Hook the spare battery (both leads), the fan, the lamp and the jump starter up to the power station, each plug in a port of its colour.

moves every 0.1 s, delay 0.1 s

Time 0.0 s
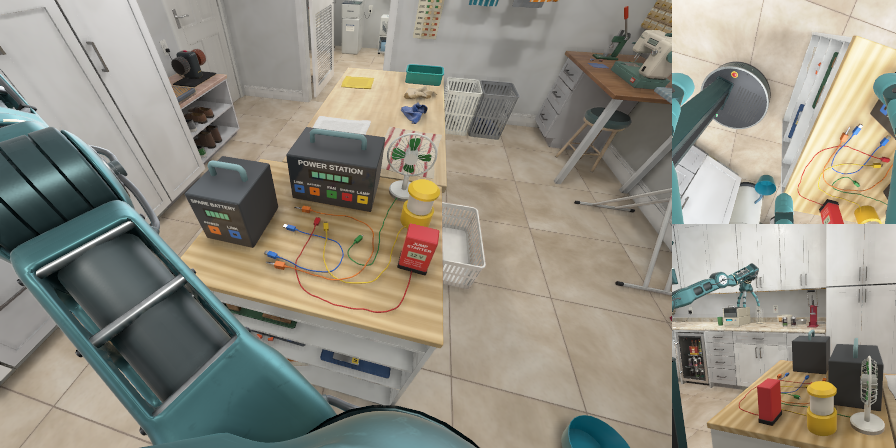C546 R385575315500600500547500588148t500416653i573542653m427542653e443536291 E528546

hold
R500499503501500501500
R501496513503502503500
R503490530506505507500e507507513
R507484546509507511500e511513520
R511481554511508513500e515514522
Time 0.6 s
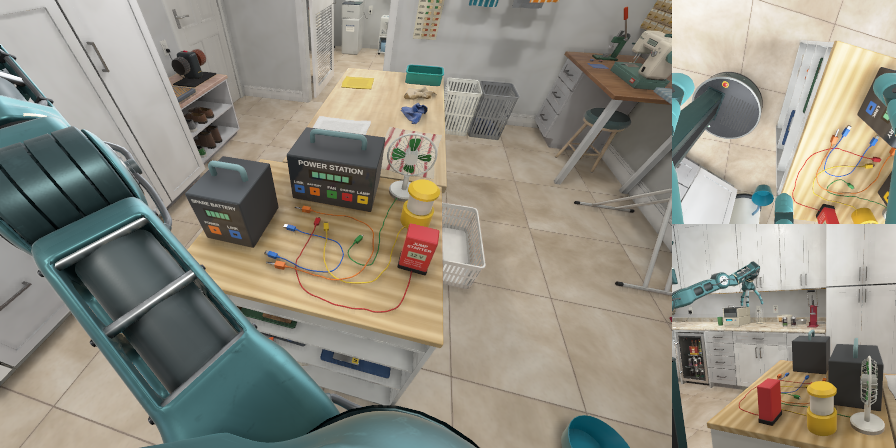C546 R386571327491599509553497585148t500416653i573542653m427542653e446539296 E528546

R514481552512508512500
R514483541510506509500
R509488524507504506500
R503494509
hold
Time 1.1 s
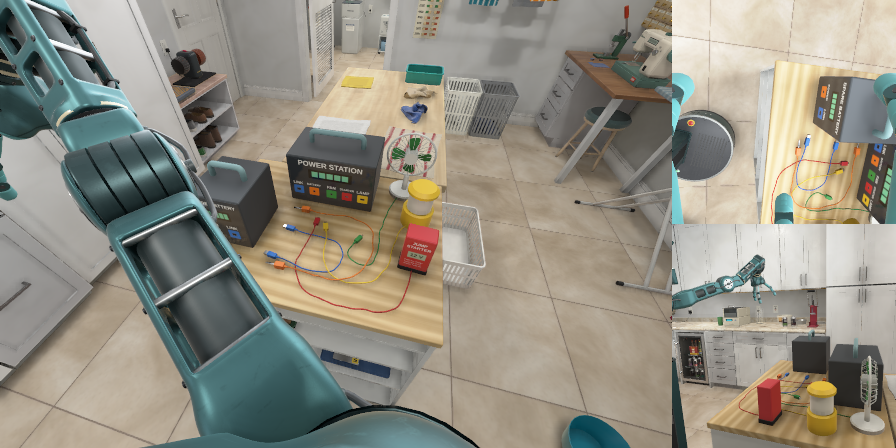C546 R391563346478594525561494579148t500416653i573542653m427542653e451542303 E528546

hold
hold
R505503510502501501500t500503500i498499500m502499500
R511506521504503503500t500508500i493496500m507496500
R517510532506505505500t500512500i490494500m510494500
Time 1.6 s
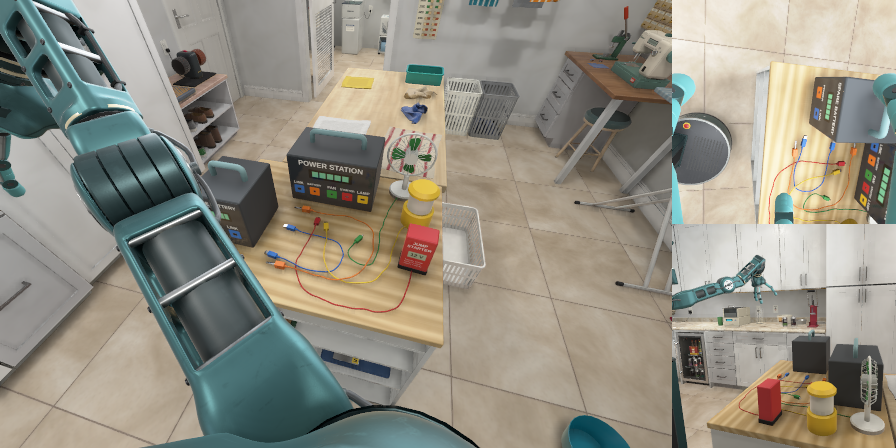C546 R393565350477593528563492577144t500420653i570540653m430540653e453546305 E528546

R521513539508507506500t500510500i490494500m509495500
R527515543509508506500t500508500i491495500m509495500
R532515542510508506500t500505500i491495500m509495500
R537515539511508506500t500505500i491495500m509495500
R540515536511508506500t500506500i491495500m509495500
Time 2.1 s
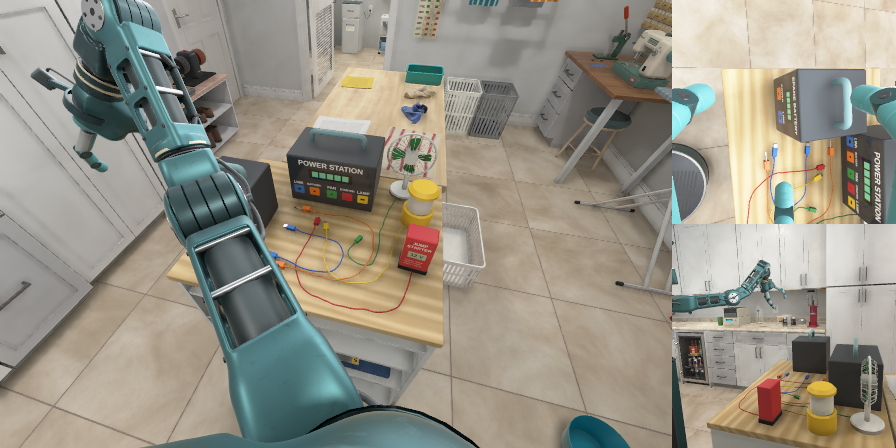C546 R407571370472585545573489567115t500432653i556532653m444532653e460561313 E528546

R544515532510509505500t500507500i490495500m509495500
R546515529510509504500t500508500i490494500m510494500
R548515525511509503500t500508500i490494500m510494500
R550515520511509503500t500508500i490494500m510494500
R552515515510509502500t500508500i490494500m510494500
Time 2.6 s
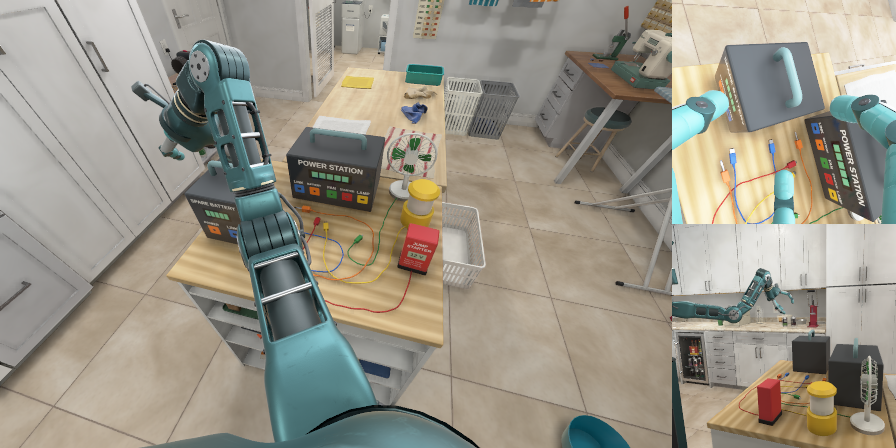C546 R434580388475570567585483550082t500445653i540523653m459524653e478587318 E528546

R553514512510509502500t500508500i489494500m511494500
R553514508510509501500t500510500i489494500m511494500
R554515504509509501500t500512500i489494500m511494500
R554515500509509500500t500512500i490494500m511494500
R554515497508509499500t500513499i495497499m505497499
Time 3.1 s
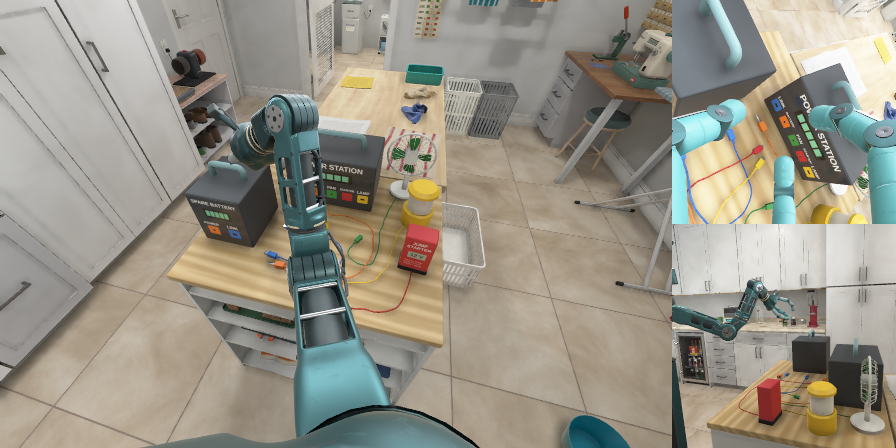C546 R461587392485557580592478533051t500459653i526515653m473515653e491603316 E528546

R554514493507509499500t500513499i496497499m505497499
R553514490507509499500t500507499m502499499
R552515487507509499500t500506498i488493496m512493496
R552515485506510498500t500501500i499499500m501499500
R551516483505510498500t500503501
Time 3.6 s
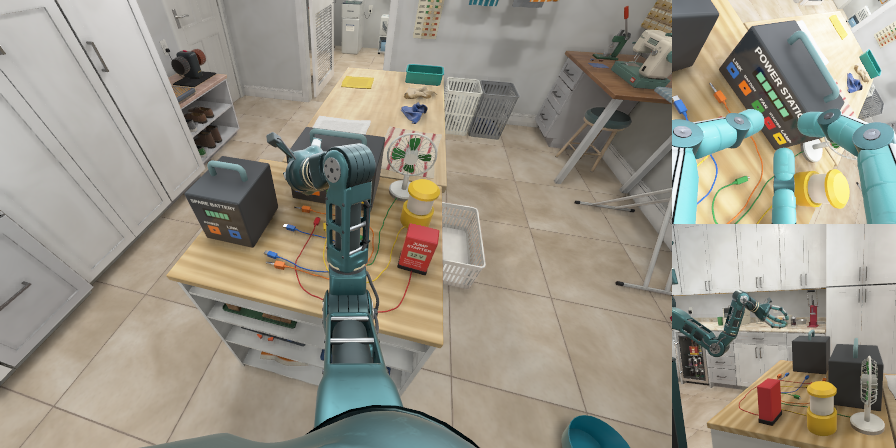C546 R490594387500546589595473514026t500473651i516509651m483510651e505619307 E528546

R550516481504510497500
R549516479503510497500t500501500i499500500m501500500
R548517477502510497500t500510495i486492493m514492493
R546518475502510497500t500501500i501501500m499501500
R545518474501510497500i505503502
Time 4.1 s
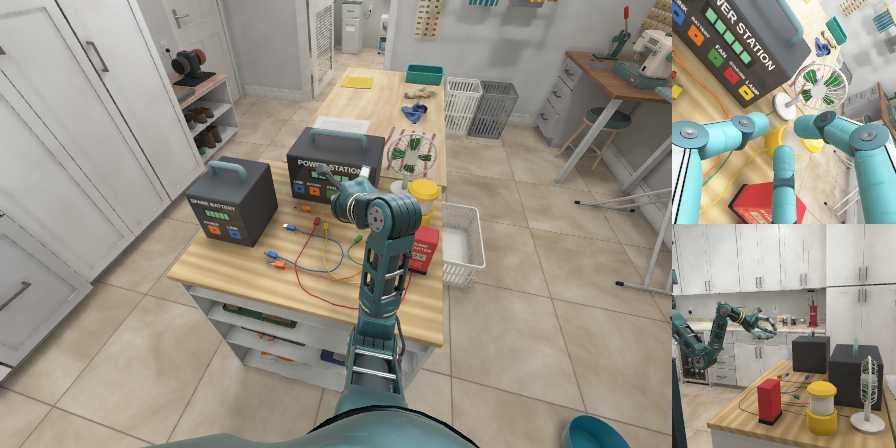C546 R518603375518539590595468495016t500480650i513507649m487507649e516632293 E528546

R544519472500511498500m492505504
R543520471499511498500
R542521470498511497500
R541522469497511497500
R539523468497511498500
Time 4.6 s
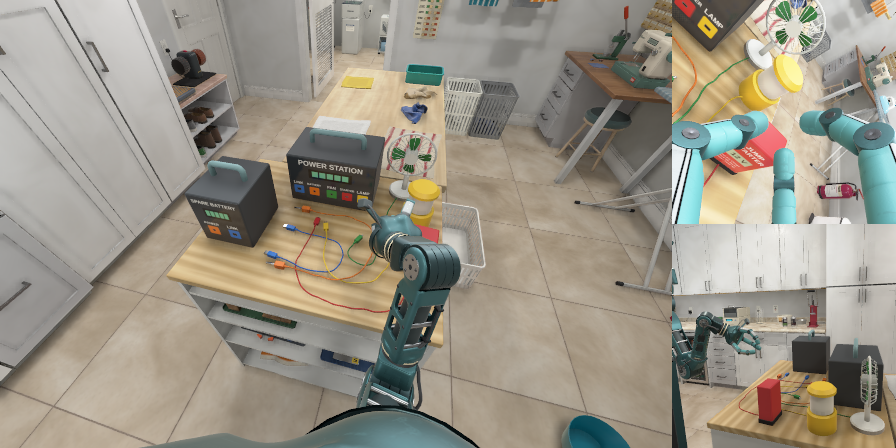C546 R542614359537539584590463477030t500476652i520512652m480512653e522641277 E528546

R537524467496511499500
R535524465495511500500
R534525464495511500500
R532526463494511500500
R529527462494511500500
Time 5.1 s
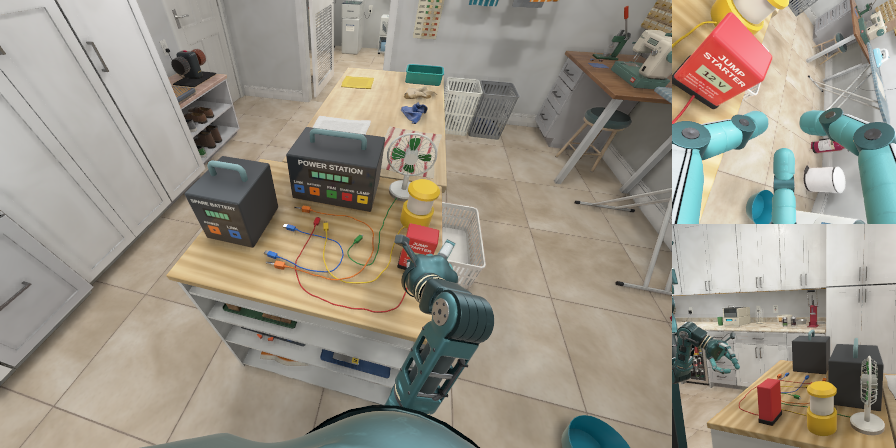C546 R563629338555545570583460462030t500476652i520512652m480512653e521648259 E528546

R525526463494510501500
R522524466494509501500
R516519472495508501500
R511514479497506501500
R505507489498503501500
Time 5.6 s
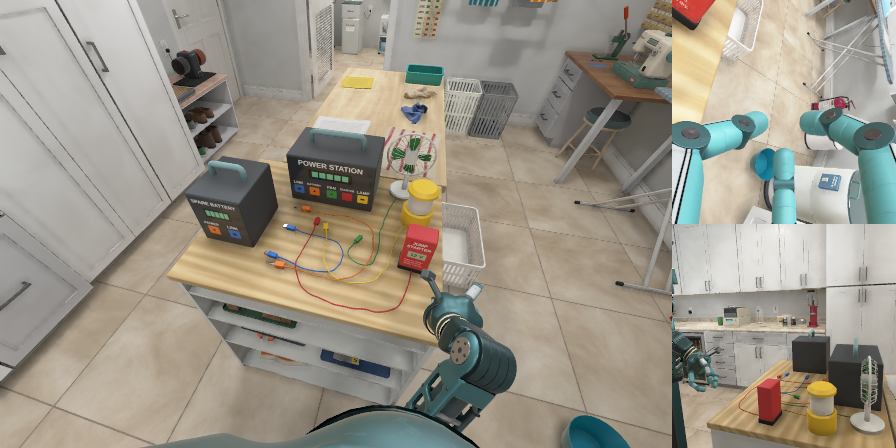C546 R573640321563552558578457454030t500476652i520512652m480512653e517650250 E528546

R501503497
hold
hold
hold
B502500506
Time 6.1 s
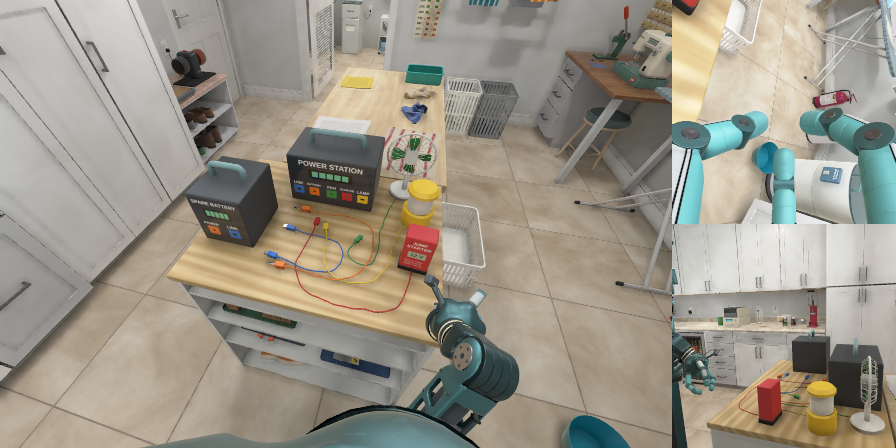C546 R574641319563553556577457453030t500476652i520512652m480512653e516650249 E528546

B505500517
B509500530
B513500541
B517501551
R500500502 B519501560
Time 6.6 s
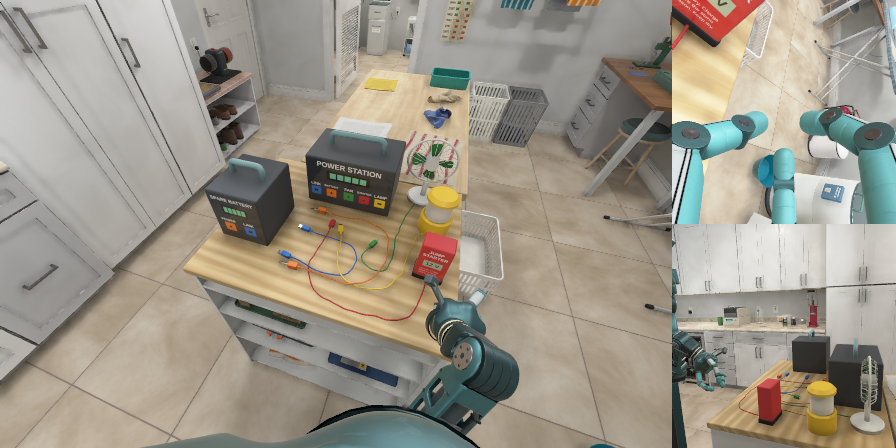C546 R574641320563553556577457453030t500476652i520512652m480512653e516650249 E528546

B521501566
R499500501 B523501571
B525502576
B525502579
B525502577
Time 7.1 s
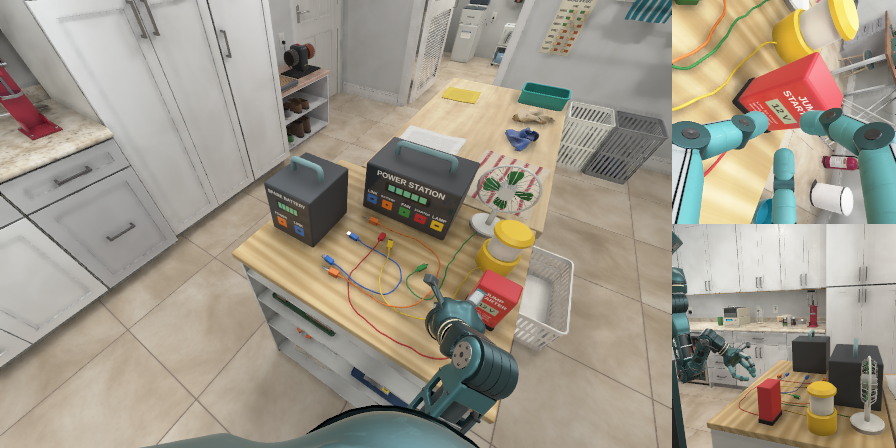C546 R574641320563553556577457453030t500476652i520512652m480512653e516650249 E528546

R499500500 B524502575
B523502571
B521502565
B519501557
B516501548
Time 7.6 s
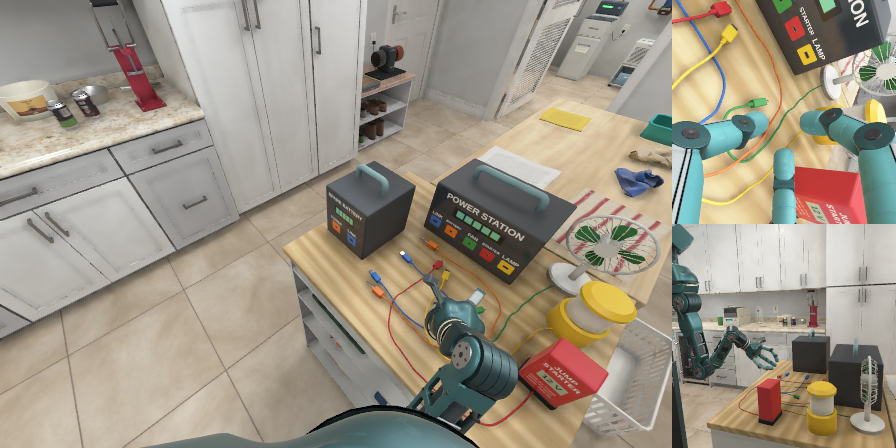C546 R574641320563553556577457453030t500476652i520512652m480512653e516650249 E528546

R501500499 B512501539
B508501528
R500499498 B505501516
R500499498
hold
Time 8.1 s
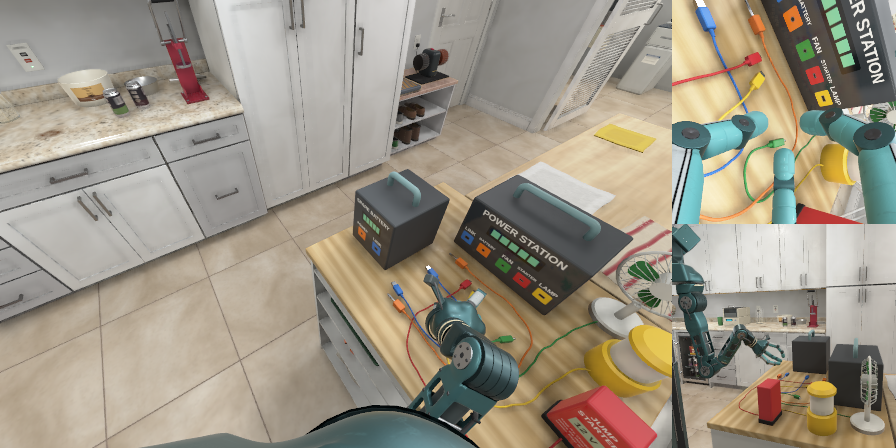C546 R574641320564553556577457453030t500476652i520512652m480512653e516650249 E528546

hold
hold
hold
B500500500 E499500
E486500
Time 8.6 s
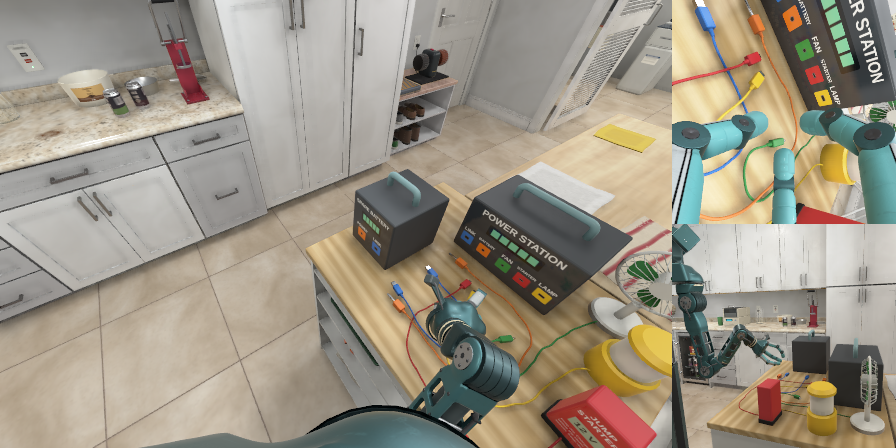C546 R574641320563553556577457453030t500476652i520512652m480512653e516650249 E528546

E458500
E426500
E403500
E399500
E417500
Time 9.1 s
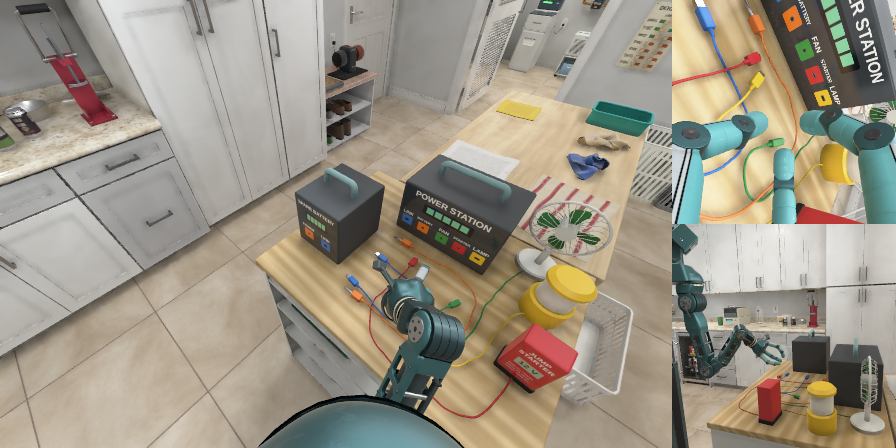C546 R537641340539553575589457484030t500476652i520512652m480512653e508650253 E507546

hold
hold
hold
hold
hold
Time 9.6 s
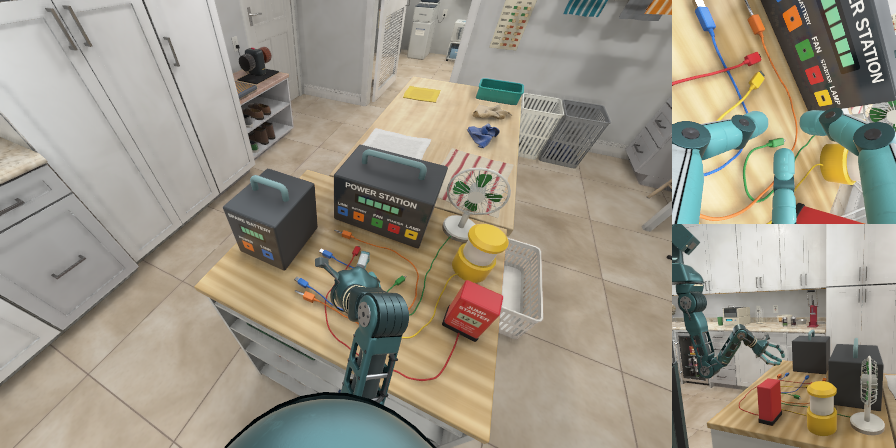C546 R517641345525553581590457500030t500476652i520512652m480512653e503650255 E497546

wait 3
R500499500e501503504
Re503507508
Re504511512
Re505513515
Re505513516
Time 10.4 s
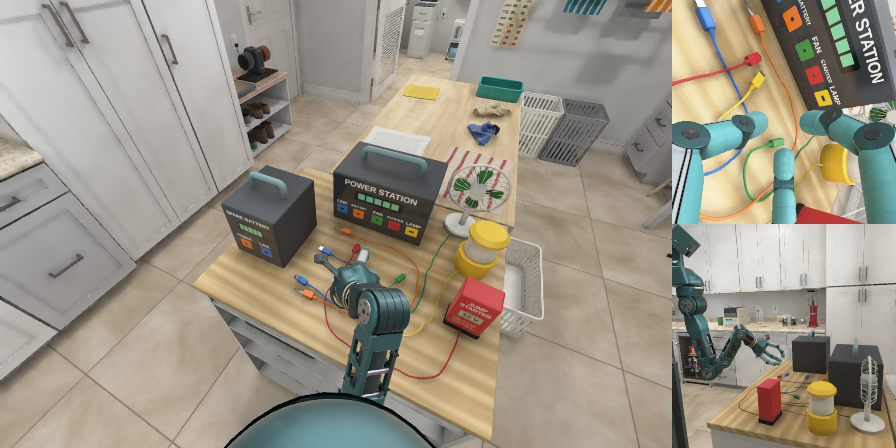C546 R517637345525553581590457500030t500476652i520512652m480512653e504649257 E497546

Re505512516
R500500500e504510513
Re503507509
R500500500
hold
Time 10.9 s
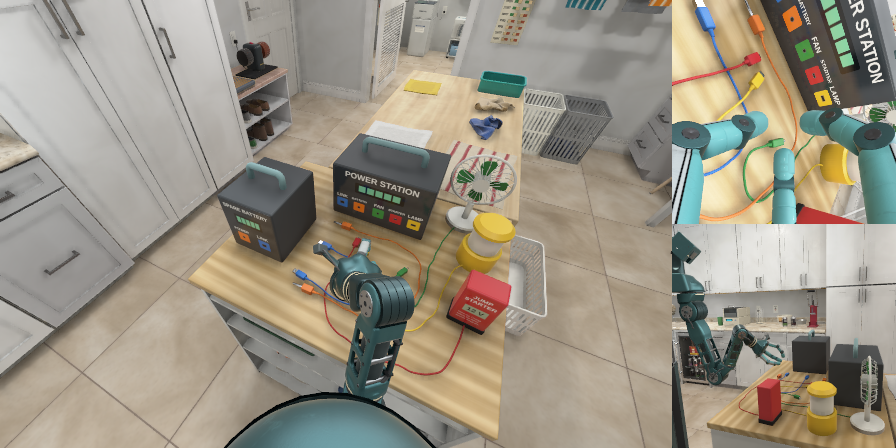C546 R517630345525553581590457500030t500476652i520512652m480512653e507647264 E497546

hold
R501506505
R502513512
R504521519500498500500
R506528525499496500500
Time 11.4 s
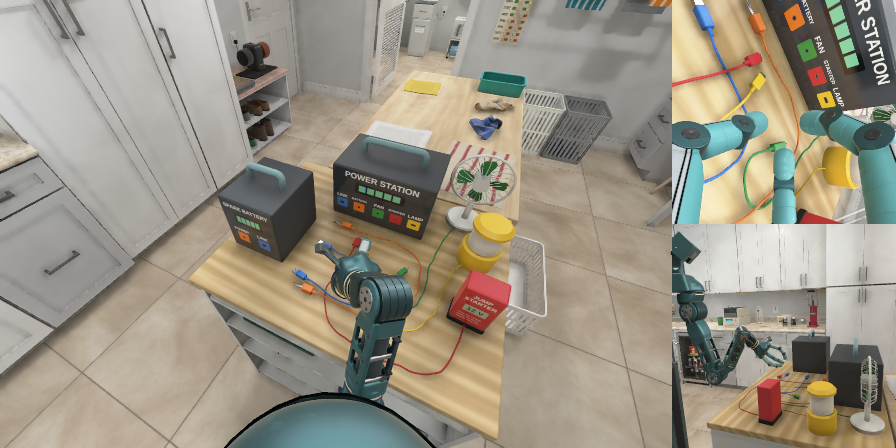C546 R518634349525553581590457500030t500476652i520512652m480512653e506648264 E497546

R507533531499494501500
R508536534498492501500
R508535532498492500500
R507531528499493500500
R504523521500495501500
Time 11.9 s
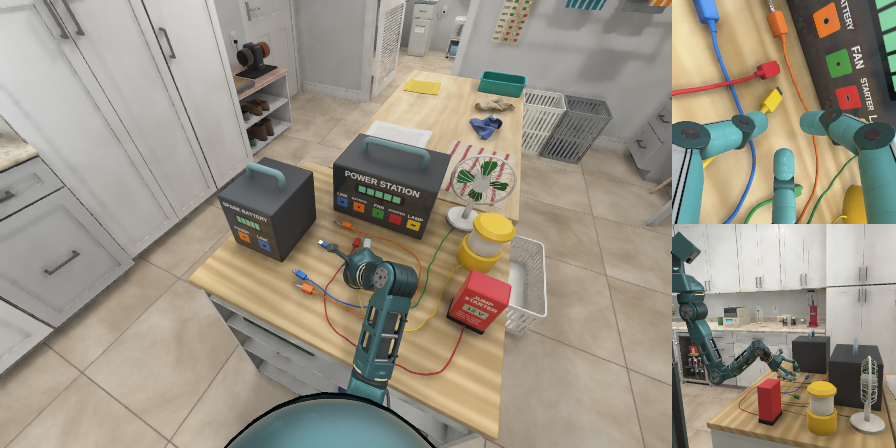C546 R522654366514556582590458514030t500476652i520512652m480512653e509646268 E497546

R503515514
R502507507
hold
hold
R500503505
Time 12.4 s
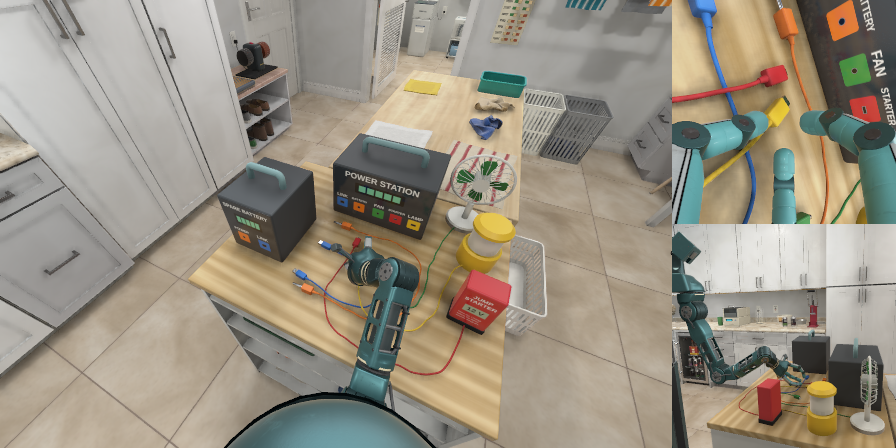C546 R523658370512556582590459515030t500476652i520512652m480512653e510646270 E497546

R501508510
R501512514
R502513517
R502511515499500499500
R501508510
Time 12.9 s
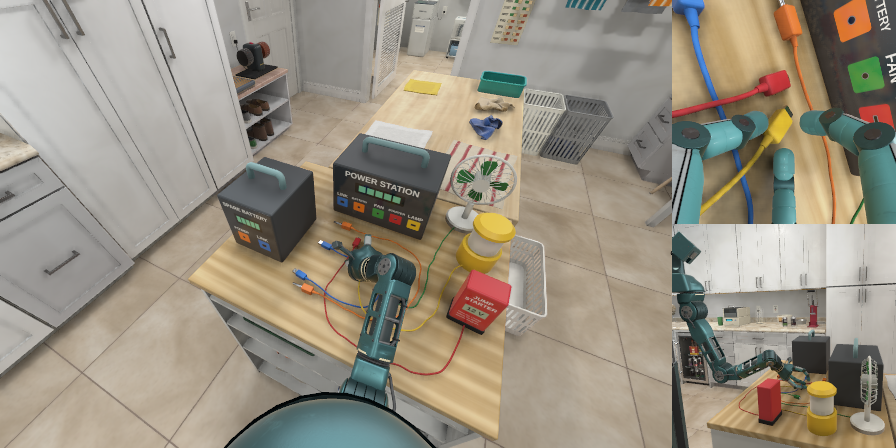C546 R523663377512556582590459515030t500476652i520512652m480512653e511644273 E497546

R500504505500500500500
hold
hold
Rt500501501i498499500m502499500
Rt500507501i493496500m507496500
Rt500511501i490494500m510494500
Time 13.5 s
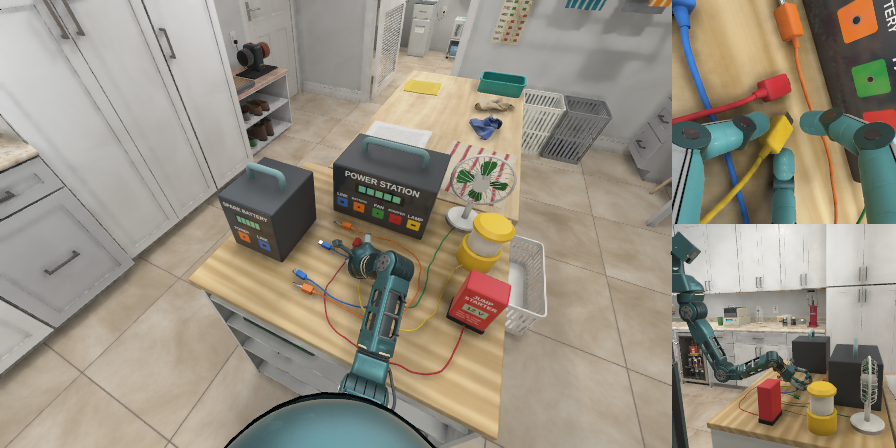C546 R523664379512556582590458515028t500478652i520511653m481511653e511643275 E497546

Rt500510495i486492493m514492493
Rt500518489i478487484m525486483
Rt500521486i478487482m529484478
Rt500515491i493496494m520489486
Rt500512493i502501502m517490489
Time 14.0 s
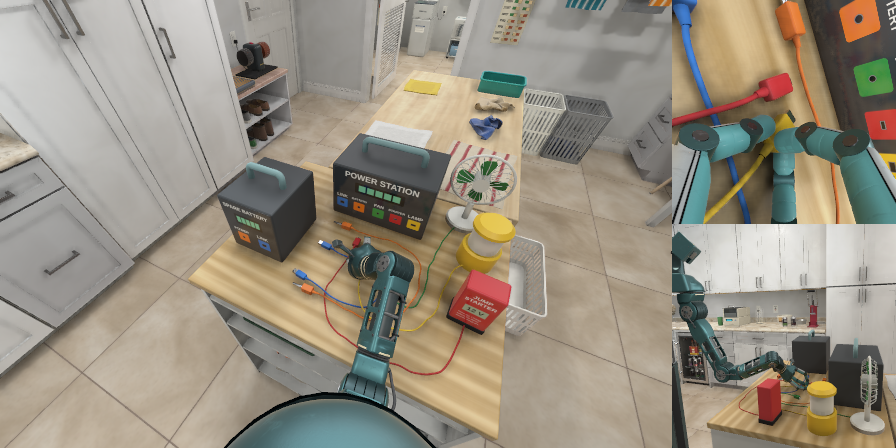C546 R523665379512556582590458515006t500483652i500500642m485508652e511643275 E497546

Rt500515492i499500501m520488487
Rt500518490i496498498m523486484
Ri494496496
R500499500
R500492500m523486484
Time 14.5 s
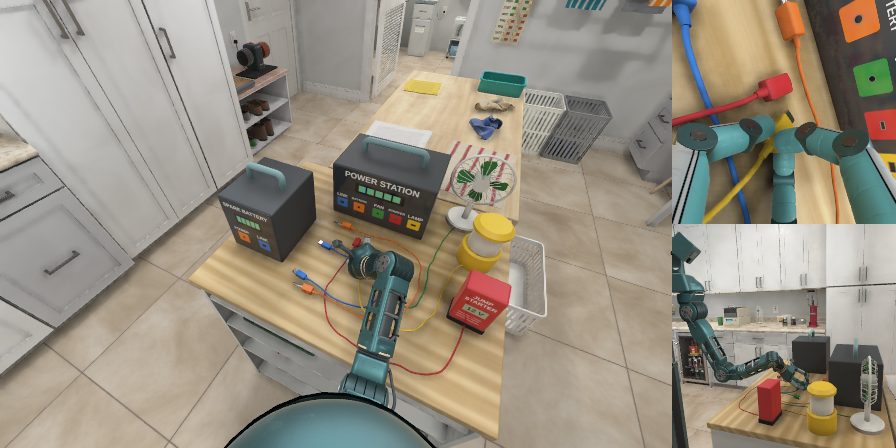C546 R523665379512556582590458515006t500483651i500500643m485508652e511643275 E497546

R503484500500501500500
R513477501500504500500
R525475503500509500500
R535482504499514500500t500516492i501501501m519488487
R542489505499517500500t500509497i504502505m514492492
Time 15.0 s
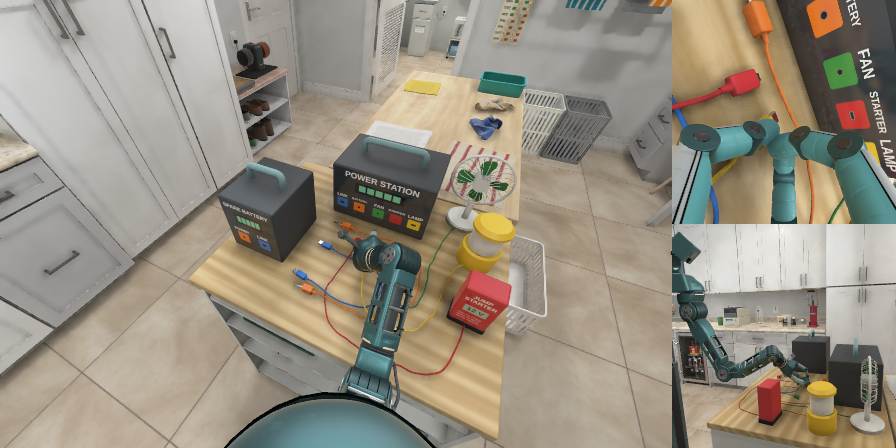C546 R531655380520556580591458507002t500488649i495497639m490506649e514641279 E497546

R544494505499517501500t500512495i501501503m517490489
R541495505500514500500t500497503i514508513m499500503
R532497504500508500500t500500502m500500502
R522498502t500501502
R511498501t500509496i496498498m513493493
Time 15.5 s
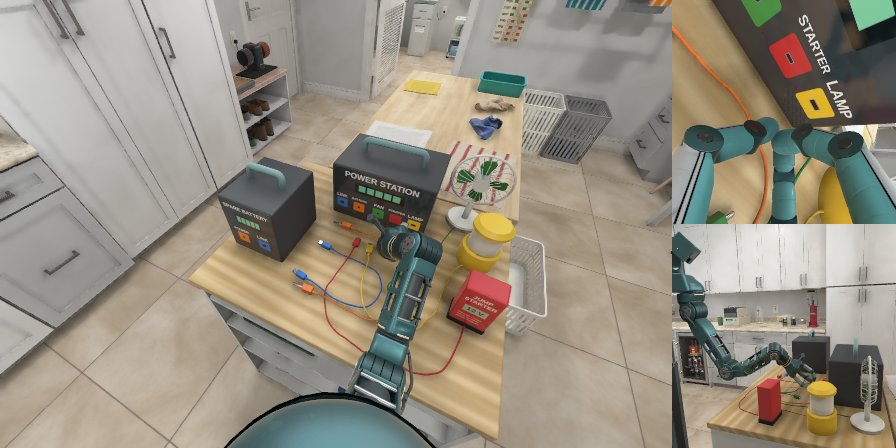C546 R552652382537557573590459486005t500487652i506503650m489506652e520637283 E497546

Rt500501500i502501501m501500500
Rt500499501
R498500499t500494502i507504502m494504502
R493501498t500490501i510506501m490506501
R487503495500499500500t500489500i511506500m489506500
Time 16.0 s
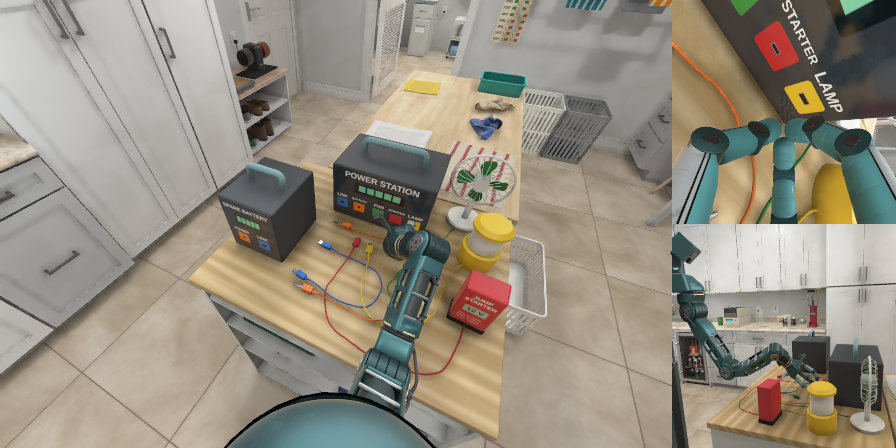C546 R554651382537557573590459487006t500488652i509505652m490506652e521637283 E497546

R478505491500497500500t500492500
R470506489500493500500
R464508486501489500500
R462508485501486499500
R464508486501486499500
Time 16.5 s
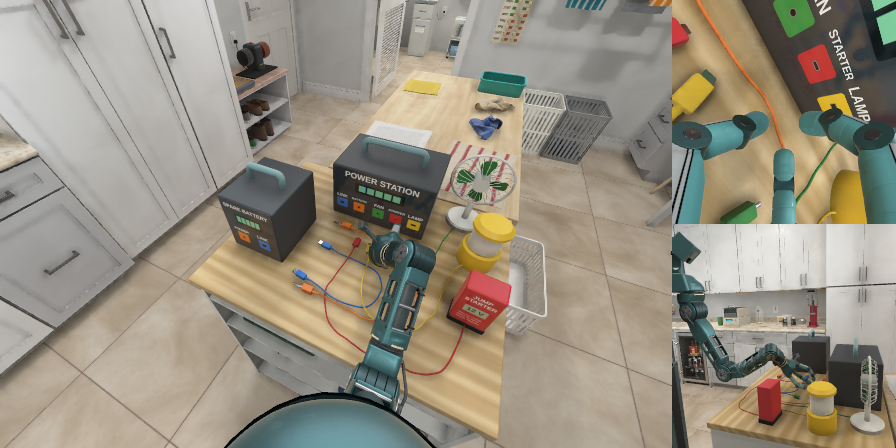C546 R538655376528557578591459497030t500477653i520512652m480512652e514643275 E497546

R469507489501489500500
R477506492500493500500
R484503494
R492502497
hold
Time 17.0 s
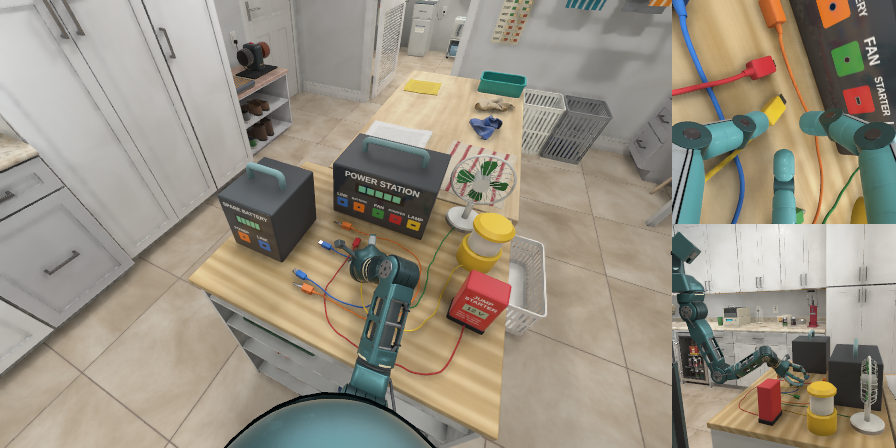C546 R525658371517556581590458510030t500477653i520512652m479512652e510646270 E497546

hold
hold
R501503505
R502507510
R503511514
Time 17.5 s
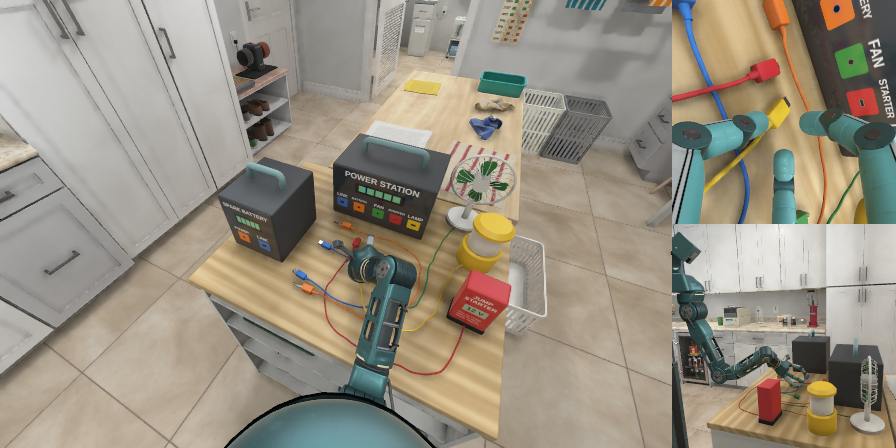C546 R525659374517556581590458510030t500477653i520512652m479512652e510645272 E497546

R503514517
R503512515500500501500
R502508510
R501504505
hold
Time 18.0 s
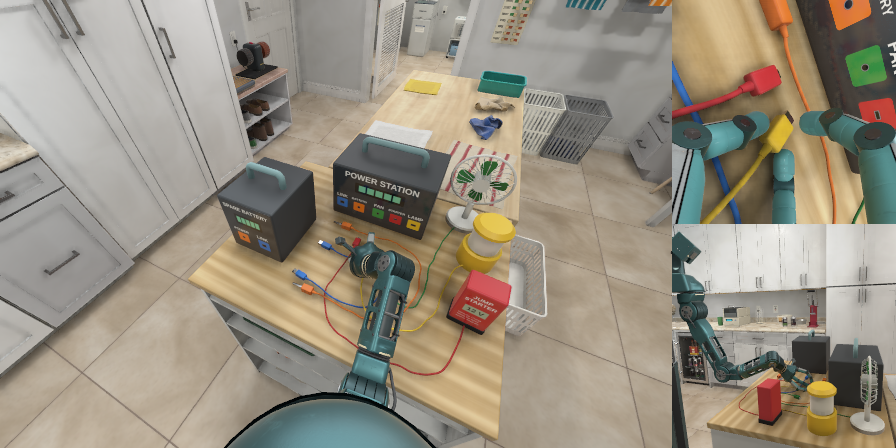C546 R526664380516556581591459510030t500478652i520512652m480512652e511643275 E497546

hold
Rt500502500i498499500m501499500
Rt500508500i493496500m506497500
Rt500511500i490494500m509495500
Rt500505500m509495501
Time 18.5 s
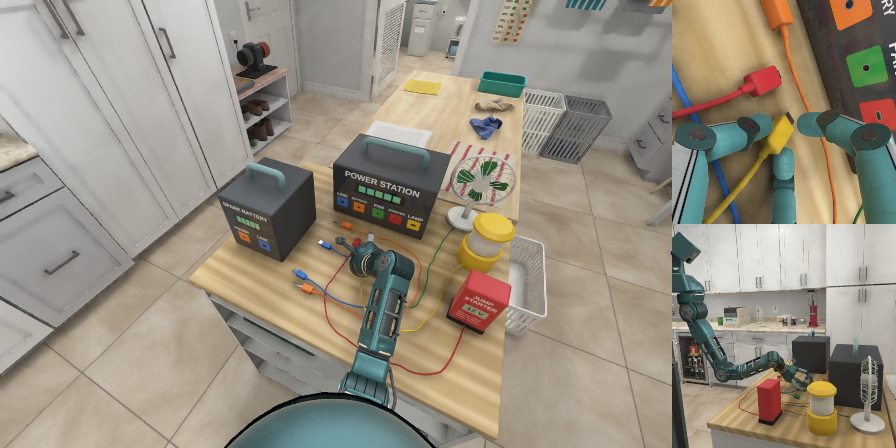C546 R526664380516556581591459510022t500482653i517510652m482510652e511643275 E497546

Rt500498499i496498500m498501500
Rt500508496i494497496m508495495
Rt500521490i482490488m521488486
Rt500530484i472484477m532481476
Rt500530482i475486478m535479472
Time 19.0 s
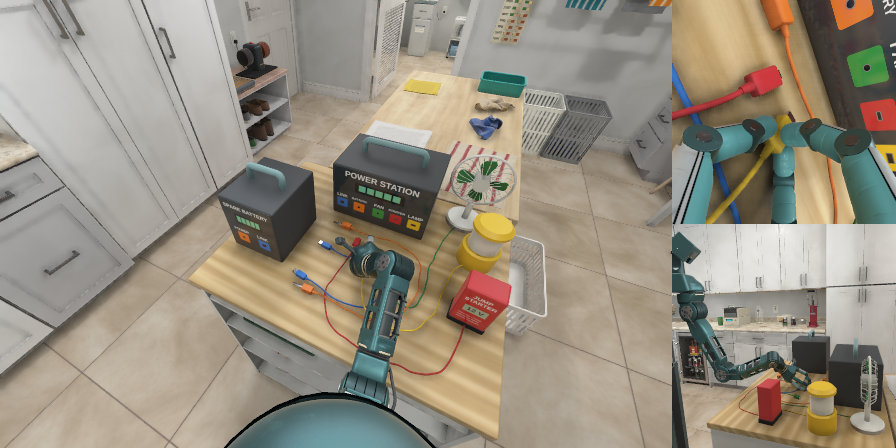C546 R526664380516556581591459510007t500485652i501501646m484510652e511643275 E497546

Rt500529481i482490483m536479471
Ri484491486
Ri485492488
hold
R500499500
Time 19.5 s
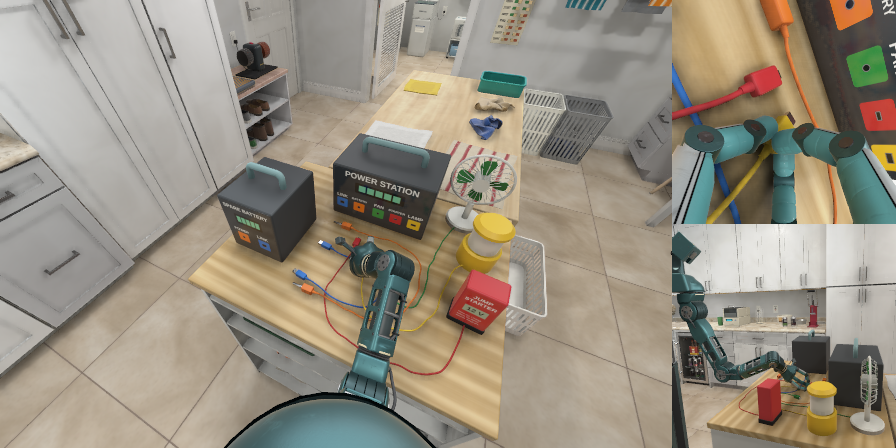C546 R526664380516556581591459510007t500485652i499499643m484509652e511643275 E497546

R501493500
R502486500t500530481i486492489m535478471
R509478501500503500500m535478471
R519475502500507500500m535478471
R532480503499512500500i486493490m535478471
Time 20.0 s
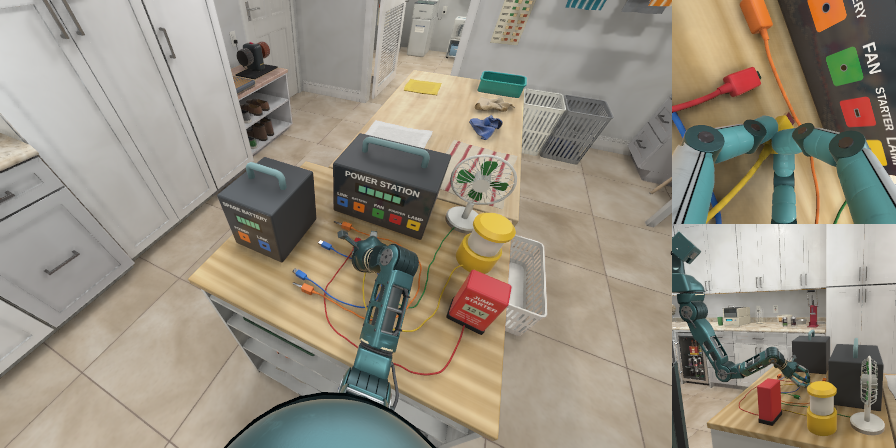C546 R530656380520556580591459506007t500485652i499499643m484509652e513642278 E497546

R542488504499515500500m535478470
R543493504499514500500i487493490m535478470
R538495504500511500500i487493490m535477470
R529496503500507500500t499530480m535477470
R520498501i487493491m535477470
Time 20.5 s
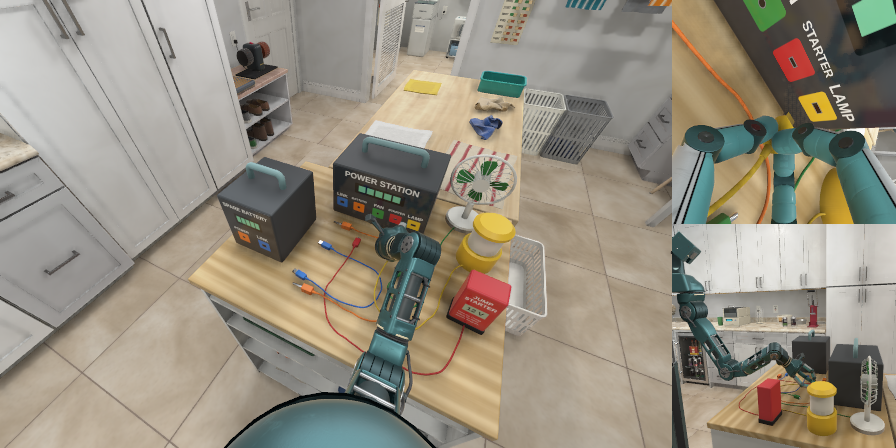C546 R550652382536557574590459487007t500485652i499499643m484509652e518638282 E497546

R510499500t499530480i487493491m535477470
Rt499530480i487493491m535477470
Rt499530480i487493491m535477469
Rt499530480i488494491m535476469
R500500501t499530480i488494491m535476469
R502500504502499498500t499530480i488494492m535476469
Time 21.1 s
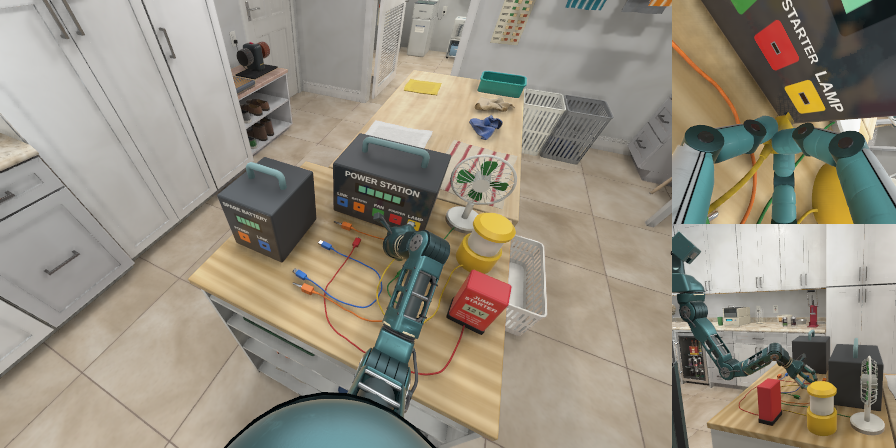C546 R554652382537557573590459486007t500485652i499499643m484509652e521637283 E497546

R503500507505499497500t499530480i488494492m535476469
R504501509505499497500t499530480i488494492m535476469
R504500509504499497500t499530480i488494493m535476469
R504499508t499530480i489494493m535476469
R503500507t499530480i489495493m535476469
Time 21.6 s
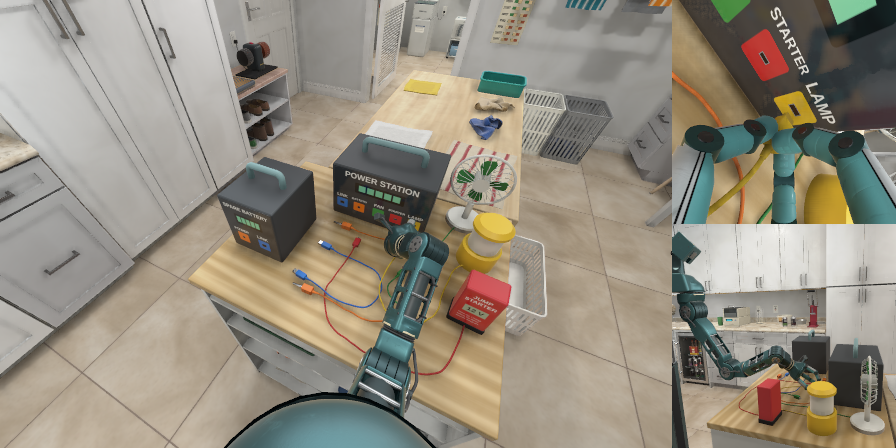C546 R556652386539550577588456485007t500485652i499499644m484509652e521637283 E497546

R503500507t499530480i489495493m535475468
R503500506t499530479i489495493m535475468
R504500507t499531480i490495494m535475468
R505500510t499531479i490495494m535475467
R505500511501500500500t499531480i490496495m535475468
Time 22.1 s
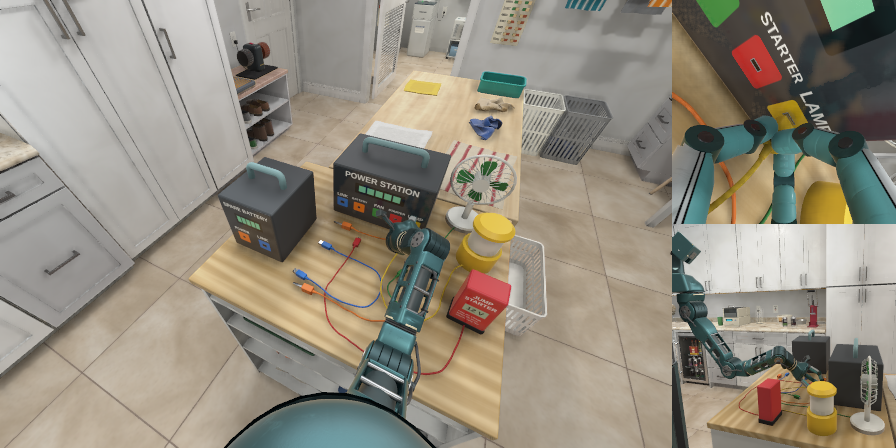C546 R558652390538551577588456485007t500485652i498499643m484509652e523635288 E497546

R506500511t499531479i491496495m535475467
Rt499531479i491496496m534475469
Rt500529481i484491486m535480473
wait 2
R504501508
R505501509
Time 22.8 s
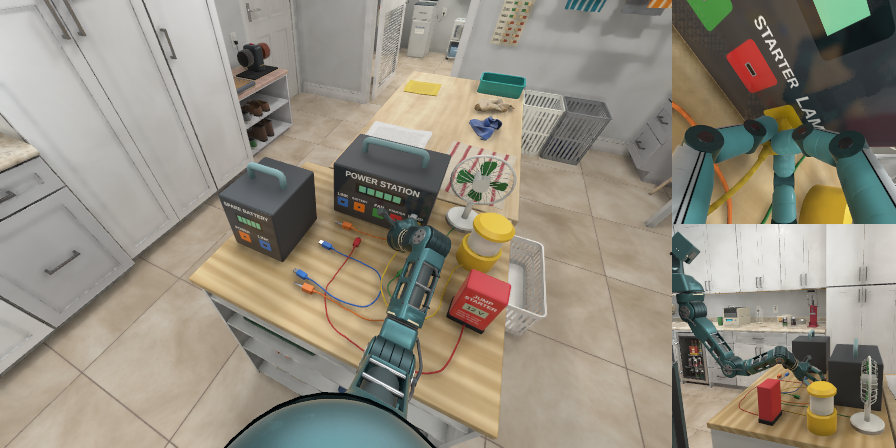C546 R558651391538551577589456485007t500485652i498499643m484509652e523634289 E497546

hold
hold
R504501507t500523487i488493490m528484481
R502501504t500508496i496497497m510494495
R501501502t500499500i501500500m500500501
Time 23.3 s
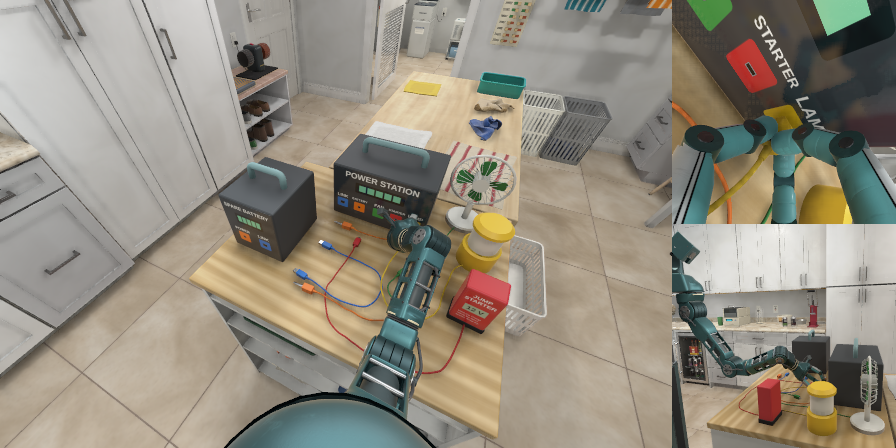C546 R558651391538550577589456485007t500485652i498499643m484509652e523634288 E497546

R500500500t500499500m499500500
R499500497t500499500i502501501m499501500
R498499495t500499499i503502500m499501499
R498499495t500495499i509505503m496502499
Rt500494499i514508506m495503499
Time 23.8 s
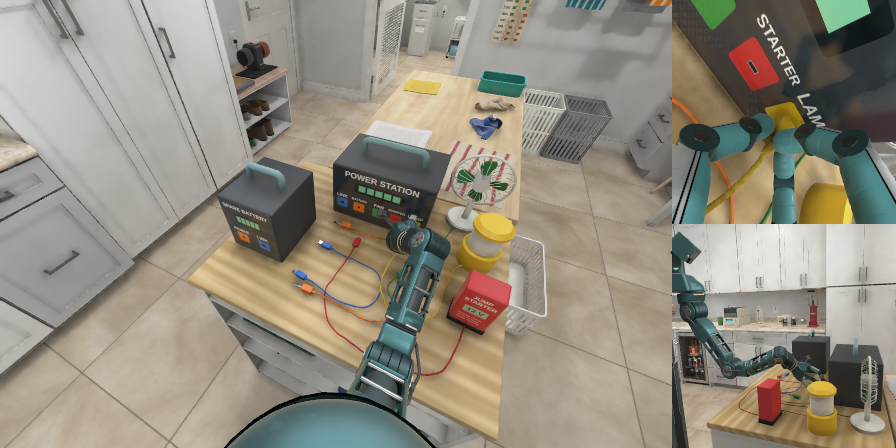C546 R557651389538550578588456485013t500481652i502501643m481511652e522635285 E497546

Rt500495500i515508507m497502500
Rt500498500i512507506m500500501
R499499500i508505504m502499501
R497494494
R493489487
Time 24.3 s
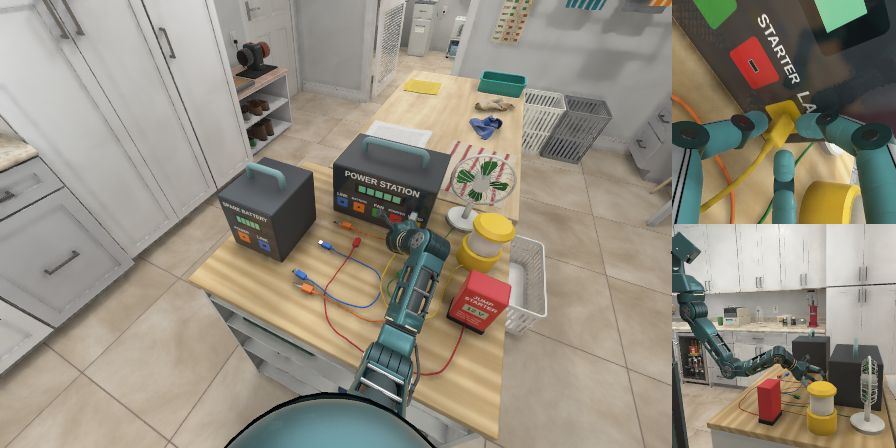C546 R557651388538550578588456485030t500476652i518510651m479512653e522636285 E497546

R485483480499500500500
R474481477498500501500i501501501
R461493482496500502500
R451507491494499503500
R446516499493499504500
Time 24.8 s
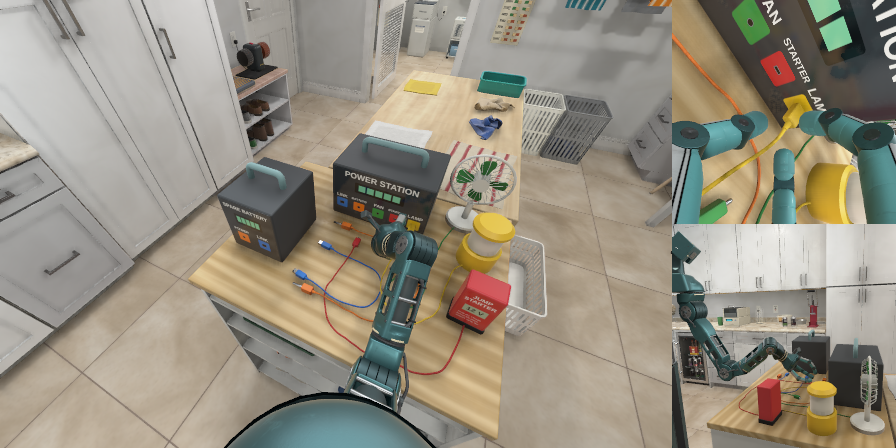C546 R543645379537554576589457487031t500476652i520512653m479512653e516640281 E497546

R447520503493500504500
R452521504494500503500
R457519503495499503500
R467514502
R478509501
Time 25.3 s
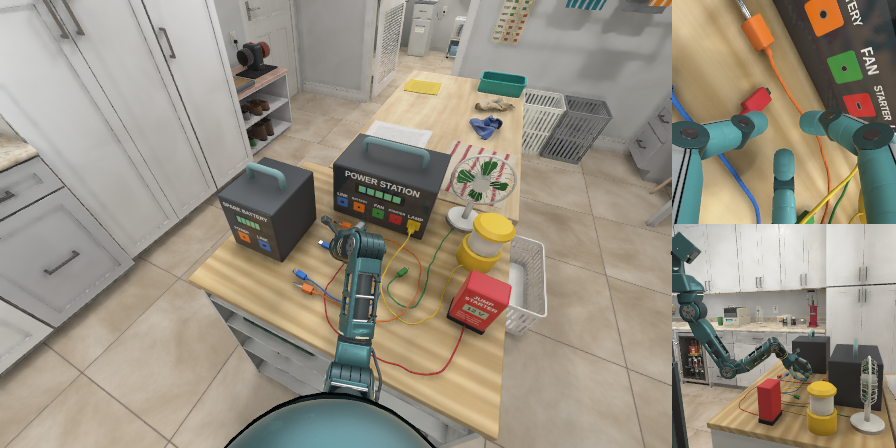C546 R517655380533564569592461492031t500476652i520512653m480512653e506642280 E497546

R489505501
hold
hold
hold
hold
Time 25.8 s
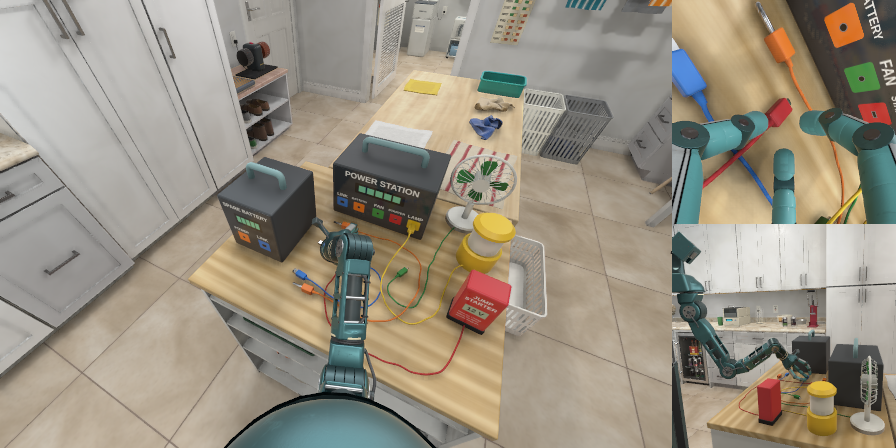C546 R513657380533564570592462492031t500476652i520512653m480512653e503642280 E497546

R502504504
R504509508499501500500
R506513512
R507515514500501500500
R507514513
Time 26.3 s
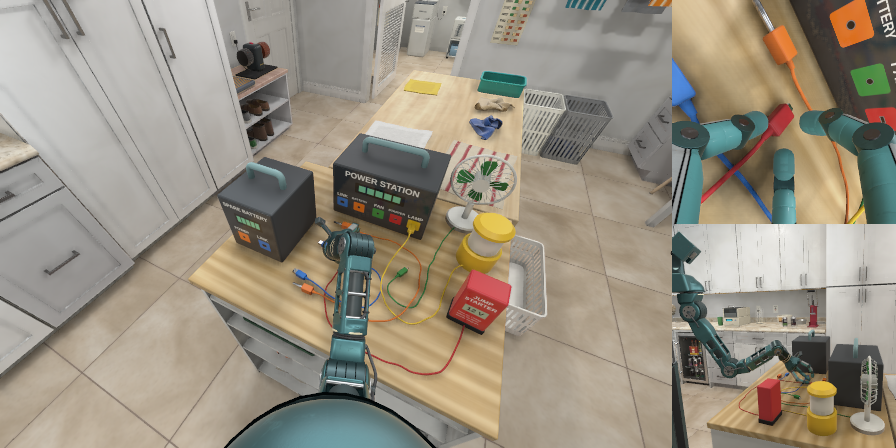C546 R515662385533565569592462491031t500476652i520512653m480512653e504641282 E497546

R505509509
R502504504
hold
R500503500t500499501
Rt500501501i497498500m503498500
Rt500506501i492495500m508496500
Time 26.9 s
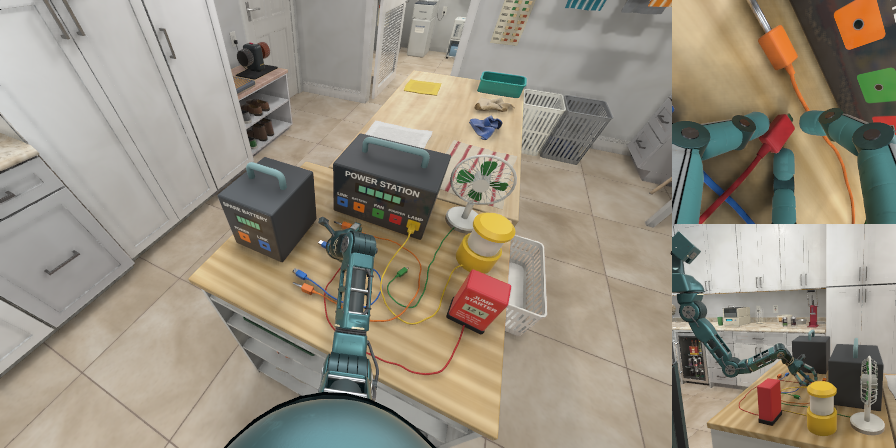C546 R516664388534564569592462491030t500477652i520512653m480512653e505640284 E497546

Rt500510501i490494500m510494500
Rt500505498i491495496m508495496
Rt500514492i481489487m521488486
Rt500524483i473485476m532481473
Rt500526483i476486479m533481473
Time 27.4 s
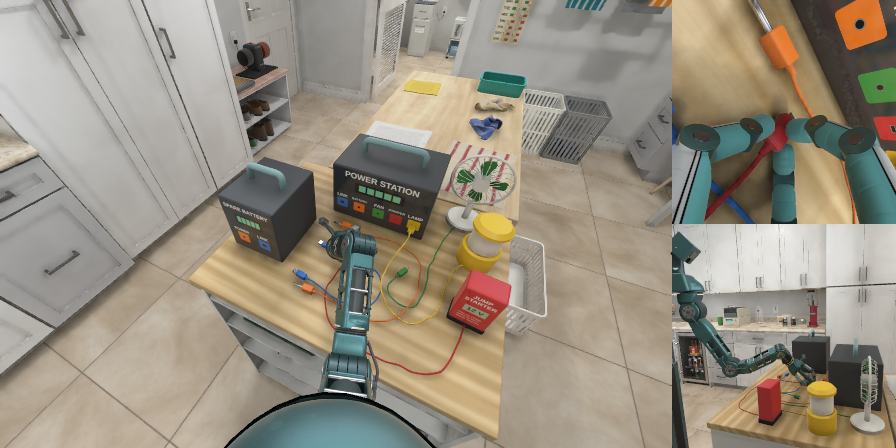C546 R516665388534564569592462491012t500482652i507504649m485509653e505640284 E497546

Ri486492488
Rt500520488i494497497m527484479
Ri496498499
Rt500518490i499500502m524485483
R500499500t500522487i495497498m529482477
R500494501t500525485i492495496m531481474
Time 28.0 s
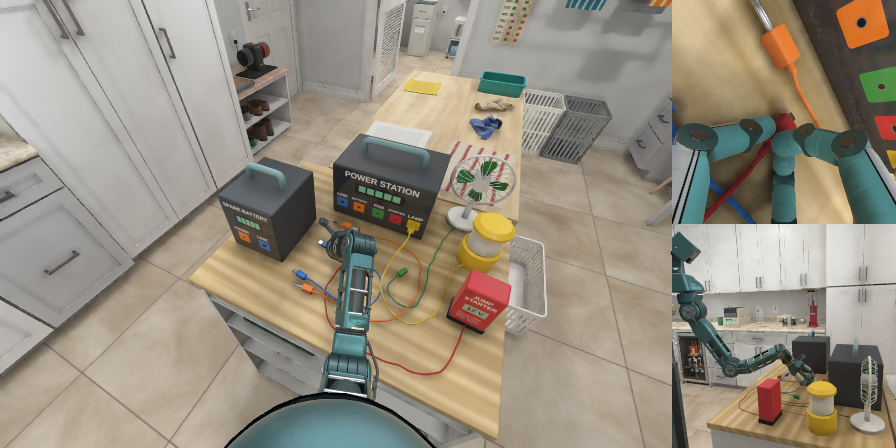C546 R516665387534564569592462491007t500483651i499499641m485508652e505640284 E497546

R501487501t500520489i498499501m526483481
R507478501t500518490i500500502m524484482
R516474502500501500500m524484482
R530479503499501501500i501500503m524483482
R541487503i500500502m524483482
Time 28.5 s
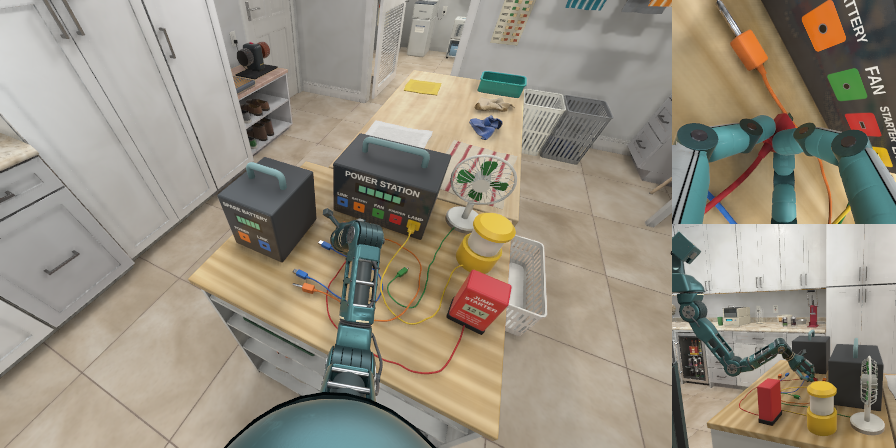C546 R523655388534565568592462491006t500483651i500500643m485508652e508637288 E497546

R542492503499501500500i498499500m523483482
R536495503i497498498m523483482
R526496502m523483482
R517498501m523483482
R509499500500500500500m523483482
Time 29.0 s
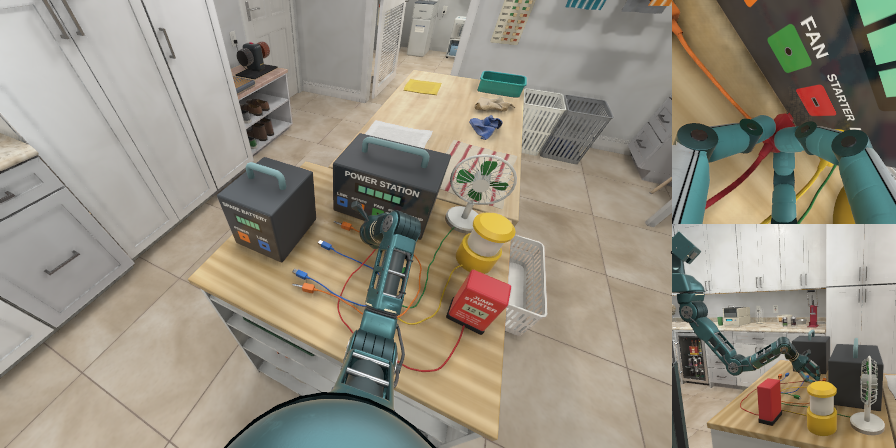C546 R540652389534566567592462490007t500483651i501500644m485508652e516633291 E497546

Rm523483482
R500500500t499519489m523482482
Rt499519489m523482482
R500500501t499519489m523482482
R502500504503500499500t499519490m523482482
R503499507506501497500t499519490m523482482
R504500508506501497500m523482482
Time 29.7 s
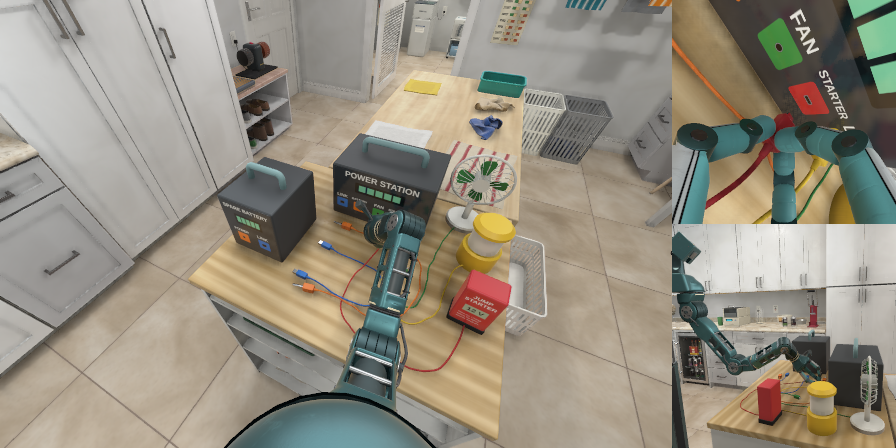C546 R542652390535563569592462489007t500483651i501500644m485508652e517633291 E497546

R504500508506500497500i497498499m523482482
R504500508i498498499m523482482
R504500507t499519489m523482481
R504499506t499519489m523481481
R503500505t499519489i498498499m523481481
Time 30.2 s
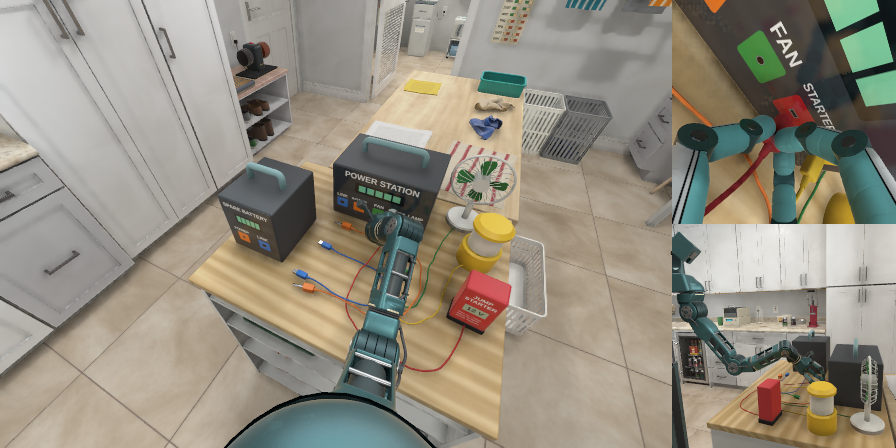C546 R544652395537557573590459486007t500483651i501500645m485508652e517633292 E497546

R503500506t499519489i498498499m523481481
R504500508t499520488i497497498m524480480
R505500510t499523486i494496496m527479476
R505500510t499526484i492494494m530477473
R505501510t499527483i490494493m531477471
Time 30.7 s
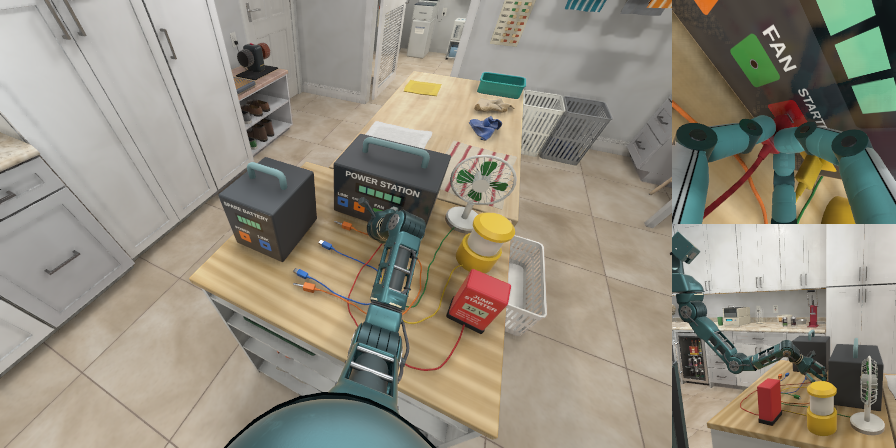C546 R545652397537558572590459486006t500483651i500500644m486508651e519631295 E497546

Rt499527483i491494494m531477472
Rt499527483i491494494m531477472
Rt500525485i485491487m532482475
hold
R504501510
R505501511
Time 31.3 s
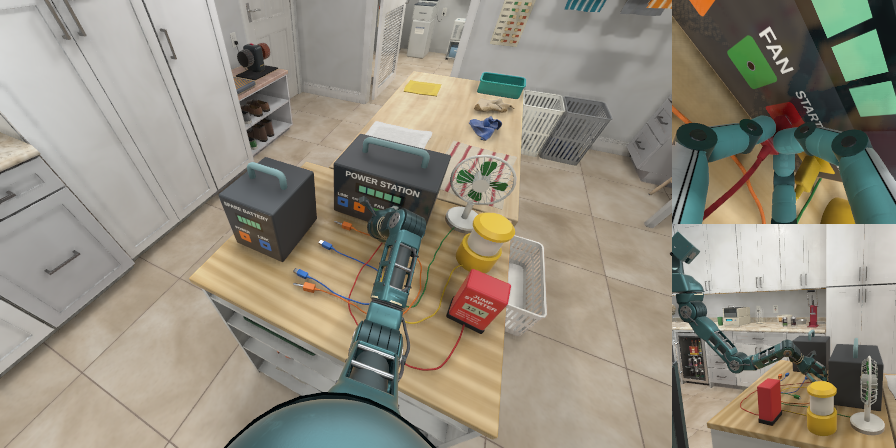C546 R545652398537558572590459486006t500483651i500500643m486508651e519631295 E497546

hold
hold
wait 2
R503501507t500513493i492496494m518490489
R502501504t500500499i499500500m501500500
R501500502t500499500i501500500m499500500
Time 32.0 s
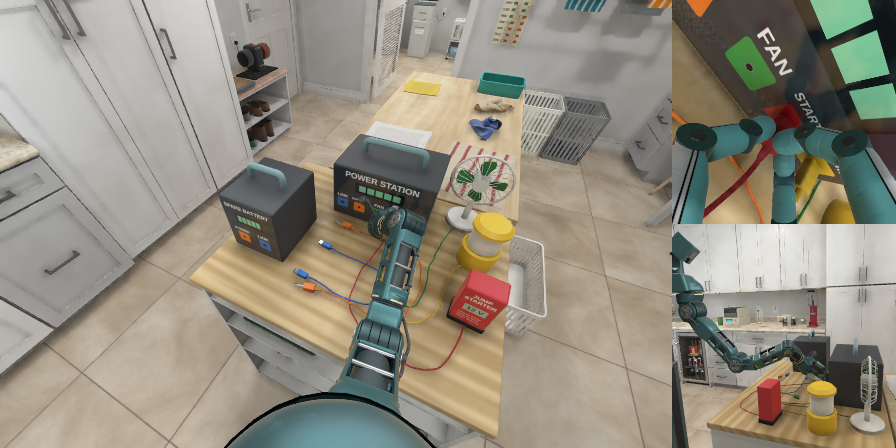C546 R546652398537558573590459486007t500482651i500500643m485509652e519630295 E497546

R499500500t500499500i502501500m499500500
R498500497t500499500i503502501m499500500
R497499494t500498500i503502501m499501500
R497499495
Rm499500499
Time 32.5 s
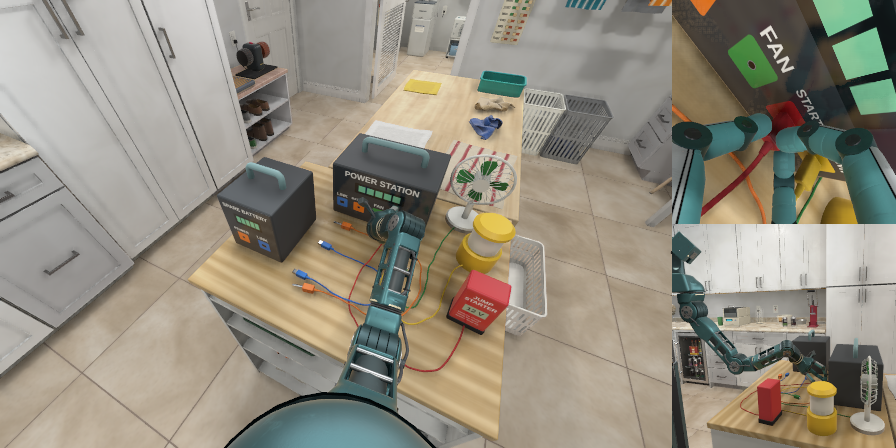C546 R544651396537558573590459486013t500479651i503502643m482510652e517632292 E497546

Rt500501500
R500500500t500502500
R500499499
R498493496
R496486493
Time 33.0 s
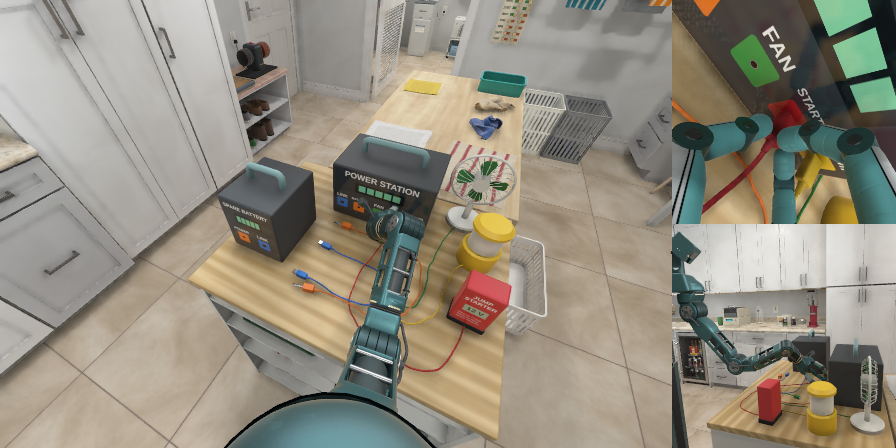C546 R544650395537558573590459486013t500481651i503502644m482510651e517632292 E497546

R492478489500496500500i503501501
R488476487499491500500t500497501i511506505m498501501
R482485492498486500500t500491501i518510507m493504501
R478497500497483500500t500491501i517510506
R478505505497482500500t500493501i513507504
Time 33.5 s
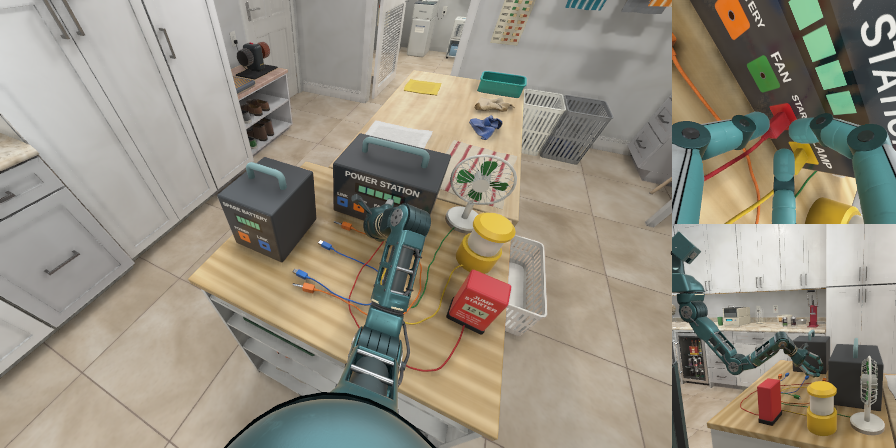C546 R536642391523559577591459504032t500473652i518510650m477513652e518632293 E497546

R479509507497481501500
R481512507497481501500m499501500
R483512507498481500500i502501501
R482513507498481500500
R481513508497482500500
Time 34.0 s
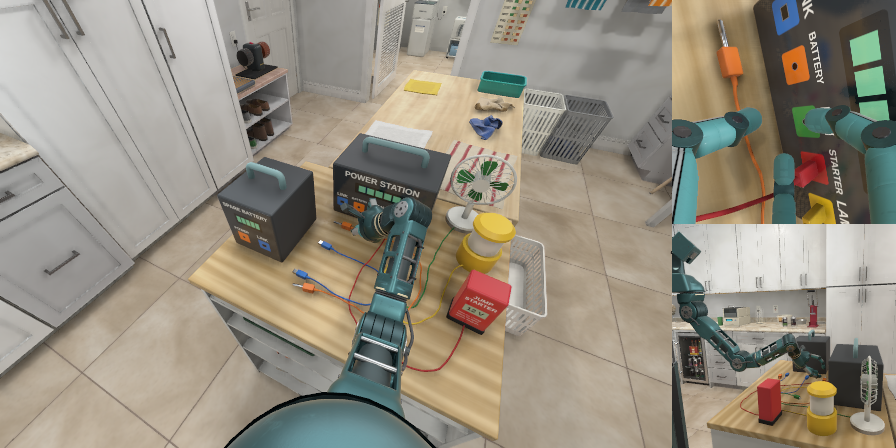C546 R526647395498563578585460534041t500471653i525514652m475515652e520628297 E497546

R480514509497483500500
R480514509498486500500
R483513507498491500500
R486510505499495500500
R492505503
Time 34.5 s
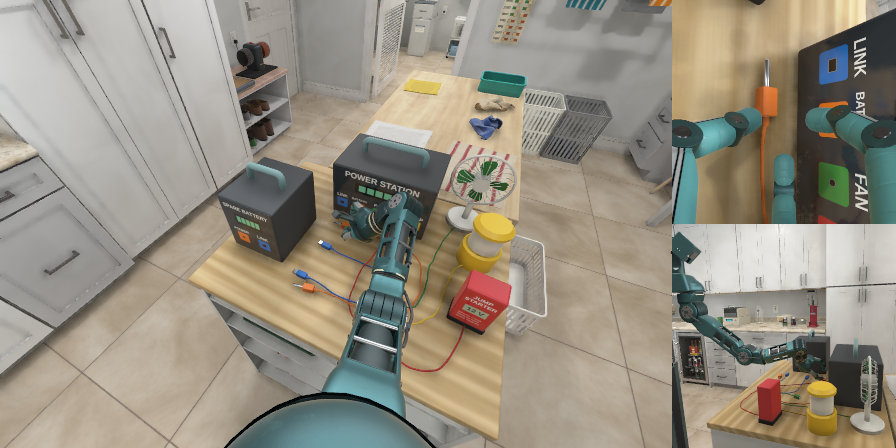C546 R514655399478566572573462556042t500471653i525514652m475515652e520619305 E497546

hold
hold
hold
R499504503
R497509507500499501500
R495513512500498501500
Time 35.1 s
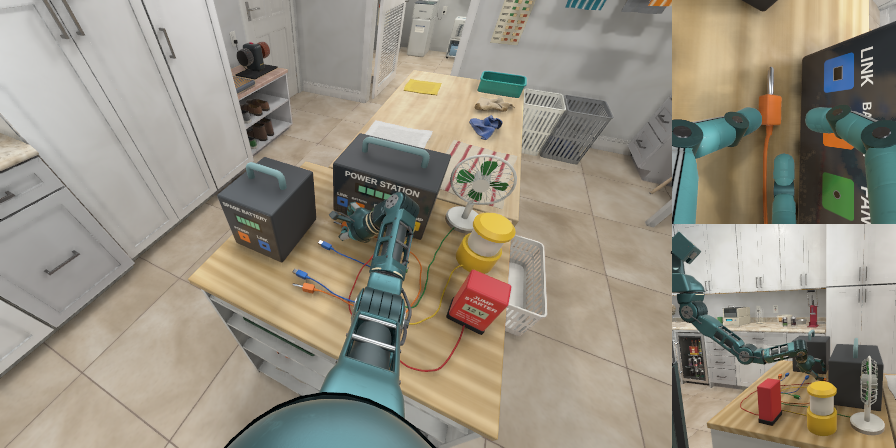C546 R514656400478566572573462556042t500471653i525514652m475515652e519619305 E497546

R495515514
R496514512
R497510508t500503500i498499500m502499500
R496505500500499500500t500504499i496498499m504498499
R495502493501498500500t500513495i484491493m515491494
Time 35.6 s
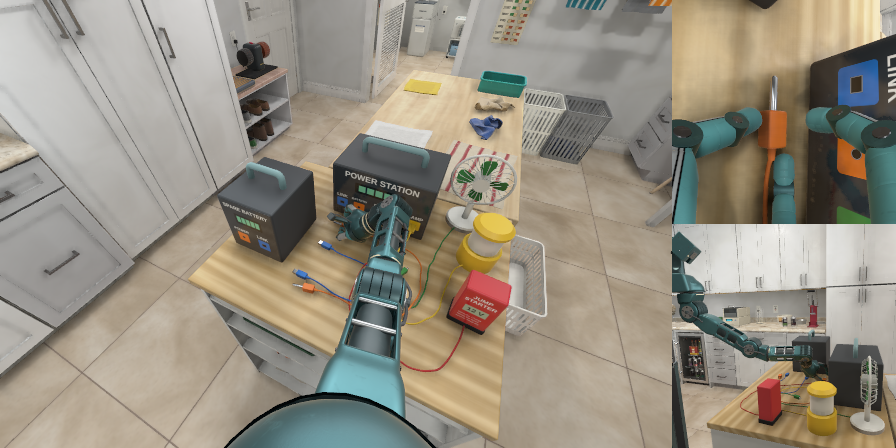C546 R511663406476565572573463558040t500472653i524514652m475514652e519611311 E497546

R494501489501497500500t500522490i474485485m526485486
R494500489501496500500t500520491i476486486m524486486
R494500489501496500500t500491504i512507506m490506505
R494501488501497501500t500488505i521512511m486508506
R494501489501497501500t500486505i522513511m483510507
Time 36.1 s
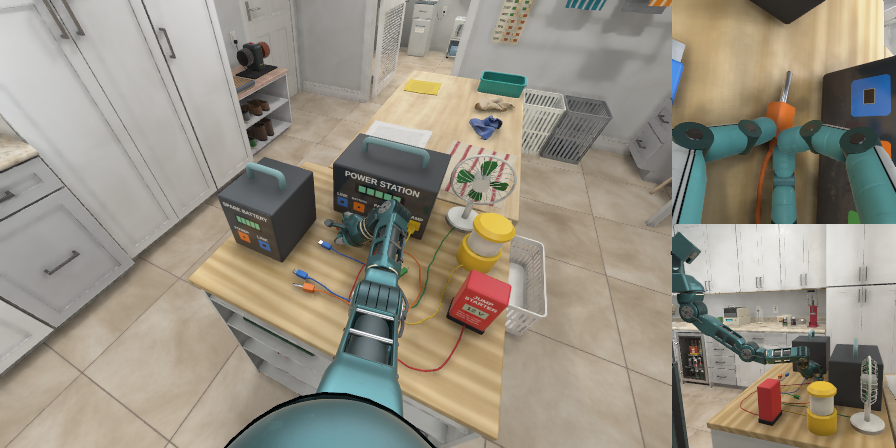C546 R508664401472564572569462561007t500483649i504503643m489507647e518618307 E497546

R496502490501497501500t500496502i508505504m487508505
R499502496503498501500t500501499i501500500m491505503
R503503502504498502500m496502501
R503503503503499502500m497501501
Rt500501500m498501501
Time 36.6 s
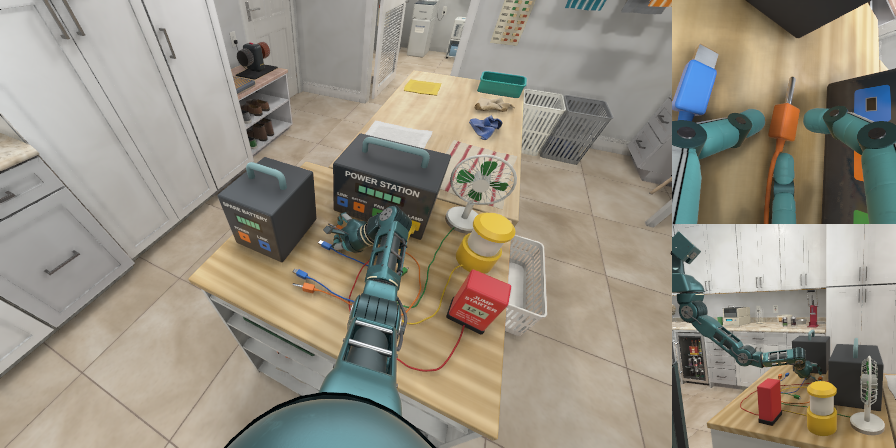C546 R507663398467559574567460562038t500474652i523513653m475515653e518622304 E497546

hold
Rm499501501
Rt500502500i498499500m502499500
R498503499499498500500t500505500i496498500m506497499
R497503497498496499500i496498500m506496499
R497503495498495499500t500502499i496498499m505497498
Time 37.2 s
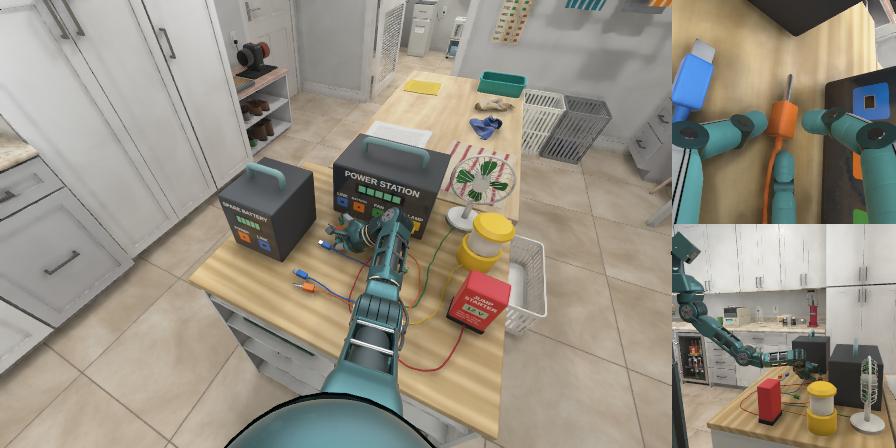C546 R507664398466559573566460564030t500478652i521512652m479512653e518621304 E497546

R497502495497494499500t500510496i486492493m515492493
R497501495497494499500t500516493i479488488m521488488
R497500496498494498500t500515493i481489488m519489488
R498501496498494498500t500492504i509505506m490506506
R497502495497494499500t500488506i512507507
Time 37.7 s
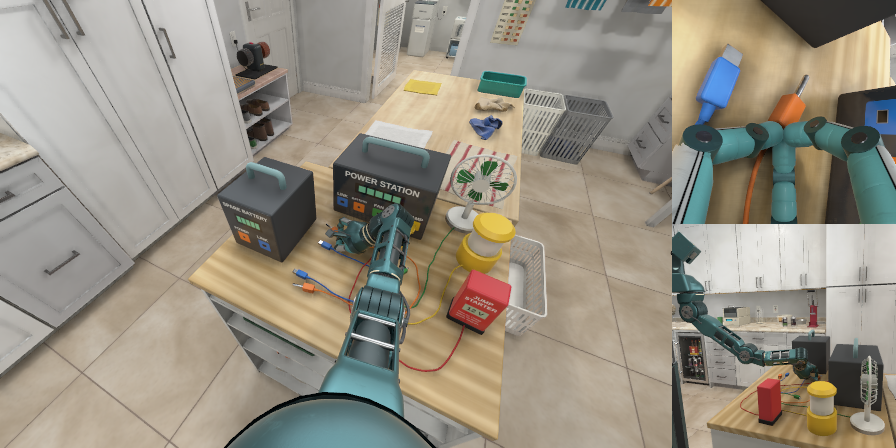C546 R505664395461563567558461571000t500491647i507504646m494503646e519619306 E497546

R498501496497495499500i511506506
R499500498t500495502
hold
R500500500t500495501
Rm498501500
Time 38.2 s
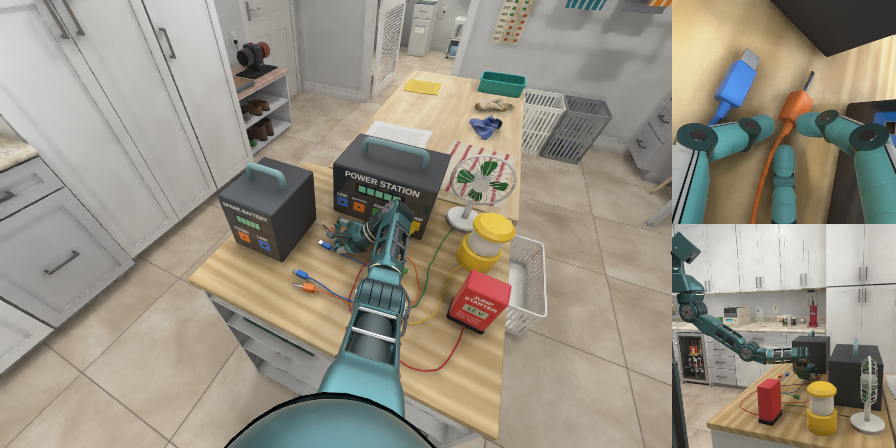C546 R505665393457566562553462576022t500481652i518510652m483510652e519616308 E497546

Rt500495501m498501500
hold
Rt500496502m499500500
Rt500494502i502501500m499501500
R500500500502500500500t500493502i503502500m498501500
R500499500504500499500t500492502i502501500
R500496499507502498500
R500491498510504499500t500494501
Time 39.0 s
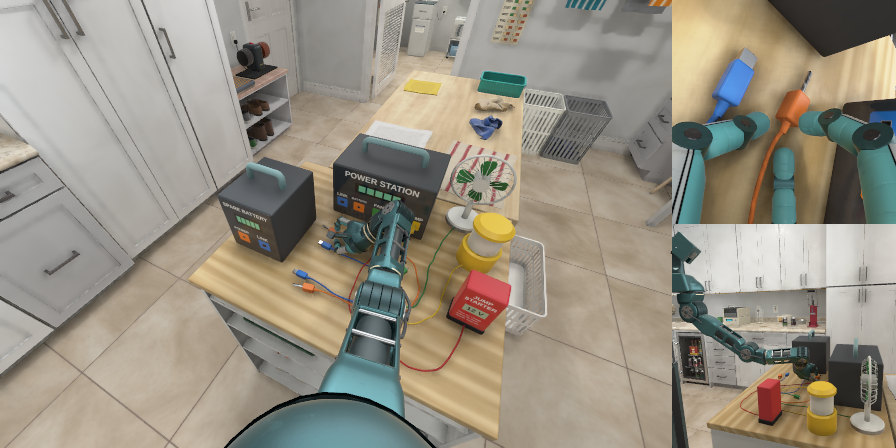C546 R505664393458564564553460575029t500477653i520512652m480511652e519617307 E497546

R499490498508508503500
R500491498504512507500t500503499
R500494499500515510500t500505499
R500495499497515512500
R500496500496513513500
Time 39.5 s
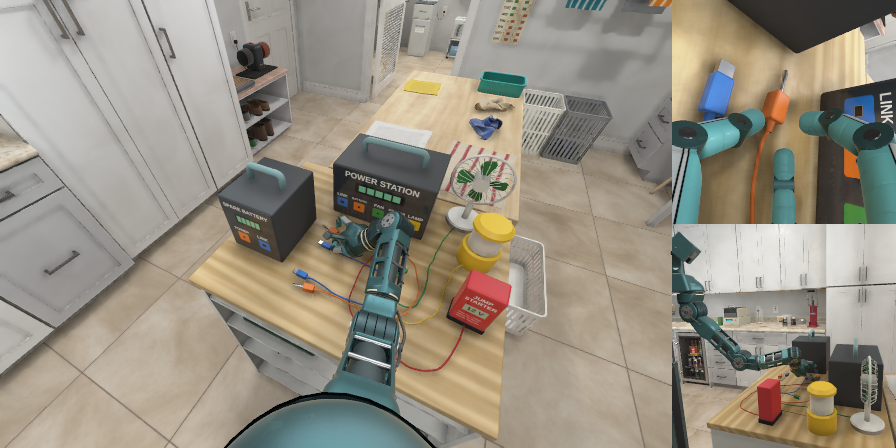C546 R505659393466555576568458561031t500474653i520512652m480512652e517628297 E497546

R501496500495513513500
R501497500494512513500
R500496499494512514500
R500497500493511514500
R500497500493510514500
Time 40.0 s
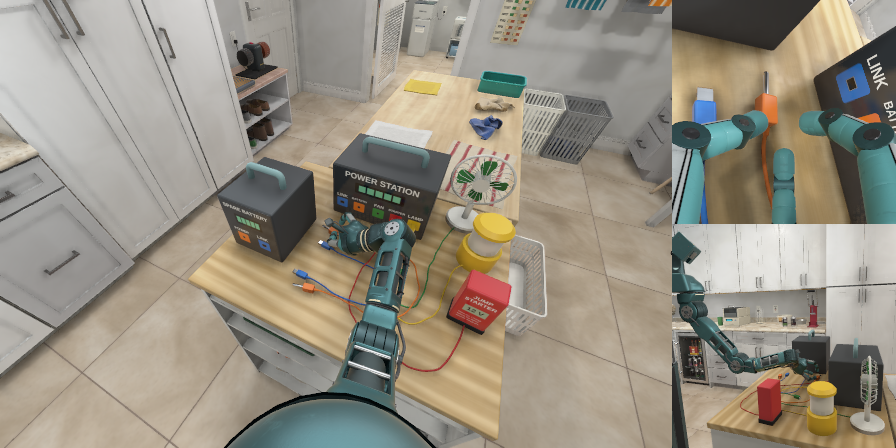C546 R505657393471555578588483544030t500476653i520512652m480512652e516631293 E497546

R501496500492510514500
R501497500492510514500
R501497501492509514500
R501497500491508514500
R501496501491508514500
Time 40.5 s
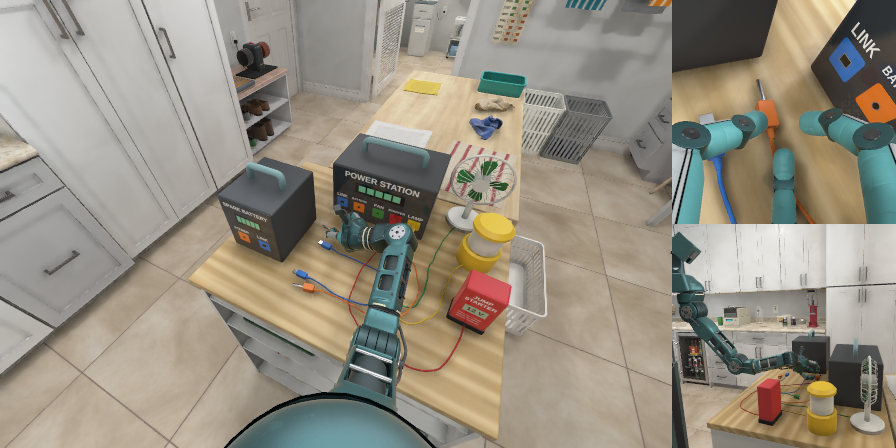C546 R506656393470559575595513527030t500476653i520512652m480512652e517632293 E497546

R501497501491508515500
R501497501491507515500
R501497500490507515500
R501497500490507514500
R501498500490506514500
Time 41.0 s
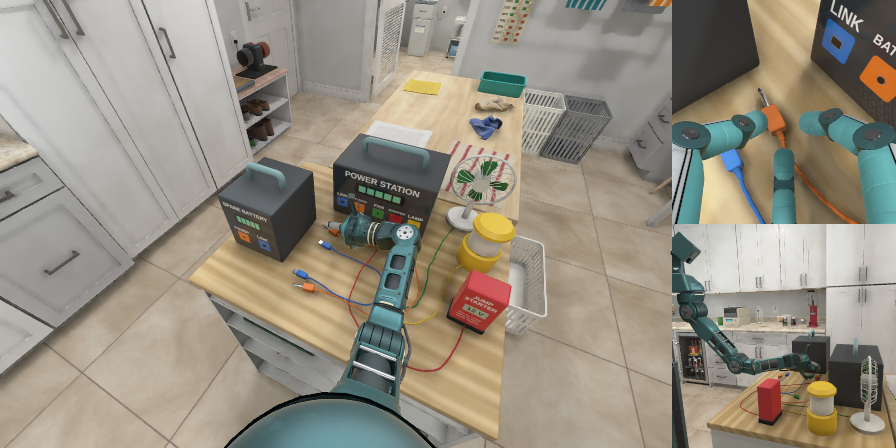C546 R506654393463563568589545507030t500476653i520512652m480512652e519630294 E497546

R502497501490506515500
R502497501490505515500
R502497501489505515500
R501498501489505515500
R501497501490505514500
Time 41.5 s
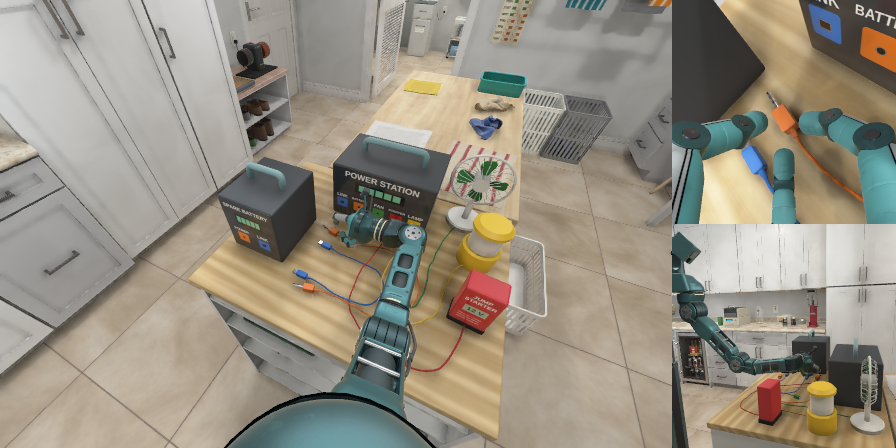C546 R506653393452564560575566489030t500476653i520512652m480512652e521628295 E497546

R502497501490505514500
R502497501489504514500
R502497500490503513500
R502497501492503511500
R501498501494503508500
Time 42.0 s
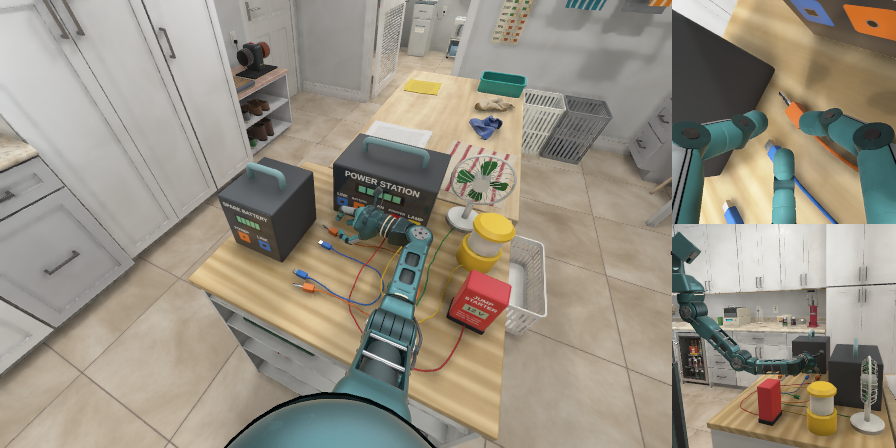C546 R507651393440561552553579469030t500476653i520512652m480512652e524625298 E497546

R500499500497501505500
hold
R500499500500500500500
hold
hold
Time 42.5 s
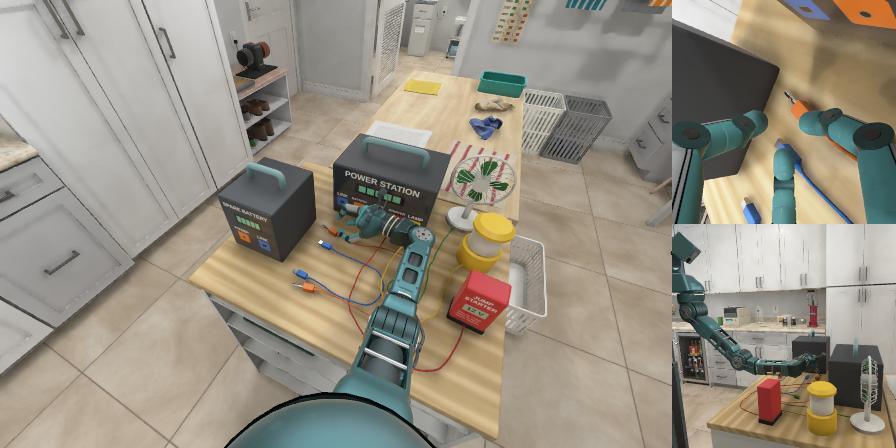C546 R507650393436558550546581464030t500476653i520512652m480512652e525625298 E497546

R500504500e500504499
R500511500e500511499
R500517500e500517499
R500517500e500519500
R500512500e500514500
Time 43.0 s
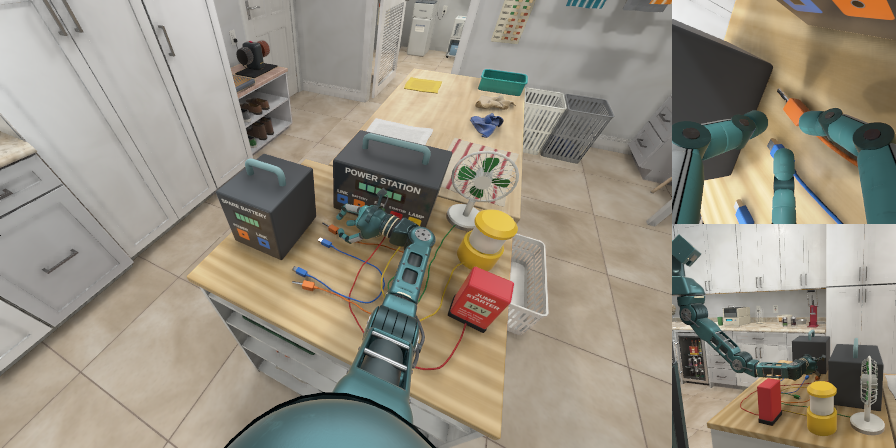C546 R507651393437559550546581464030t500476653i520512652m480512652e525626298 E497546

R500505500
hold
hold
hold
R496504503
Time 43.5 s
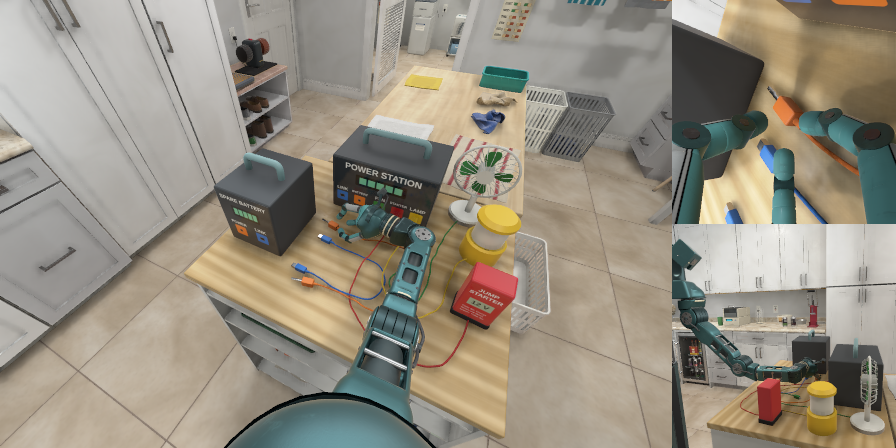C546 R507650393436559550546581464030t500476653i520512652m480512652e525625298 E497546

R491508506500501500500
R487512509
R486515510499501500500
R488512510
R492509507500501500500
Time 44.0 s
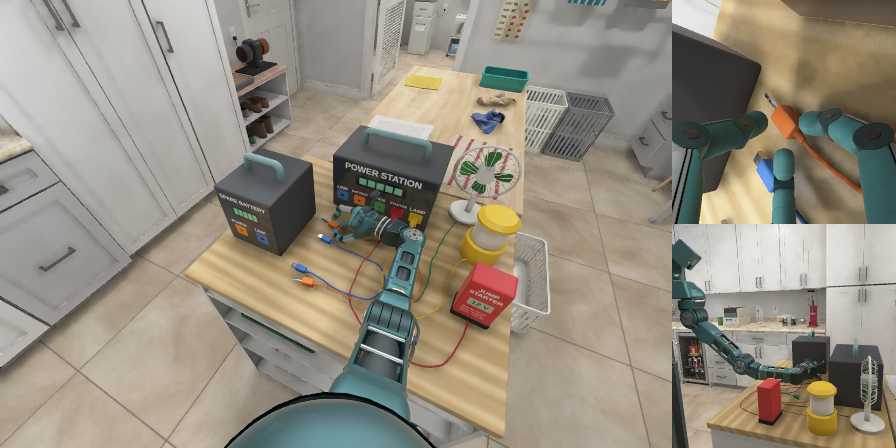C546 R503655397437559551546581463030t500476653i520512652m480512652e523623301 E497546

R496504503
hold
R499502500
Rt500503500i499499501m501499501
Rt500509500i494496501m506496501
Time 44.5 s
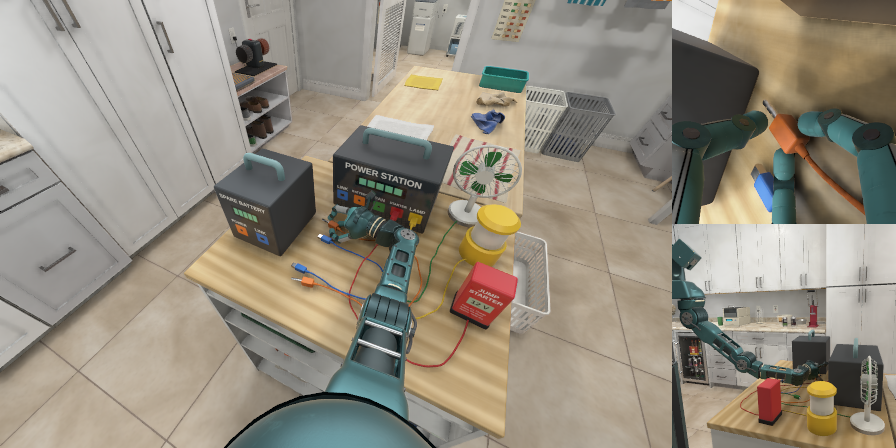C546 R500657399437559551545581463029t500476653i519511652m481511652e522621303 E497546

Rt500508500i495497500m505497500
Rt500508496i490494495m510494495
Rt500514491i479488486m521488486
Rt500522485i469482475m531482475
Rt500519488i468481474m533481474
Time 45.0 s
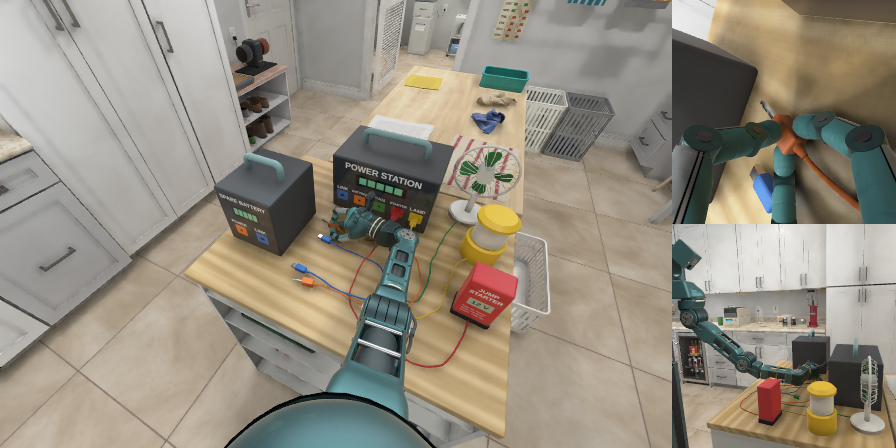C546 R500657399437559551545581462012t500491647i515509652m485509652e522621303 E497546

Rt500514491i467481473m533481473
hold
hold
R500496500503500499500i467482474m533482474
R500491500506501498500t500513492m533482474
R500488499509503497500m533482474
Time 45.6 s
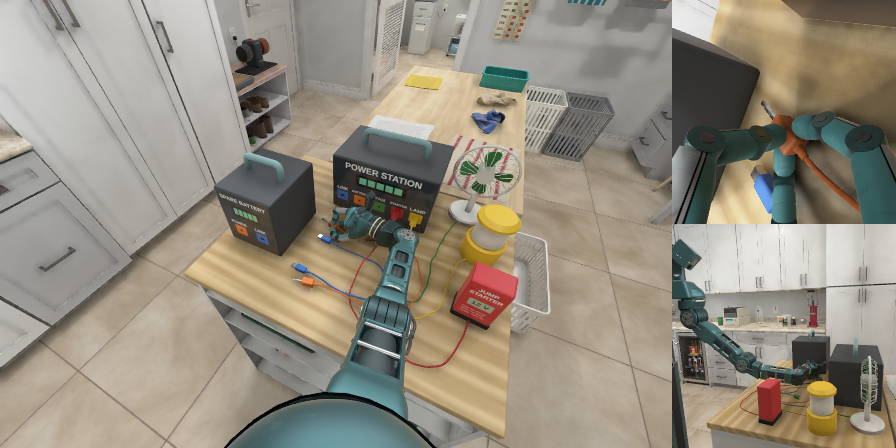C546 R500656399439558554546582466010t500493647i514508651m485508651e521623301 E497546

R499487499511507496500i467482473m533482473
R498489499511511496500i467482473m533482473
R498491498510515498500i467482473m533482473
R499492498509517500500i467482473m533482473
R499493499507518501500i467483473m533483473
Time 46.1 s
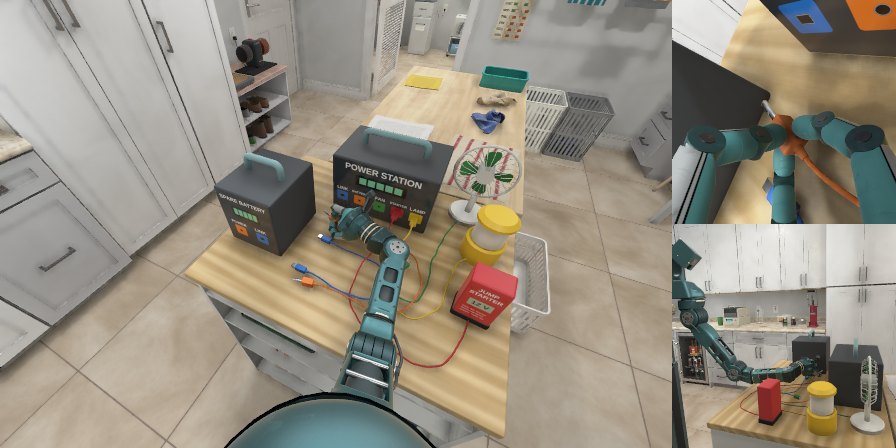C546 R500650399456549576544585471010t500493647i514508651m485508651e513637287 E497546

R500493499506519502500t500512492i467483473m533483473
R499493499505519503500i466483473m534483473
R500493499503519504500i466483473m534483473
R501493500502519504500i466483473m534483473
R502494500501519505500i466483473m534483473
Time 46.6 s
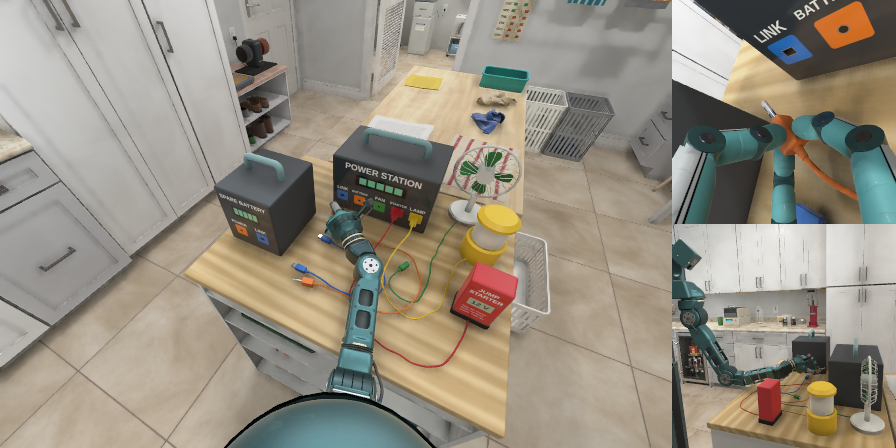C546 R501646399483541590528589464010t500493647i514508651m485508651e505644276 E497546

R503495500501519505500i466483473m534483473
R504496500500519505500i466483473m534483473
R505497500499519506500t500512493i466484473m534484473
R506498500498519506500i466484473m534484473
R506499500497519506500i466484473m534484473
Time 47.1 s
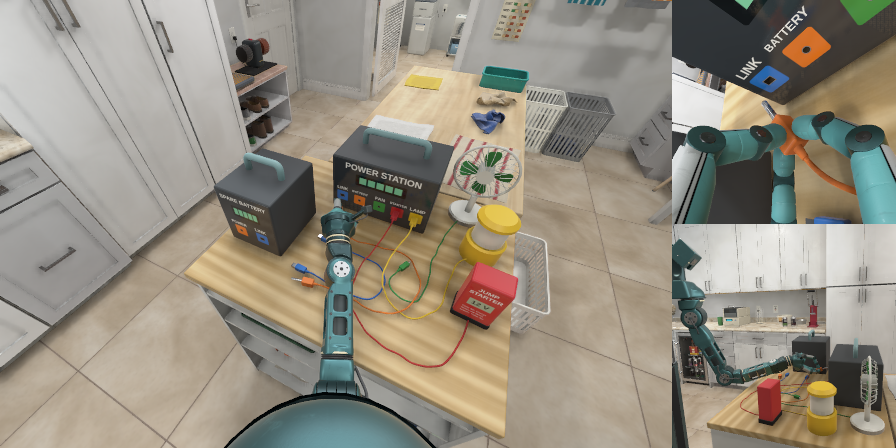C546 R504644399511542590504590457010t500493647i514508651m485508651e499645274 E497546

R507499501496519505500i466484473m534484473
R507500501496518505500i466484473m534484473
R507501501496517505500i465484473m535484473
R507501501496515505500i465484473m535484473
R507501501496512503500i465484473m535484473
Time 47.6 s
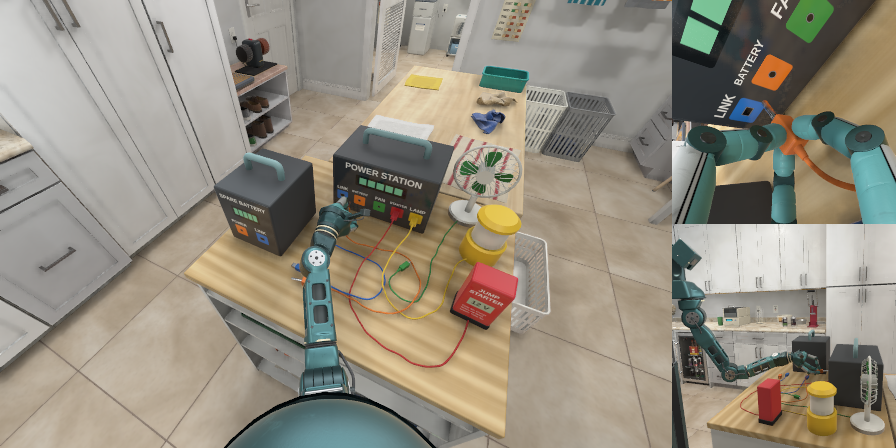C546 R508644399532549581483587454010t500493647i514508651m485508651e495643279 E497546

R507500500497508502500t500511493i465484473m535484473
Ri465484472m535484472
Ri465484472m535484472
R500500500500501500500i465484472m535484472
Ri465484472m535485472
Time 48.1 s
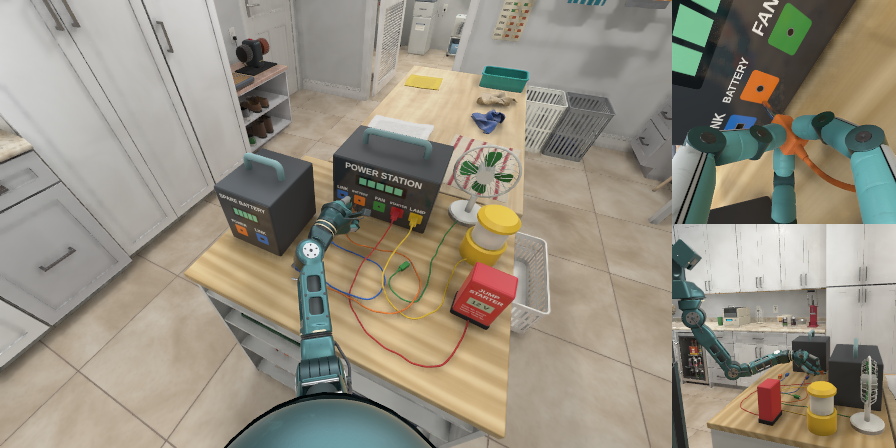C546 R511645399538553576476585453010t500493647i514508651m485508651e493641282 E497546

R500500500500500500500i465484472m535485472
R500500500i465485472m535485472
R501500501i465485472m535485472
R502500504498500500500t500510494i464485472m536485472
R504500506497500501500i464485472m536485472
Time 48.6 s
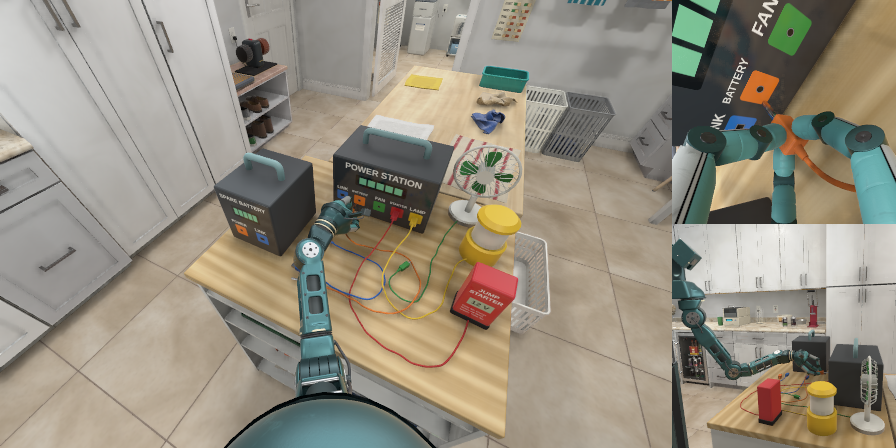C546 R511645400539554575476584452010t500493647i514508651m485508651e493640284 E497546

R505501508497501501500i464485472m536485472
R505501508497501501500i464485471m536485471
R505500507i464485471m536485471
R504500506i464485471m536485471
R503499506i464485471m536485471
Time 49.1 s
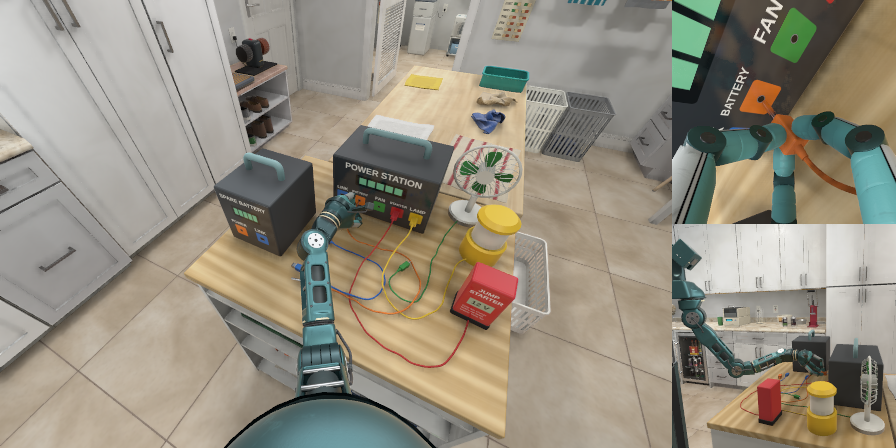C546 R514645403538557572474582449010t500493647i514508651m485508651e494637288 E497546

R503500506i464485471m536485471
R504500508t500509495i464485471m536485471
R505500511i464485471m536485471
R506500512i464485471m536485471
R506500512i464485471m536485471
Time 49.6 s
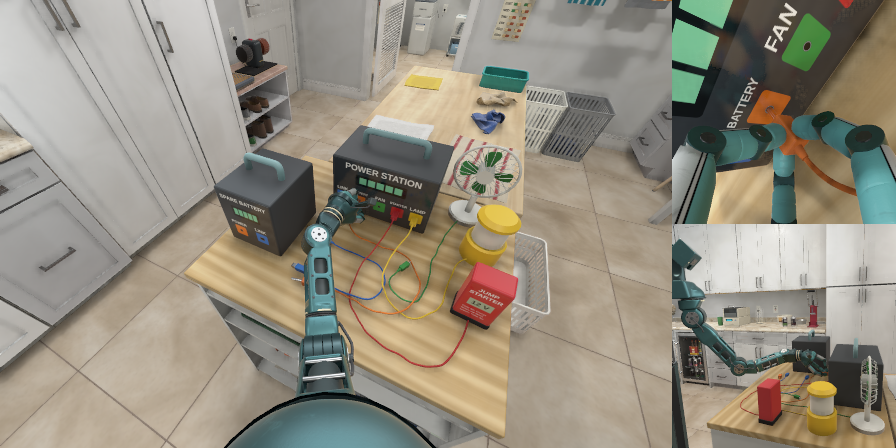C546 R516645408538557572474582449010t500493647i514508651m485508651e495635292 E497546

R507500513i464485471m536485471
R507500514i464486472m536486472
R507500514i464486472m536486472
R506500512t500508495i464486472m536485471
R505500510i464486472m537485471
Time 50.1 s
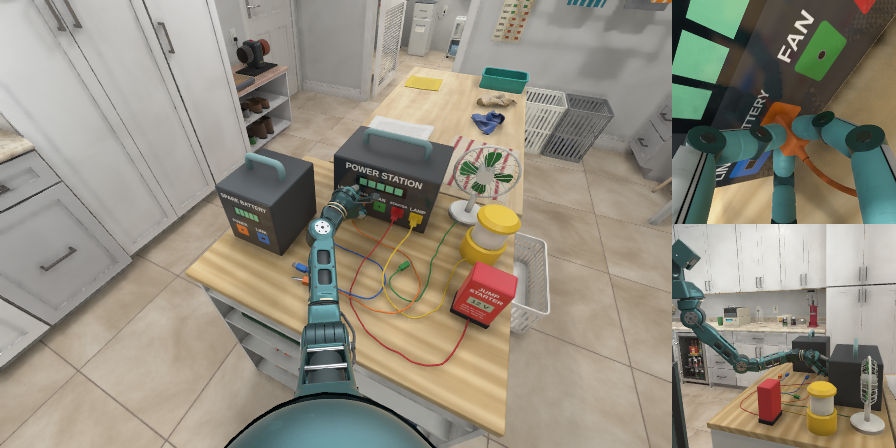C546 R518645412539558572474582449010t500493647i514508651m486508651e496632297 E497546

R504500508t500514490i468482475m531482475
hold
hold
R503500505t500507496i482490490m518490490
R502500503t500500501i499500500m501500500
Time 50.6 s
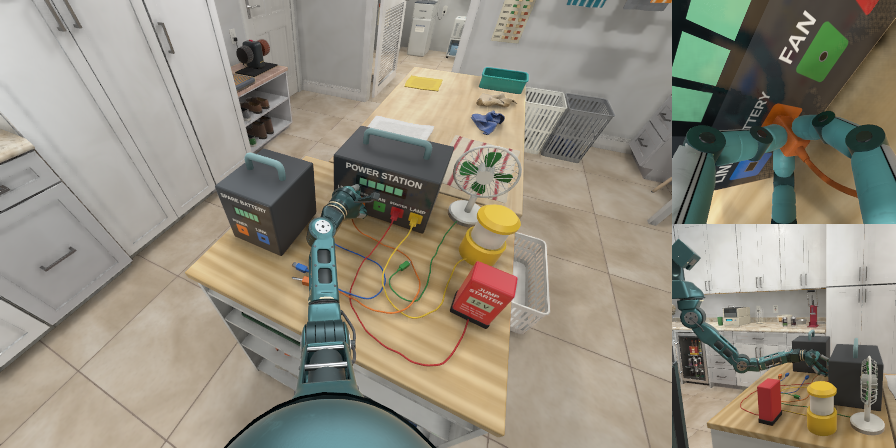C546 R518645413538558572474582448010t500494646i515508651m485509651e496632297 E497546

R501500502t500499500i501500500m499500500
R500500499t500498500i501500500
R499500496t500497500i501500499m499500499
R498499494t500496501i501501500m499501500
R498499495m499501499
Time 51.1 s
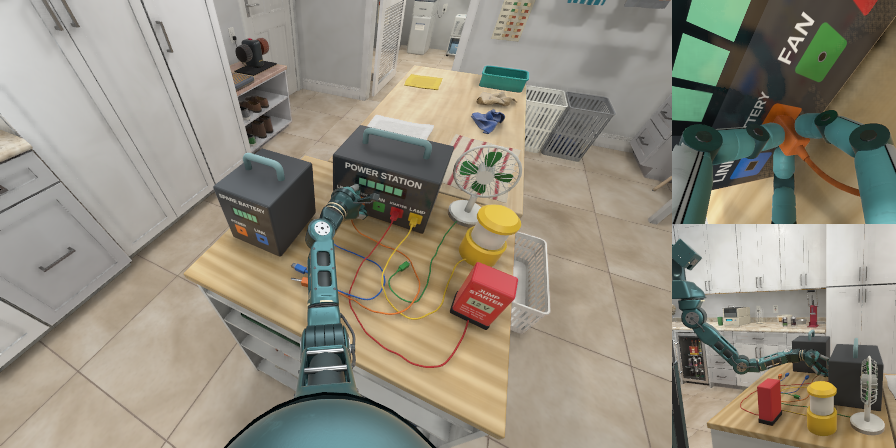C546 R517645411538557572474582449016t500491646i517510651m482510651e495633294 E497546

hold
hold
hold
R497494495502499500500
R494488489505498500500
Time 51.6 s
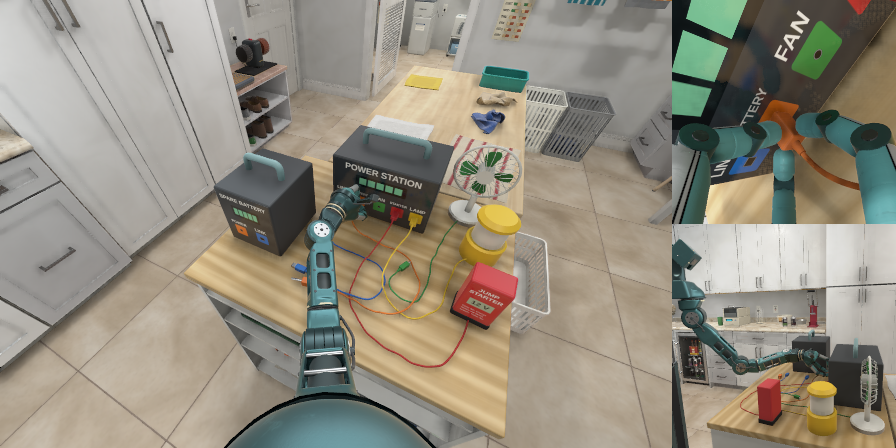C546 R516644409538557573474582450018t500489647i517510651m482511651e495634292 E497546

R494487486508494500500t500497501m500500501
R495489486509490499500t500493503i502501500m499500501
R495492486509486497500t500491504i502501501m499501501
R495494486509484496500t500492504i502501501m499501501
R495497486507483496500
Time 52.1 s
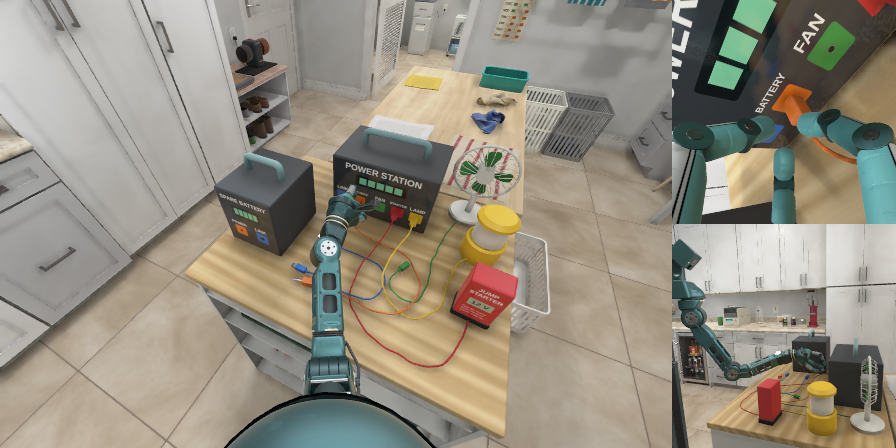C546 R513638403526545586484589458025t500481650i519511652m481511652e497641283 E497546

R495499486506482496500t500497501
R496500486505482495500
R496502486503481495500
R496503487502481495500
R496504488501481496500
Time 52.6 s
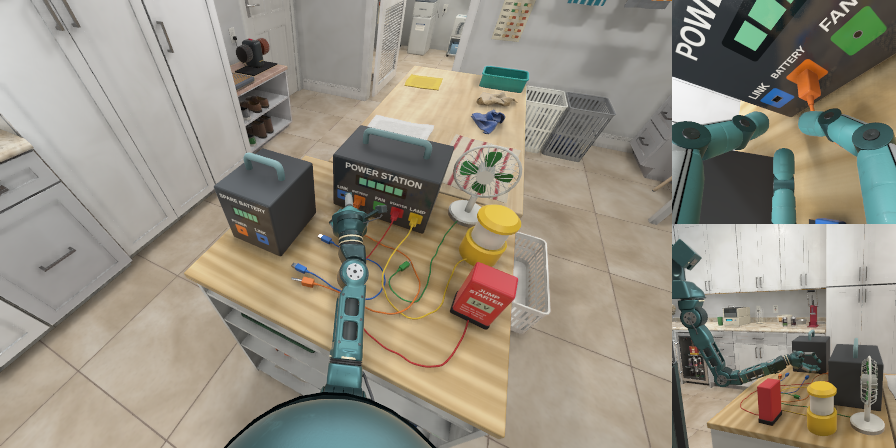C546 R509638395496536593508593465029t500477652i520511652m480512652e503646271 E497546

R496504489500481496500
R496504489499481495500
R496504489498481495500
R496505489497481496500
R497505490497481496500
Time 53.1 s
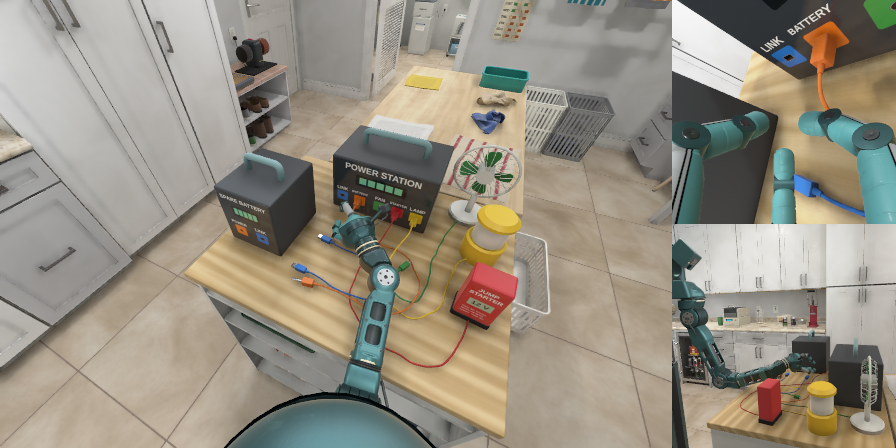C546 R506641388467539586527591469029t500477652i520511652m480512652e509645272 E497546

R497505491496482496500
R497506492495482496500
R496507492494482496500
R497508493492482497500
R497509494491483499500
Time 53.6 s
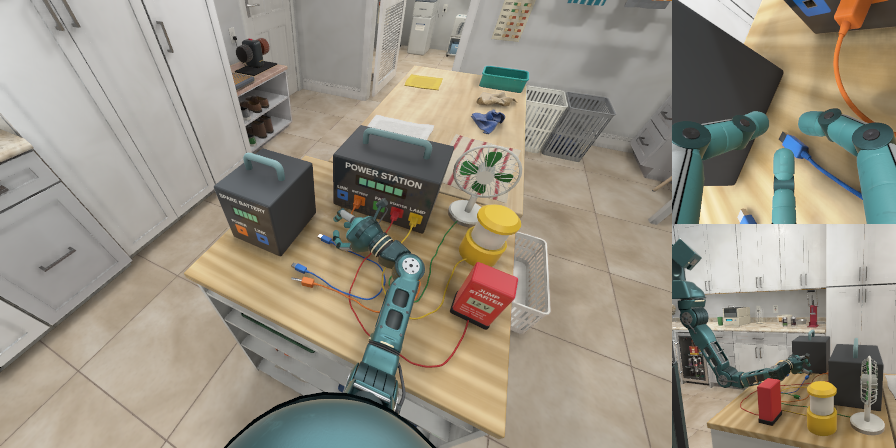C546 R504644384446548569542587472029t500477652i520511652m480512652e515641278 E497546

R497510495491484500500
R498510495491487500500
R498509496492491501500
R498507496494494501500
R499504497
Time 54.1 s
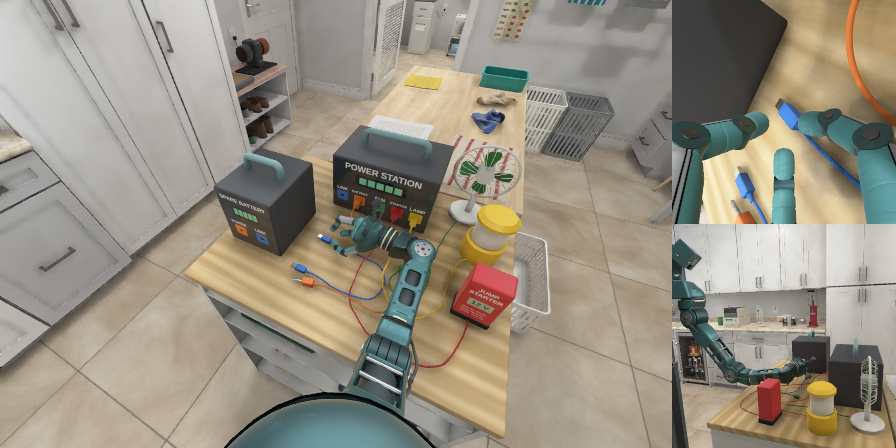C546 R502650380431557545548582470029t500477652i520511652m480512652e522633289 E497546

hold
hold
hold
R495504503
R491509506499500500500
R487512508
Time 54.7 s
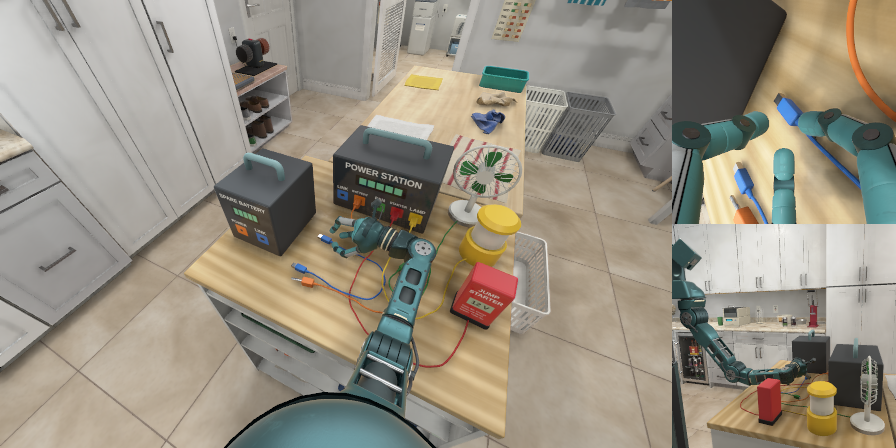C546 R501651380431557544548582469029t500477652i520511652m480512652e522633290 E497546

R485514510
R487512508
R491508506
R496504503
Ri501501500
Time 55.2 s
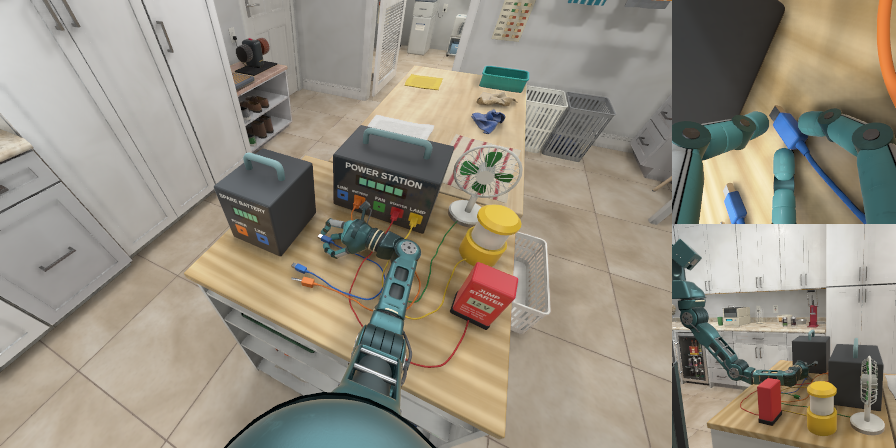C546 R495657384431557544548582469028t500477652i519511652m480511652e519631293 E497546

Rm499501501
Rt500502501i499499501m501499501
Rt500507501i494496501m506496501
Rt500509500i493496500m507496500
Rt500508496i490494495m511494495
Rt500515491i479488486m521488486
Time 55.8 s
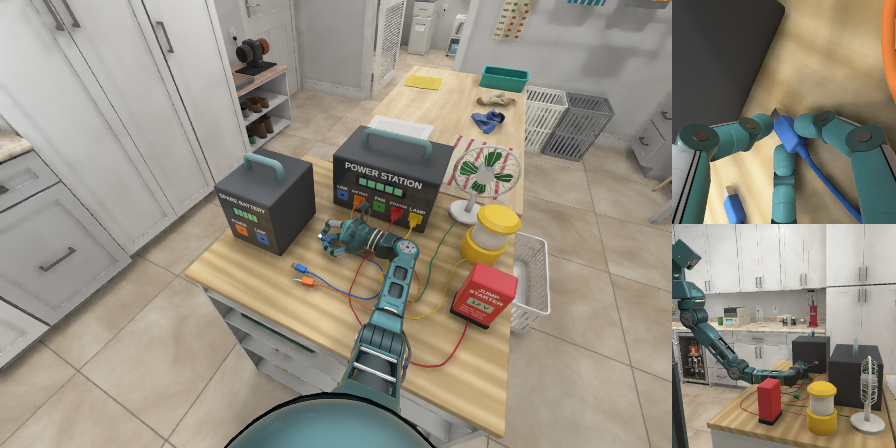C546 R495657385431557544548582469018t500483653i515509653m485509653e519631293 E497546

Rt500522485i469482475m532482474
Rt500520487i467481473m533481472
R500500500t500510494
Rt500508495
hold
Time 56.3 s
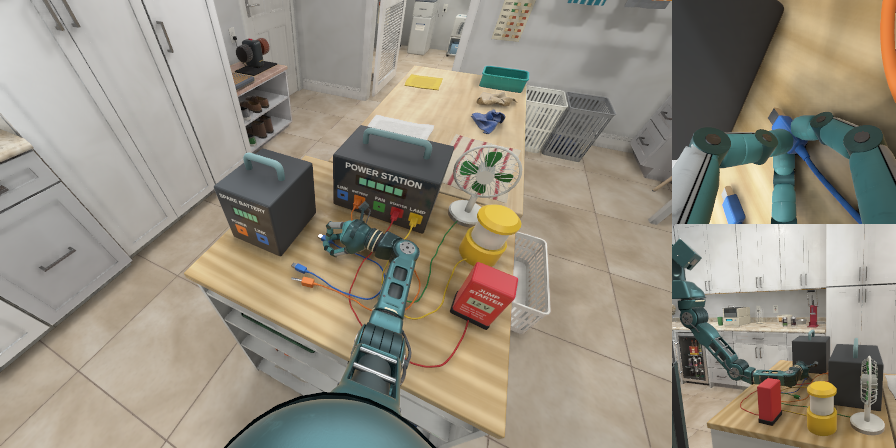C546 R495657385431558544548582469005t500499643i514508651m487508651e519631293 E497546

hold
R500494500503500499500i467482473m533482473
R500488500506500498500t500507496i467482473m533482473
R499483500509503497500i467482473m533482473
R499481500510507496500i467482473m533482473
R499483500510511497500i467482473m533482473
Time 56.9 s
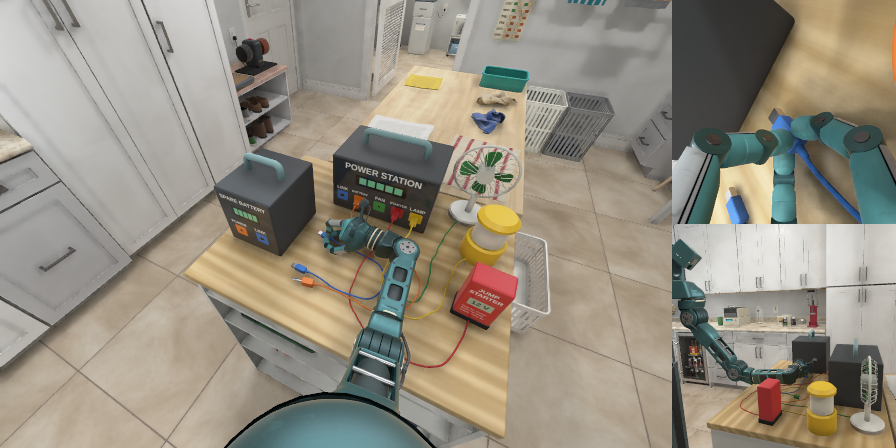C546 R495653385434556550550583474005t500499644i514508651m487508651e518633290 E497546

R499487501509515500500i467482472m533482472
R499490503508517502500i467482472m534482472
R500491505506518502500i466482472m534482472
R500493507505518503500i466482473m534482473
R500495508503518505500i466483472m534483472
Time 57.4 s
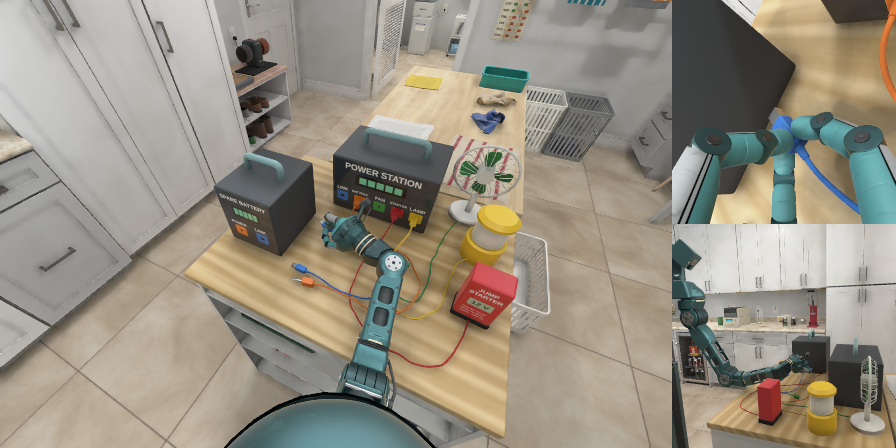C546 R495646387452548573544586474005t500499644i514508651m487508651e511642278 E497546

R500497509502519505500i466483472m534483472
R500498510502519505500t500506496i466483472m534483472
R500499511501519505500i466483472m534483472
R501500511500519505500i466483472m534483472
R501500511500519505500i466483472m534483472
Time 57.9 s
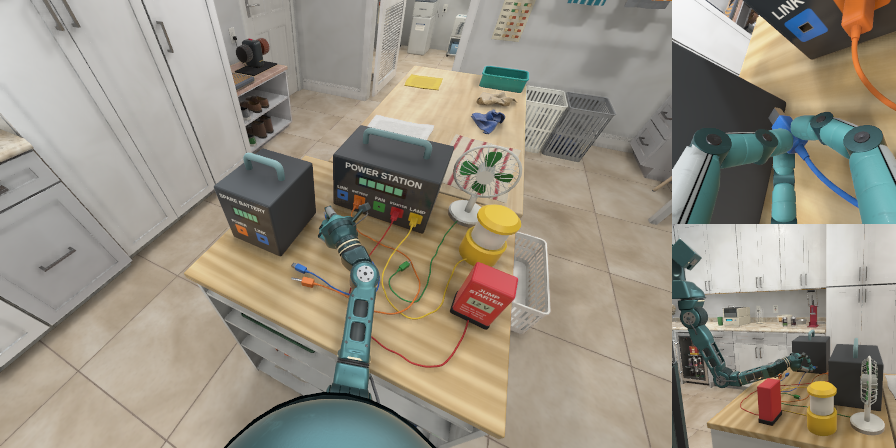C546 R496644393478541589524590464005t500499644i514508651m487508651e503646271 E497546

R500500510499518505500i466483472m534483472
R500500511499518505500i466483472m534483472
R501499512499519505500i466483472m534483472
R501500512498519505500i466484472m535484472
R500500512497519504500i465484472m535484472
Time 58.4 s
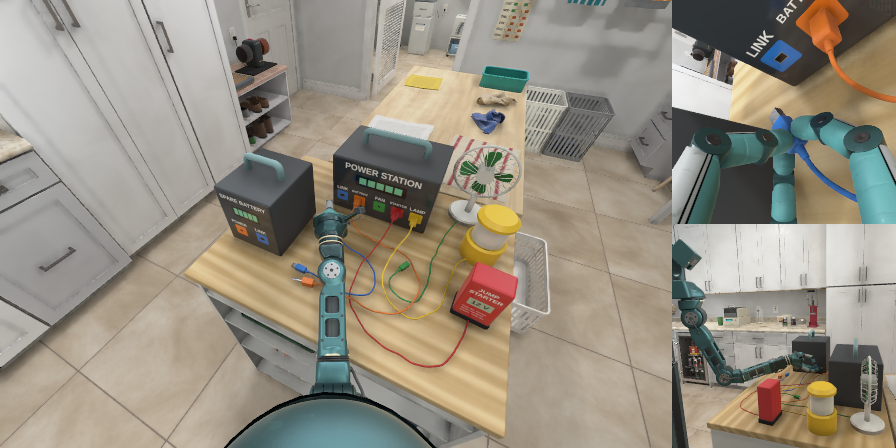C546 R497644399503542591503591458005t500499644i514508651m487508651e498645274 E497546

R500501513496519504500i465484472m535484472
R501500514496519504500i465484472m535484472
R502500514495517503500i465484472m535484472
R501500513495515502500i465484472m535484472
R501500512495511501500t500505497i465484472m535484472
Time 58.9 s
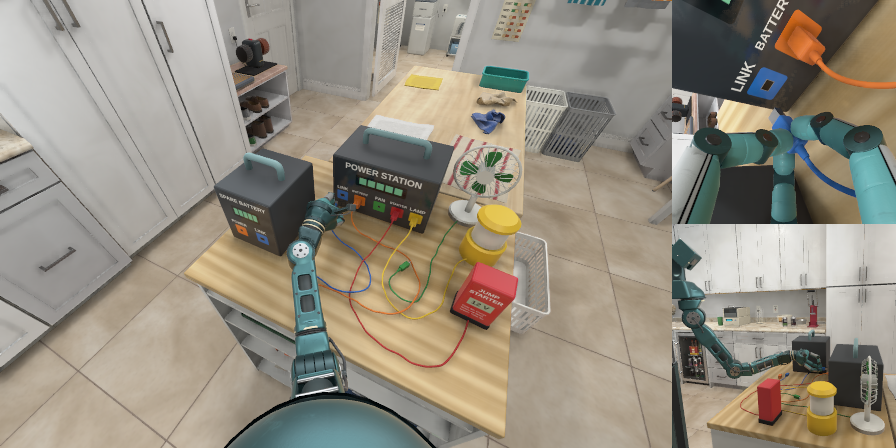C546 R498644406529549582482587455005t500499644i514508651m487508651e491639286 E497546

R501500510496507500500i465484472m535484472
R501500506i465484472m535484472
Ri465484471m535484471
Ri465484471m535484471
Ri465484471m535484471
R501500500i465484471m536484471
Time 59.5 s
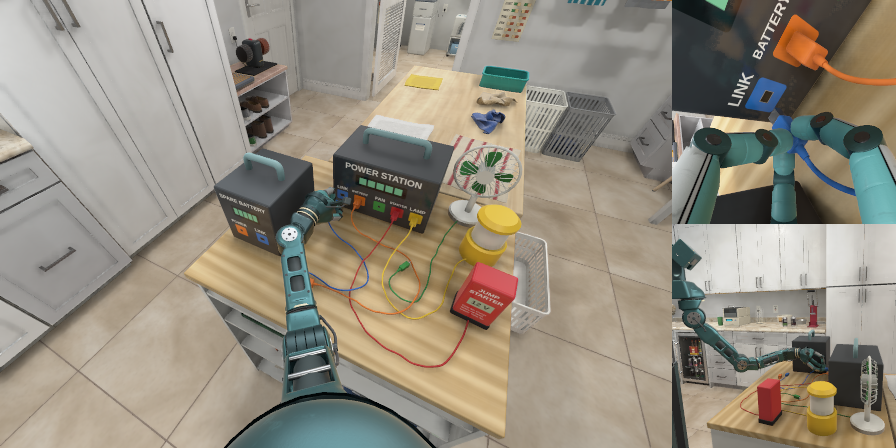C546 R499644410538553576476585453005t500499644i513508651m487508651e487633293 E497546

R503500503498500500500i465484471m536484471
R505499506497501501500i464484471m536484471
R505499508496501501500t500504498i464484471m536484471
R505499508497500501500i464484471m536484471
R504500508i464484471m536484471
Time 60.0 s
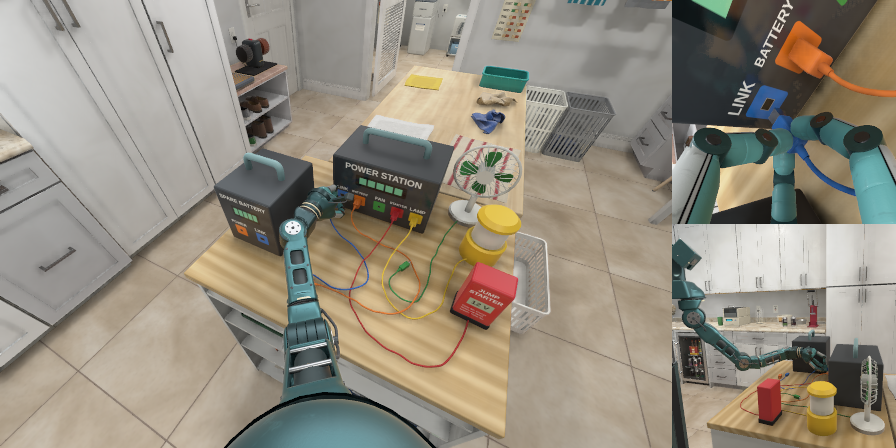C546 R501644412538557573475582449005t500499644i513508651m487508651e488631296 E497546

R503500507i464484471m536484471
R503499506i464484471m536484471
R503500505i464484470m536484470
R504499507i464484470m536484470
R505500508i464484470m536484470
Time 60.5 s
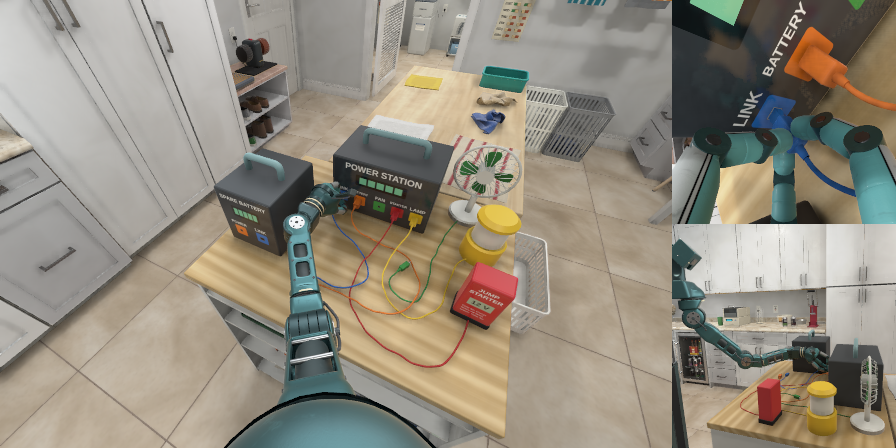C546 R503645416538557573475582448005t500499644i513508651m487508651e488628299 E497546

R505500508i464485471m536485471
R505500509i464485471m536485471
R506500510i464485471m536485471
R506500510t500503499i464485471m536485471
R506500509500500500500i464485471m536485471
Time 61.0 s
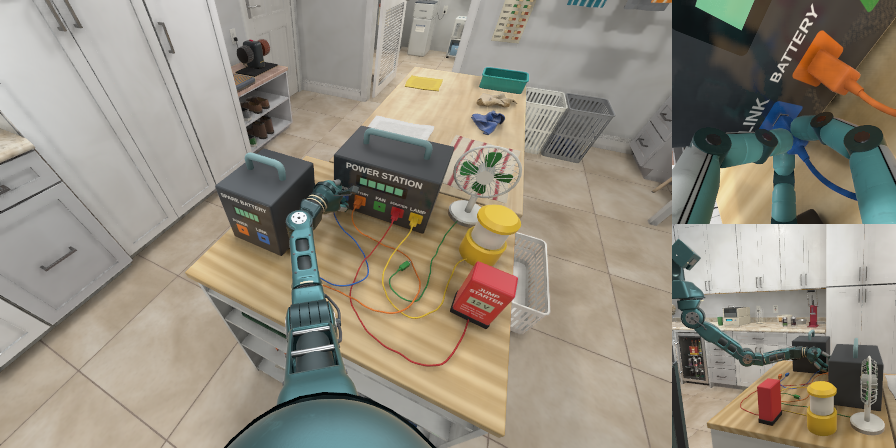C546 R504645420538558572475582448005t500499644i513508651m487508651e489624304 E497546

Rt500508494i468482475m532482474
hold
hold
R503500504t500504497i482490489m518490489
R503500502t500500501i499500500m501500500
R502499501t500499501i501500500m499500500
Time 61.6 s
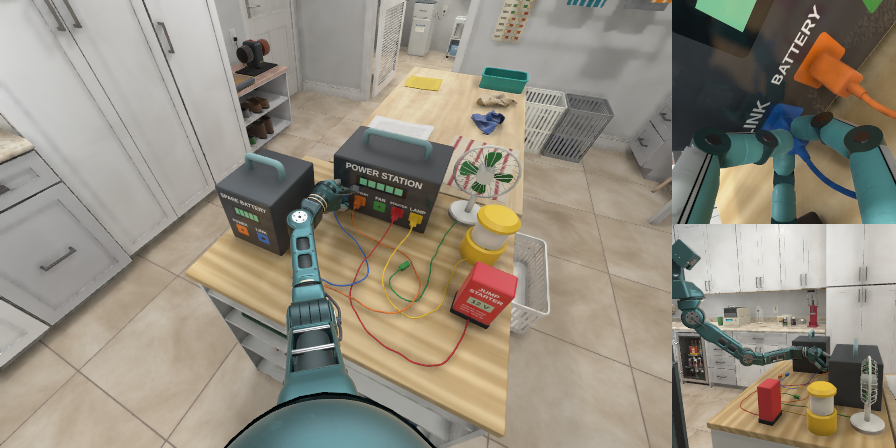C546 R504645419538558572475581448005t500499643i514508651m486508651e489625303 E497546

R501499499t500498501i501500500m499500500
R499499496t500497500i501501499m500500499
R498499494t500496500m499500499
R498499495t500489504i504502500m497502499
Rt500485506i504502501m496502500
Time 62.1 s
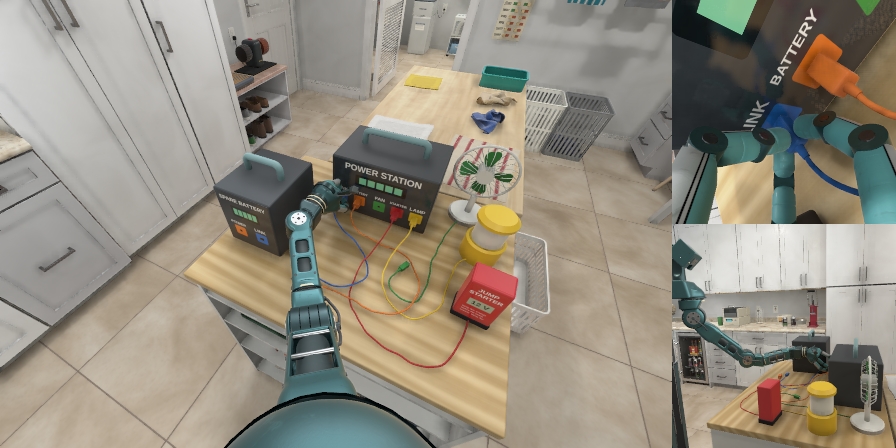C546 R503644417538558572475582448012t500495644i516509651m483510652e489627301 E497546

Rt500486507m496502501
Rt500490504i502501501m498501501
R499499499m500500501
R499494495503500501500t500497501
R498489489506499501500t500498501
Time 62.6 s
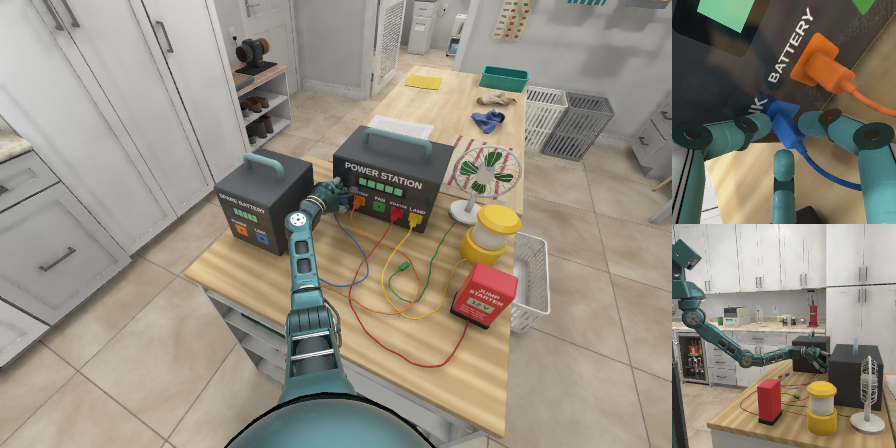C546 R503644416538558572475582448029t500479651i520511652m479512652e488627300 E497546

R499485482508497498500
R502484478509495494500
R506488476508493489500
R509493475506492486500
R511497476504492484500
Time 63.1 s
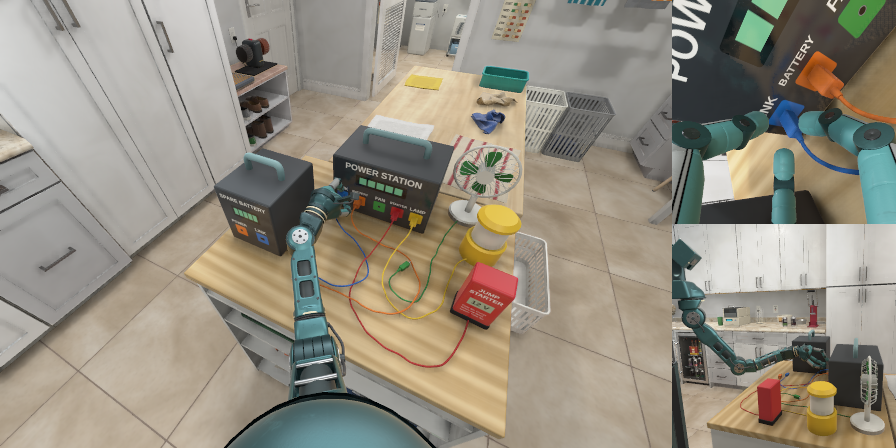C546 R504636407536544582485590458030t500477652i520511652m480512653e491637288 E497546

R511499479502493483500
R510501481500493483500
R511501481499493483500
R511501482498494482500
R510500483498494483500
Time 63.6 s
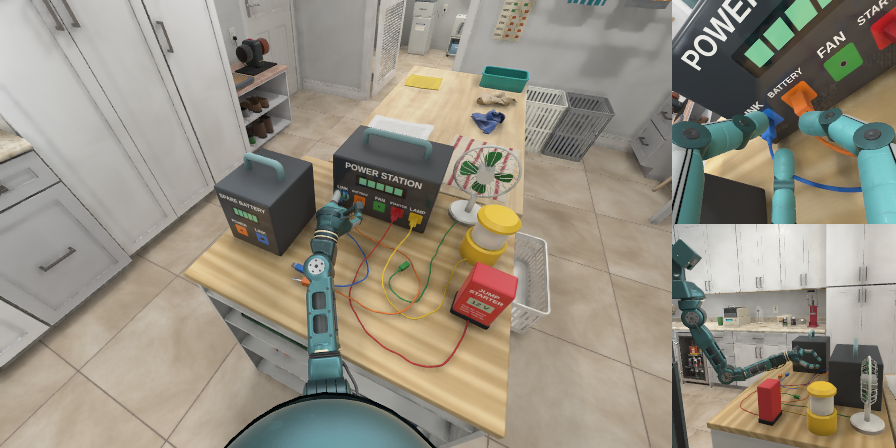C546 R509636396535531588519590461030t500477652i520511652m480512653e497645273 E497546

R507500487498495487500
R505500491498497490500
R505500493498498491500
R505501491497498491500
R507502488495497488500
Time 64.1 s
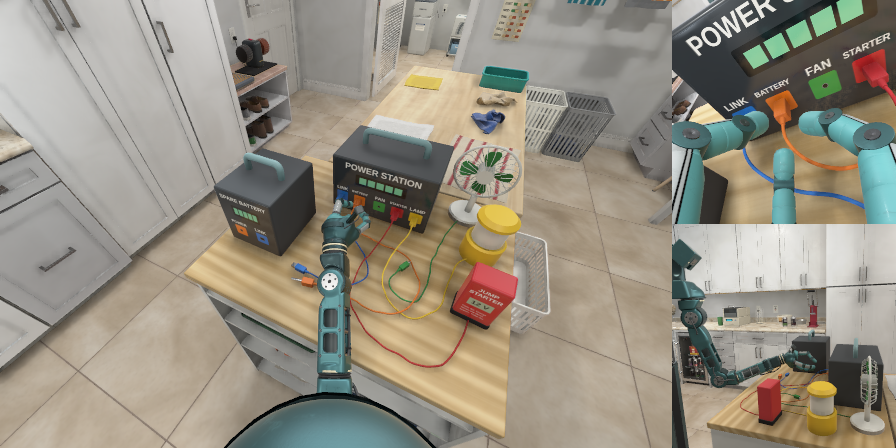C546 R513636389536526590543581459030t500477652i520511652m480512653e499648266 E497546

R509501486494497485500
R510501485493497483500
R509501485493497483500
R509502485492497483500
R509501485491498484500
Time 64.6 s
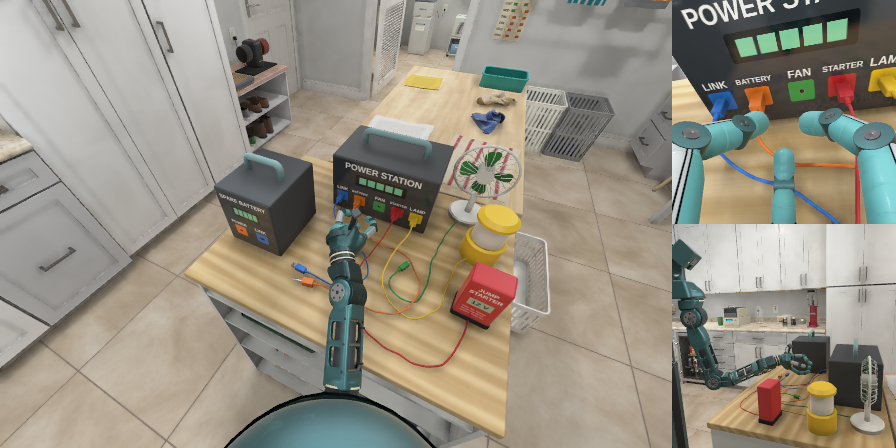C546 R517636382538526589565561455030t500477652i520511652m480512653e501649259 E497546

R509501485491498484500
R510502485490499484500
R510502485489500485500
R510502485489500485500
R509503485489500485500
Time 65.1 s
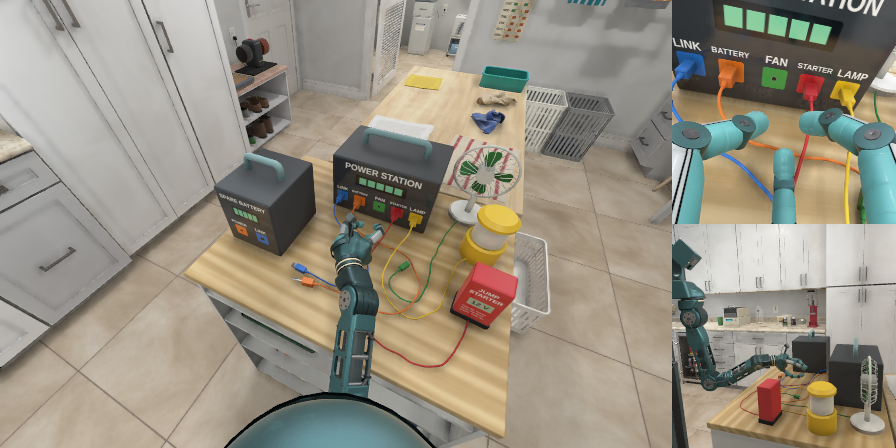C546 R523637373544530585580529448030t500477652i520511652m480512653e501650255 E497546

R510503485488501486500
R511503484487502487500
R511504483487503487500
R512505483486503488500
R512507484486504489500
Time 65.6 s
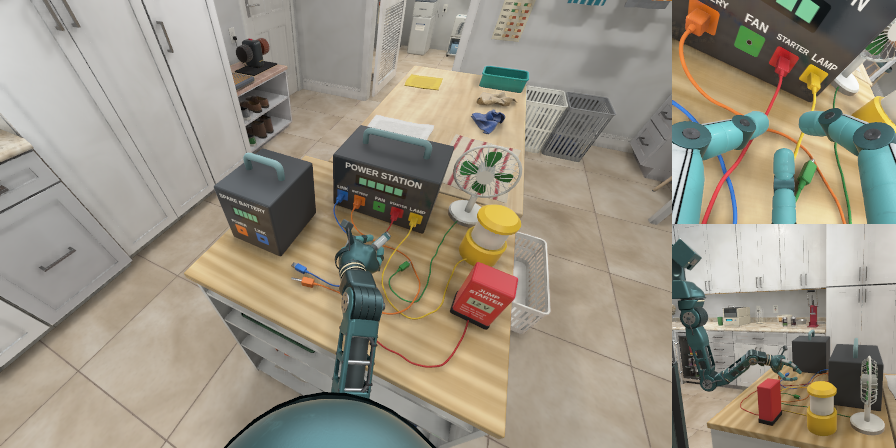C546 R529640364554535576583495444030t500477652i520511652m480512653e501650254 E497546

R513509484485505490500
R513512486485505491500
R512515489485504493500
R510517492486504495500
R509516495489504497500
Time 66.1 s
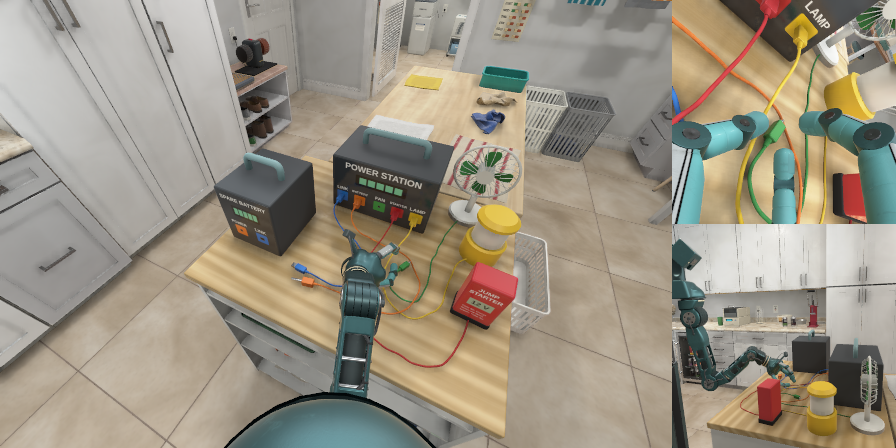C546 R536646356566544561575465444030t500477652i520511652m480512653e501650256 E497546

R507514497492503499500
R504508498
hold
hold
R500500500
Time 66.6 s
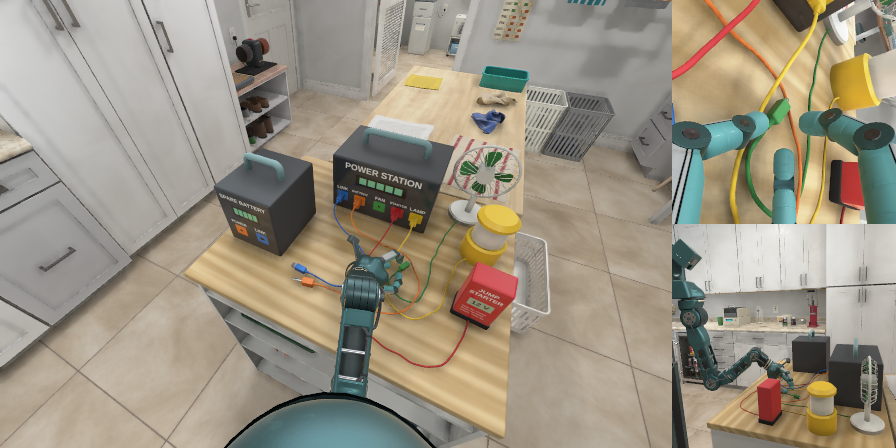C546 R539651354570549552571456445030t500477652i520511652m480512653e502649258 E497546

R501500501
R504499504
R508498507500501500500
R512500510
R514503511500501499500
R511509509
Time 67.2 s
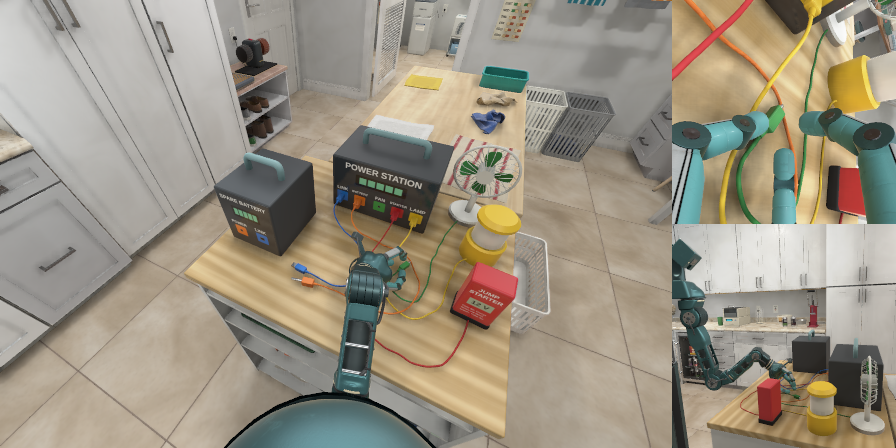C546 R543651357570549552571456445030t500477652i520511652m480512653e503649262 E497546

R508513506
R505513503
R502511501
R500507500
R500504500
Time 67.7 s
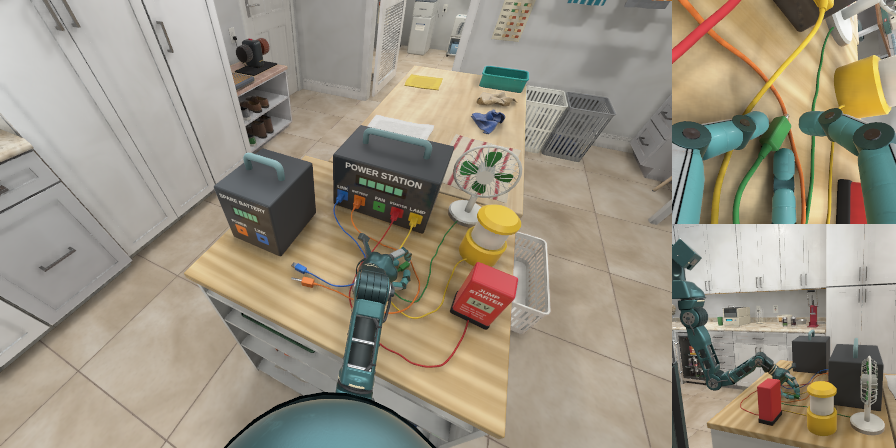C546 R546657360571548552570456444029t500477652i520511652m480511653e504649262 E497546

hold
Rt500502500i498499500m502499500
Rt500508500i493496500m507496500
Rt500511500i490494500m509495500
Rt500510496i487492494m513492493
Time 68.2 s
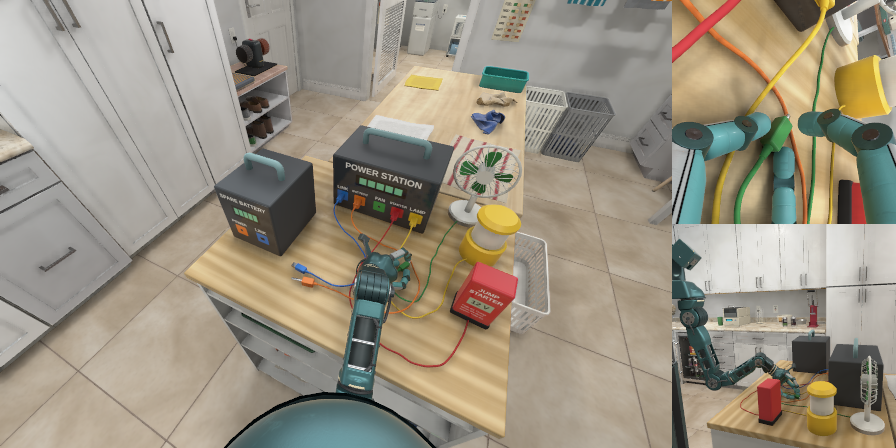C546 R547657360571548551570456444024t500480652i518510652m483510652e504649262 E497546

Rt500521488i474485482m527484481
Rt500530481i468482473m536479470
Rt500527484i479488483m532481475
Rt500527484i479488483m533481474
Rt500528482i478487480m534480471
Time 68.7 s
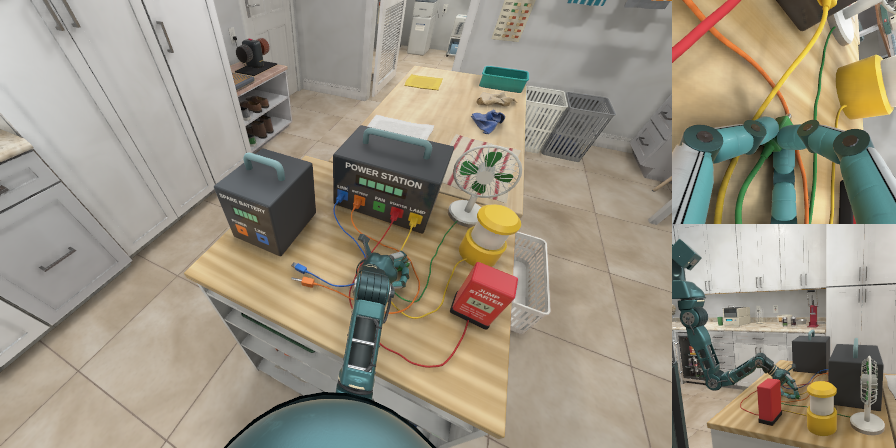C546 R547657360571548552570456444005t500486652i503502646m488507652e504649262 E497546

hold
hold
R498494499
R495484497
R492472496500499500500t500526485i481489484m532481475
R490464498501496500500t500520489i487493490m526485482
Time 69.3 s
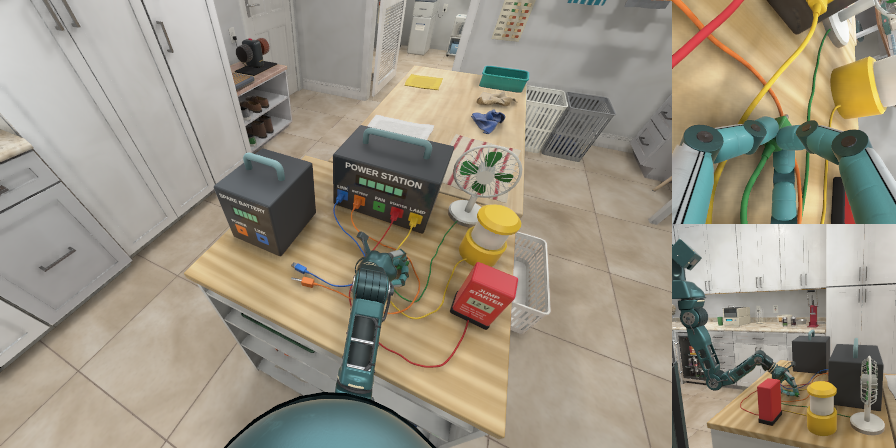C546 R545653358571548552571456445004t500486652i502501646m488507652e504649262 E497546

R485463509502491499500
R479468522502486498500
R478480533502484497500
R478493540503482497500
R479501544503482498500
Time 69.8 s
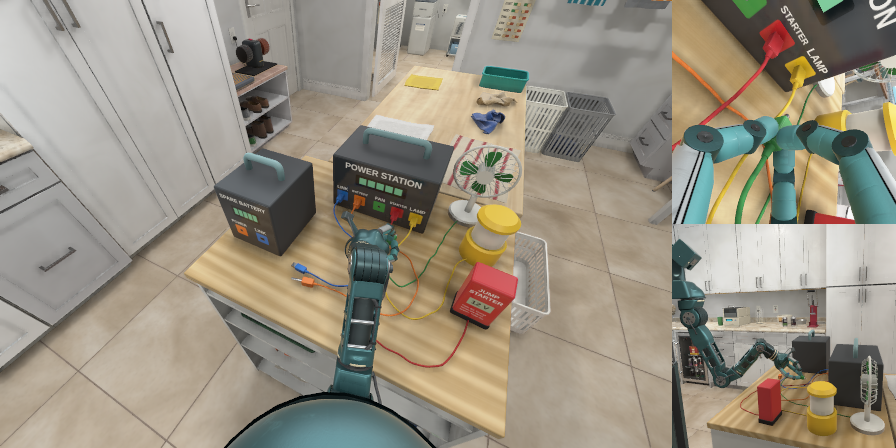C546 R534637372557543570581455462004t500485652i502501646m487507652e505645273 E497546

R481504545503483498500t500523486i484491487m529483478
R485508543503486498500t500526484i481489484m532481474
R490513537502491499500t500528482i479488481m535480471
R497515526501495500500
R502514515
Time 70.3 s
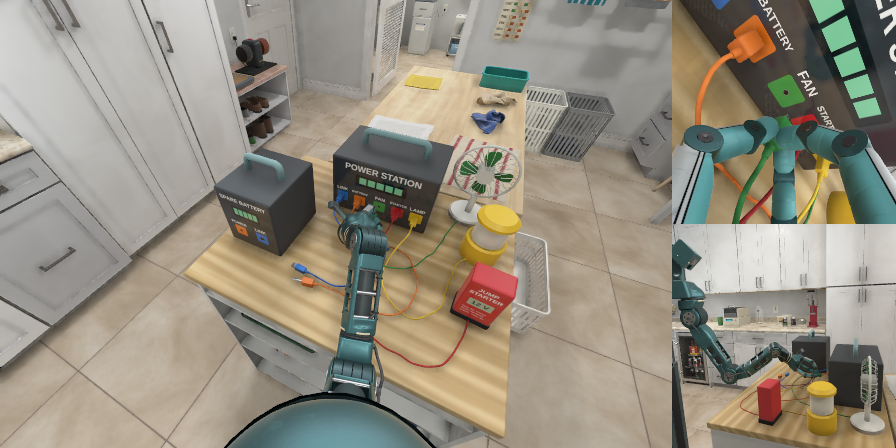C546 R527642393542539582586454478004t500486652i502501646m488507652e507640283 E497546

R503509506
Rt500523486i484491487m529483478
Rt500520489i487492490m526485482
hold
R501500501
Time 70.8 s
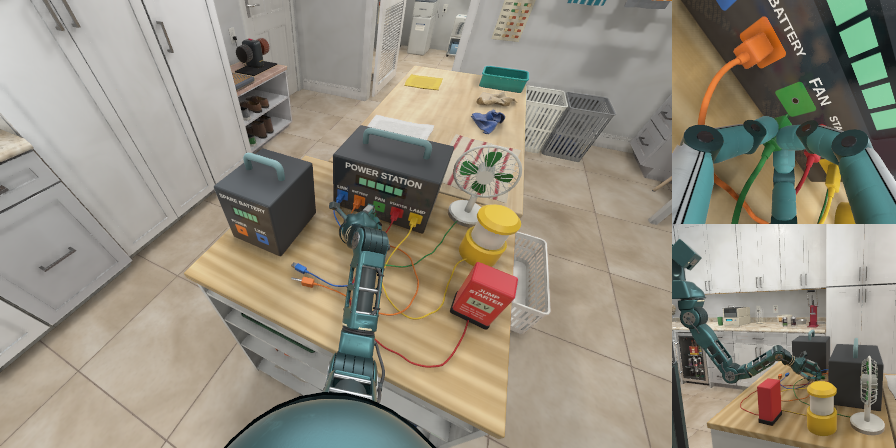C546 R527644395541539582586454478004t500485652i502501646m487507652e507640284 E497546

R503500504
R505500508
R505500510499501500500
R505500510
R504500509
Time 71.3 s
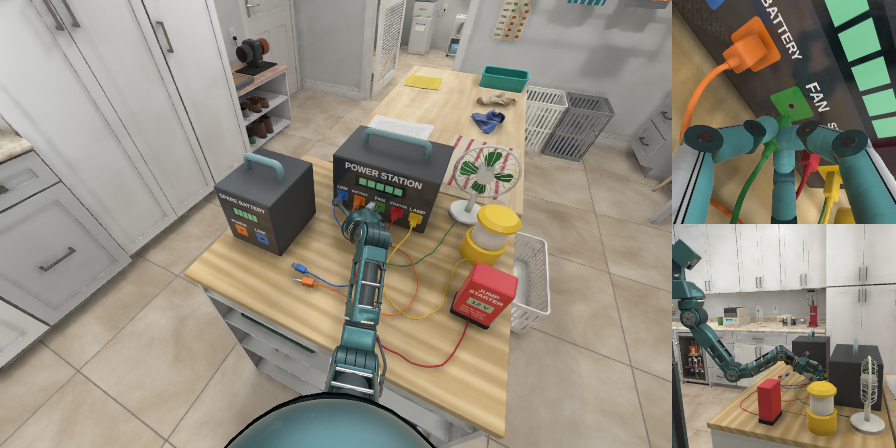C546 R529645398542540582586454478004t500485652i502501646m487507652e508638286 E497546

R503500507
R503500506
R503499506
R504500508
R506500511t500522488i486492489m528484480
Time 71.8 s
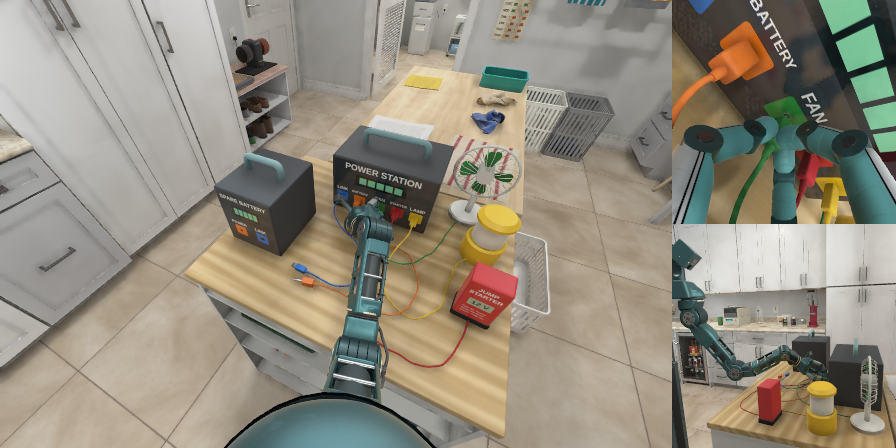C546 R531645402542540581586454478004t500485652i502501646m487507652e509636290 E497546

R507500511t500525485i483490486m531482476
R506501511t500527483i480489483m533481472
Rt500528482i479488482m535480471
R505501508501500500500
Ri479488482
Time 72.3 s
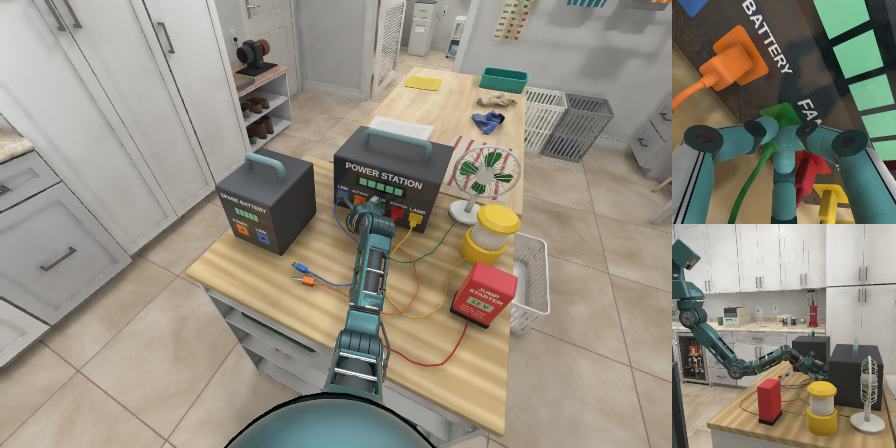C546 R532644404542540581586454479004t500486652i502501645m488507652e510634293 E497546

hold
R504501508t500522487i484491487m527484480
R503501506t500508496i494497496m510494495
R502501503t500499500i501500500m500500501
R501501501t500499500i501501500m499500500
R500501499t500499499i502501500m499501499
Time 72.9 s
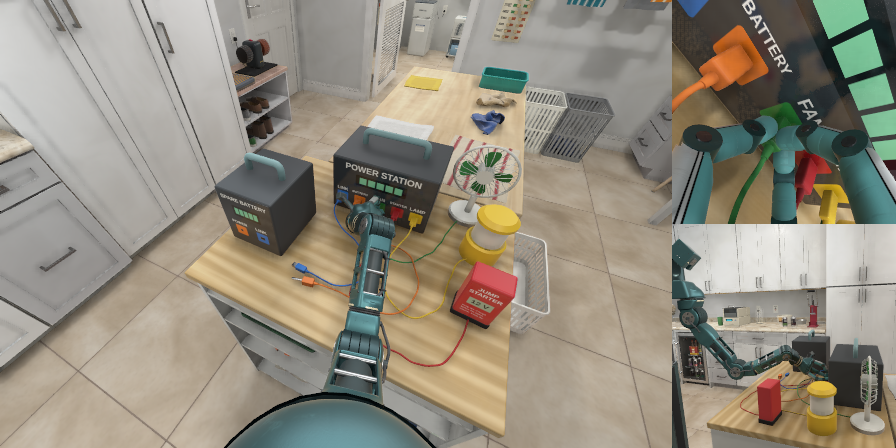C546 R532644404542540582586454478005t500484652i502501646m487508652e510634292 E497546

R499500496t500498499i503501500m499501499
R498499494t500495500i508505502m495503500
R498499495t500493500i512507504m494503500
Ri512507505
Rt500498500i510506504
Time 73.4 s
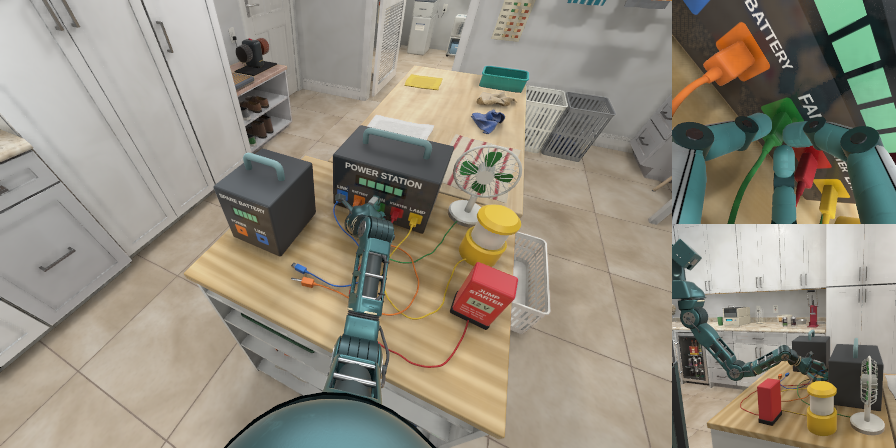C546 R531644401542540582586454478022t500477652i511507648m481511652e509636290 E497546

Ri506504503
R500499500t500501501i504502502
R500496500e500497500
R500491500e500491500
R500484500e500484500
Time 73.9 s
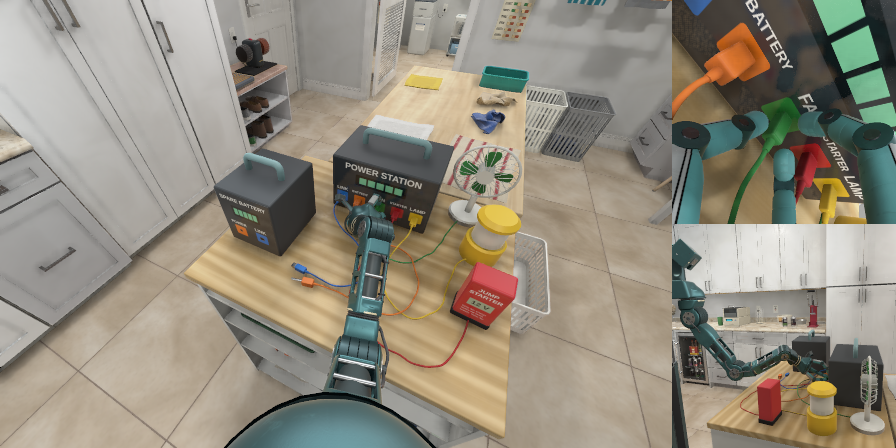C546 R531644401542540582586454478030t500477653i519511652m480512652e509635290 E497546

R500479500e500480500
R500475500e500478501
R500475500e500478501
R500476500e500478501
R500479500e500479500
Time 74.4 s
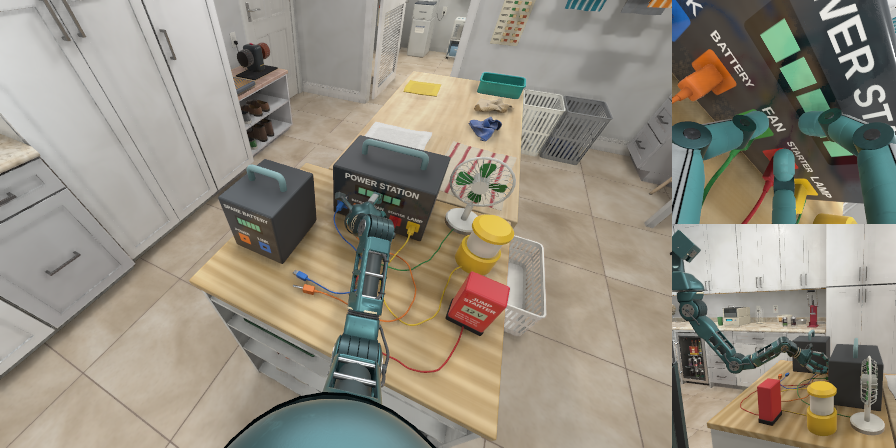C546 R531642401542540582586454478030t500477653i520511652m480512652e509635290 E497546

R500480500e500479500
R500480500e500479500
R500479500e500479500
R500480500e500479500
R500479500e500479500
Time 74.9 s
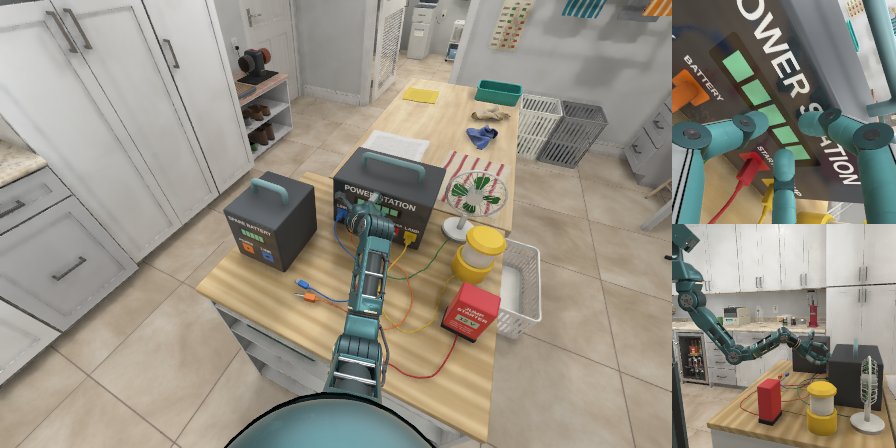C546 R531642401542540582586454478030t500477653i520511652m480512652e509634290 E497546

R500479500e500479500
R500479500e500479500
R500479500e500479500
R500481500e500480499
R500485500e499481498
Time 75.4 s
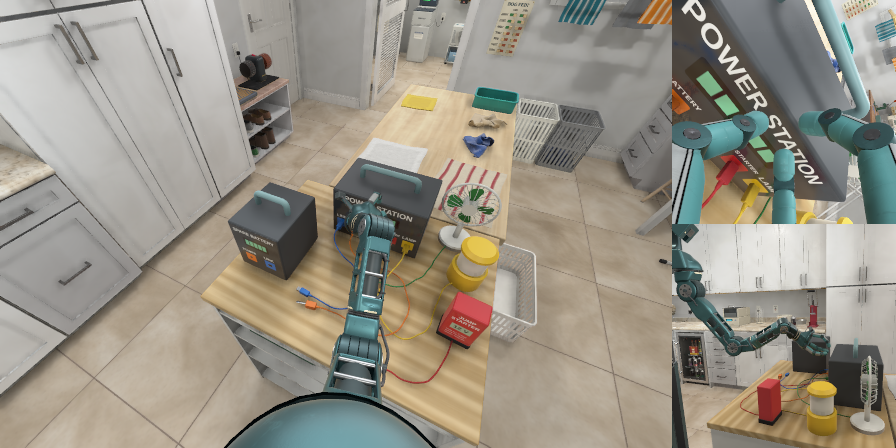C546 R531642402542540582586454478030t500477653i520511652m480512652e509634290 E497546

R499491499e499486498
hold
R500500500
hold
hold
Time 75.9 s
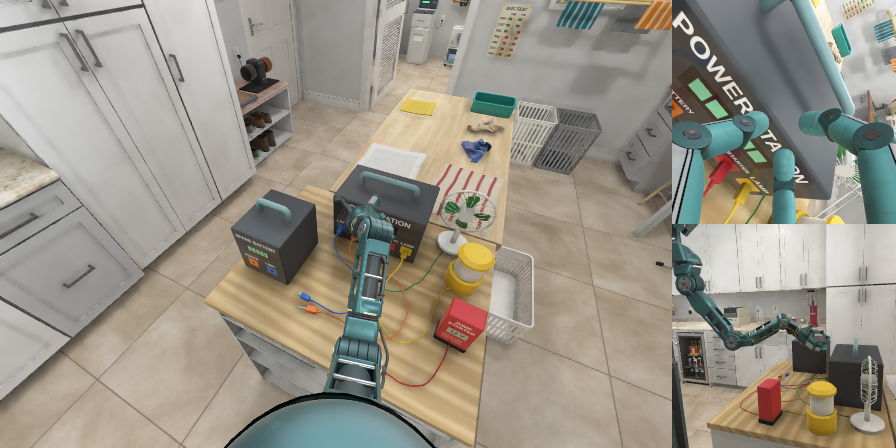C546 R531645401542540582586454478030t500477653i520511652m480512652e509636290 E497546

hold
R495504494500499499500
R491509488499497498500
R487513482499493495500
R485514480499489491500
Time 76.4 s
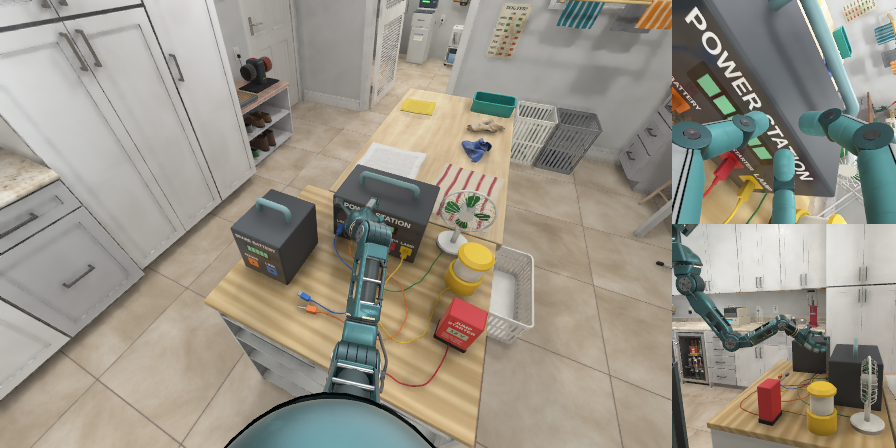C546 R529647398540539583586452481030t500477653i520511652m480512652e508639285 E497546

R485516479498487489500
R485515480498485489500
R486515481497485489500
R487514482497485489500
R488513483498484489500
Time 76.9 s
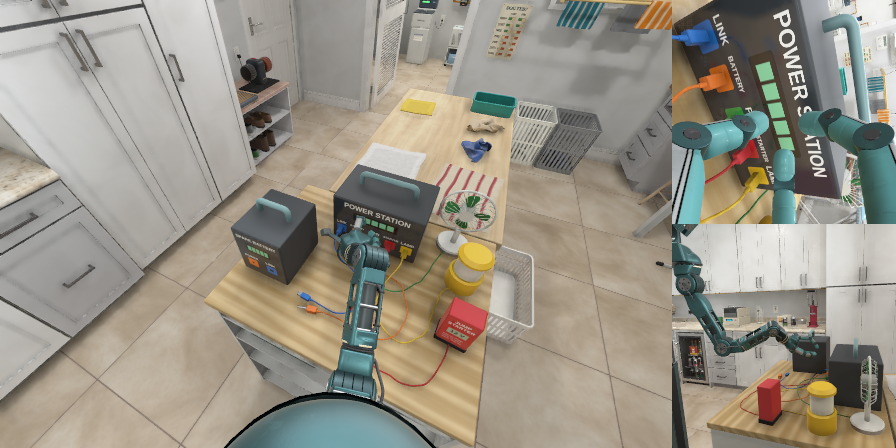C546 R520655387525536590576435505030t500477653i520511652m480512652e506644274 E497546

R489513483498484490500
R489512484498484491500
R489512484499483491500
R489512485499483491500
R490512485498483492500
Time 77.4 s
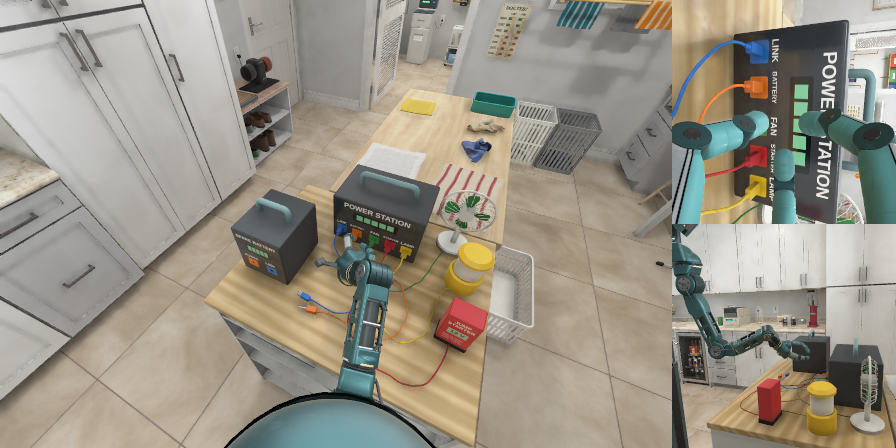C546 R514661379505536593560424526030t500477653i520511652m480512652e506646269 E497546

R490512485498483493500
R489512485499482493500
R489512485499482494500
R490512485499482495500
R490512485498482496500
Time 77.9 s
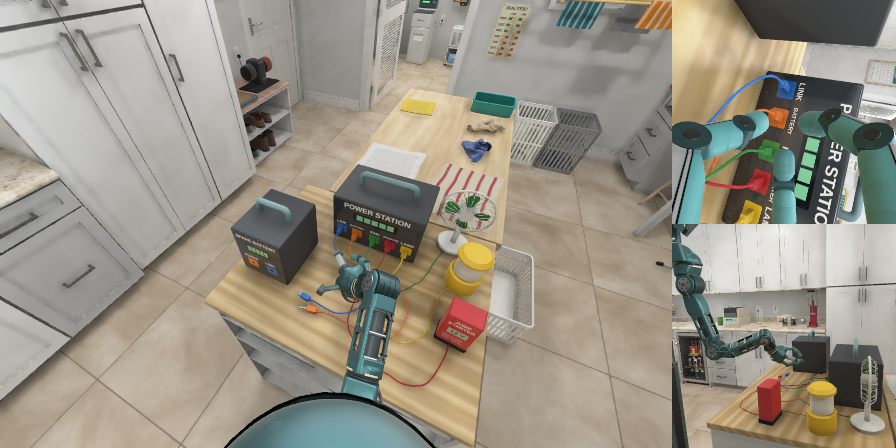C546 R507668371480539590537418544030t500477653i520511652m480512652e506647266 E497546

R490513485498481497500
R489512485498481498500
R489513485498481499500
R490513485498481500500
R490514485497481502500
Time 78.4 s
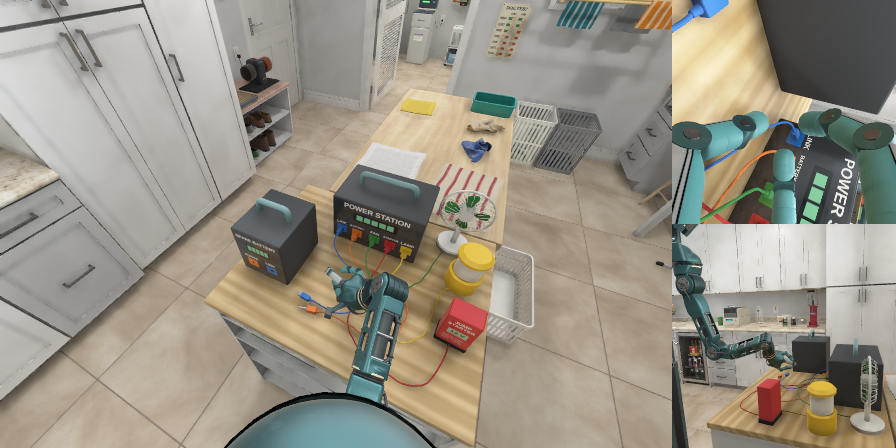C546 R501675362452543577515418556030t500477653i520511652m480512652e508647267 E497546

R489514484496482504500
R490515484495483505500
R491516484493484506500
R491516485491485508500
R492516486489488509500
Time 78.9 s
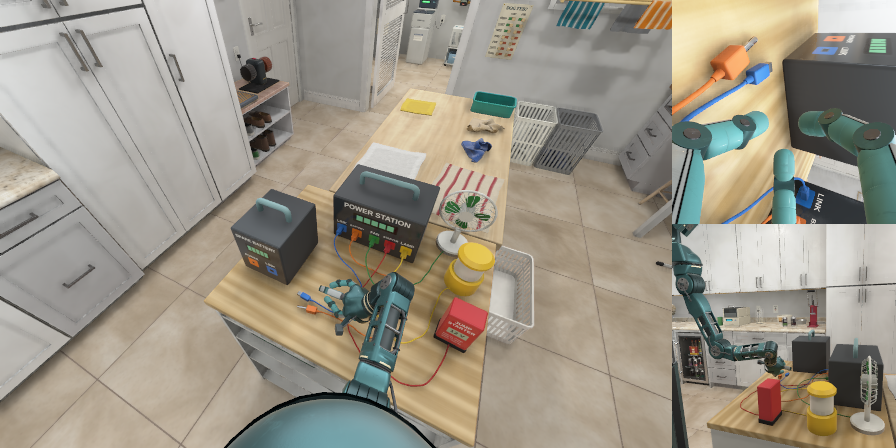C546 R494684352425543550501425566030t500477653i520511652m480512652e513643275 E497546

R493515487488490510500
R496510491486494509500
R498505496484497508500
R499503499484498507500
R499503499485499506500
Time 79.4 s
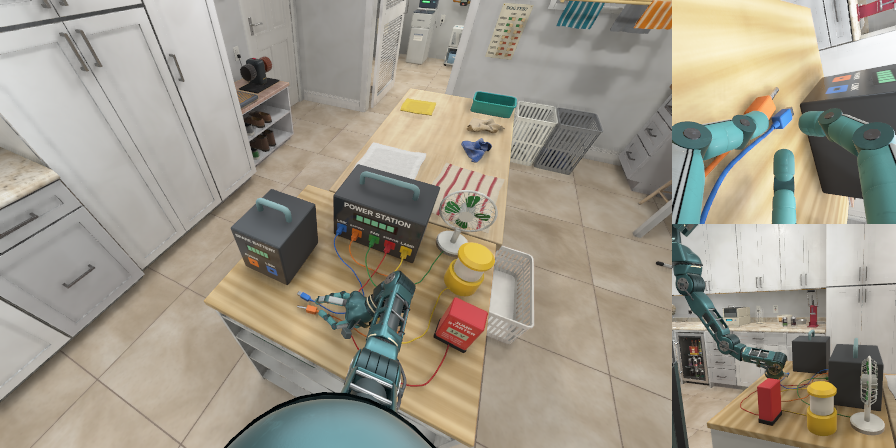C546 R491690347412538529503444583030t500477653i520511652m480512652e519634289 E497546

R499502498491499504500
R500500499497500501500
hold
hold
R495504500499500499500
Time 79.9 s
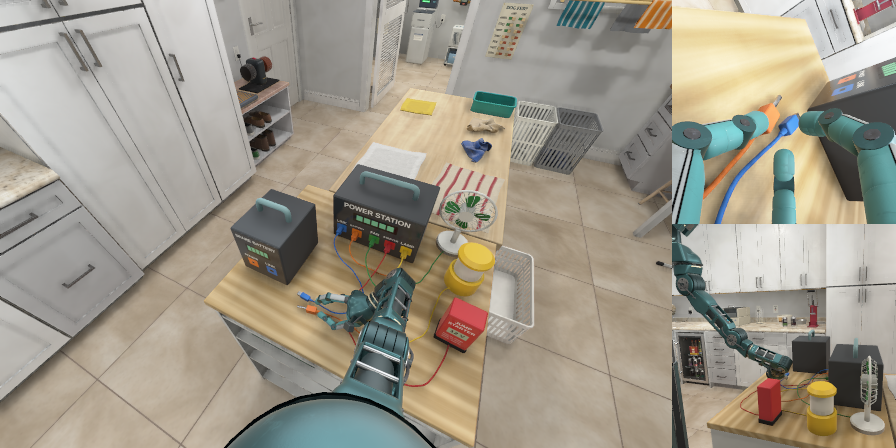C546 R491690346410537525505453588030t500477653i520511652m480512652e521630293 E497546

R490507502499500497500
R488509503499500495500
R487510502498500493500
R489510501498500494500
R492508501499500496500
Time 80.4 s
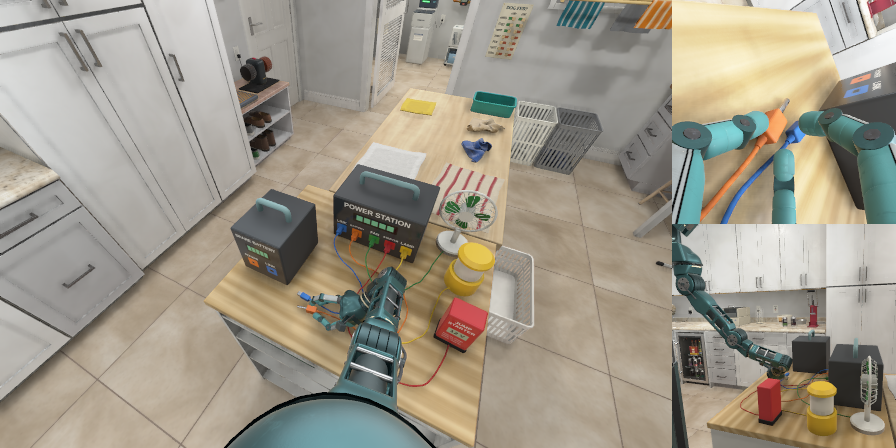C546 R486694347413543524502455589030t500477653i520511652m480512652e517632293 E497546

R496504501
R499502500500500499500
R500501500m499500501
Rt500503500i498499500m501500501
Rt500509500i493496500m505497501
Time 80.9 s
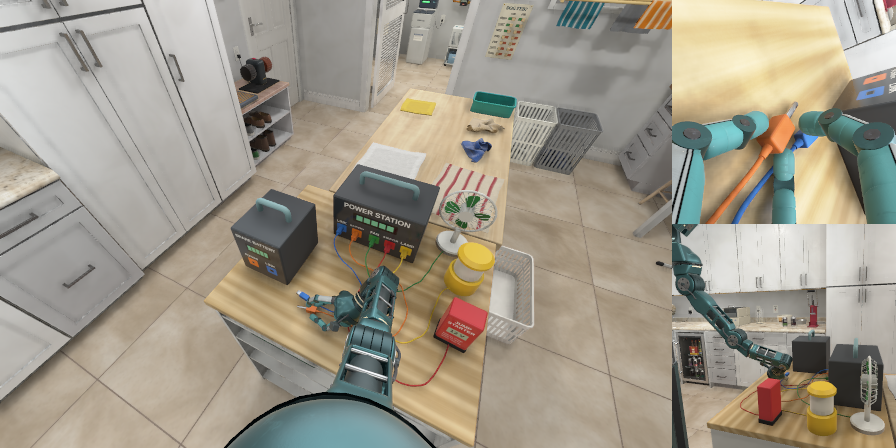C546 R484696347415547523500456590029t500477653i520511652m481511652e515632293 E497546

Rt500511500i490494501m509495501
Rt500508497i491495496m509495496
Rt500520489i478487485m525486484
Rt500531481i469482474m537479471
Rt500532480i474485478m537478470
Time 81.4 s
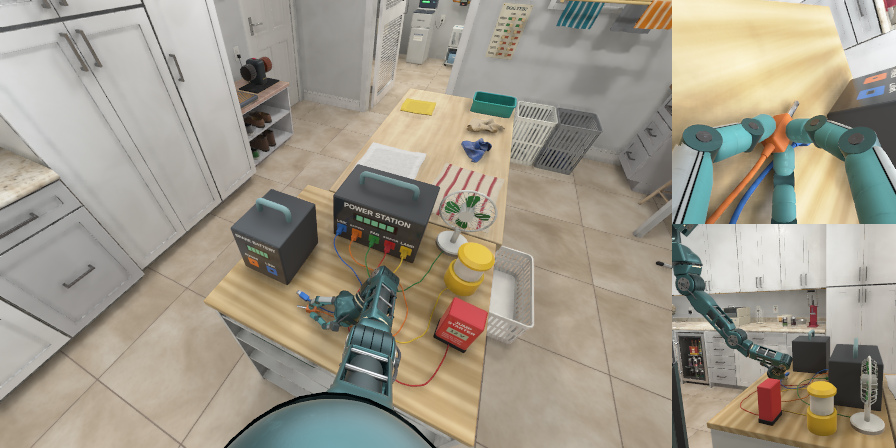C546 R484696347415547523500456590011t500483653i506503648m484509653e515632293 E497546

Ri476486480
hold
hold
hold
R496496502500503501500
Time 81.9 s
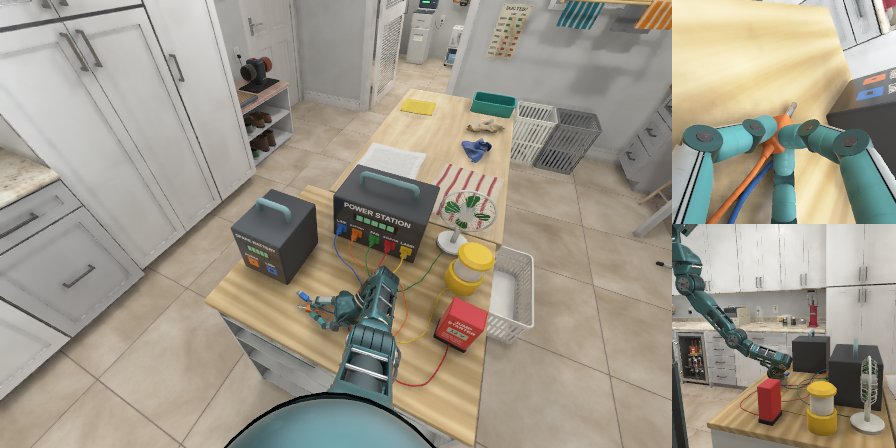C546 R484696347415547523500456590008t500484652i503502647m485509652e515632293 E497546

R491491503500506501500
R487485504501510502500t500529483i479488482m535480474
R485482504502513503500t500523487i485491488m529484481
R484481503502515504500t500525486i484491487m530483479
R485482502502516504500t500528484i481489484m533481475
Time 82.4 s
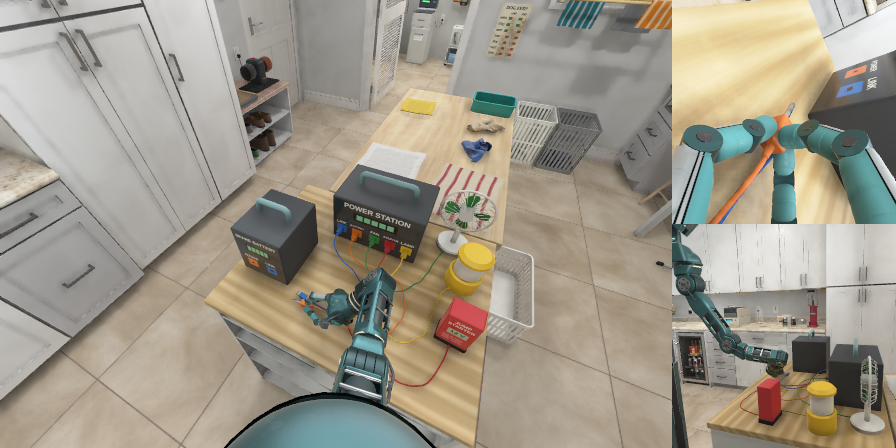C546 R479690349418544536514455588008t500484653i503502647m485509653e511639283 E497546

R485484502503516503500t500530482i478487481m536479472
R485486502503516503500t500531480i477487479m537478470
R485487501502516502500t500529482i479488482m535480473
R485488499502516502500t500530482i478487481m536479472
R484489498502516502500t500525486i483490487m530482479
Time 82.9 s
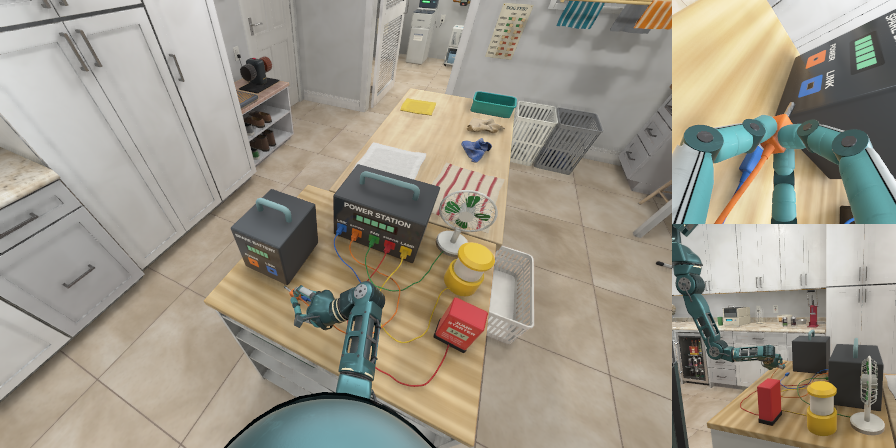C546 R471682351430539560541453578008t500484653i503502647m485509653e504647266 E497546

R484490498502516502500
R484490498502516502500t500524487i485491488m529483480
R485491498502516501500t500525486i484490487m530482479
R484492497502516501500t500524487i485491488m529483481
R484493497502516501500
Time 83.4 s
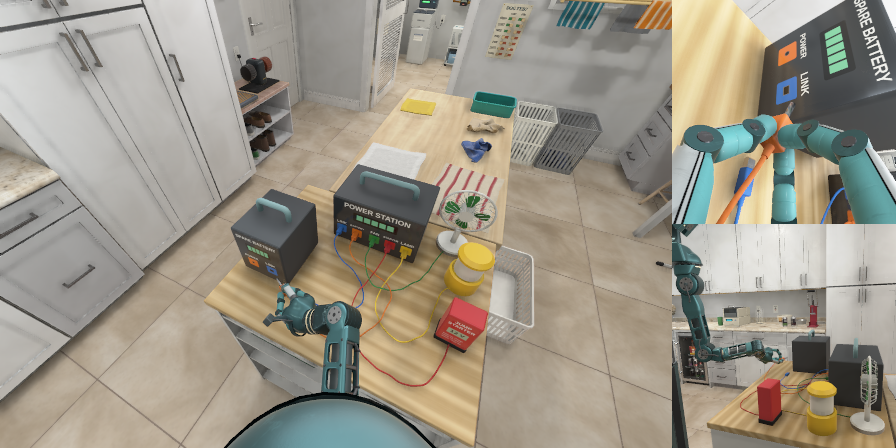C546 R463676351451535580564452560008t500484653i503502647m485509653e499651250 E497546

R483494498502516500500
R483495500501516500500
R482496501501516501500
R482497502501516501500t500523487i486492489m528484481
R482497503501516500500
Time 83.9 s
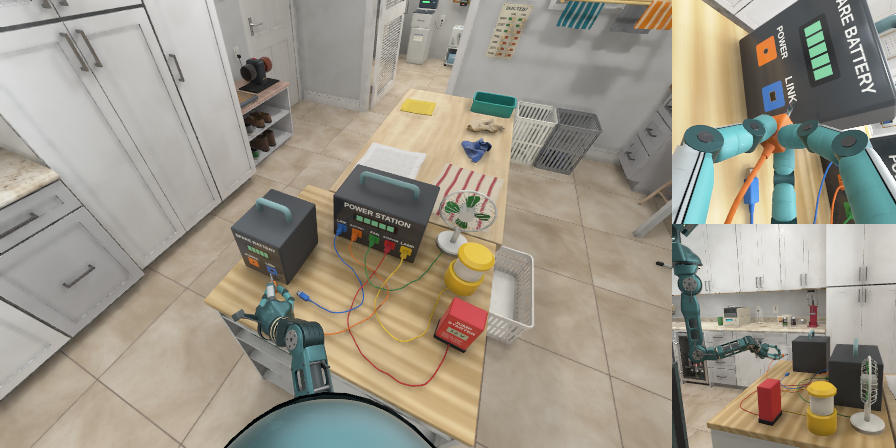C546 R455673351477533592579451537008t500484653i503502648m485509653e499651241 E497546

R481498504500516500500t500523488
R480500504500516501500
R480500505500516501500
R480501506500516500500
R480502507499517501500i487492490m527484482
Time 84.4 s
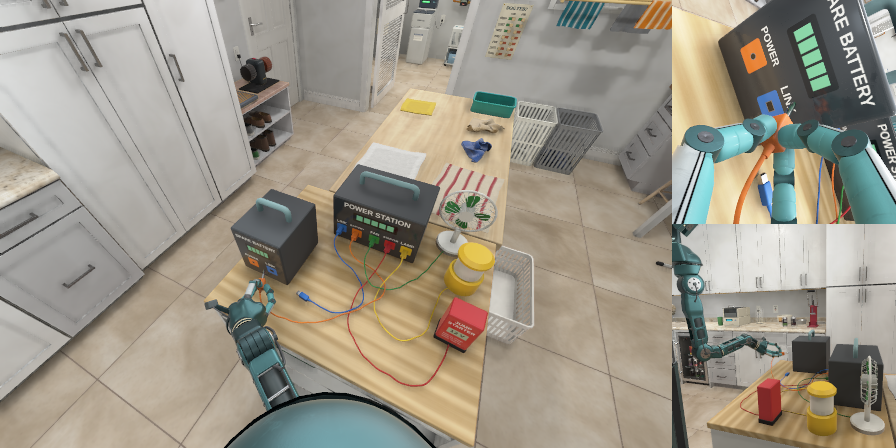C546 R445672353505532595587451511008t500484653i503502648m485509653e495651247 E497546

R479503508499517501500
R478504509498516501500
R476506511498516501500t500522488i488493491m526485483
R475508513498516502500
R474514517497511502500t500523488i487492490m527484482
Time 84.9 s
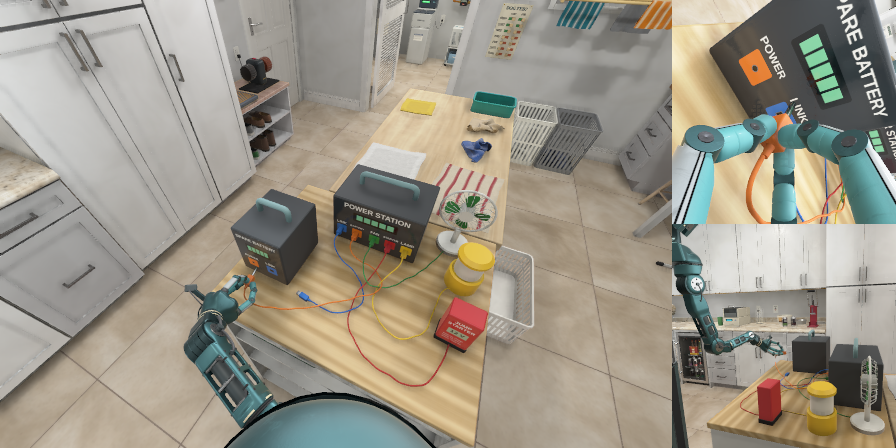C546 R434674358533534588587452485008t500484653i503502648m485509653e479647260 E497546

R476521519495506502500t500525486i484491487m530482479
R483521517495502503500t500527484i481489485m533481476
R491517512t500528483i480489483m534480474
R497510506498499501500
Rt500526485i483490486m531482478
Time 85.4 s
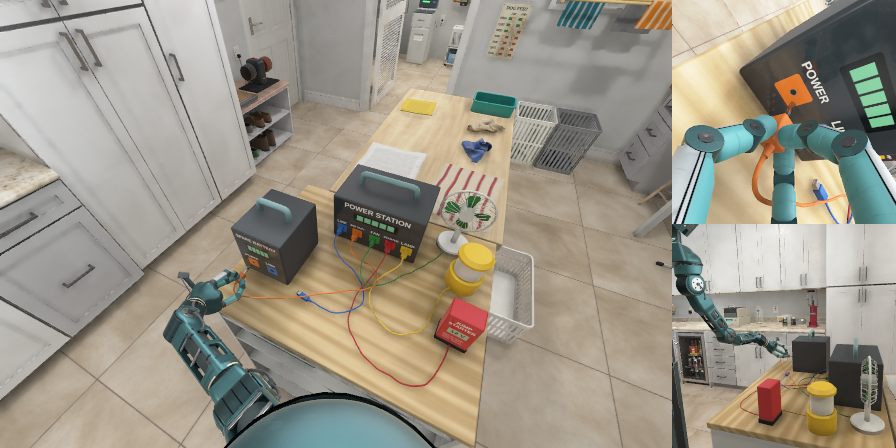C546 R423683366542540582586454478008t500484653i503502648m485509653e463636273 E497546

Rt500523487i486492489m528484481
Rt500521489i489493492m525485484
R500500501
R502500505
R504500509500501500500
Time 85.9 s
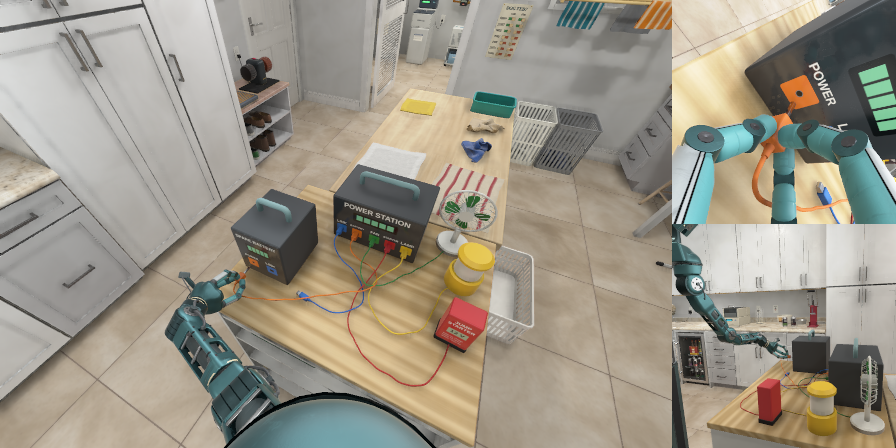C546 R423684367541541582586454479008t500484653i503502648m485509653e462636274 E497546

R505500510
R504500508
R503500506
R503500505
R504500508
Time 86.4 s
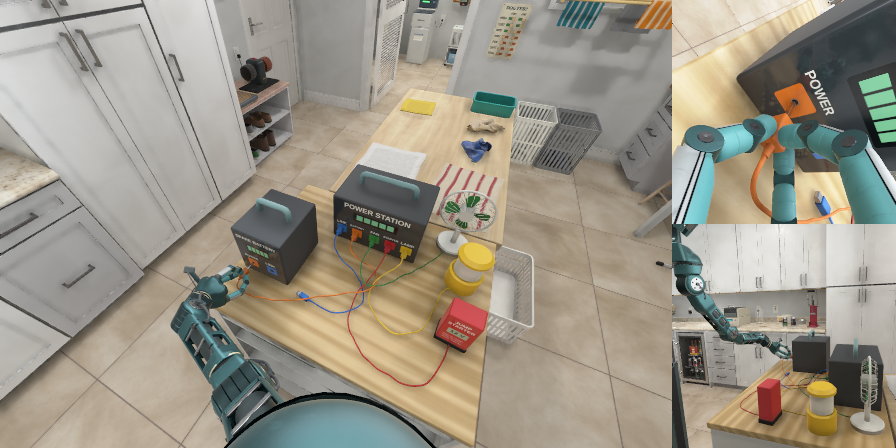C546 R425684371542541581586454478008t500484653i503502648m485509653e462634277 E497546

R506500510
R506500512
R506500513t500522488i488493491m527484483
R508500514t500525486i485491488m529483479
R508501514t500527484i483490486m532481476
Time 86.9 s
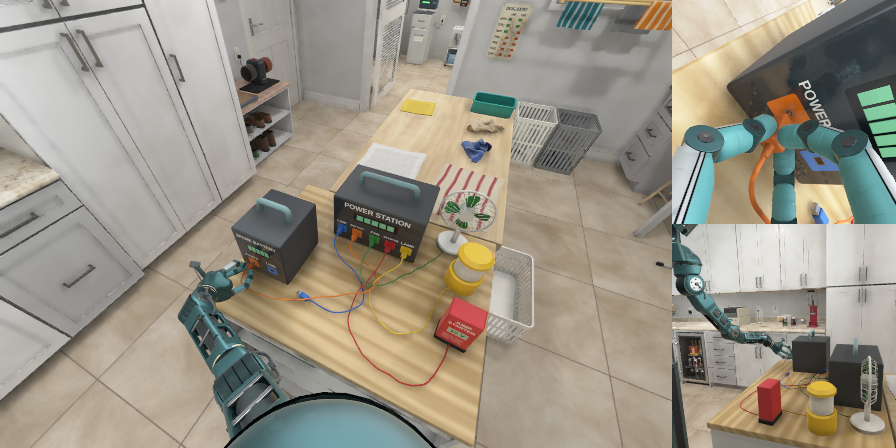C546 R428684377542541581586454479008t500484653i503502647m485509653e462632281 E497546

R508501515t500529482i481489484m534480474
R508501514
R507501511i480488483m535480473
Rt500530482
Ri479488482m536479472
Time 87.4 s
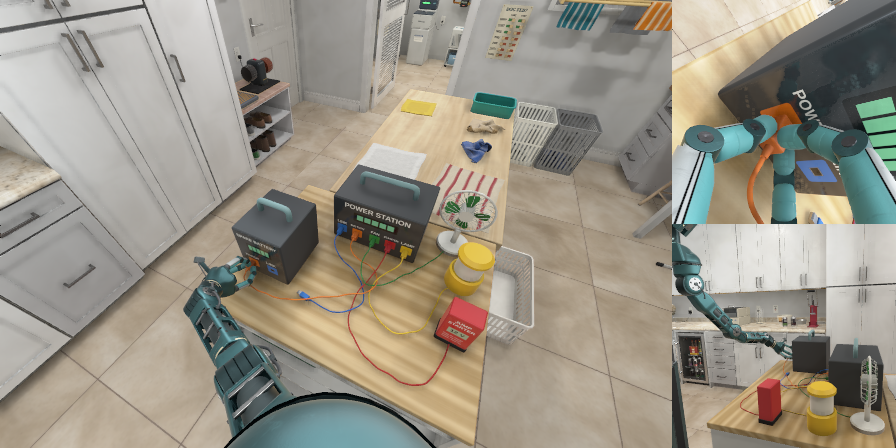C546 R429684380542541581586454479008t500484653i503502647m485509653e462631283 E497546

Rt500530481i479488481
R504501507t500523487i483490487m528484481
R503501505t500508496i494497496m511494495
R502501503t500499500i501500500m500500501
R501501501t500499500i501501500m499500500
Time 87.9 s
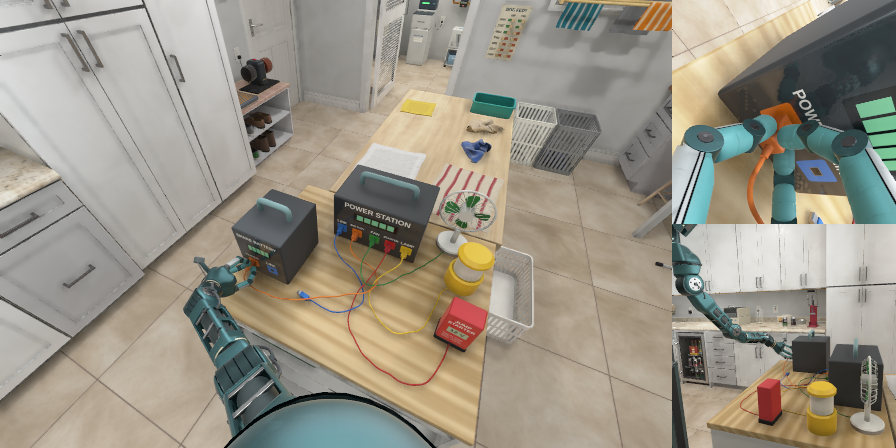C546 R429684379542541581586454479008t500484653i503502647m484509653e462631283 E497546

R500501499t500499500i502501501m499501500
R499500496t500498499i503501500m499501499
R498499494t500495499i508505501m496502499
R497499495501500500500t500494499i512507503m495503499
Ri512507504m497502499
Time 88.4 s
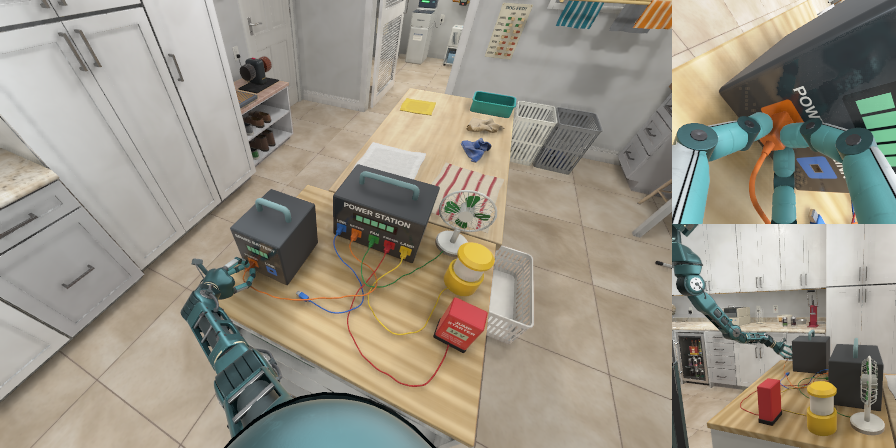C546 R428684377542541581586454479016t500479653i506504647m482511653e462632280 E497546

Rt500499500i509505504m499500500
hold
R501499500i503502501
R498496495i502501501
R496491488
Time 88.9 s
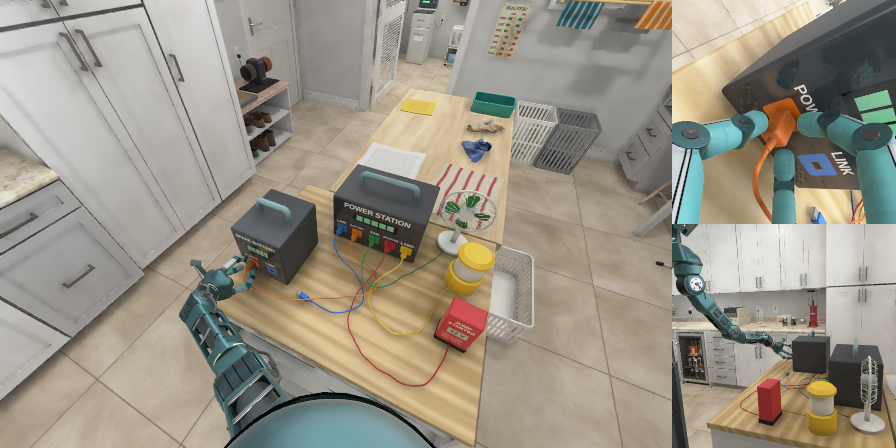C546 R428683376542540581586454478030t500476652i519511652m479512653e463633279 E497546

R500487481499496500500
R509487478498492499500
R519491480498488499500
R524495486498484499500
R525498490497482499500
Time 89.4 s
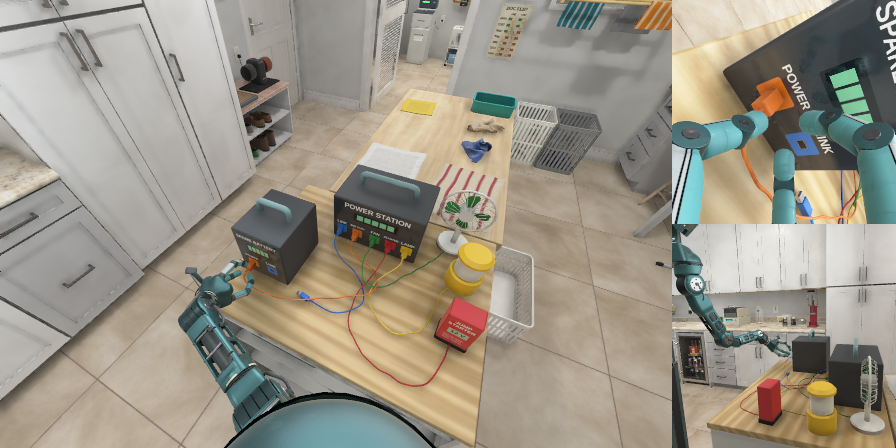C546 R430678368533542585588453489031t500476652i520512653m479512653e473642269 E497546

R523500492497482499500
R521500493497482499500
R520500494497482499500
R519501495497482499500
R519501495497482499500
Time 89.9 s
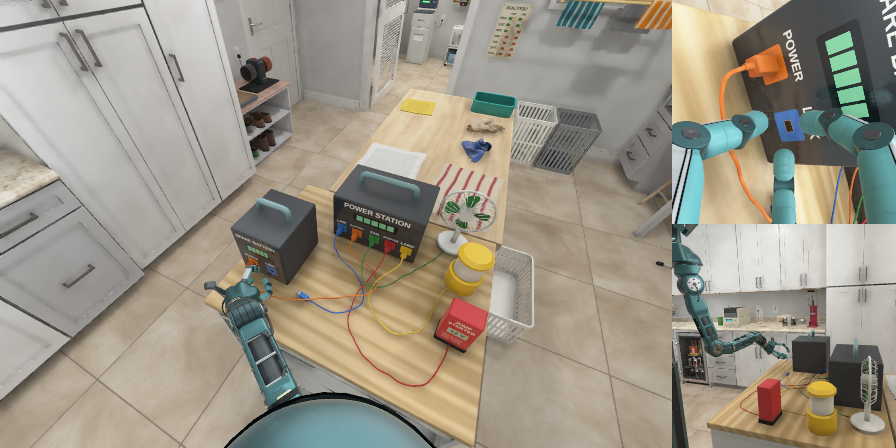C546 R443678362501548588584452525031t500476652i520512653m479512653e490649258 E497546

R519501495497482499500
R518501496497482499500
R518502496497482499500
R518502497497482500500
R519503497497482499500
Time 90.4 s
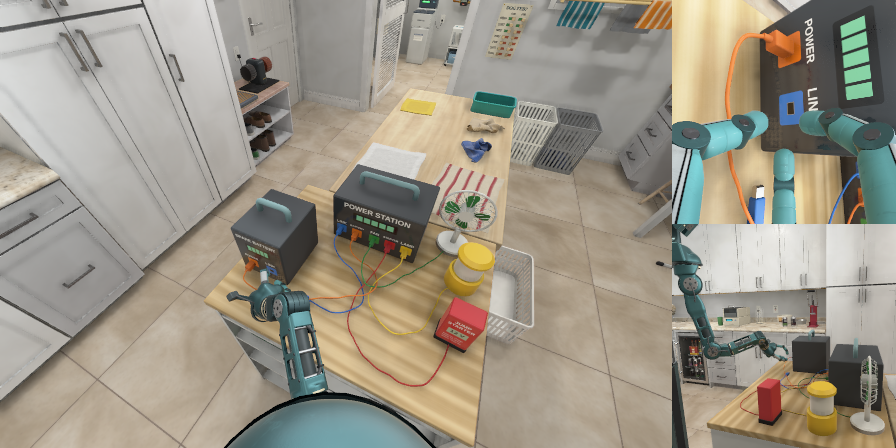C546 R452679359473553581570454554031t500476652i520512653m479512653e495649259 E497546

R520503498497482499500
R521504499497482499500
R521505500497482499500
R521508502497482499500
R520511505496482499500
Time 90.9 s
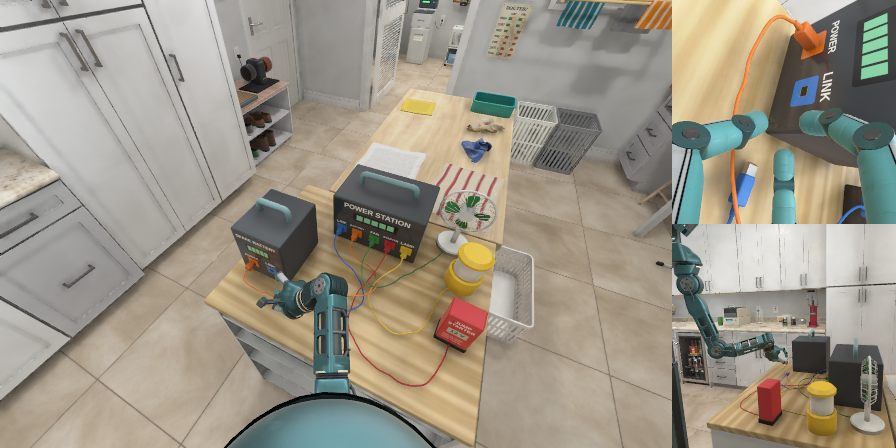C546 R462681358448557564547457577031t500476652i520512653m479512653e500646270 E497546

R518513509497484499500
R514514512497487499500
R510514512498491499500
R507512510499495499500
R504507505499498499500
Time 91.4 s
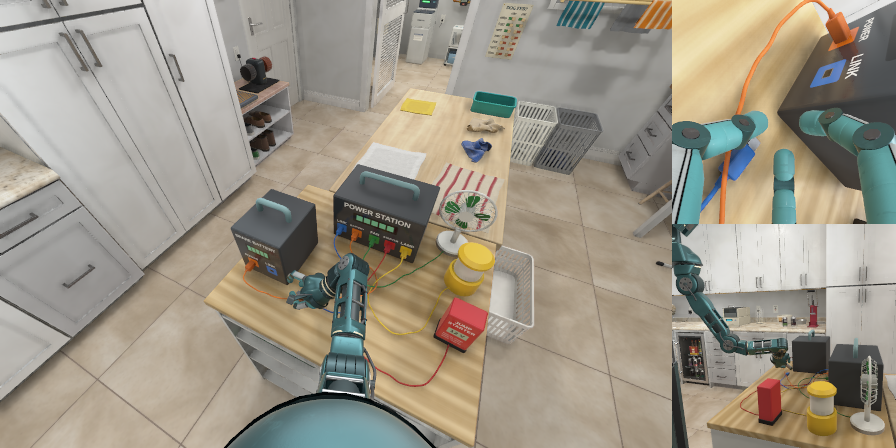C546 R470688362435559547527460588031t500476652i520512653m479512653e504639285 E497546

hold
hold
hold
R499506501
R499513501
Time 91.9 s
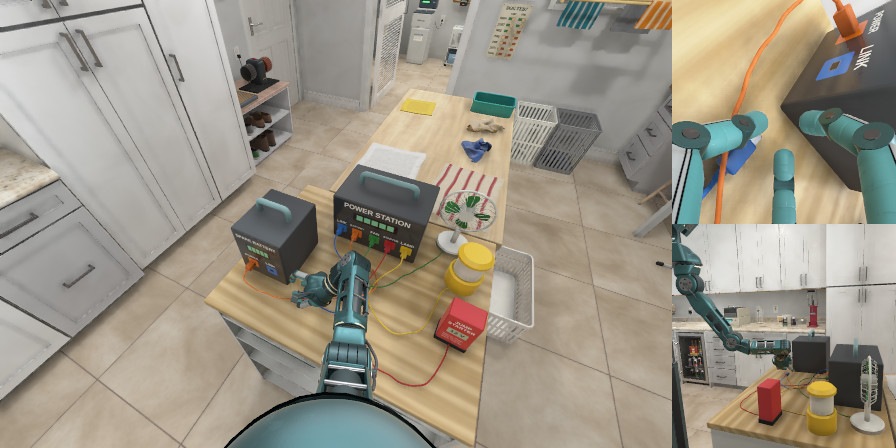C546 R471689363435560546525461588031t500476652i520512653m479512653e505637288 E497546

R501515498
R504513494501500500500
R509509490502500502500
R512505488503500504500
R512503490503500504500
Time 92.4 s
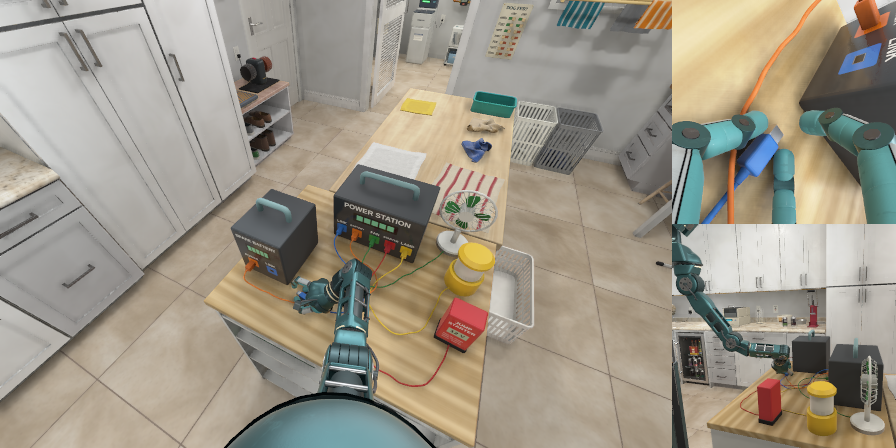C546 R472696361434559546526460588031t500476652i520512653m479512653e506638286 E497546

R511503493502500503500
R507502497
hold
R501502500
hold
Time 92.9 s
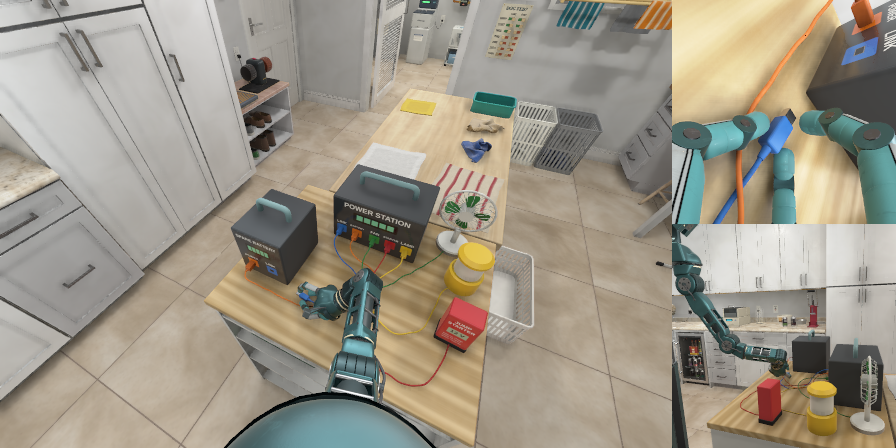C546 R476696358431554548528458586029t500477652i520512653m480511652e508640284 E497546

Rt500501501i497498500m502499500
R501502500500498499500t500507500i492496500m507496500
R501503501500497499500i494497500m506497500
Rt500511495i485491492m515492493
R500501501t500522488i473484481m527484481
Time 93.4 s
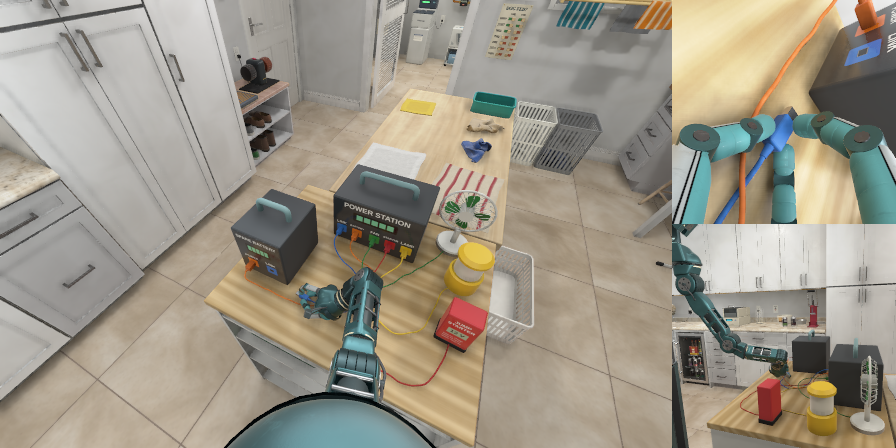C546 R477697358430554547525458587015t500483652i512507651m485509652e508639285 E497546

Rt500529482i468482473m535480471
Rt500523487i483490487m529484479
Ri485491489m528484480
R500500499t500526484i481489484m532481474
R498495498499502500500t500527483i480488483m534481473
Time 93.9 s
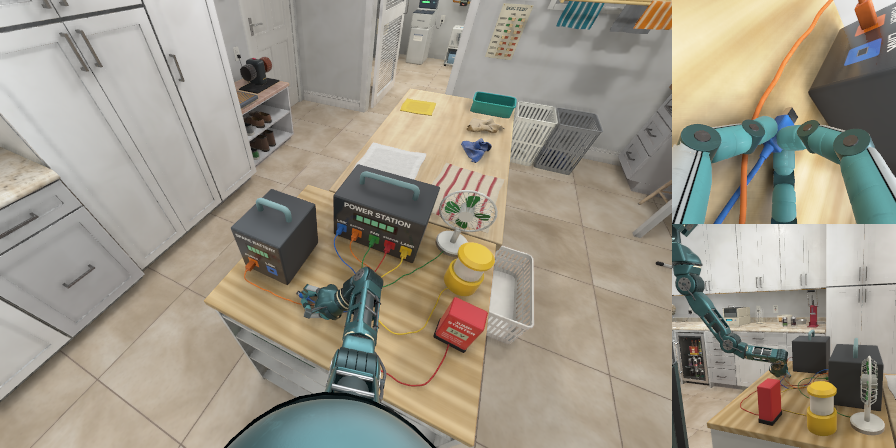C546 R477697358430554547525458587006t500485651i502501645m486508652e508639285 E497546

R496490497500505500500
R495485497501509500500t500525485i482490485m531482476
R494484496501512500500t500519489i488493491m525486483
R493484496501514500500
R492486496501514501500
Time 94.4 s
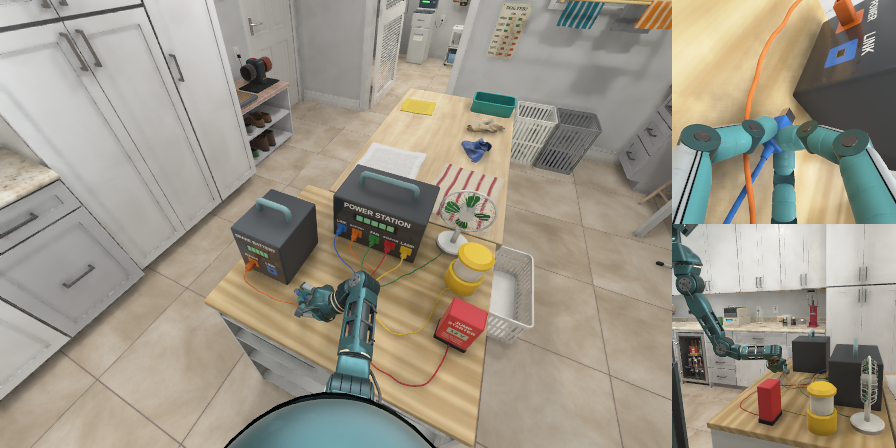C546 R474690357440554559540457581006t500485651i502501646m486508652e504645273 E497546

R491489497500514501500t500519490
R491491497500514501500
R490492497501515501500
R489493497501515500500
R488495497501514500500
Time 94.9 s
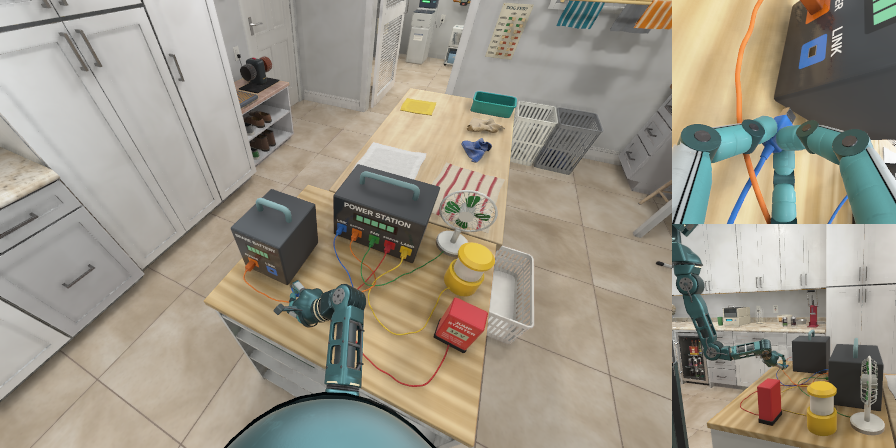C546 R470685356456554572559457568006t500484652i502501646m486508652e501649262 E497546

R488496498501514500500
R488496498501514500500
R488497498501514501500
R489497499501515501500
R488498499501515500500
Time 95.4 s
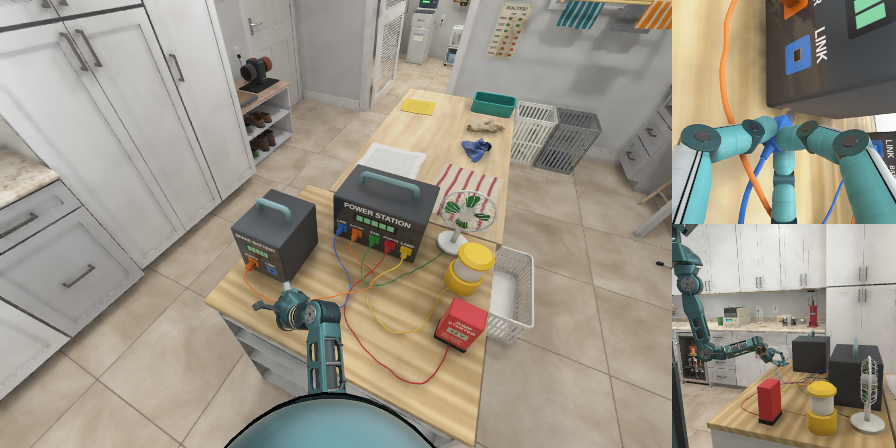C546 R464683355477553582575457549006t500484652i502501646m486508652e498650252 E497546

R488498499501514500500
R488498499501514500500
R488498500500514500500
R487499500500514501500
R487499501501515501500
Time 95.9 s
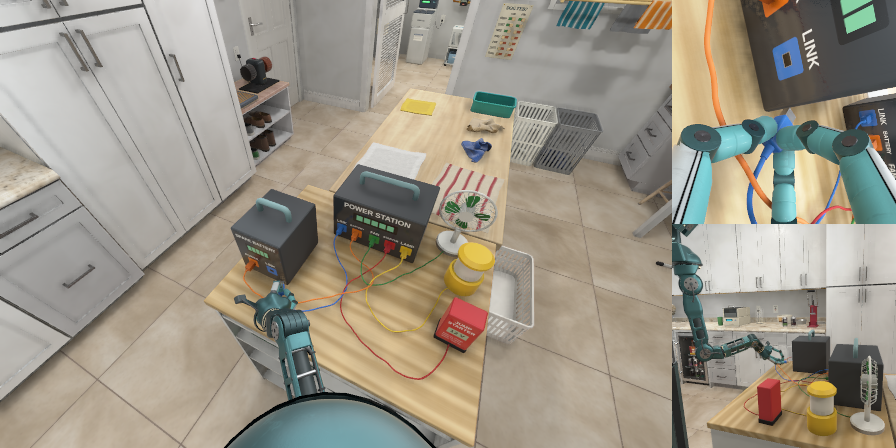C546 R459682355500552586586456527006t500484652i502501646m486508652e497651248 E497546

R487500502501515500500
R486500503500514500500
R486501504500514501500
R486502505501515501500
R485502507501515500500
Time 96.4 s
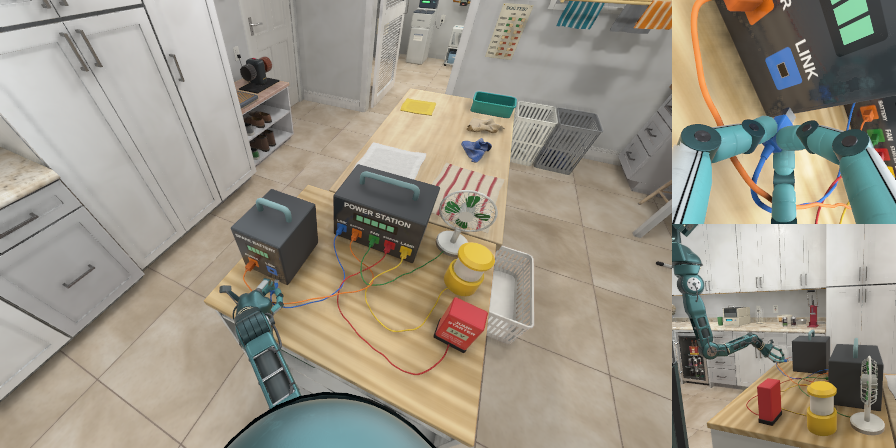C546 R451682357525550583590456499006t500484652i502501646m486508652e490650255 E497546

R483503509500514500500
R482504510500513501500t500521488i487492489m527485481
R482504510500508501500t500520489i488493491m525485483
R484504510t500522487i485491488m528484479
R491502506t500520489i488493491m525485483
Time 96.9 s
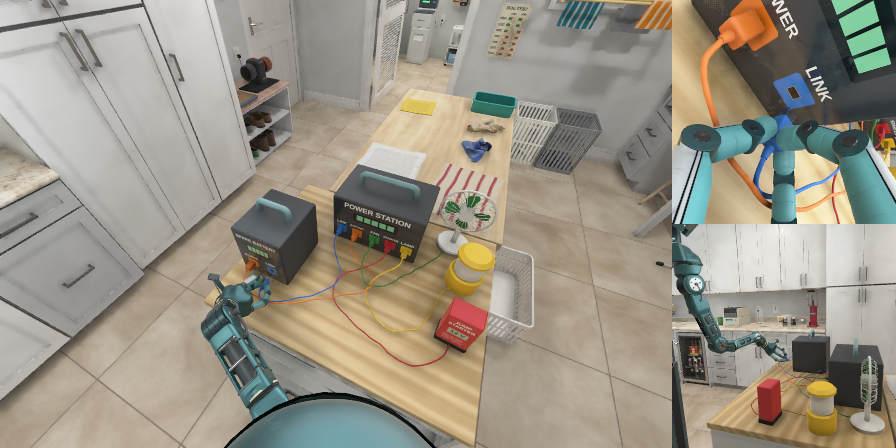C546 R443684362539550577588457483006t500485651i502501646m486508652e479645265 E497546

hold
hold
hold
hold
hold
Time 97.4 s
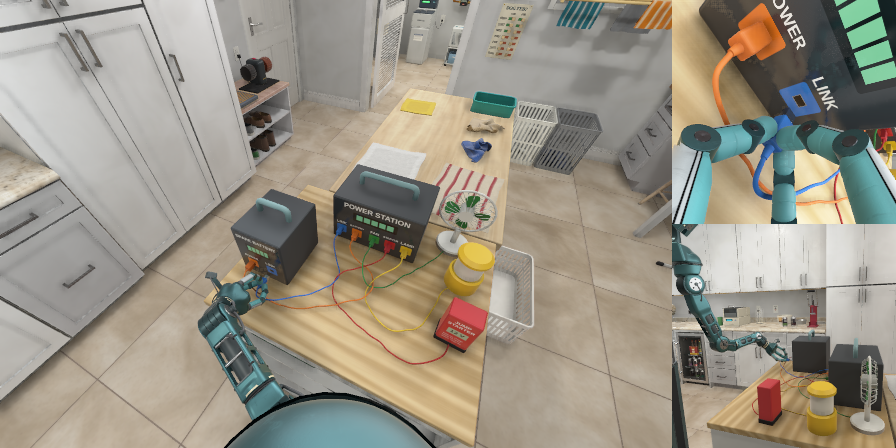C546 R442684363539550577589457483006t500484651i502501646m486508652e478645265 E497546

hold
hold
R503501505502502499500
R505501509504503498500
R505500509503502498500
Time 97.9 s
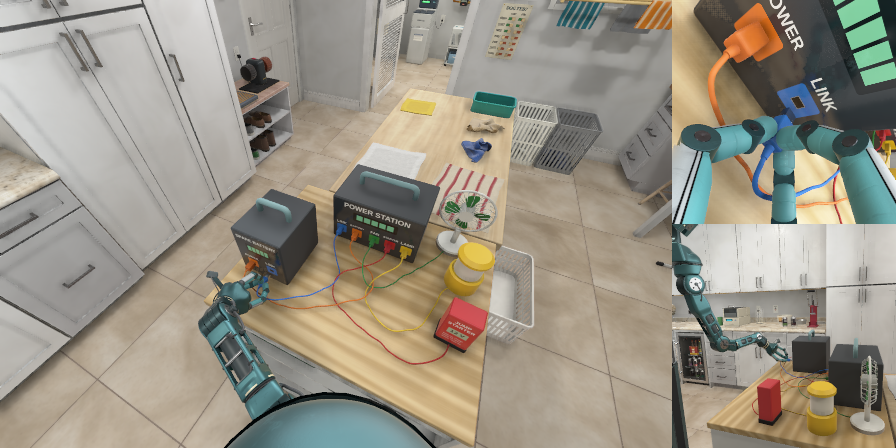C546 R443684364541548578588456481006t500484651i502501646m486508652e478645266 E497546

R504500507
R503500506
R503500506
R503499507
R504500508
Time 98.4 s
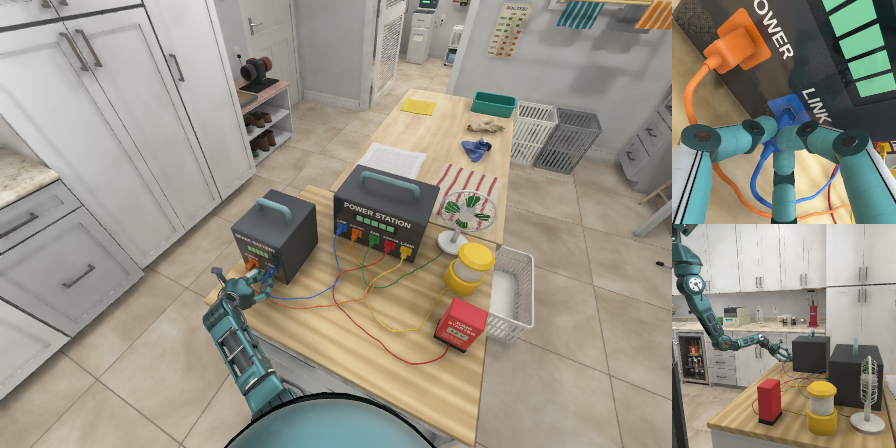C546 R445684368542546578587456479006t500484651i502501646m486508652e477644269 E497546

R505500509t500521488i487492490m527484481
R505501510t500524486i484491487m530483478
R506501510t500526484i482489484m533481474
R506501511t500527483i480489483m534480472
hold
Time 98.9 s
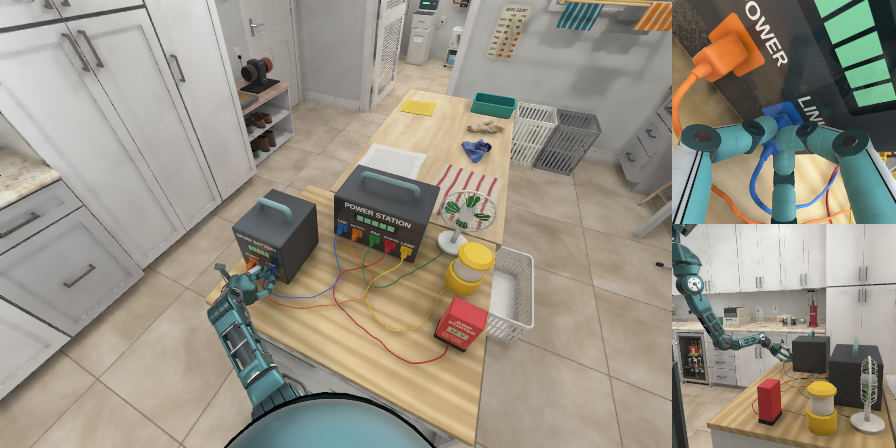C546 R446684371542546578587456480005t500485651i502501645m486508652e478643271 E497546

hold
R504501506t500521488i485491488m527485481
R503501503t500507496i495497496m510494495
R501501501t500499500i501500500m500500501
R500501499t500499500m499500500
R499500497t500499500i502501500m499501500
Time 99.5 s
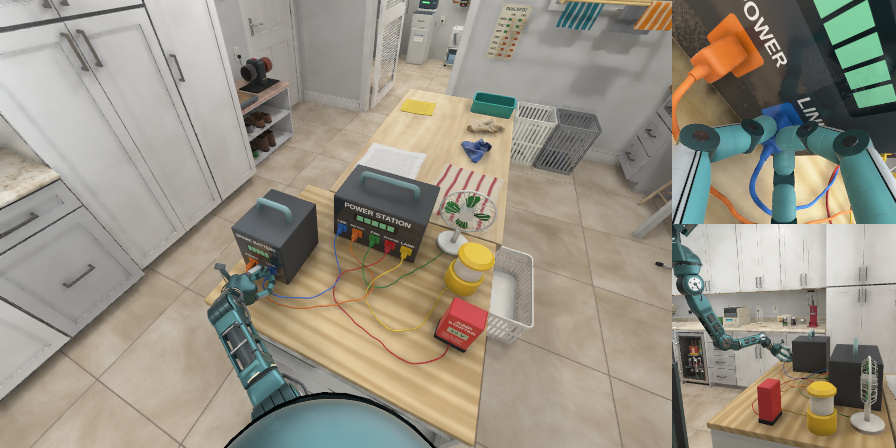C546 R446684371542546578587456479007t500483651i502501645m485509652e478643270 E497546

R498499495t500498499i503501500m498501499
R498499495t500496499i508504502m496502499
Rt500495500i512507505m496502500
Ri512507506
Rt500498501i510506505
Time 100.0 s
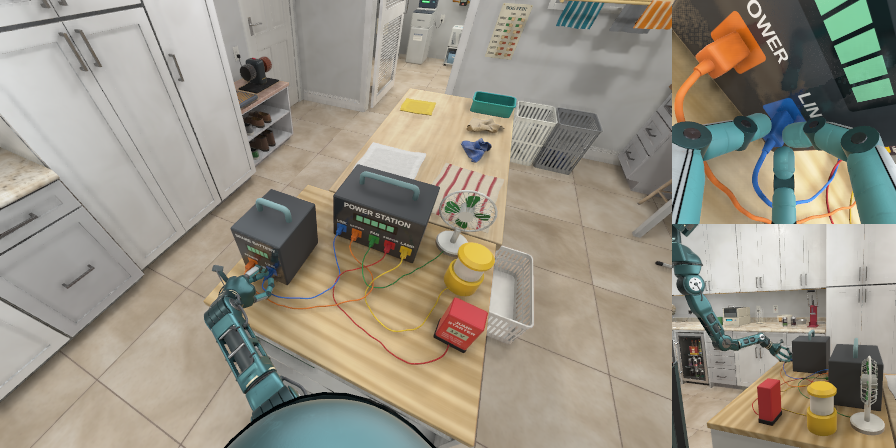C546 R445684369542546578587456479019t500478651i509505647m482511652e477644269 E497546

R500500500t500500501
R497496495i504502502
R494491489
R490485481
R485479474
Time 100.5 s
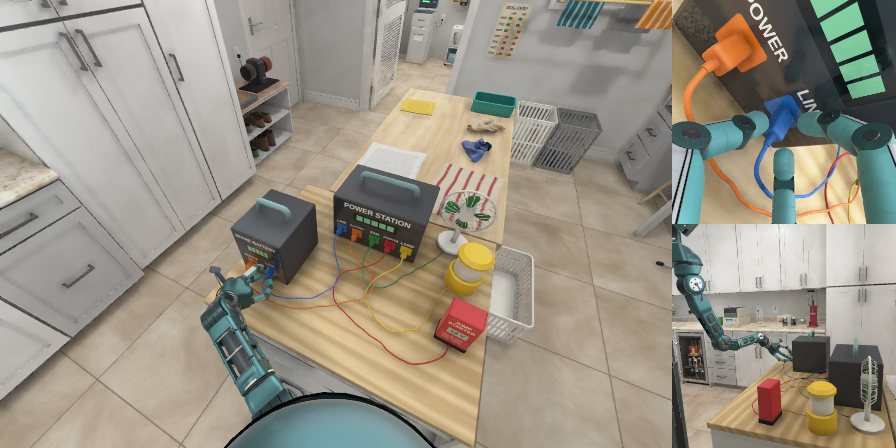C546 R444682366542546578587456479029t500477652i519511652m480511652e477644267 E497546

R480476468
R476475467
R475477469
R477480474
R482485481
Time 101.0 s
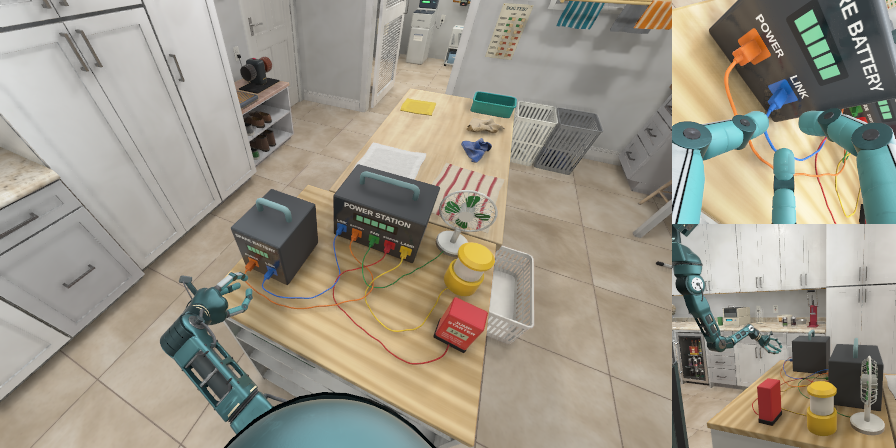C546 R433670350542546578587456480029t500477652i520511653m480511652e475645261 E497546

R488490487
R495496494
R499499499
R500500500
hold
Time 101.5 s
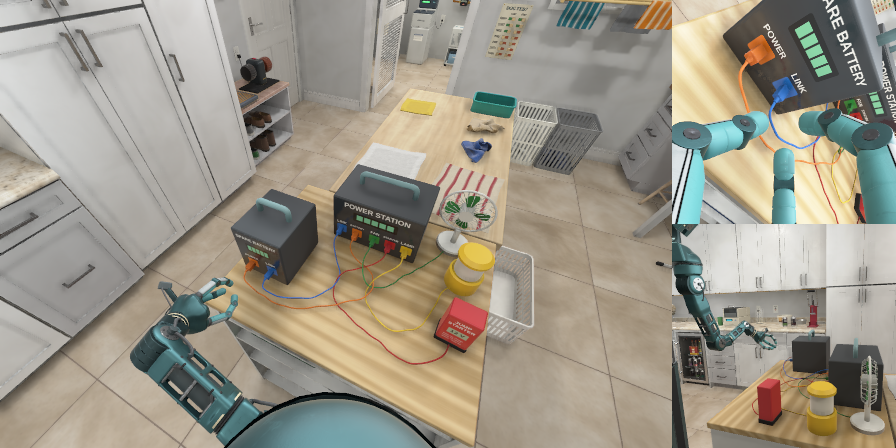C546 R427665344542546578587456479029t500477652i520511653m480511652e472645260 E497546

hold
hold
hold
hold
hold
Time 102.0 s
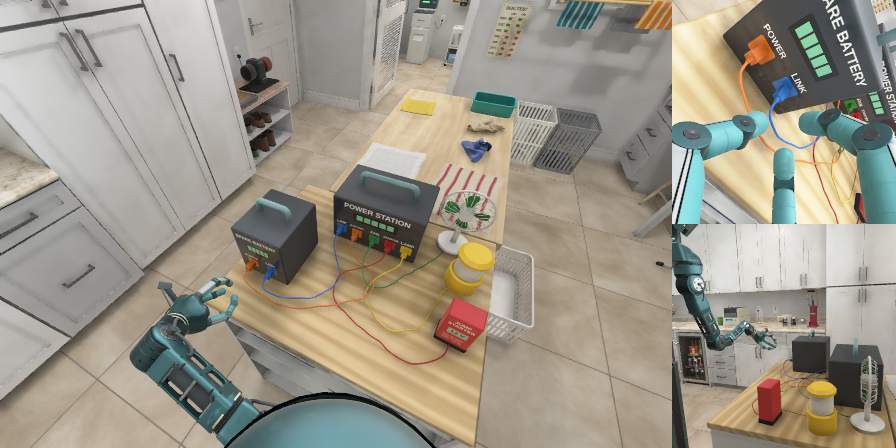C546 R427665344542546578587456479029t500477652i520511653m480511652e472645260 E497546

hold
hold
hold
hold
hold
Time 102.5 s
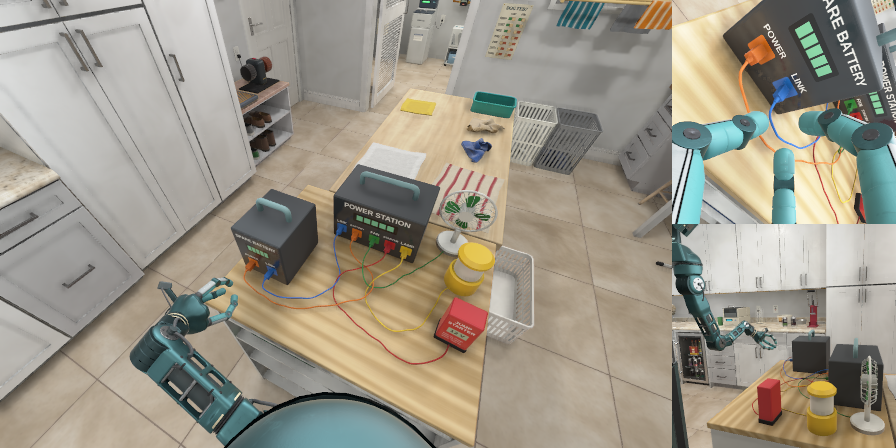C546 R427665344542546578587456479029t500477652i520511653m480511652e472645260 E497546

done
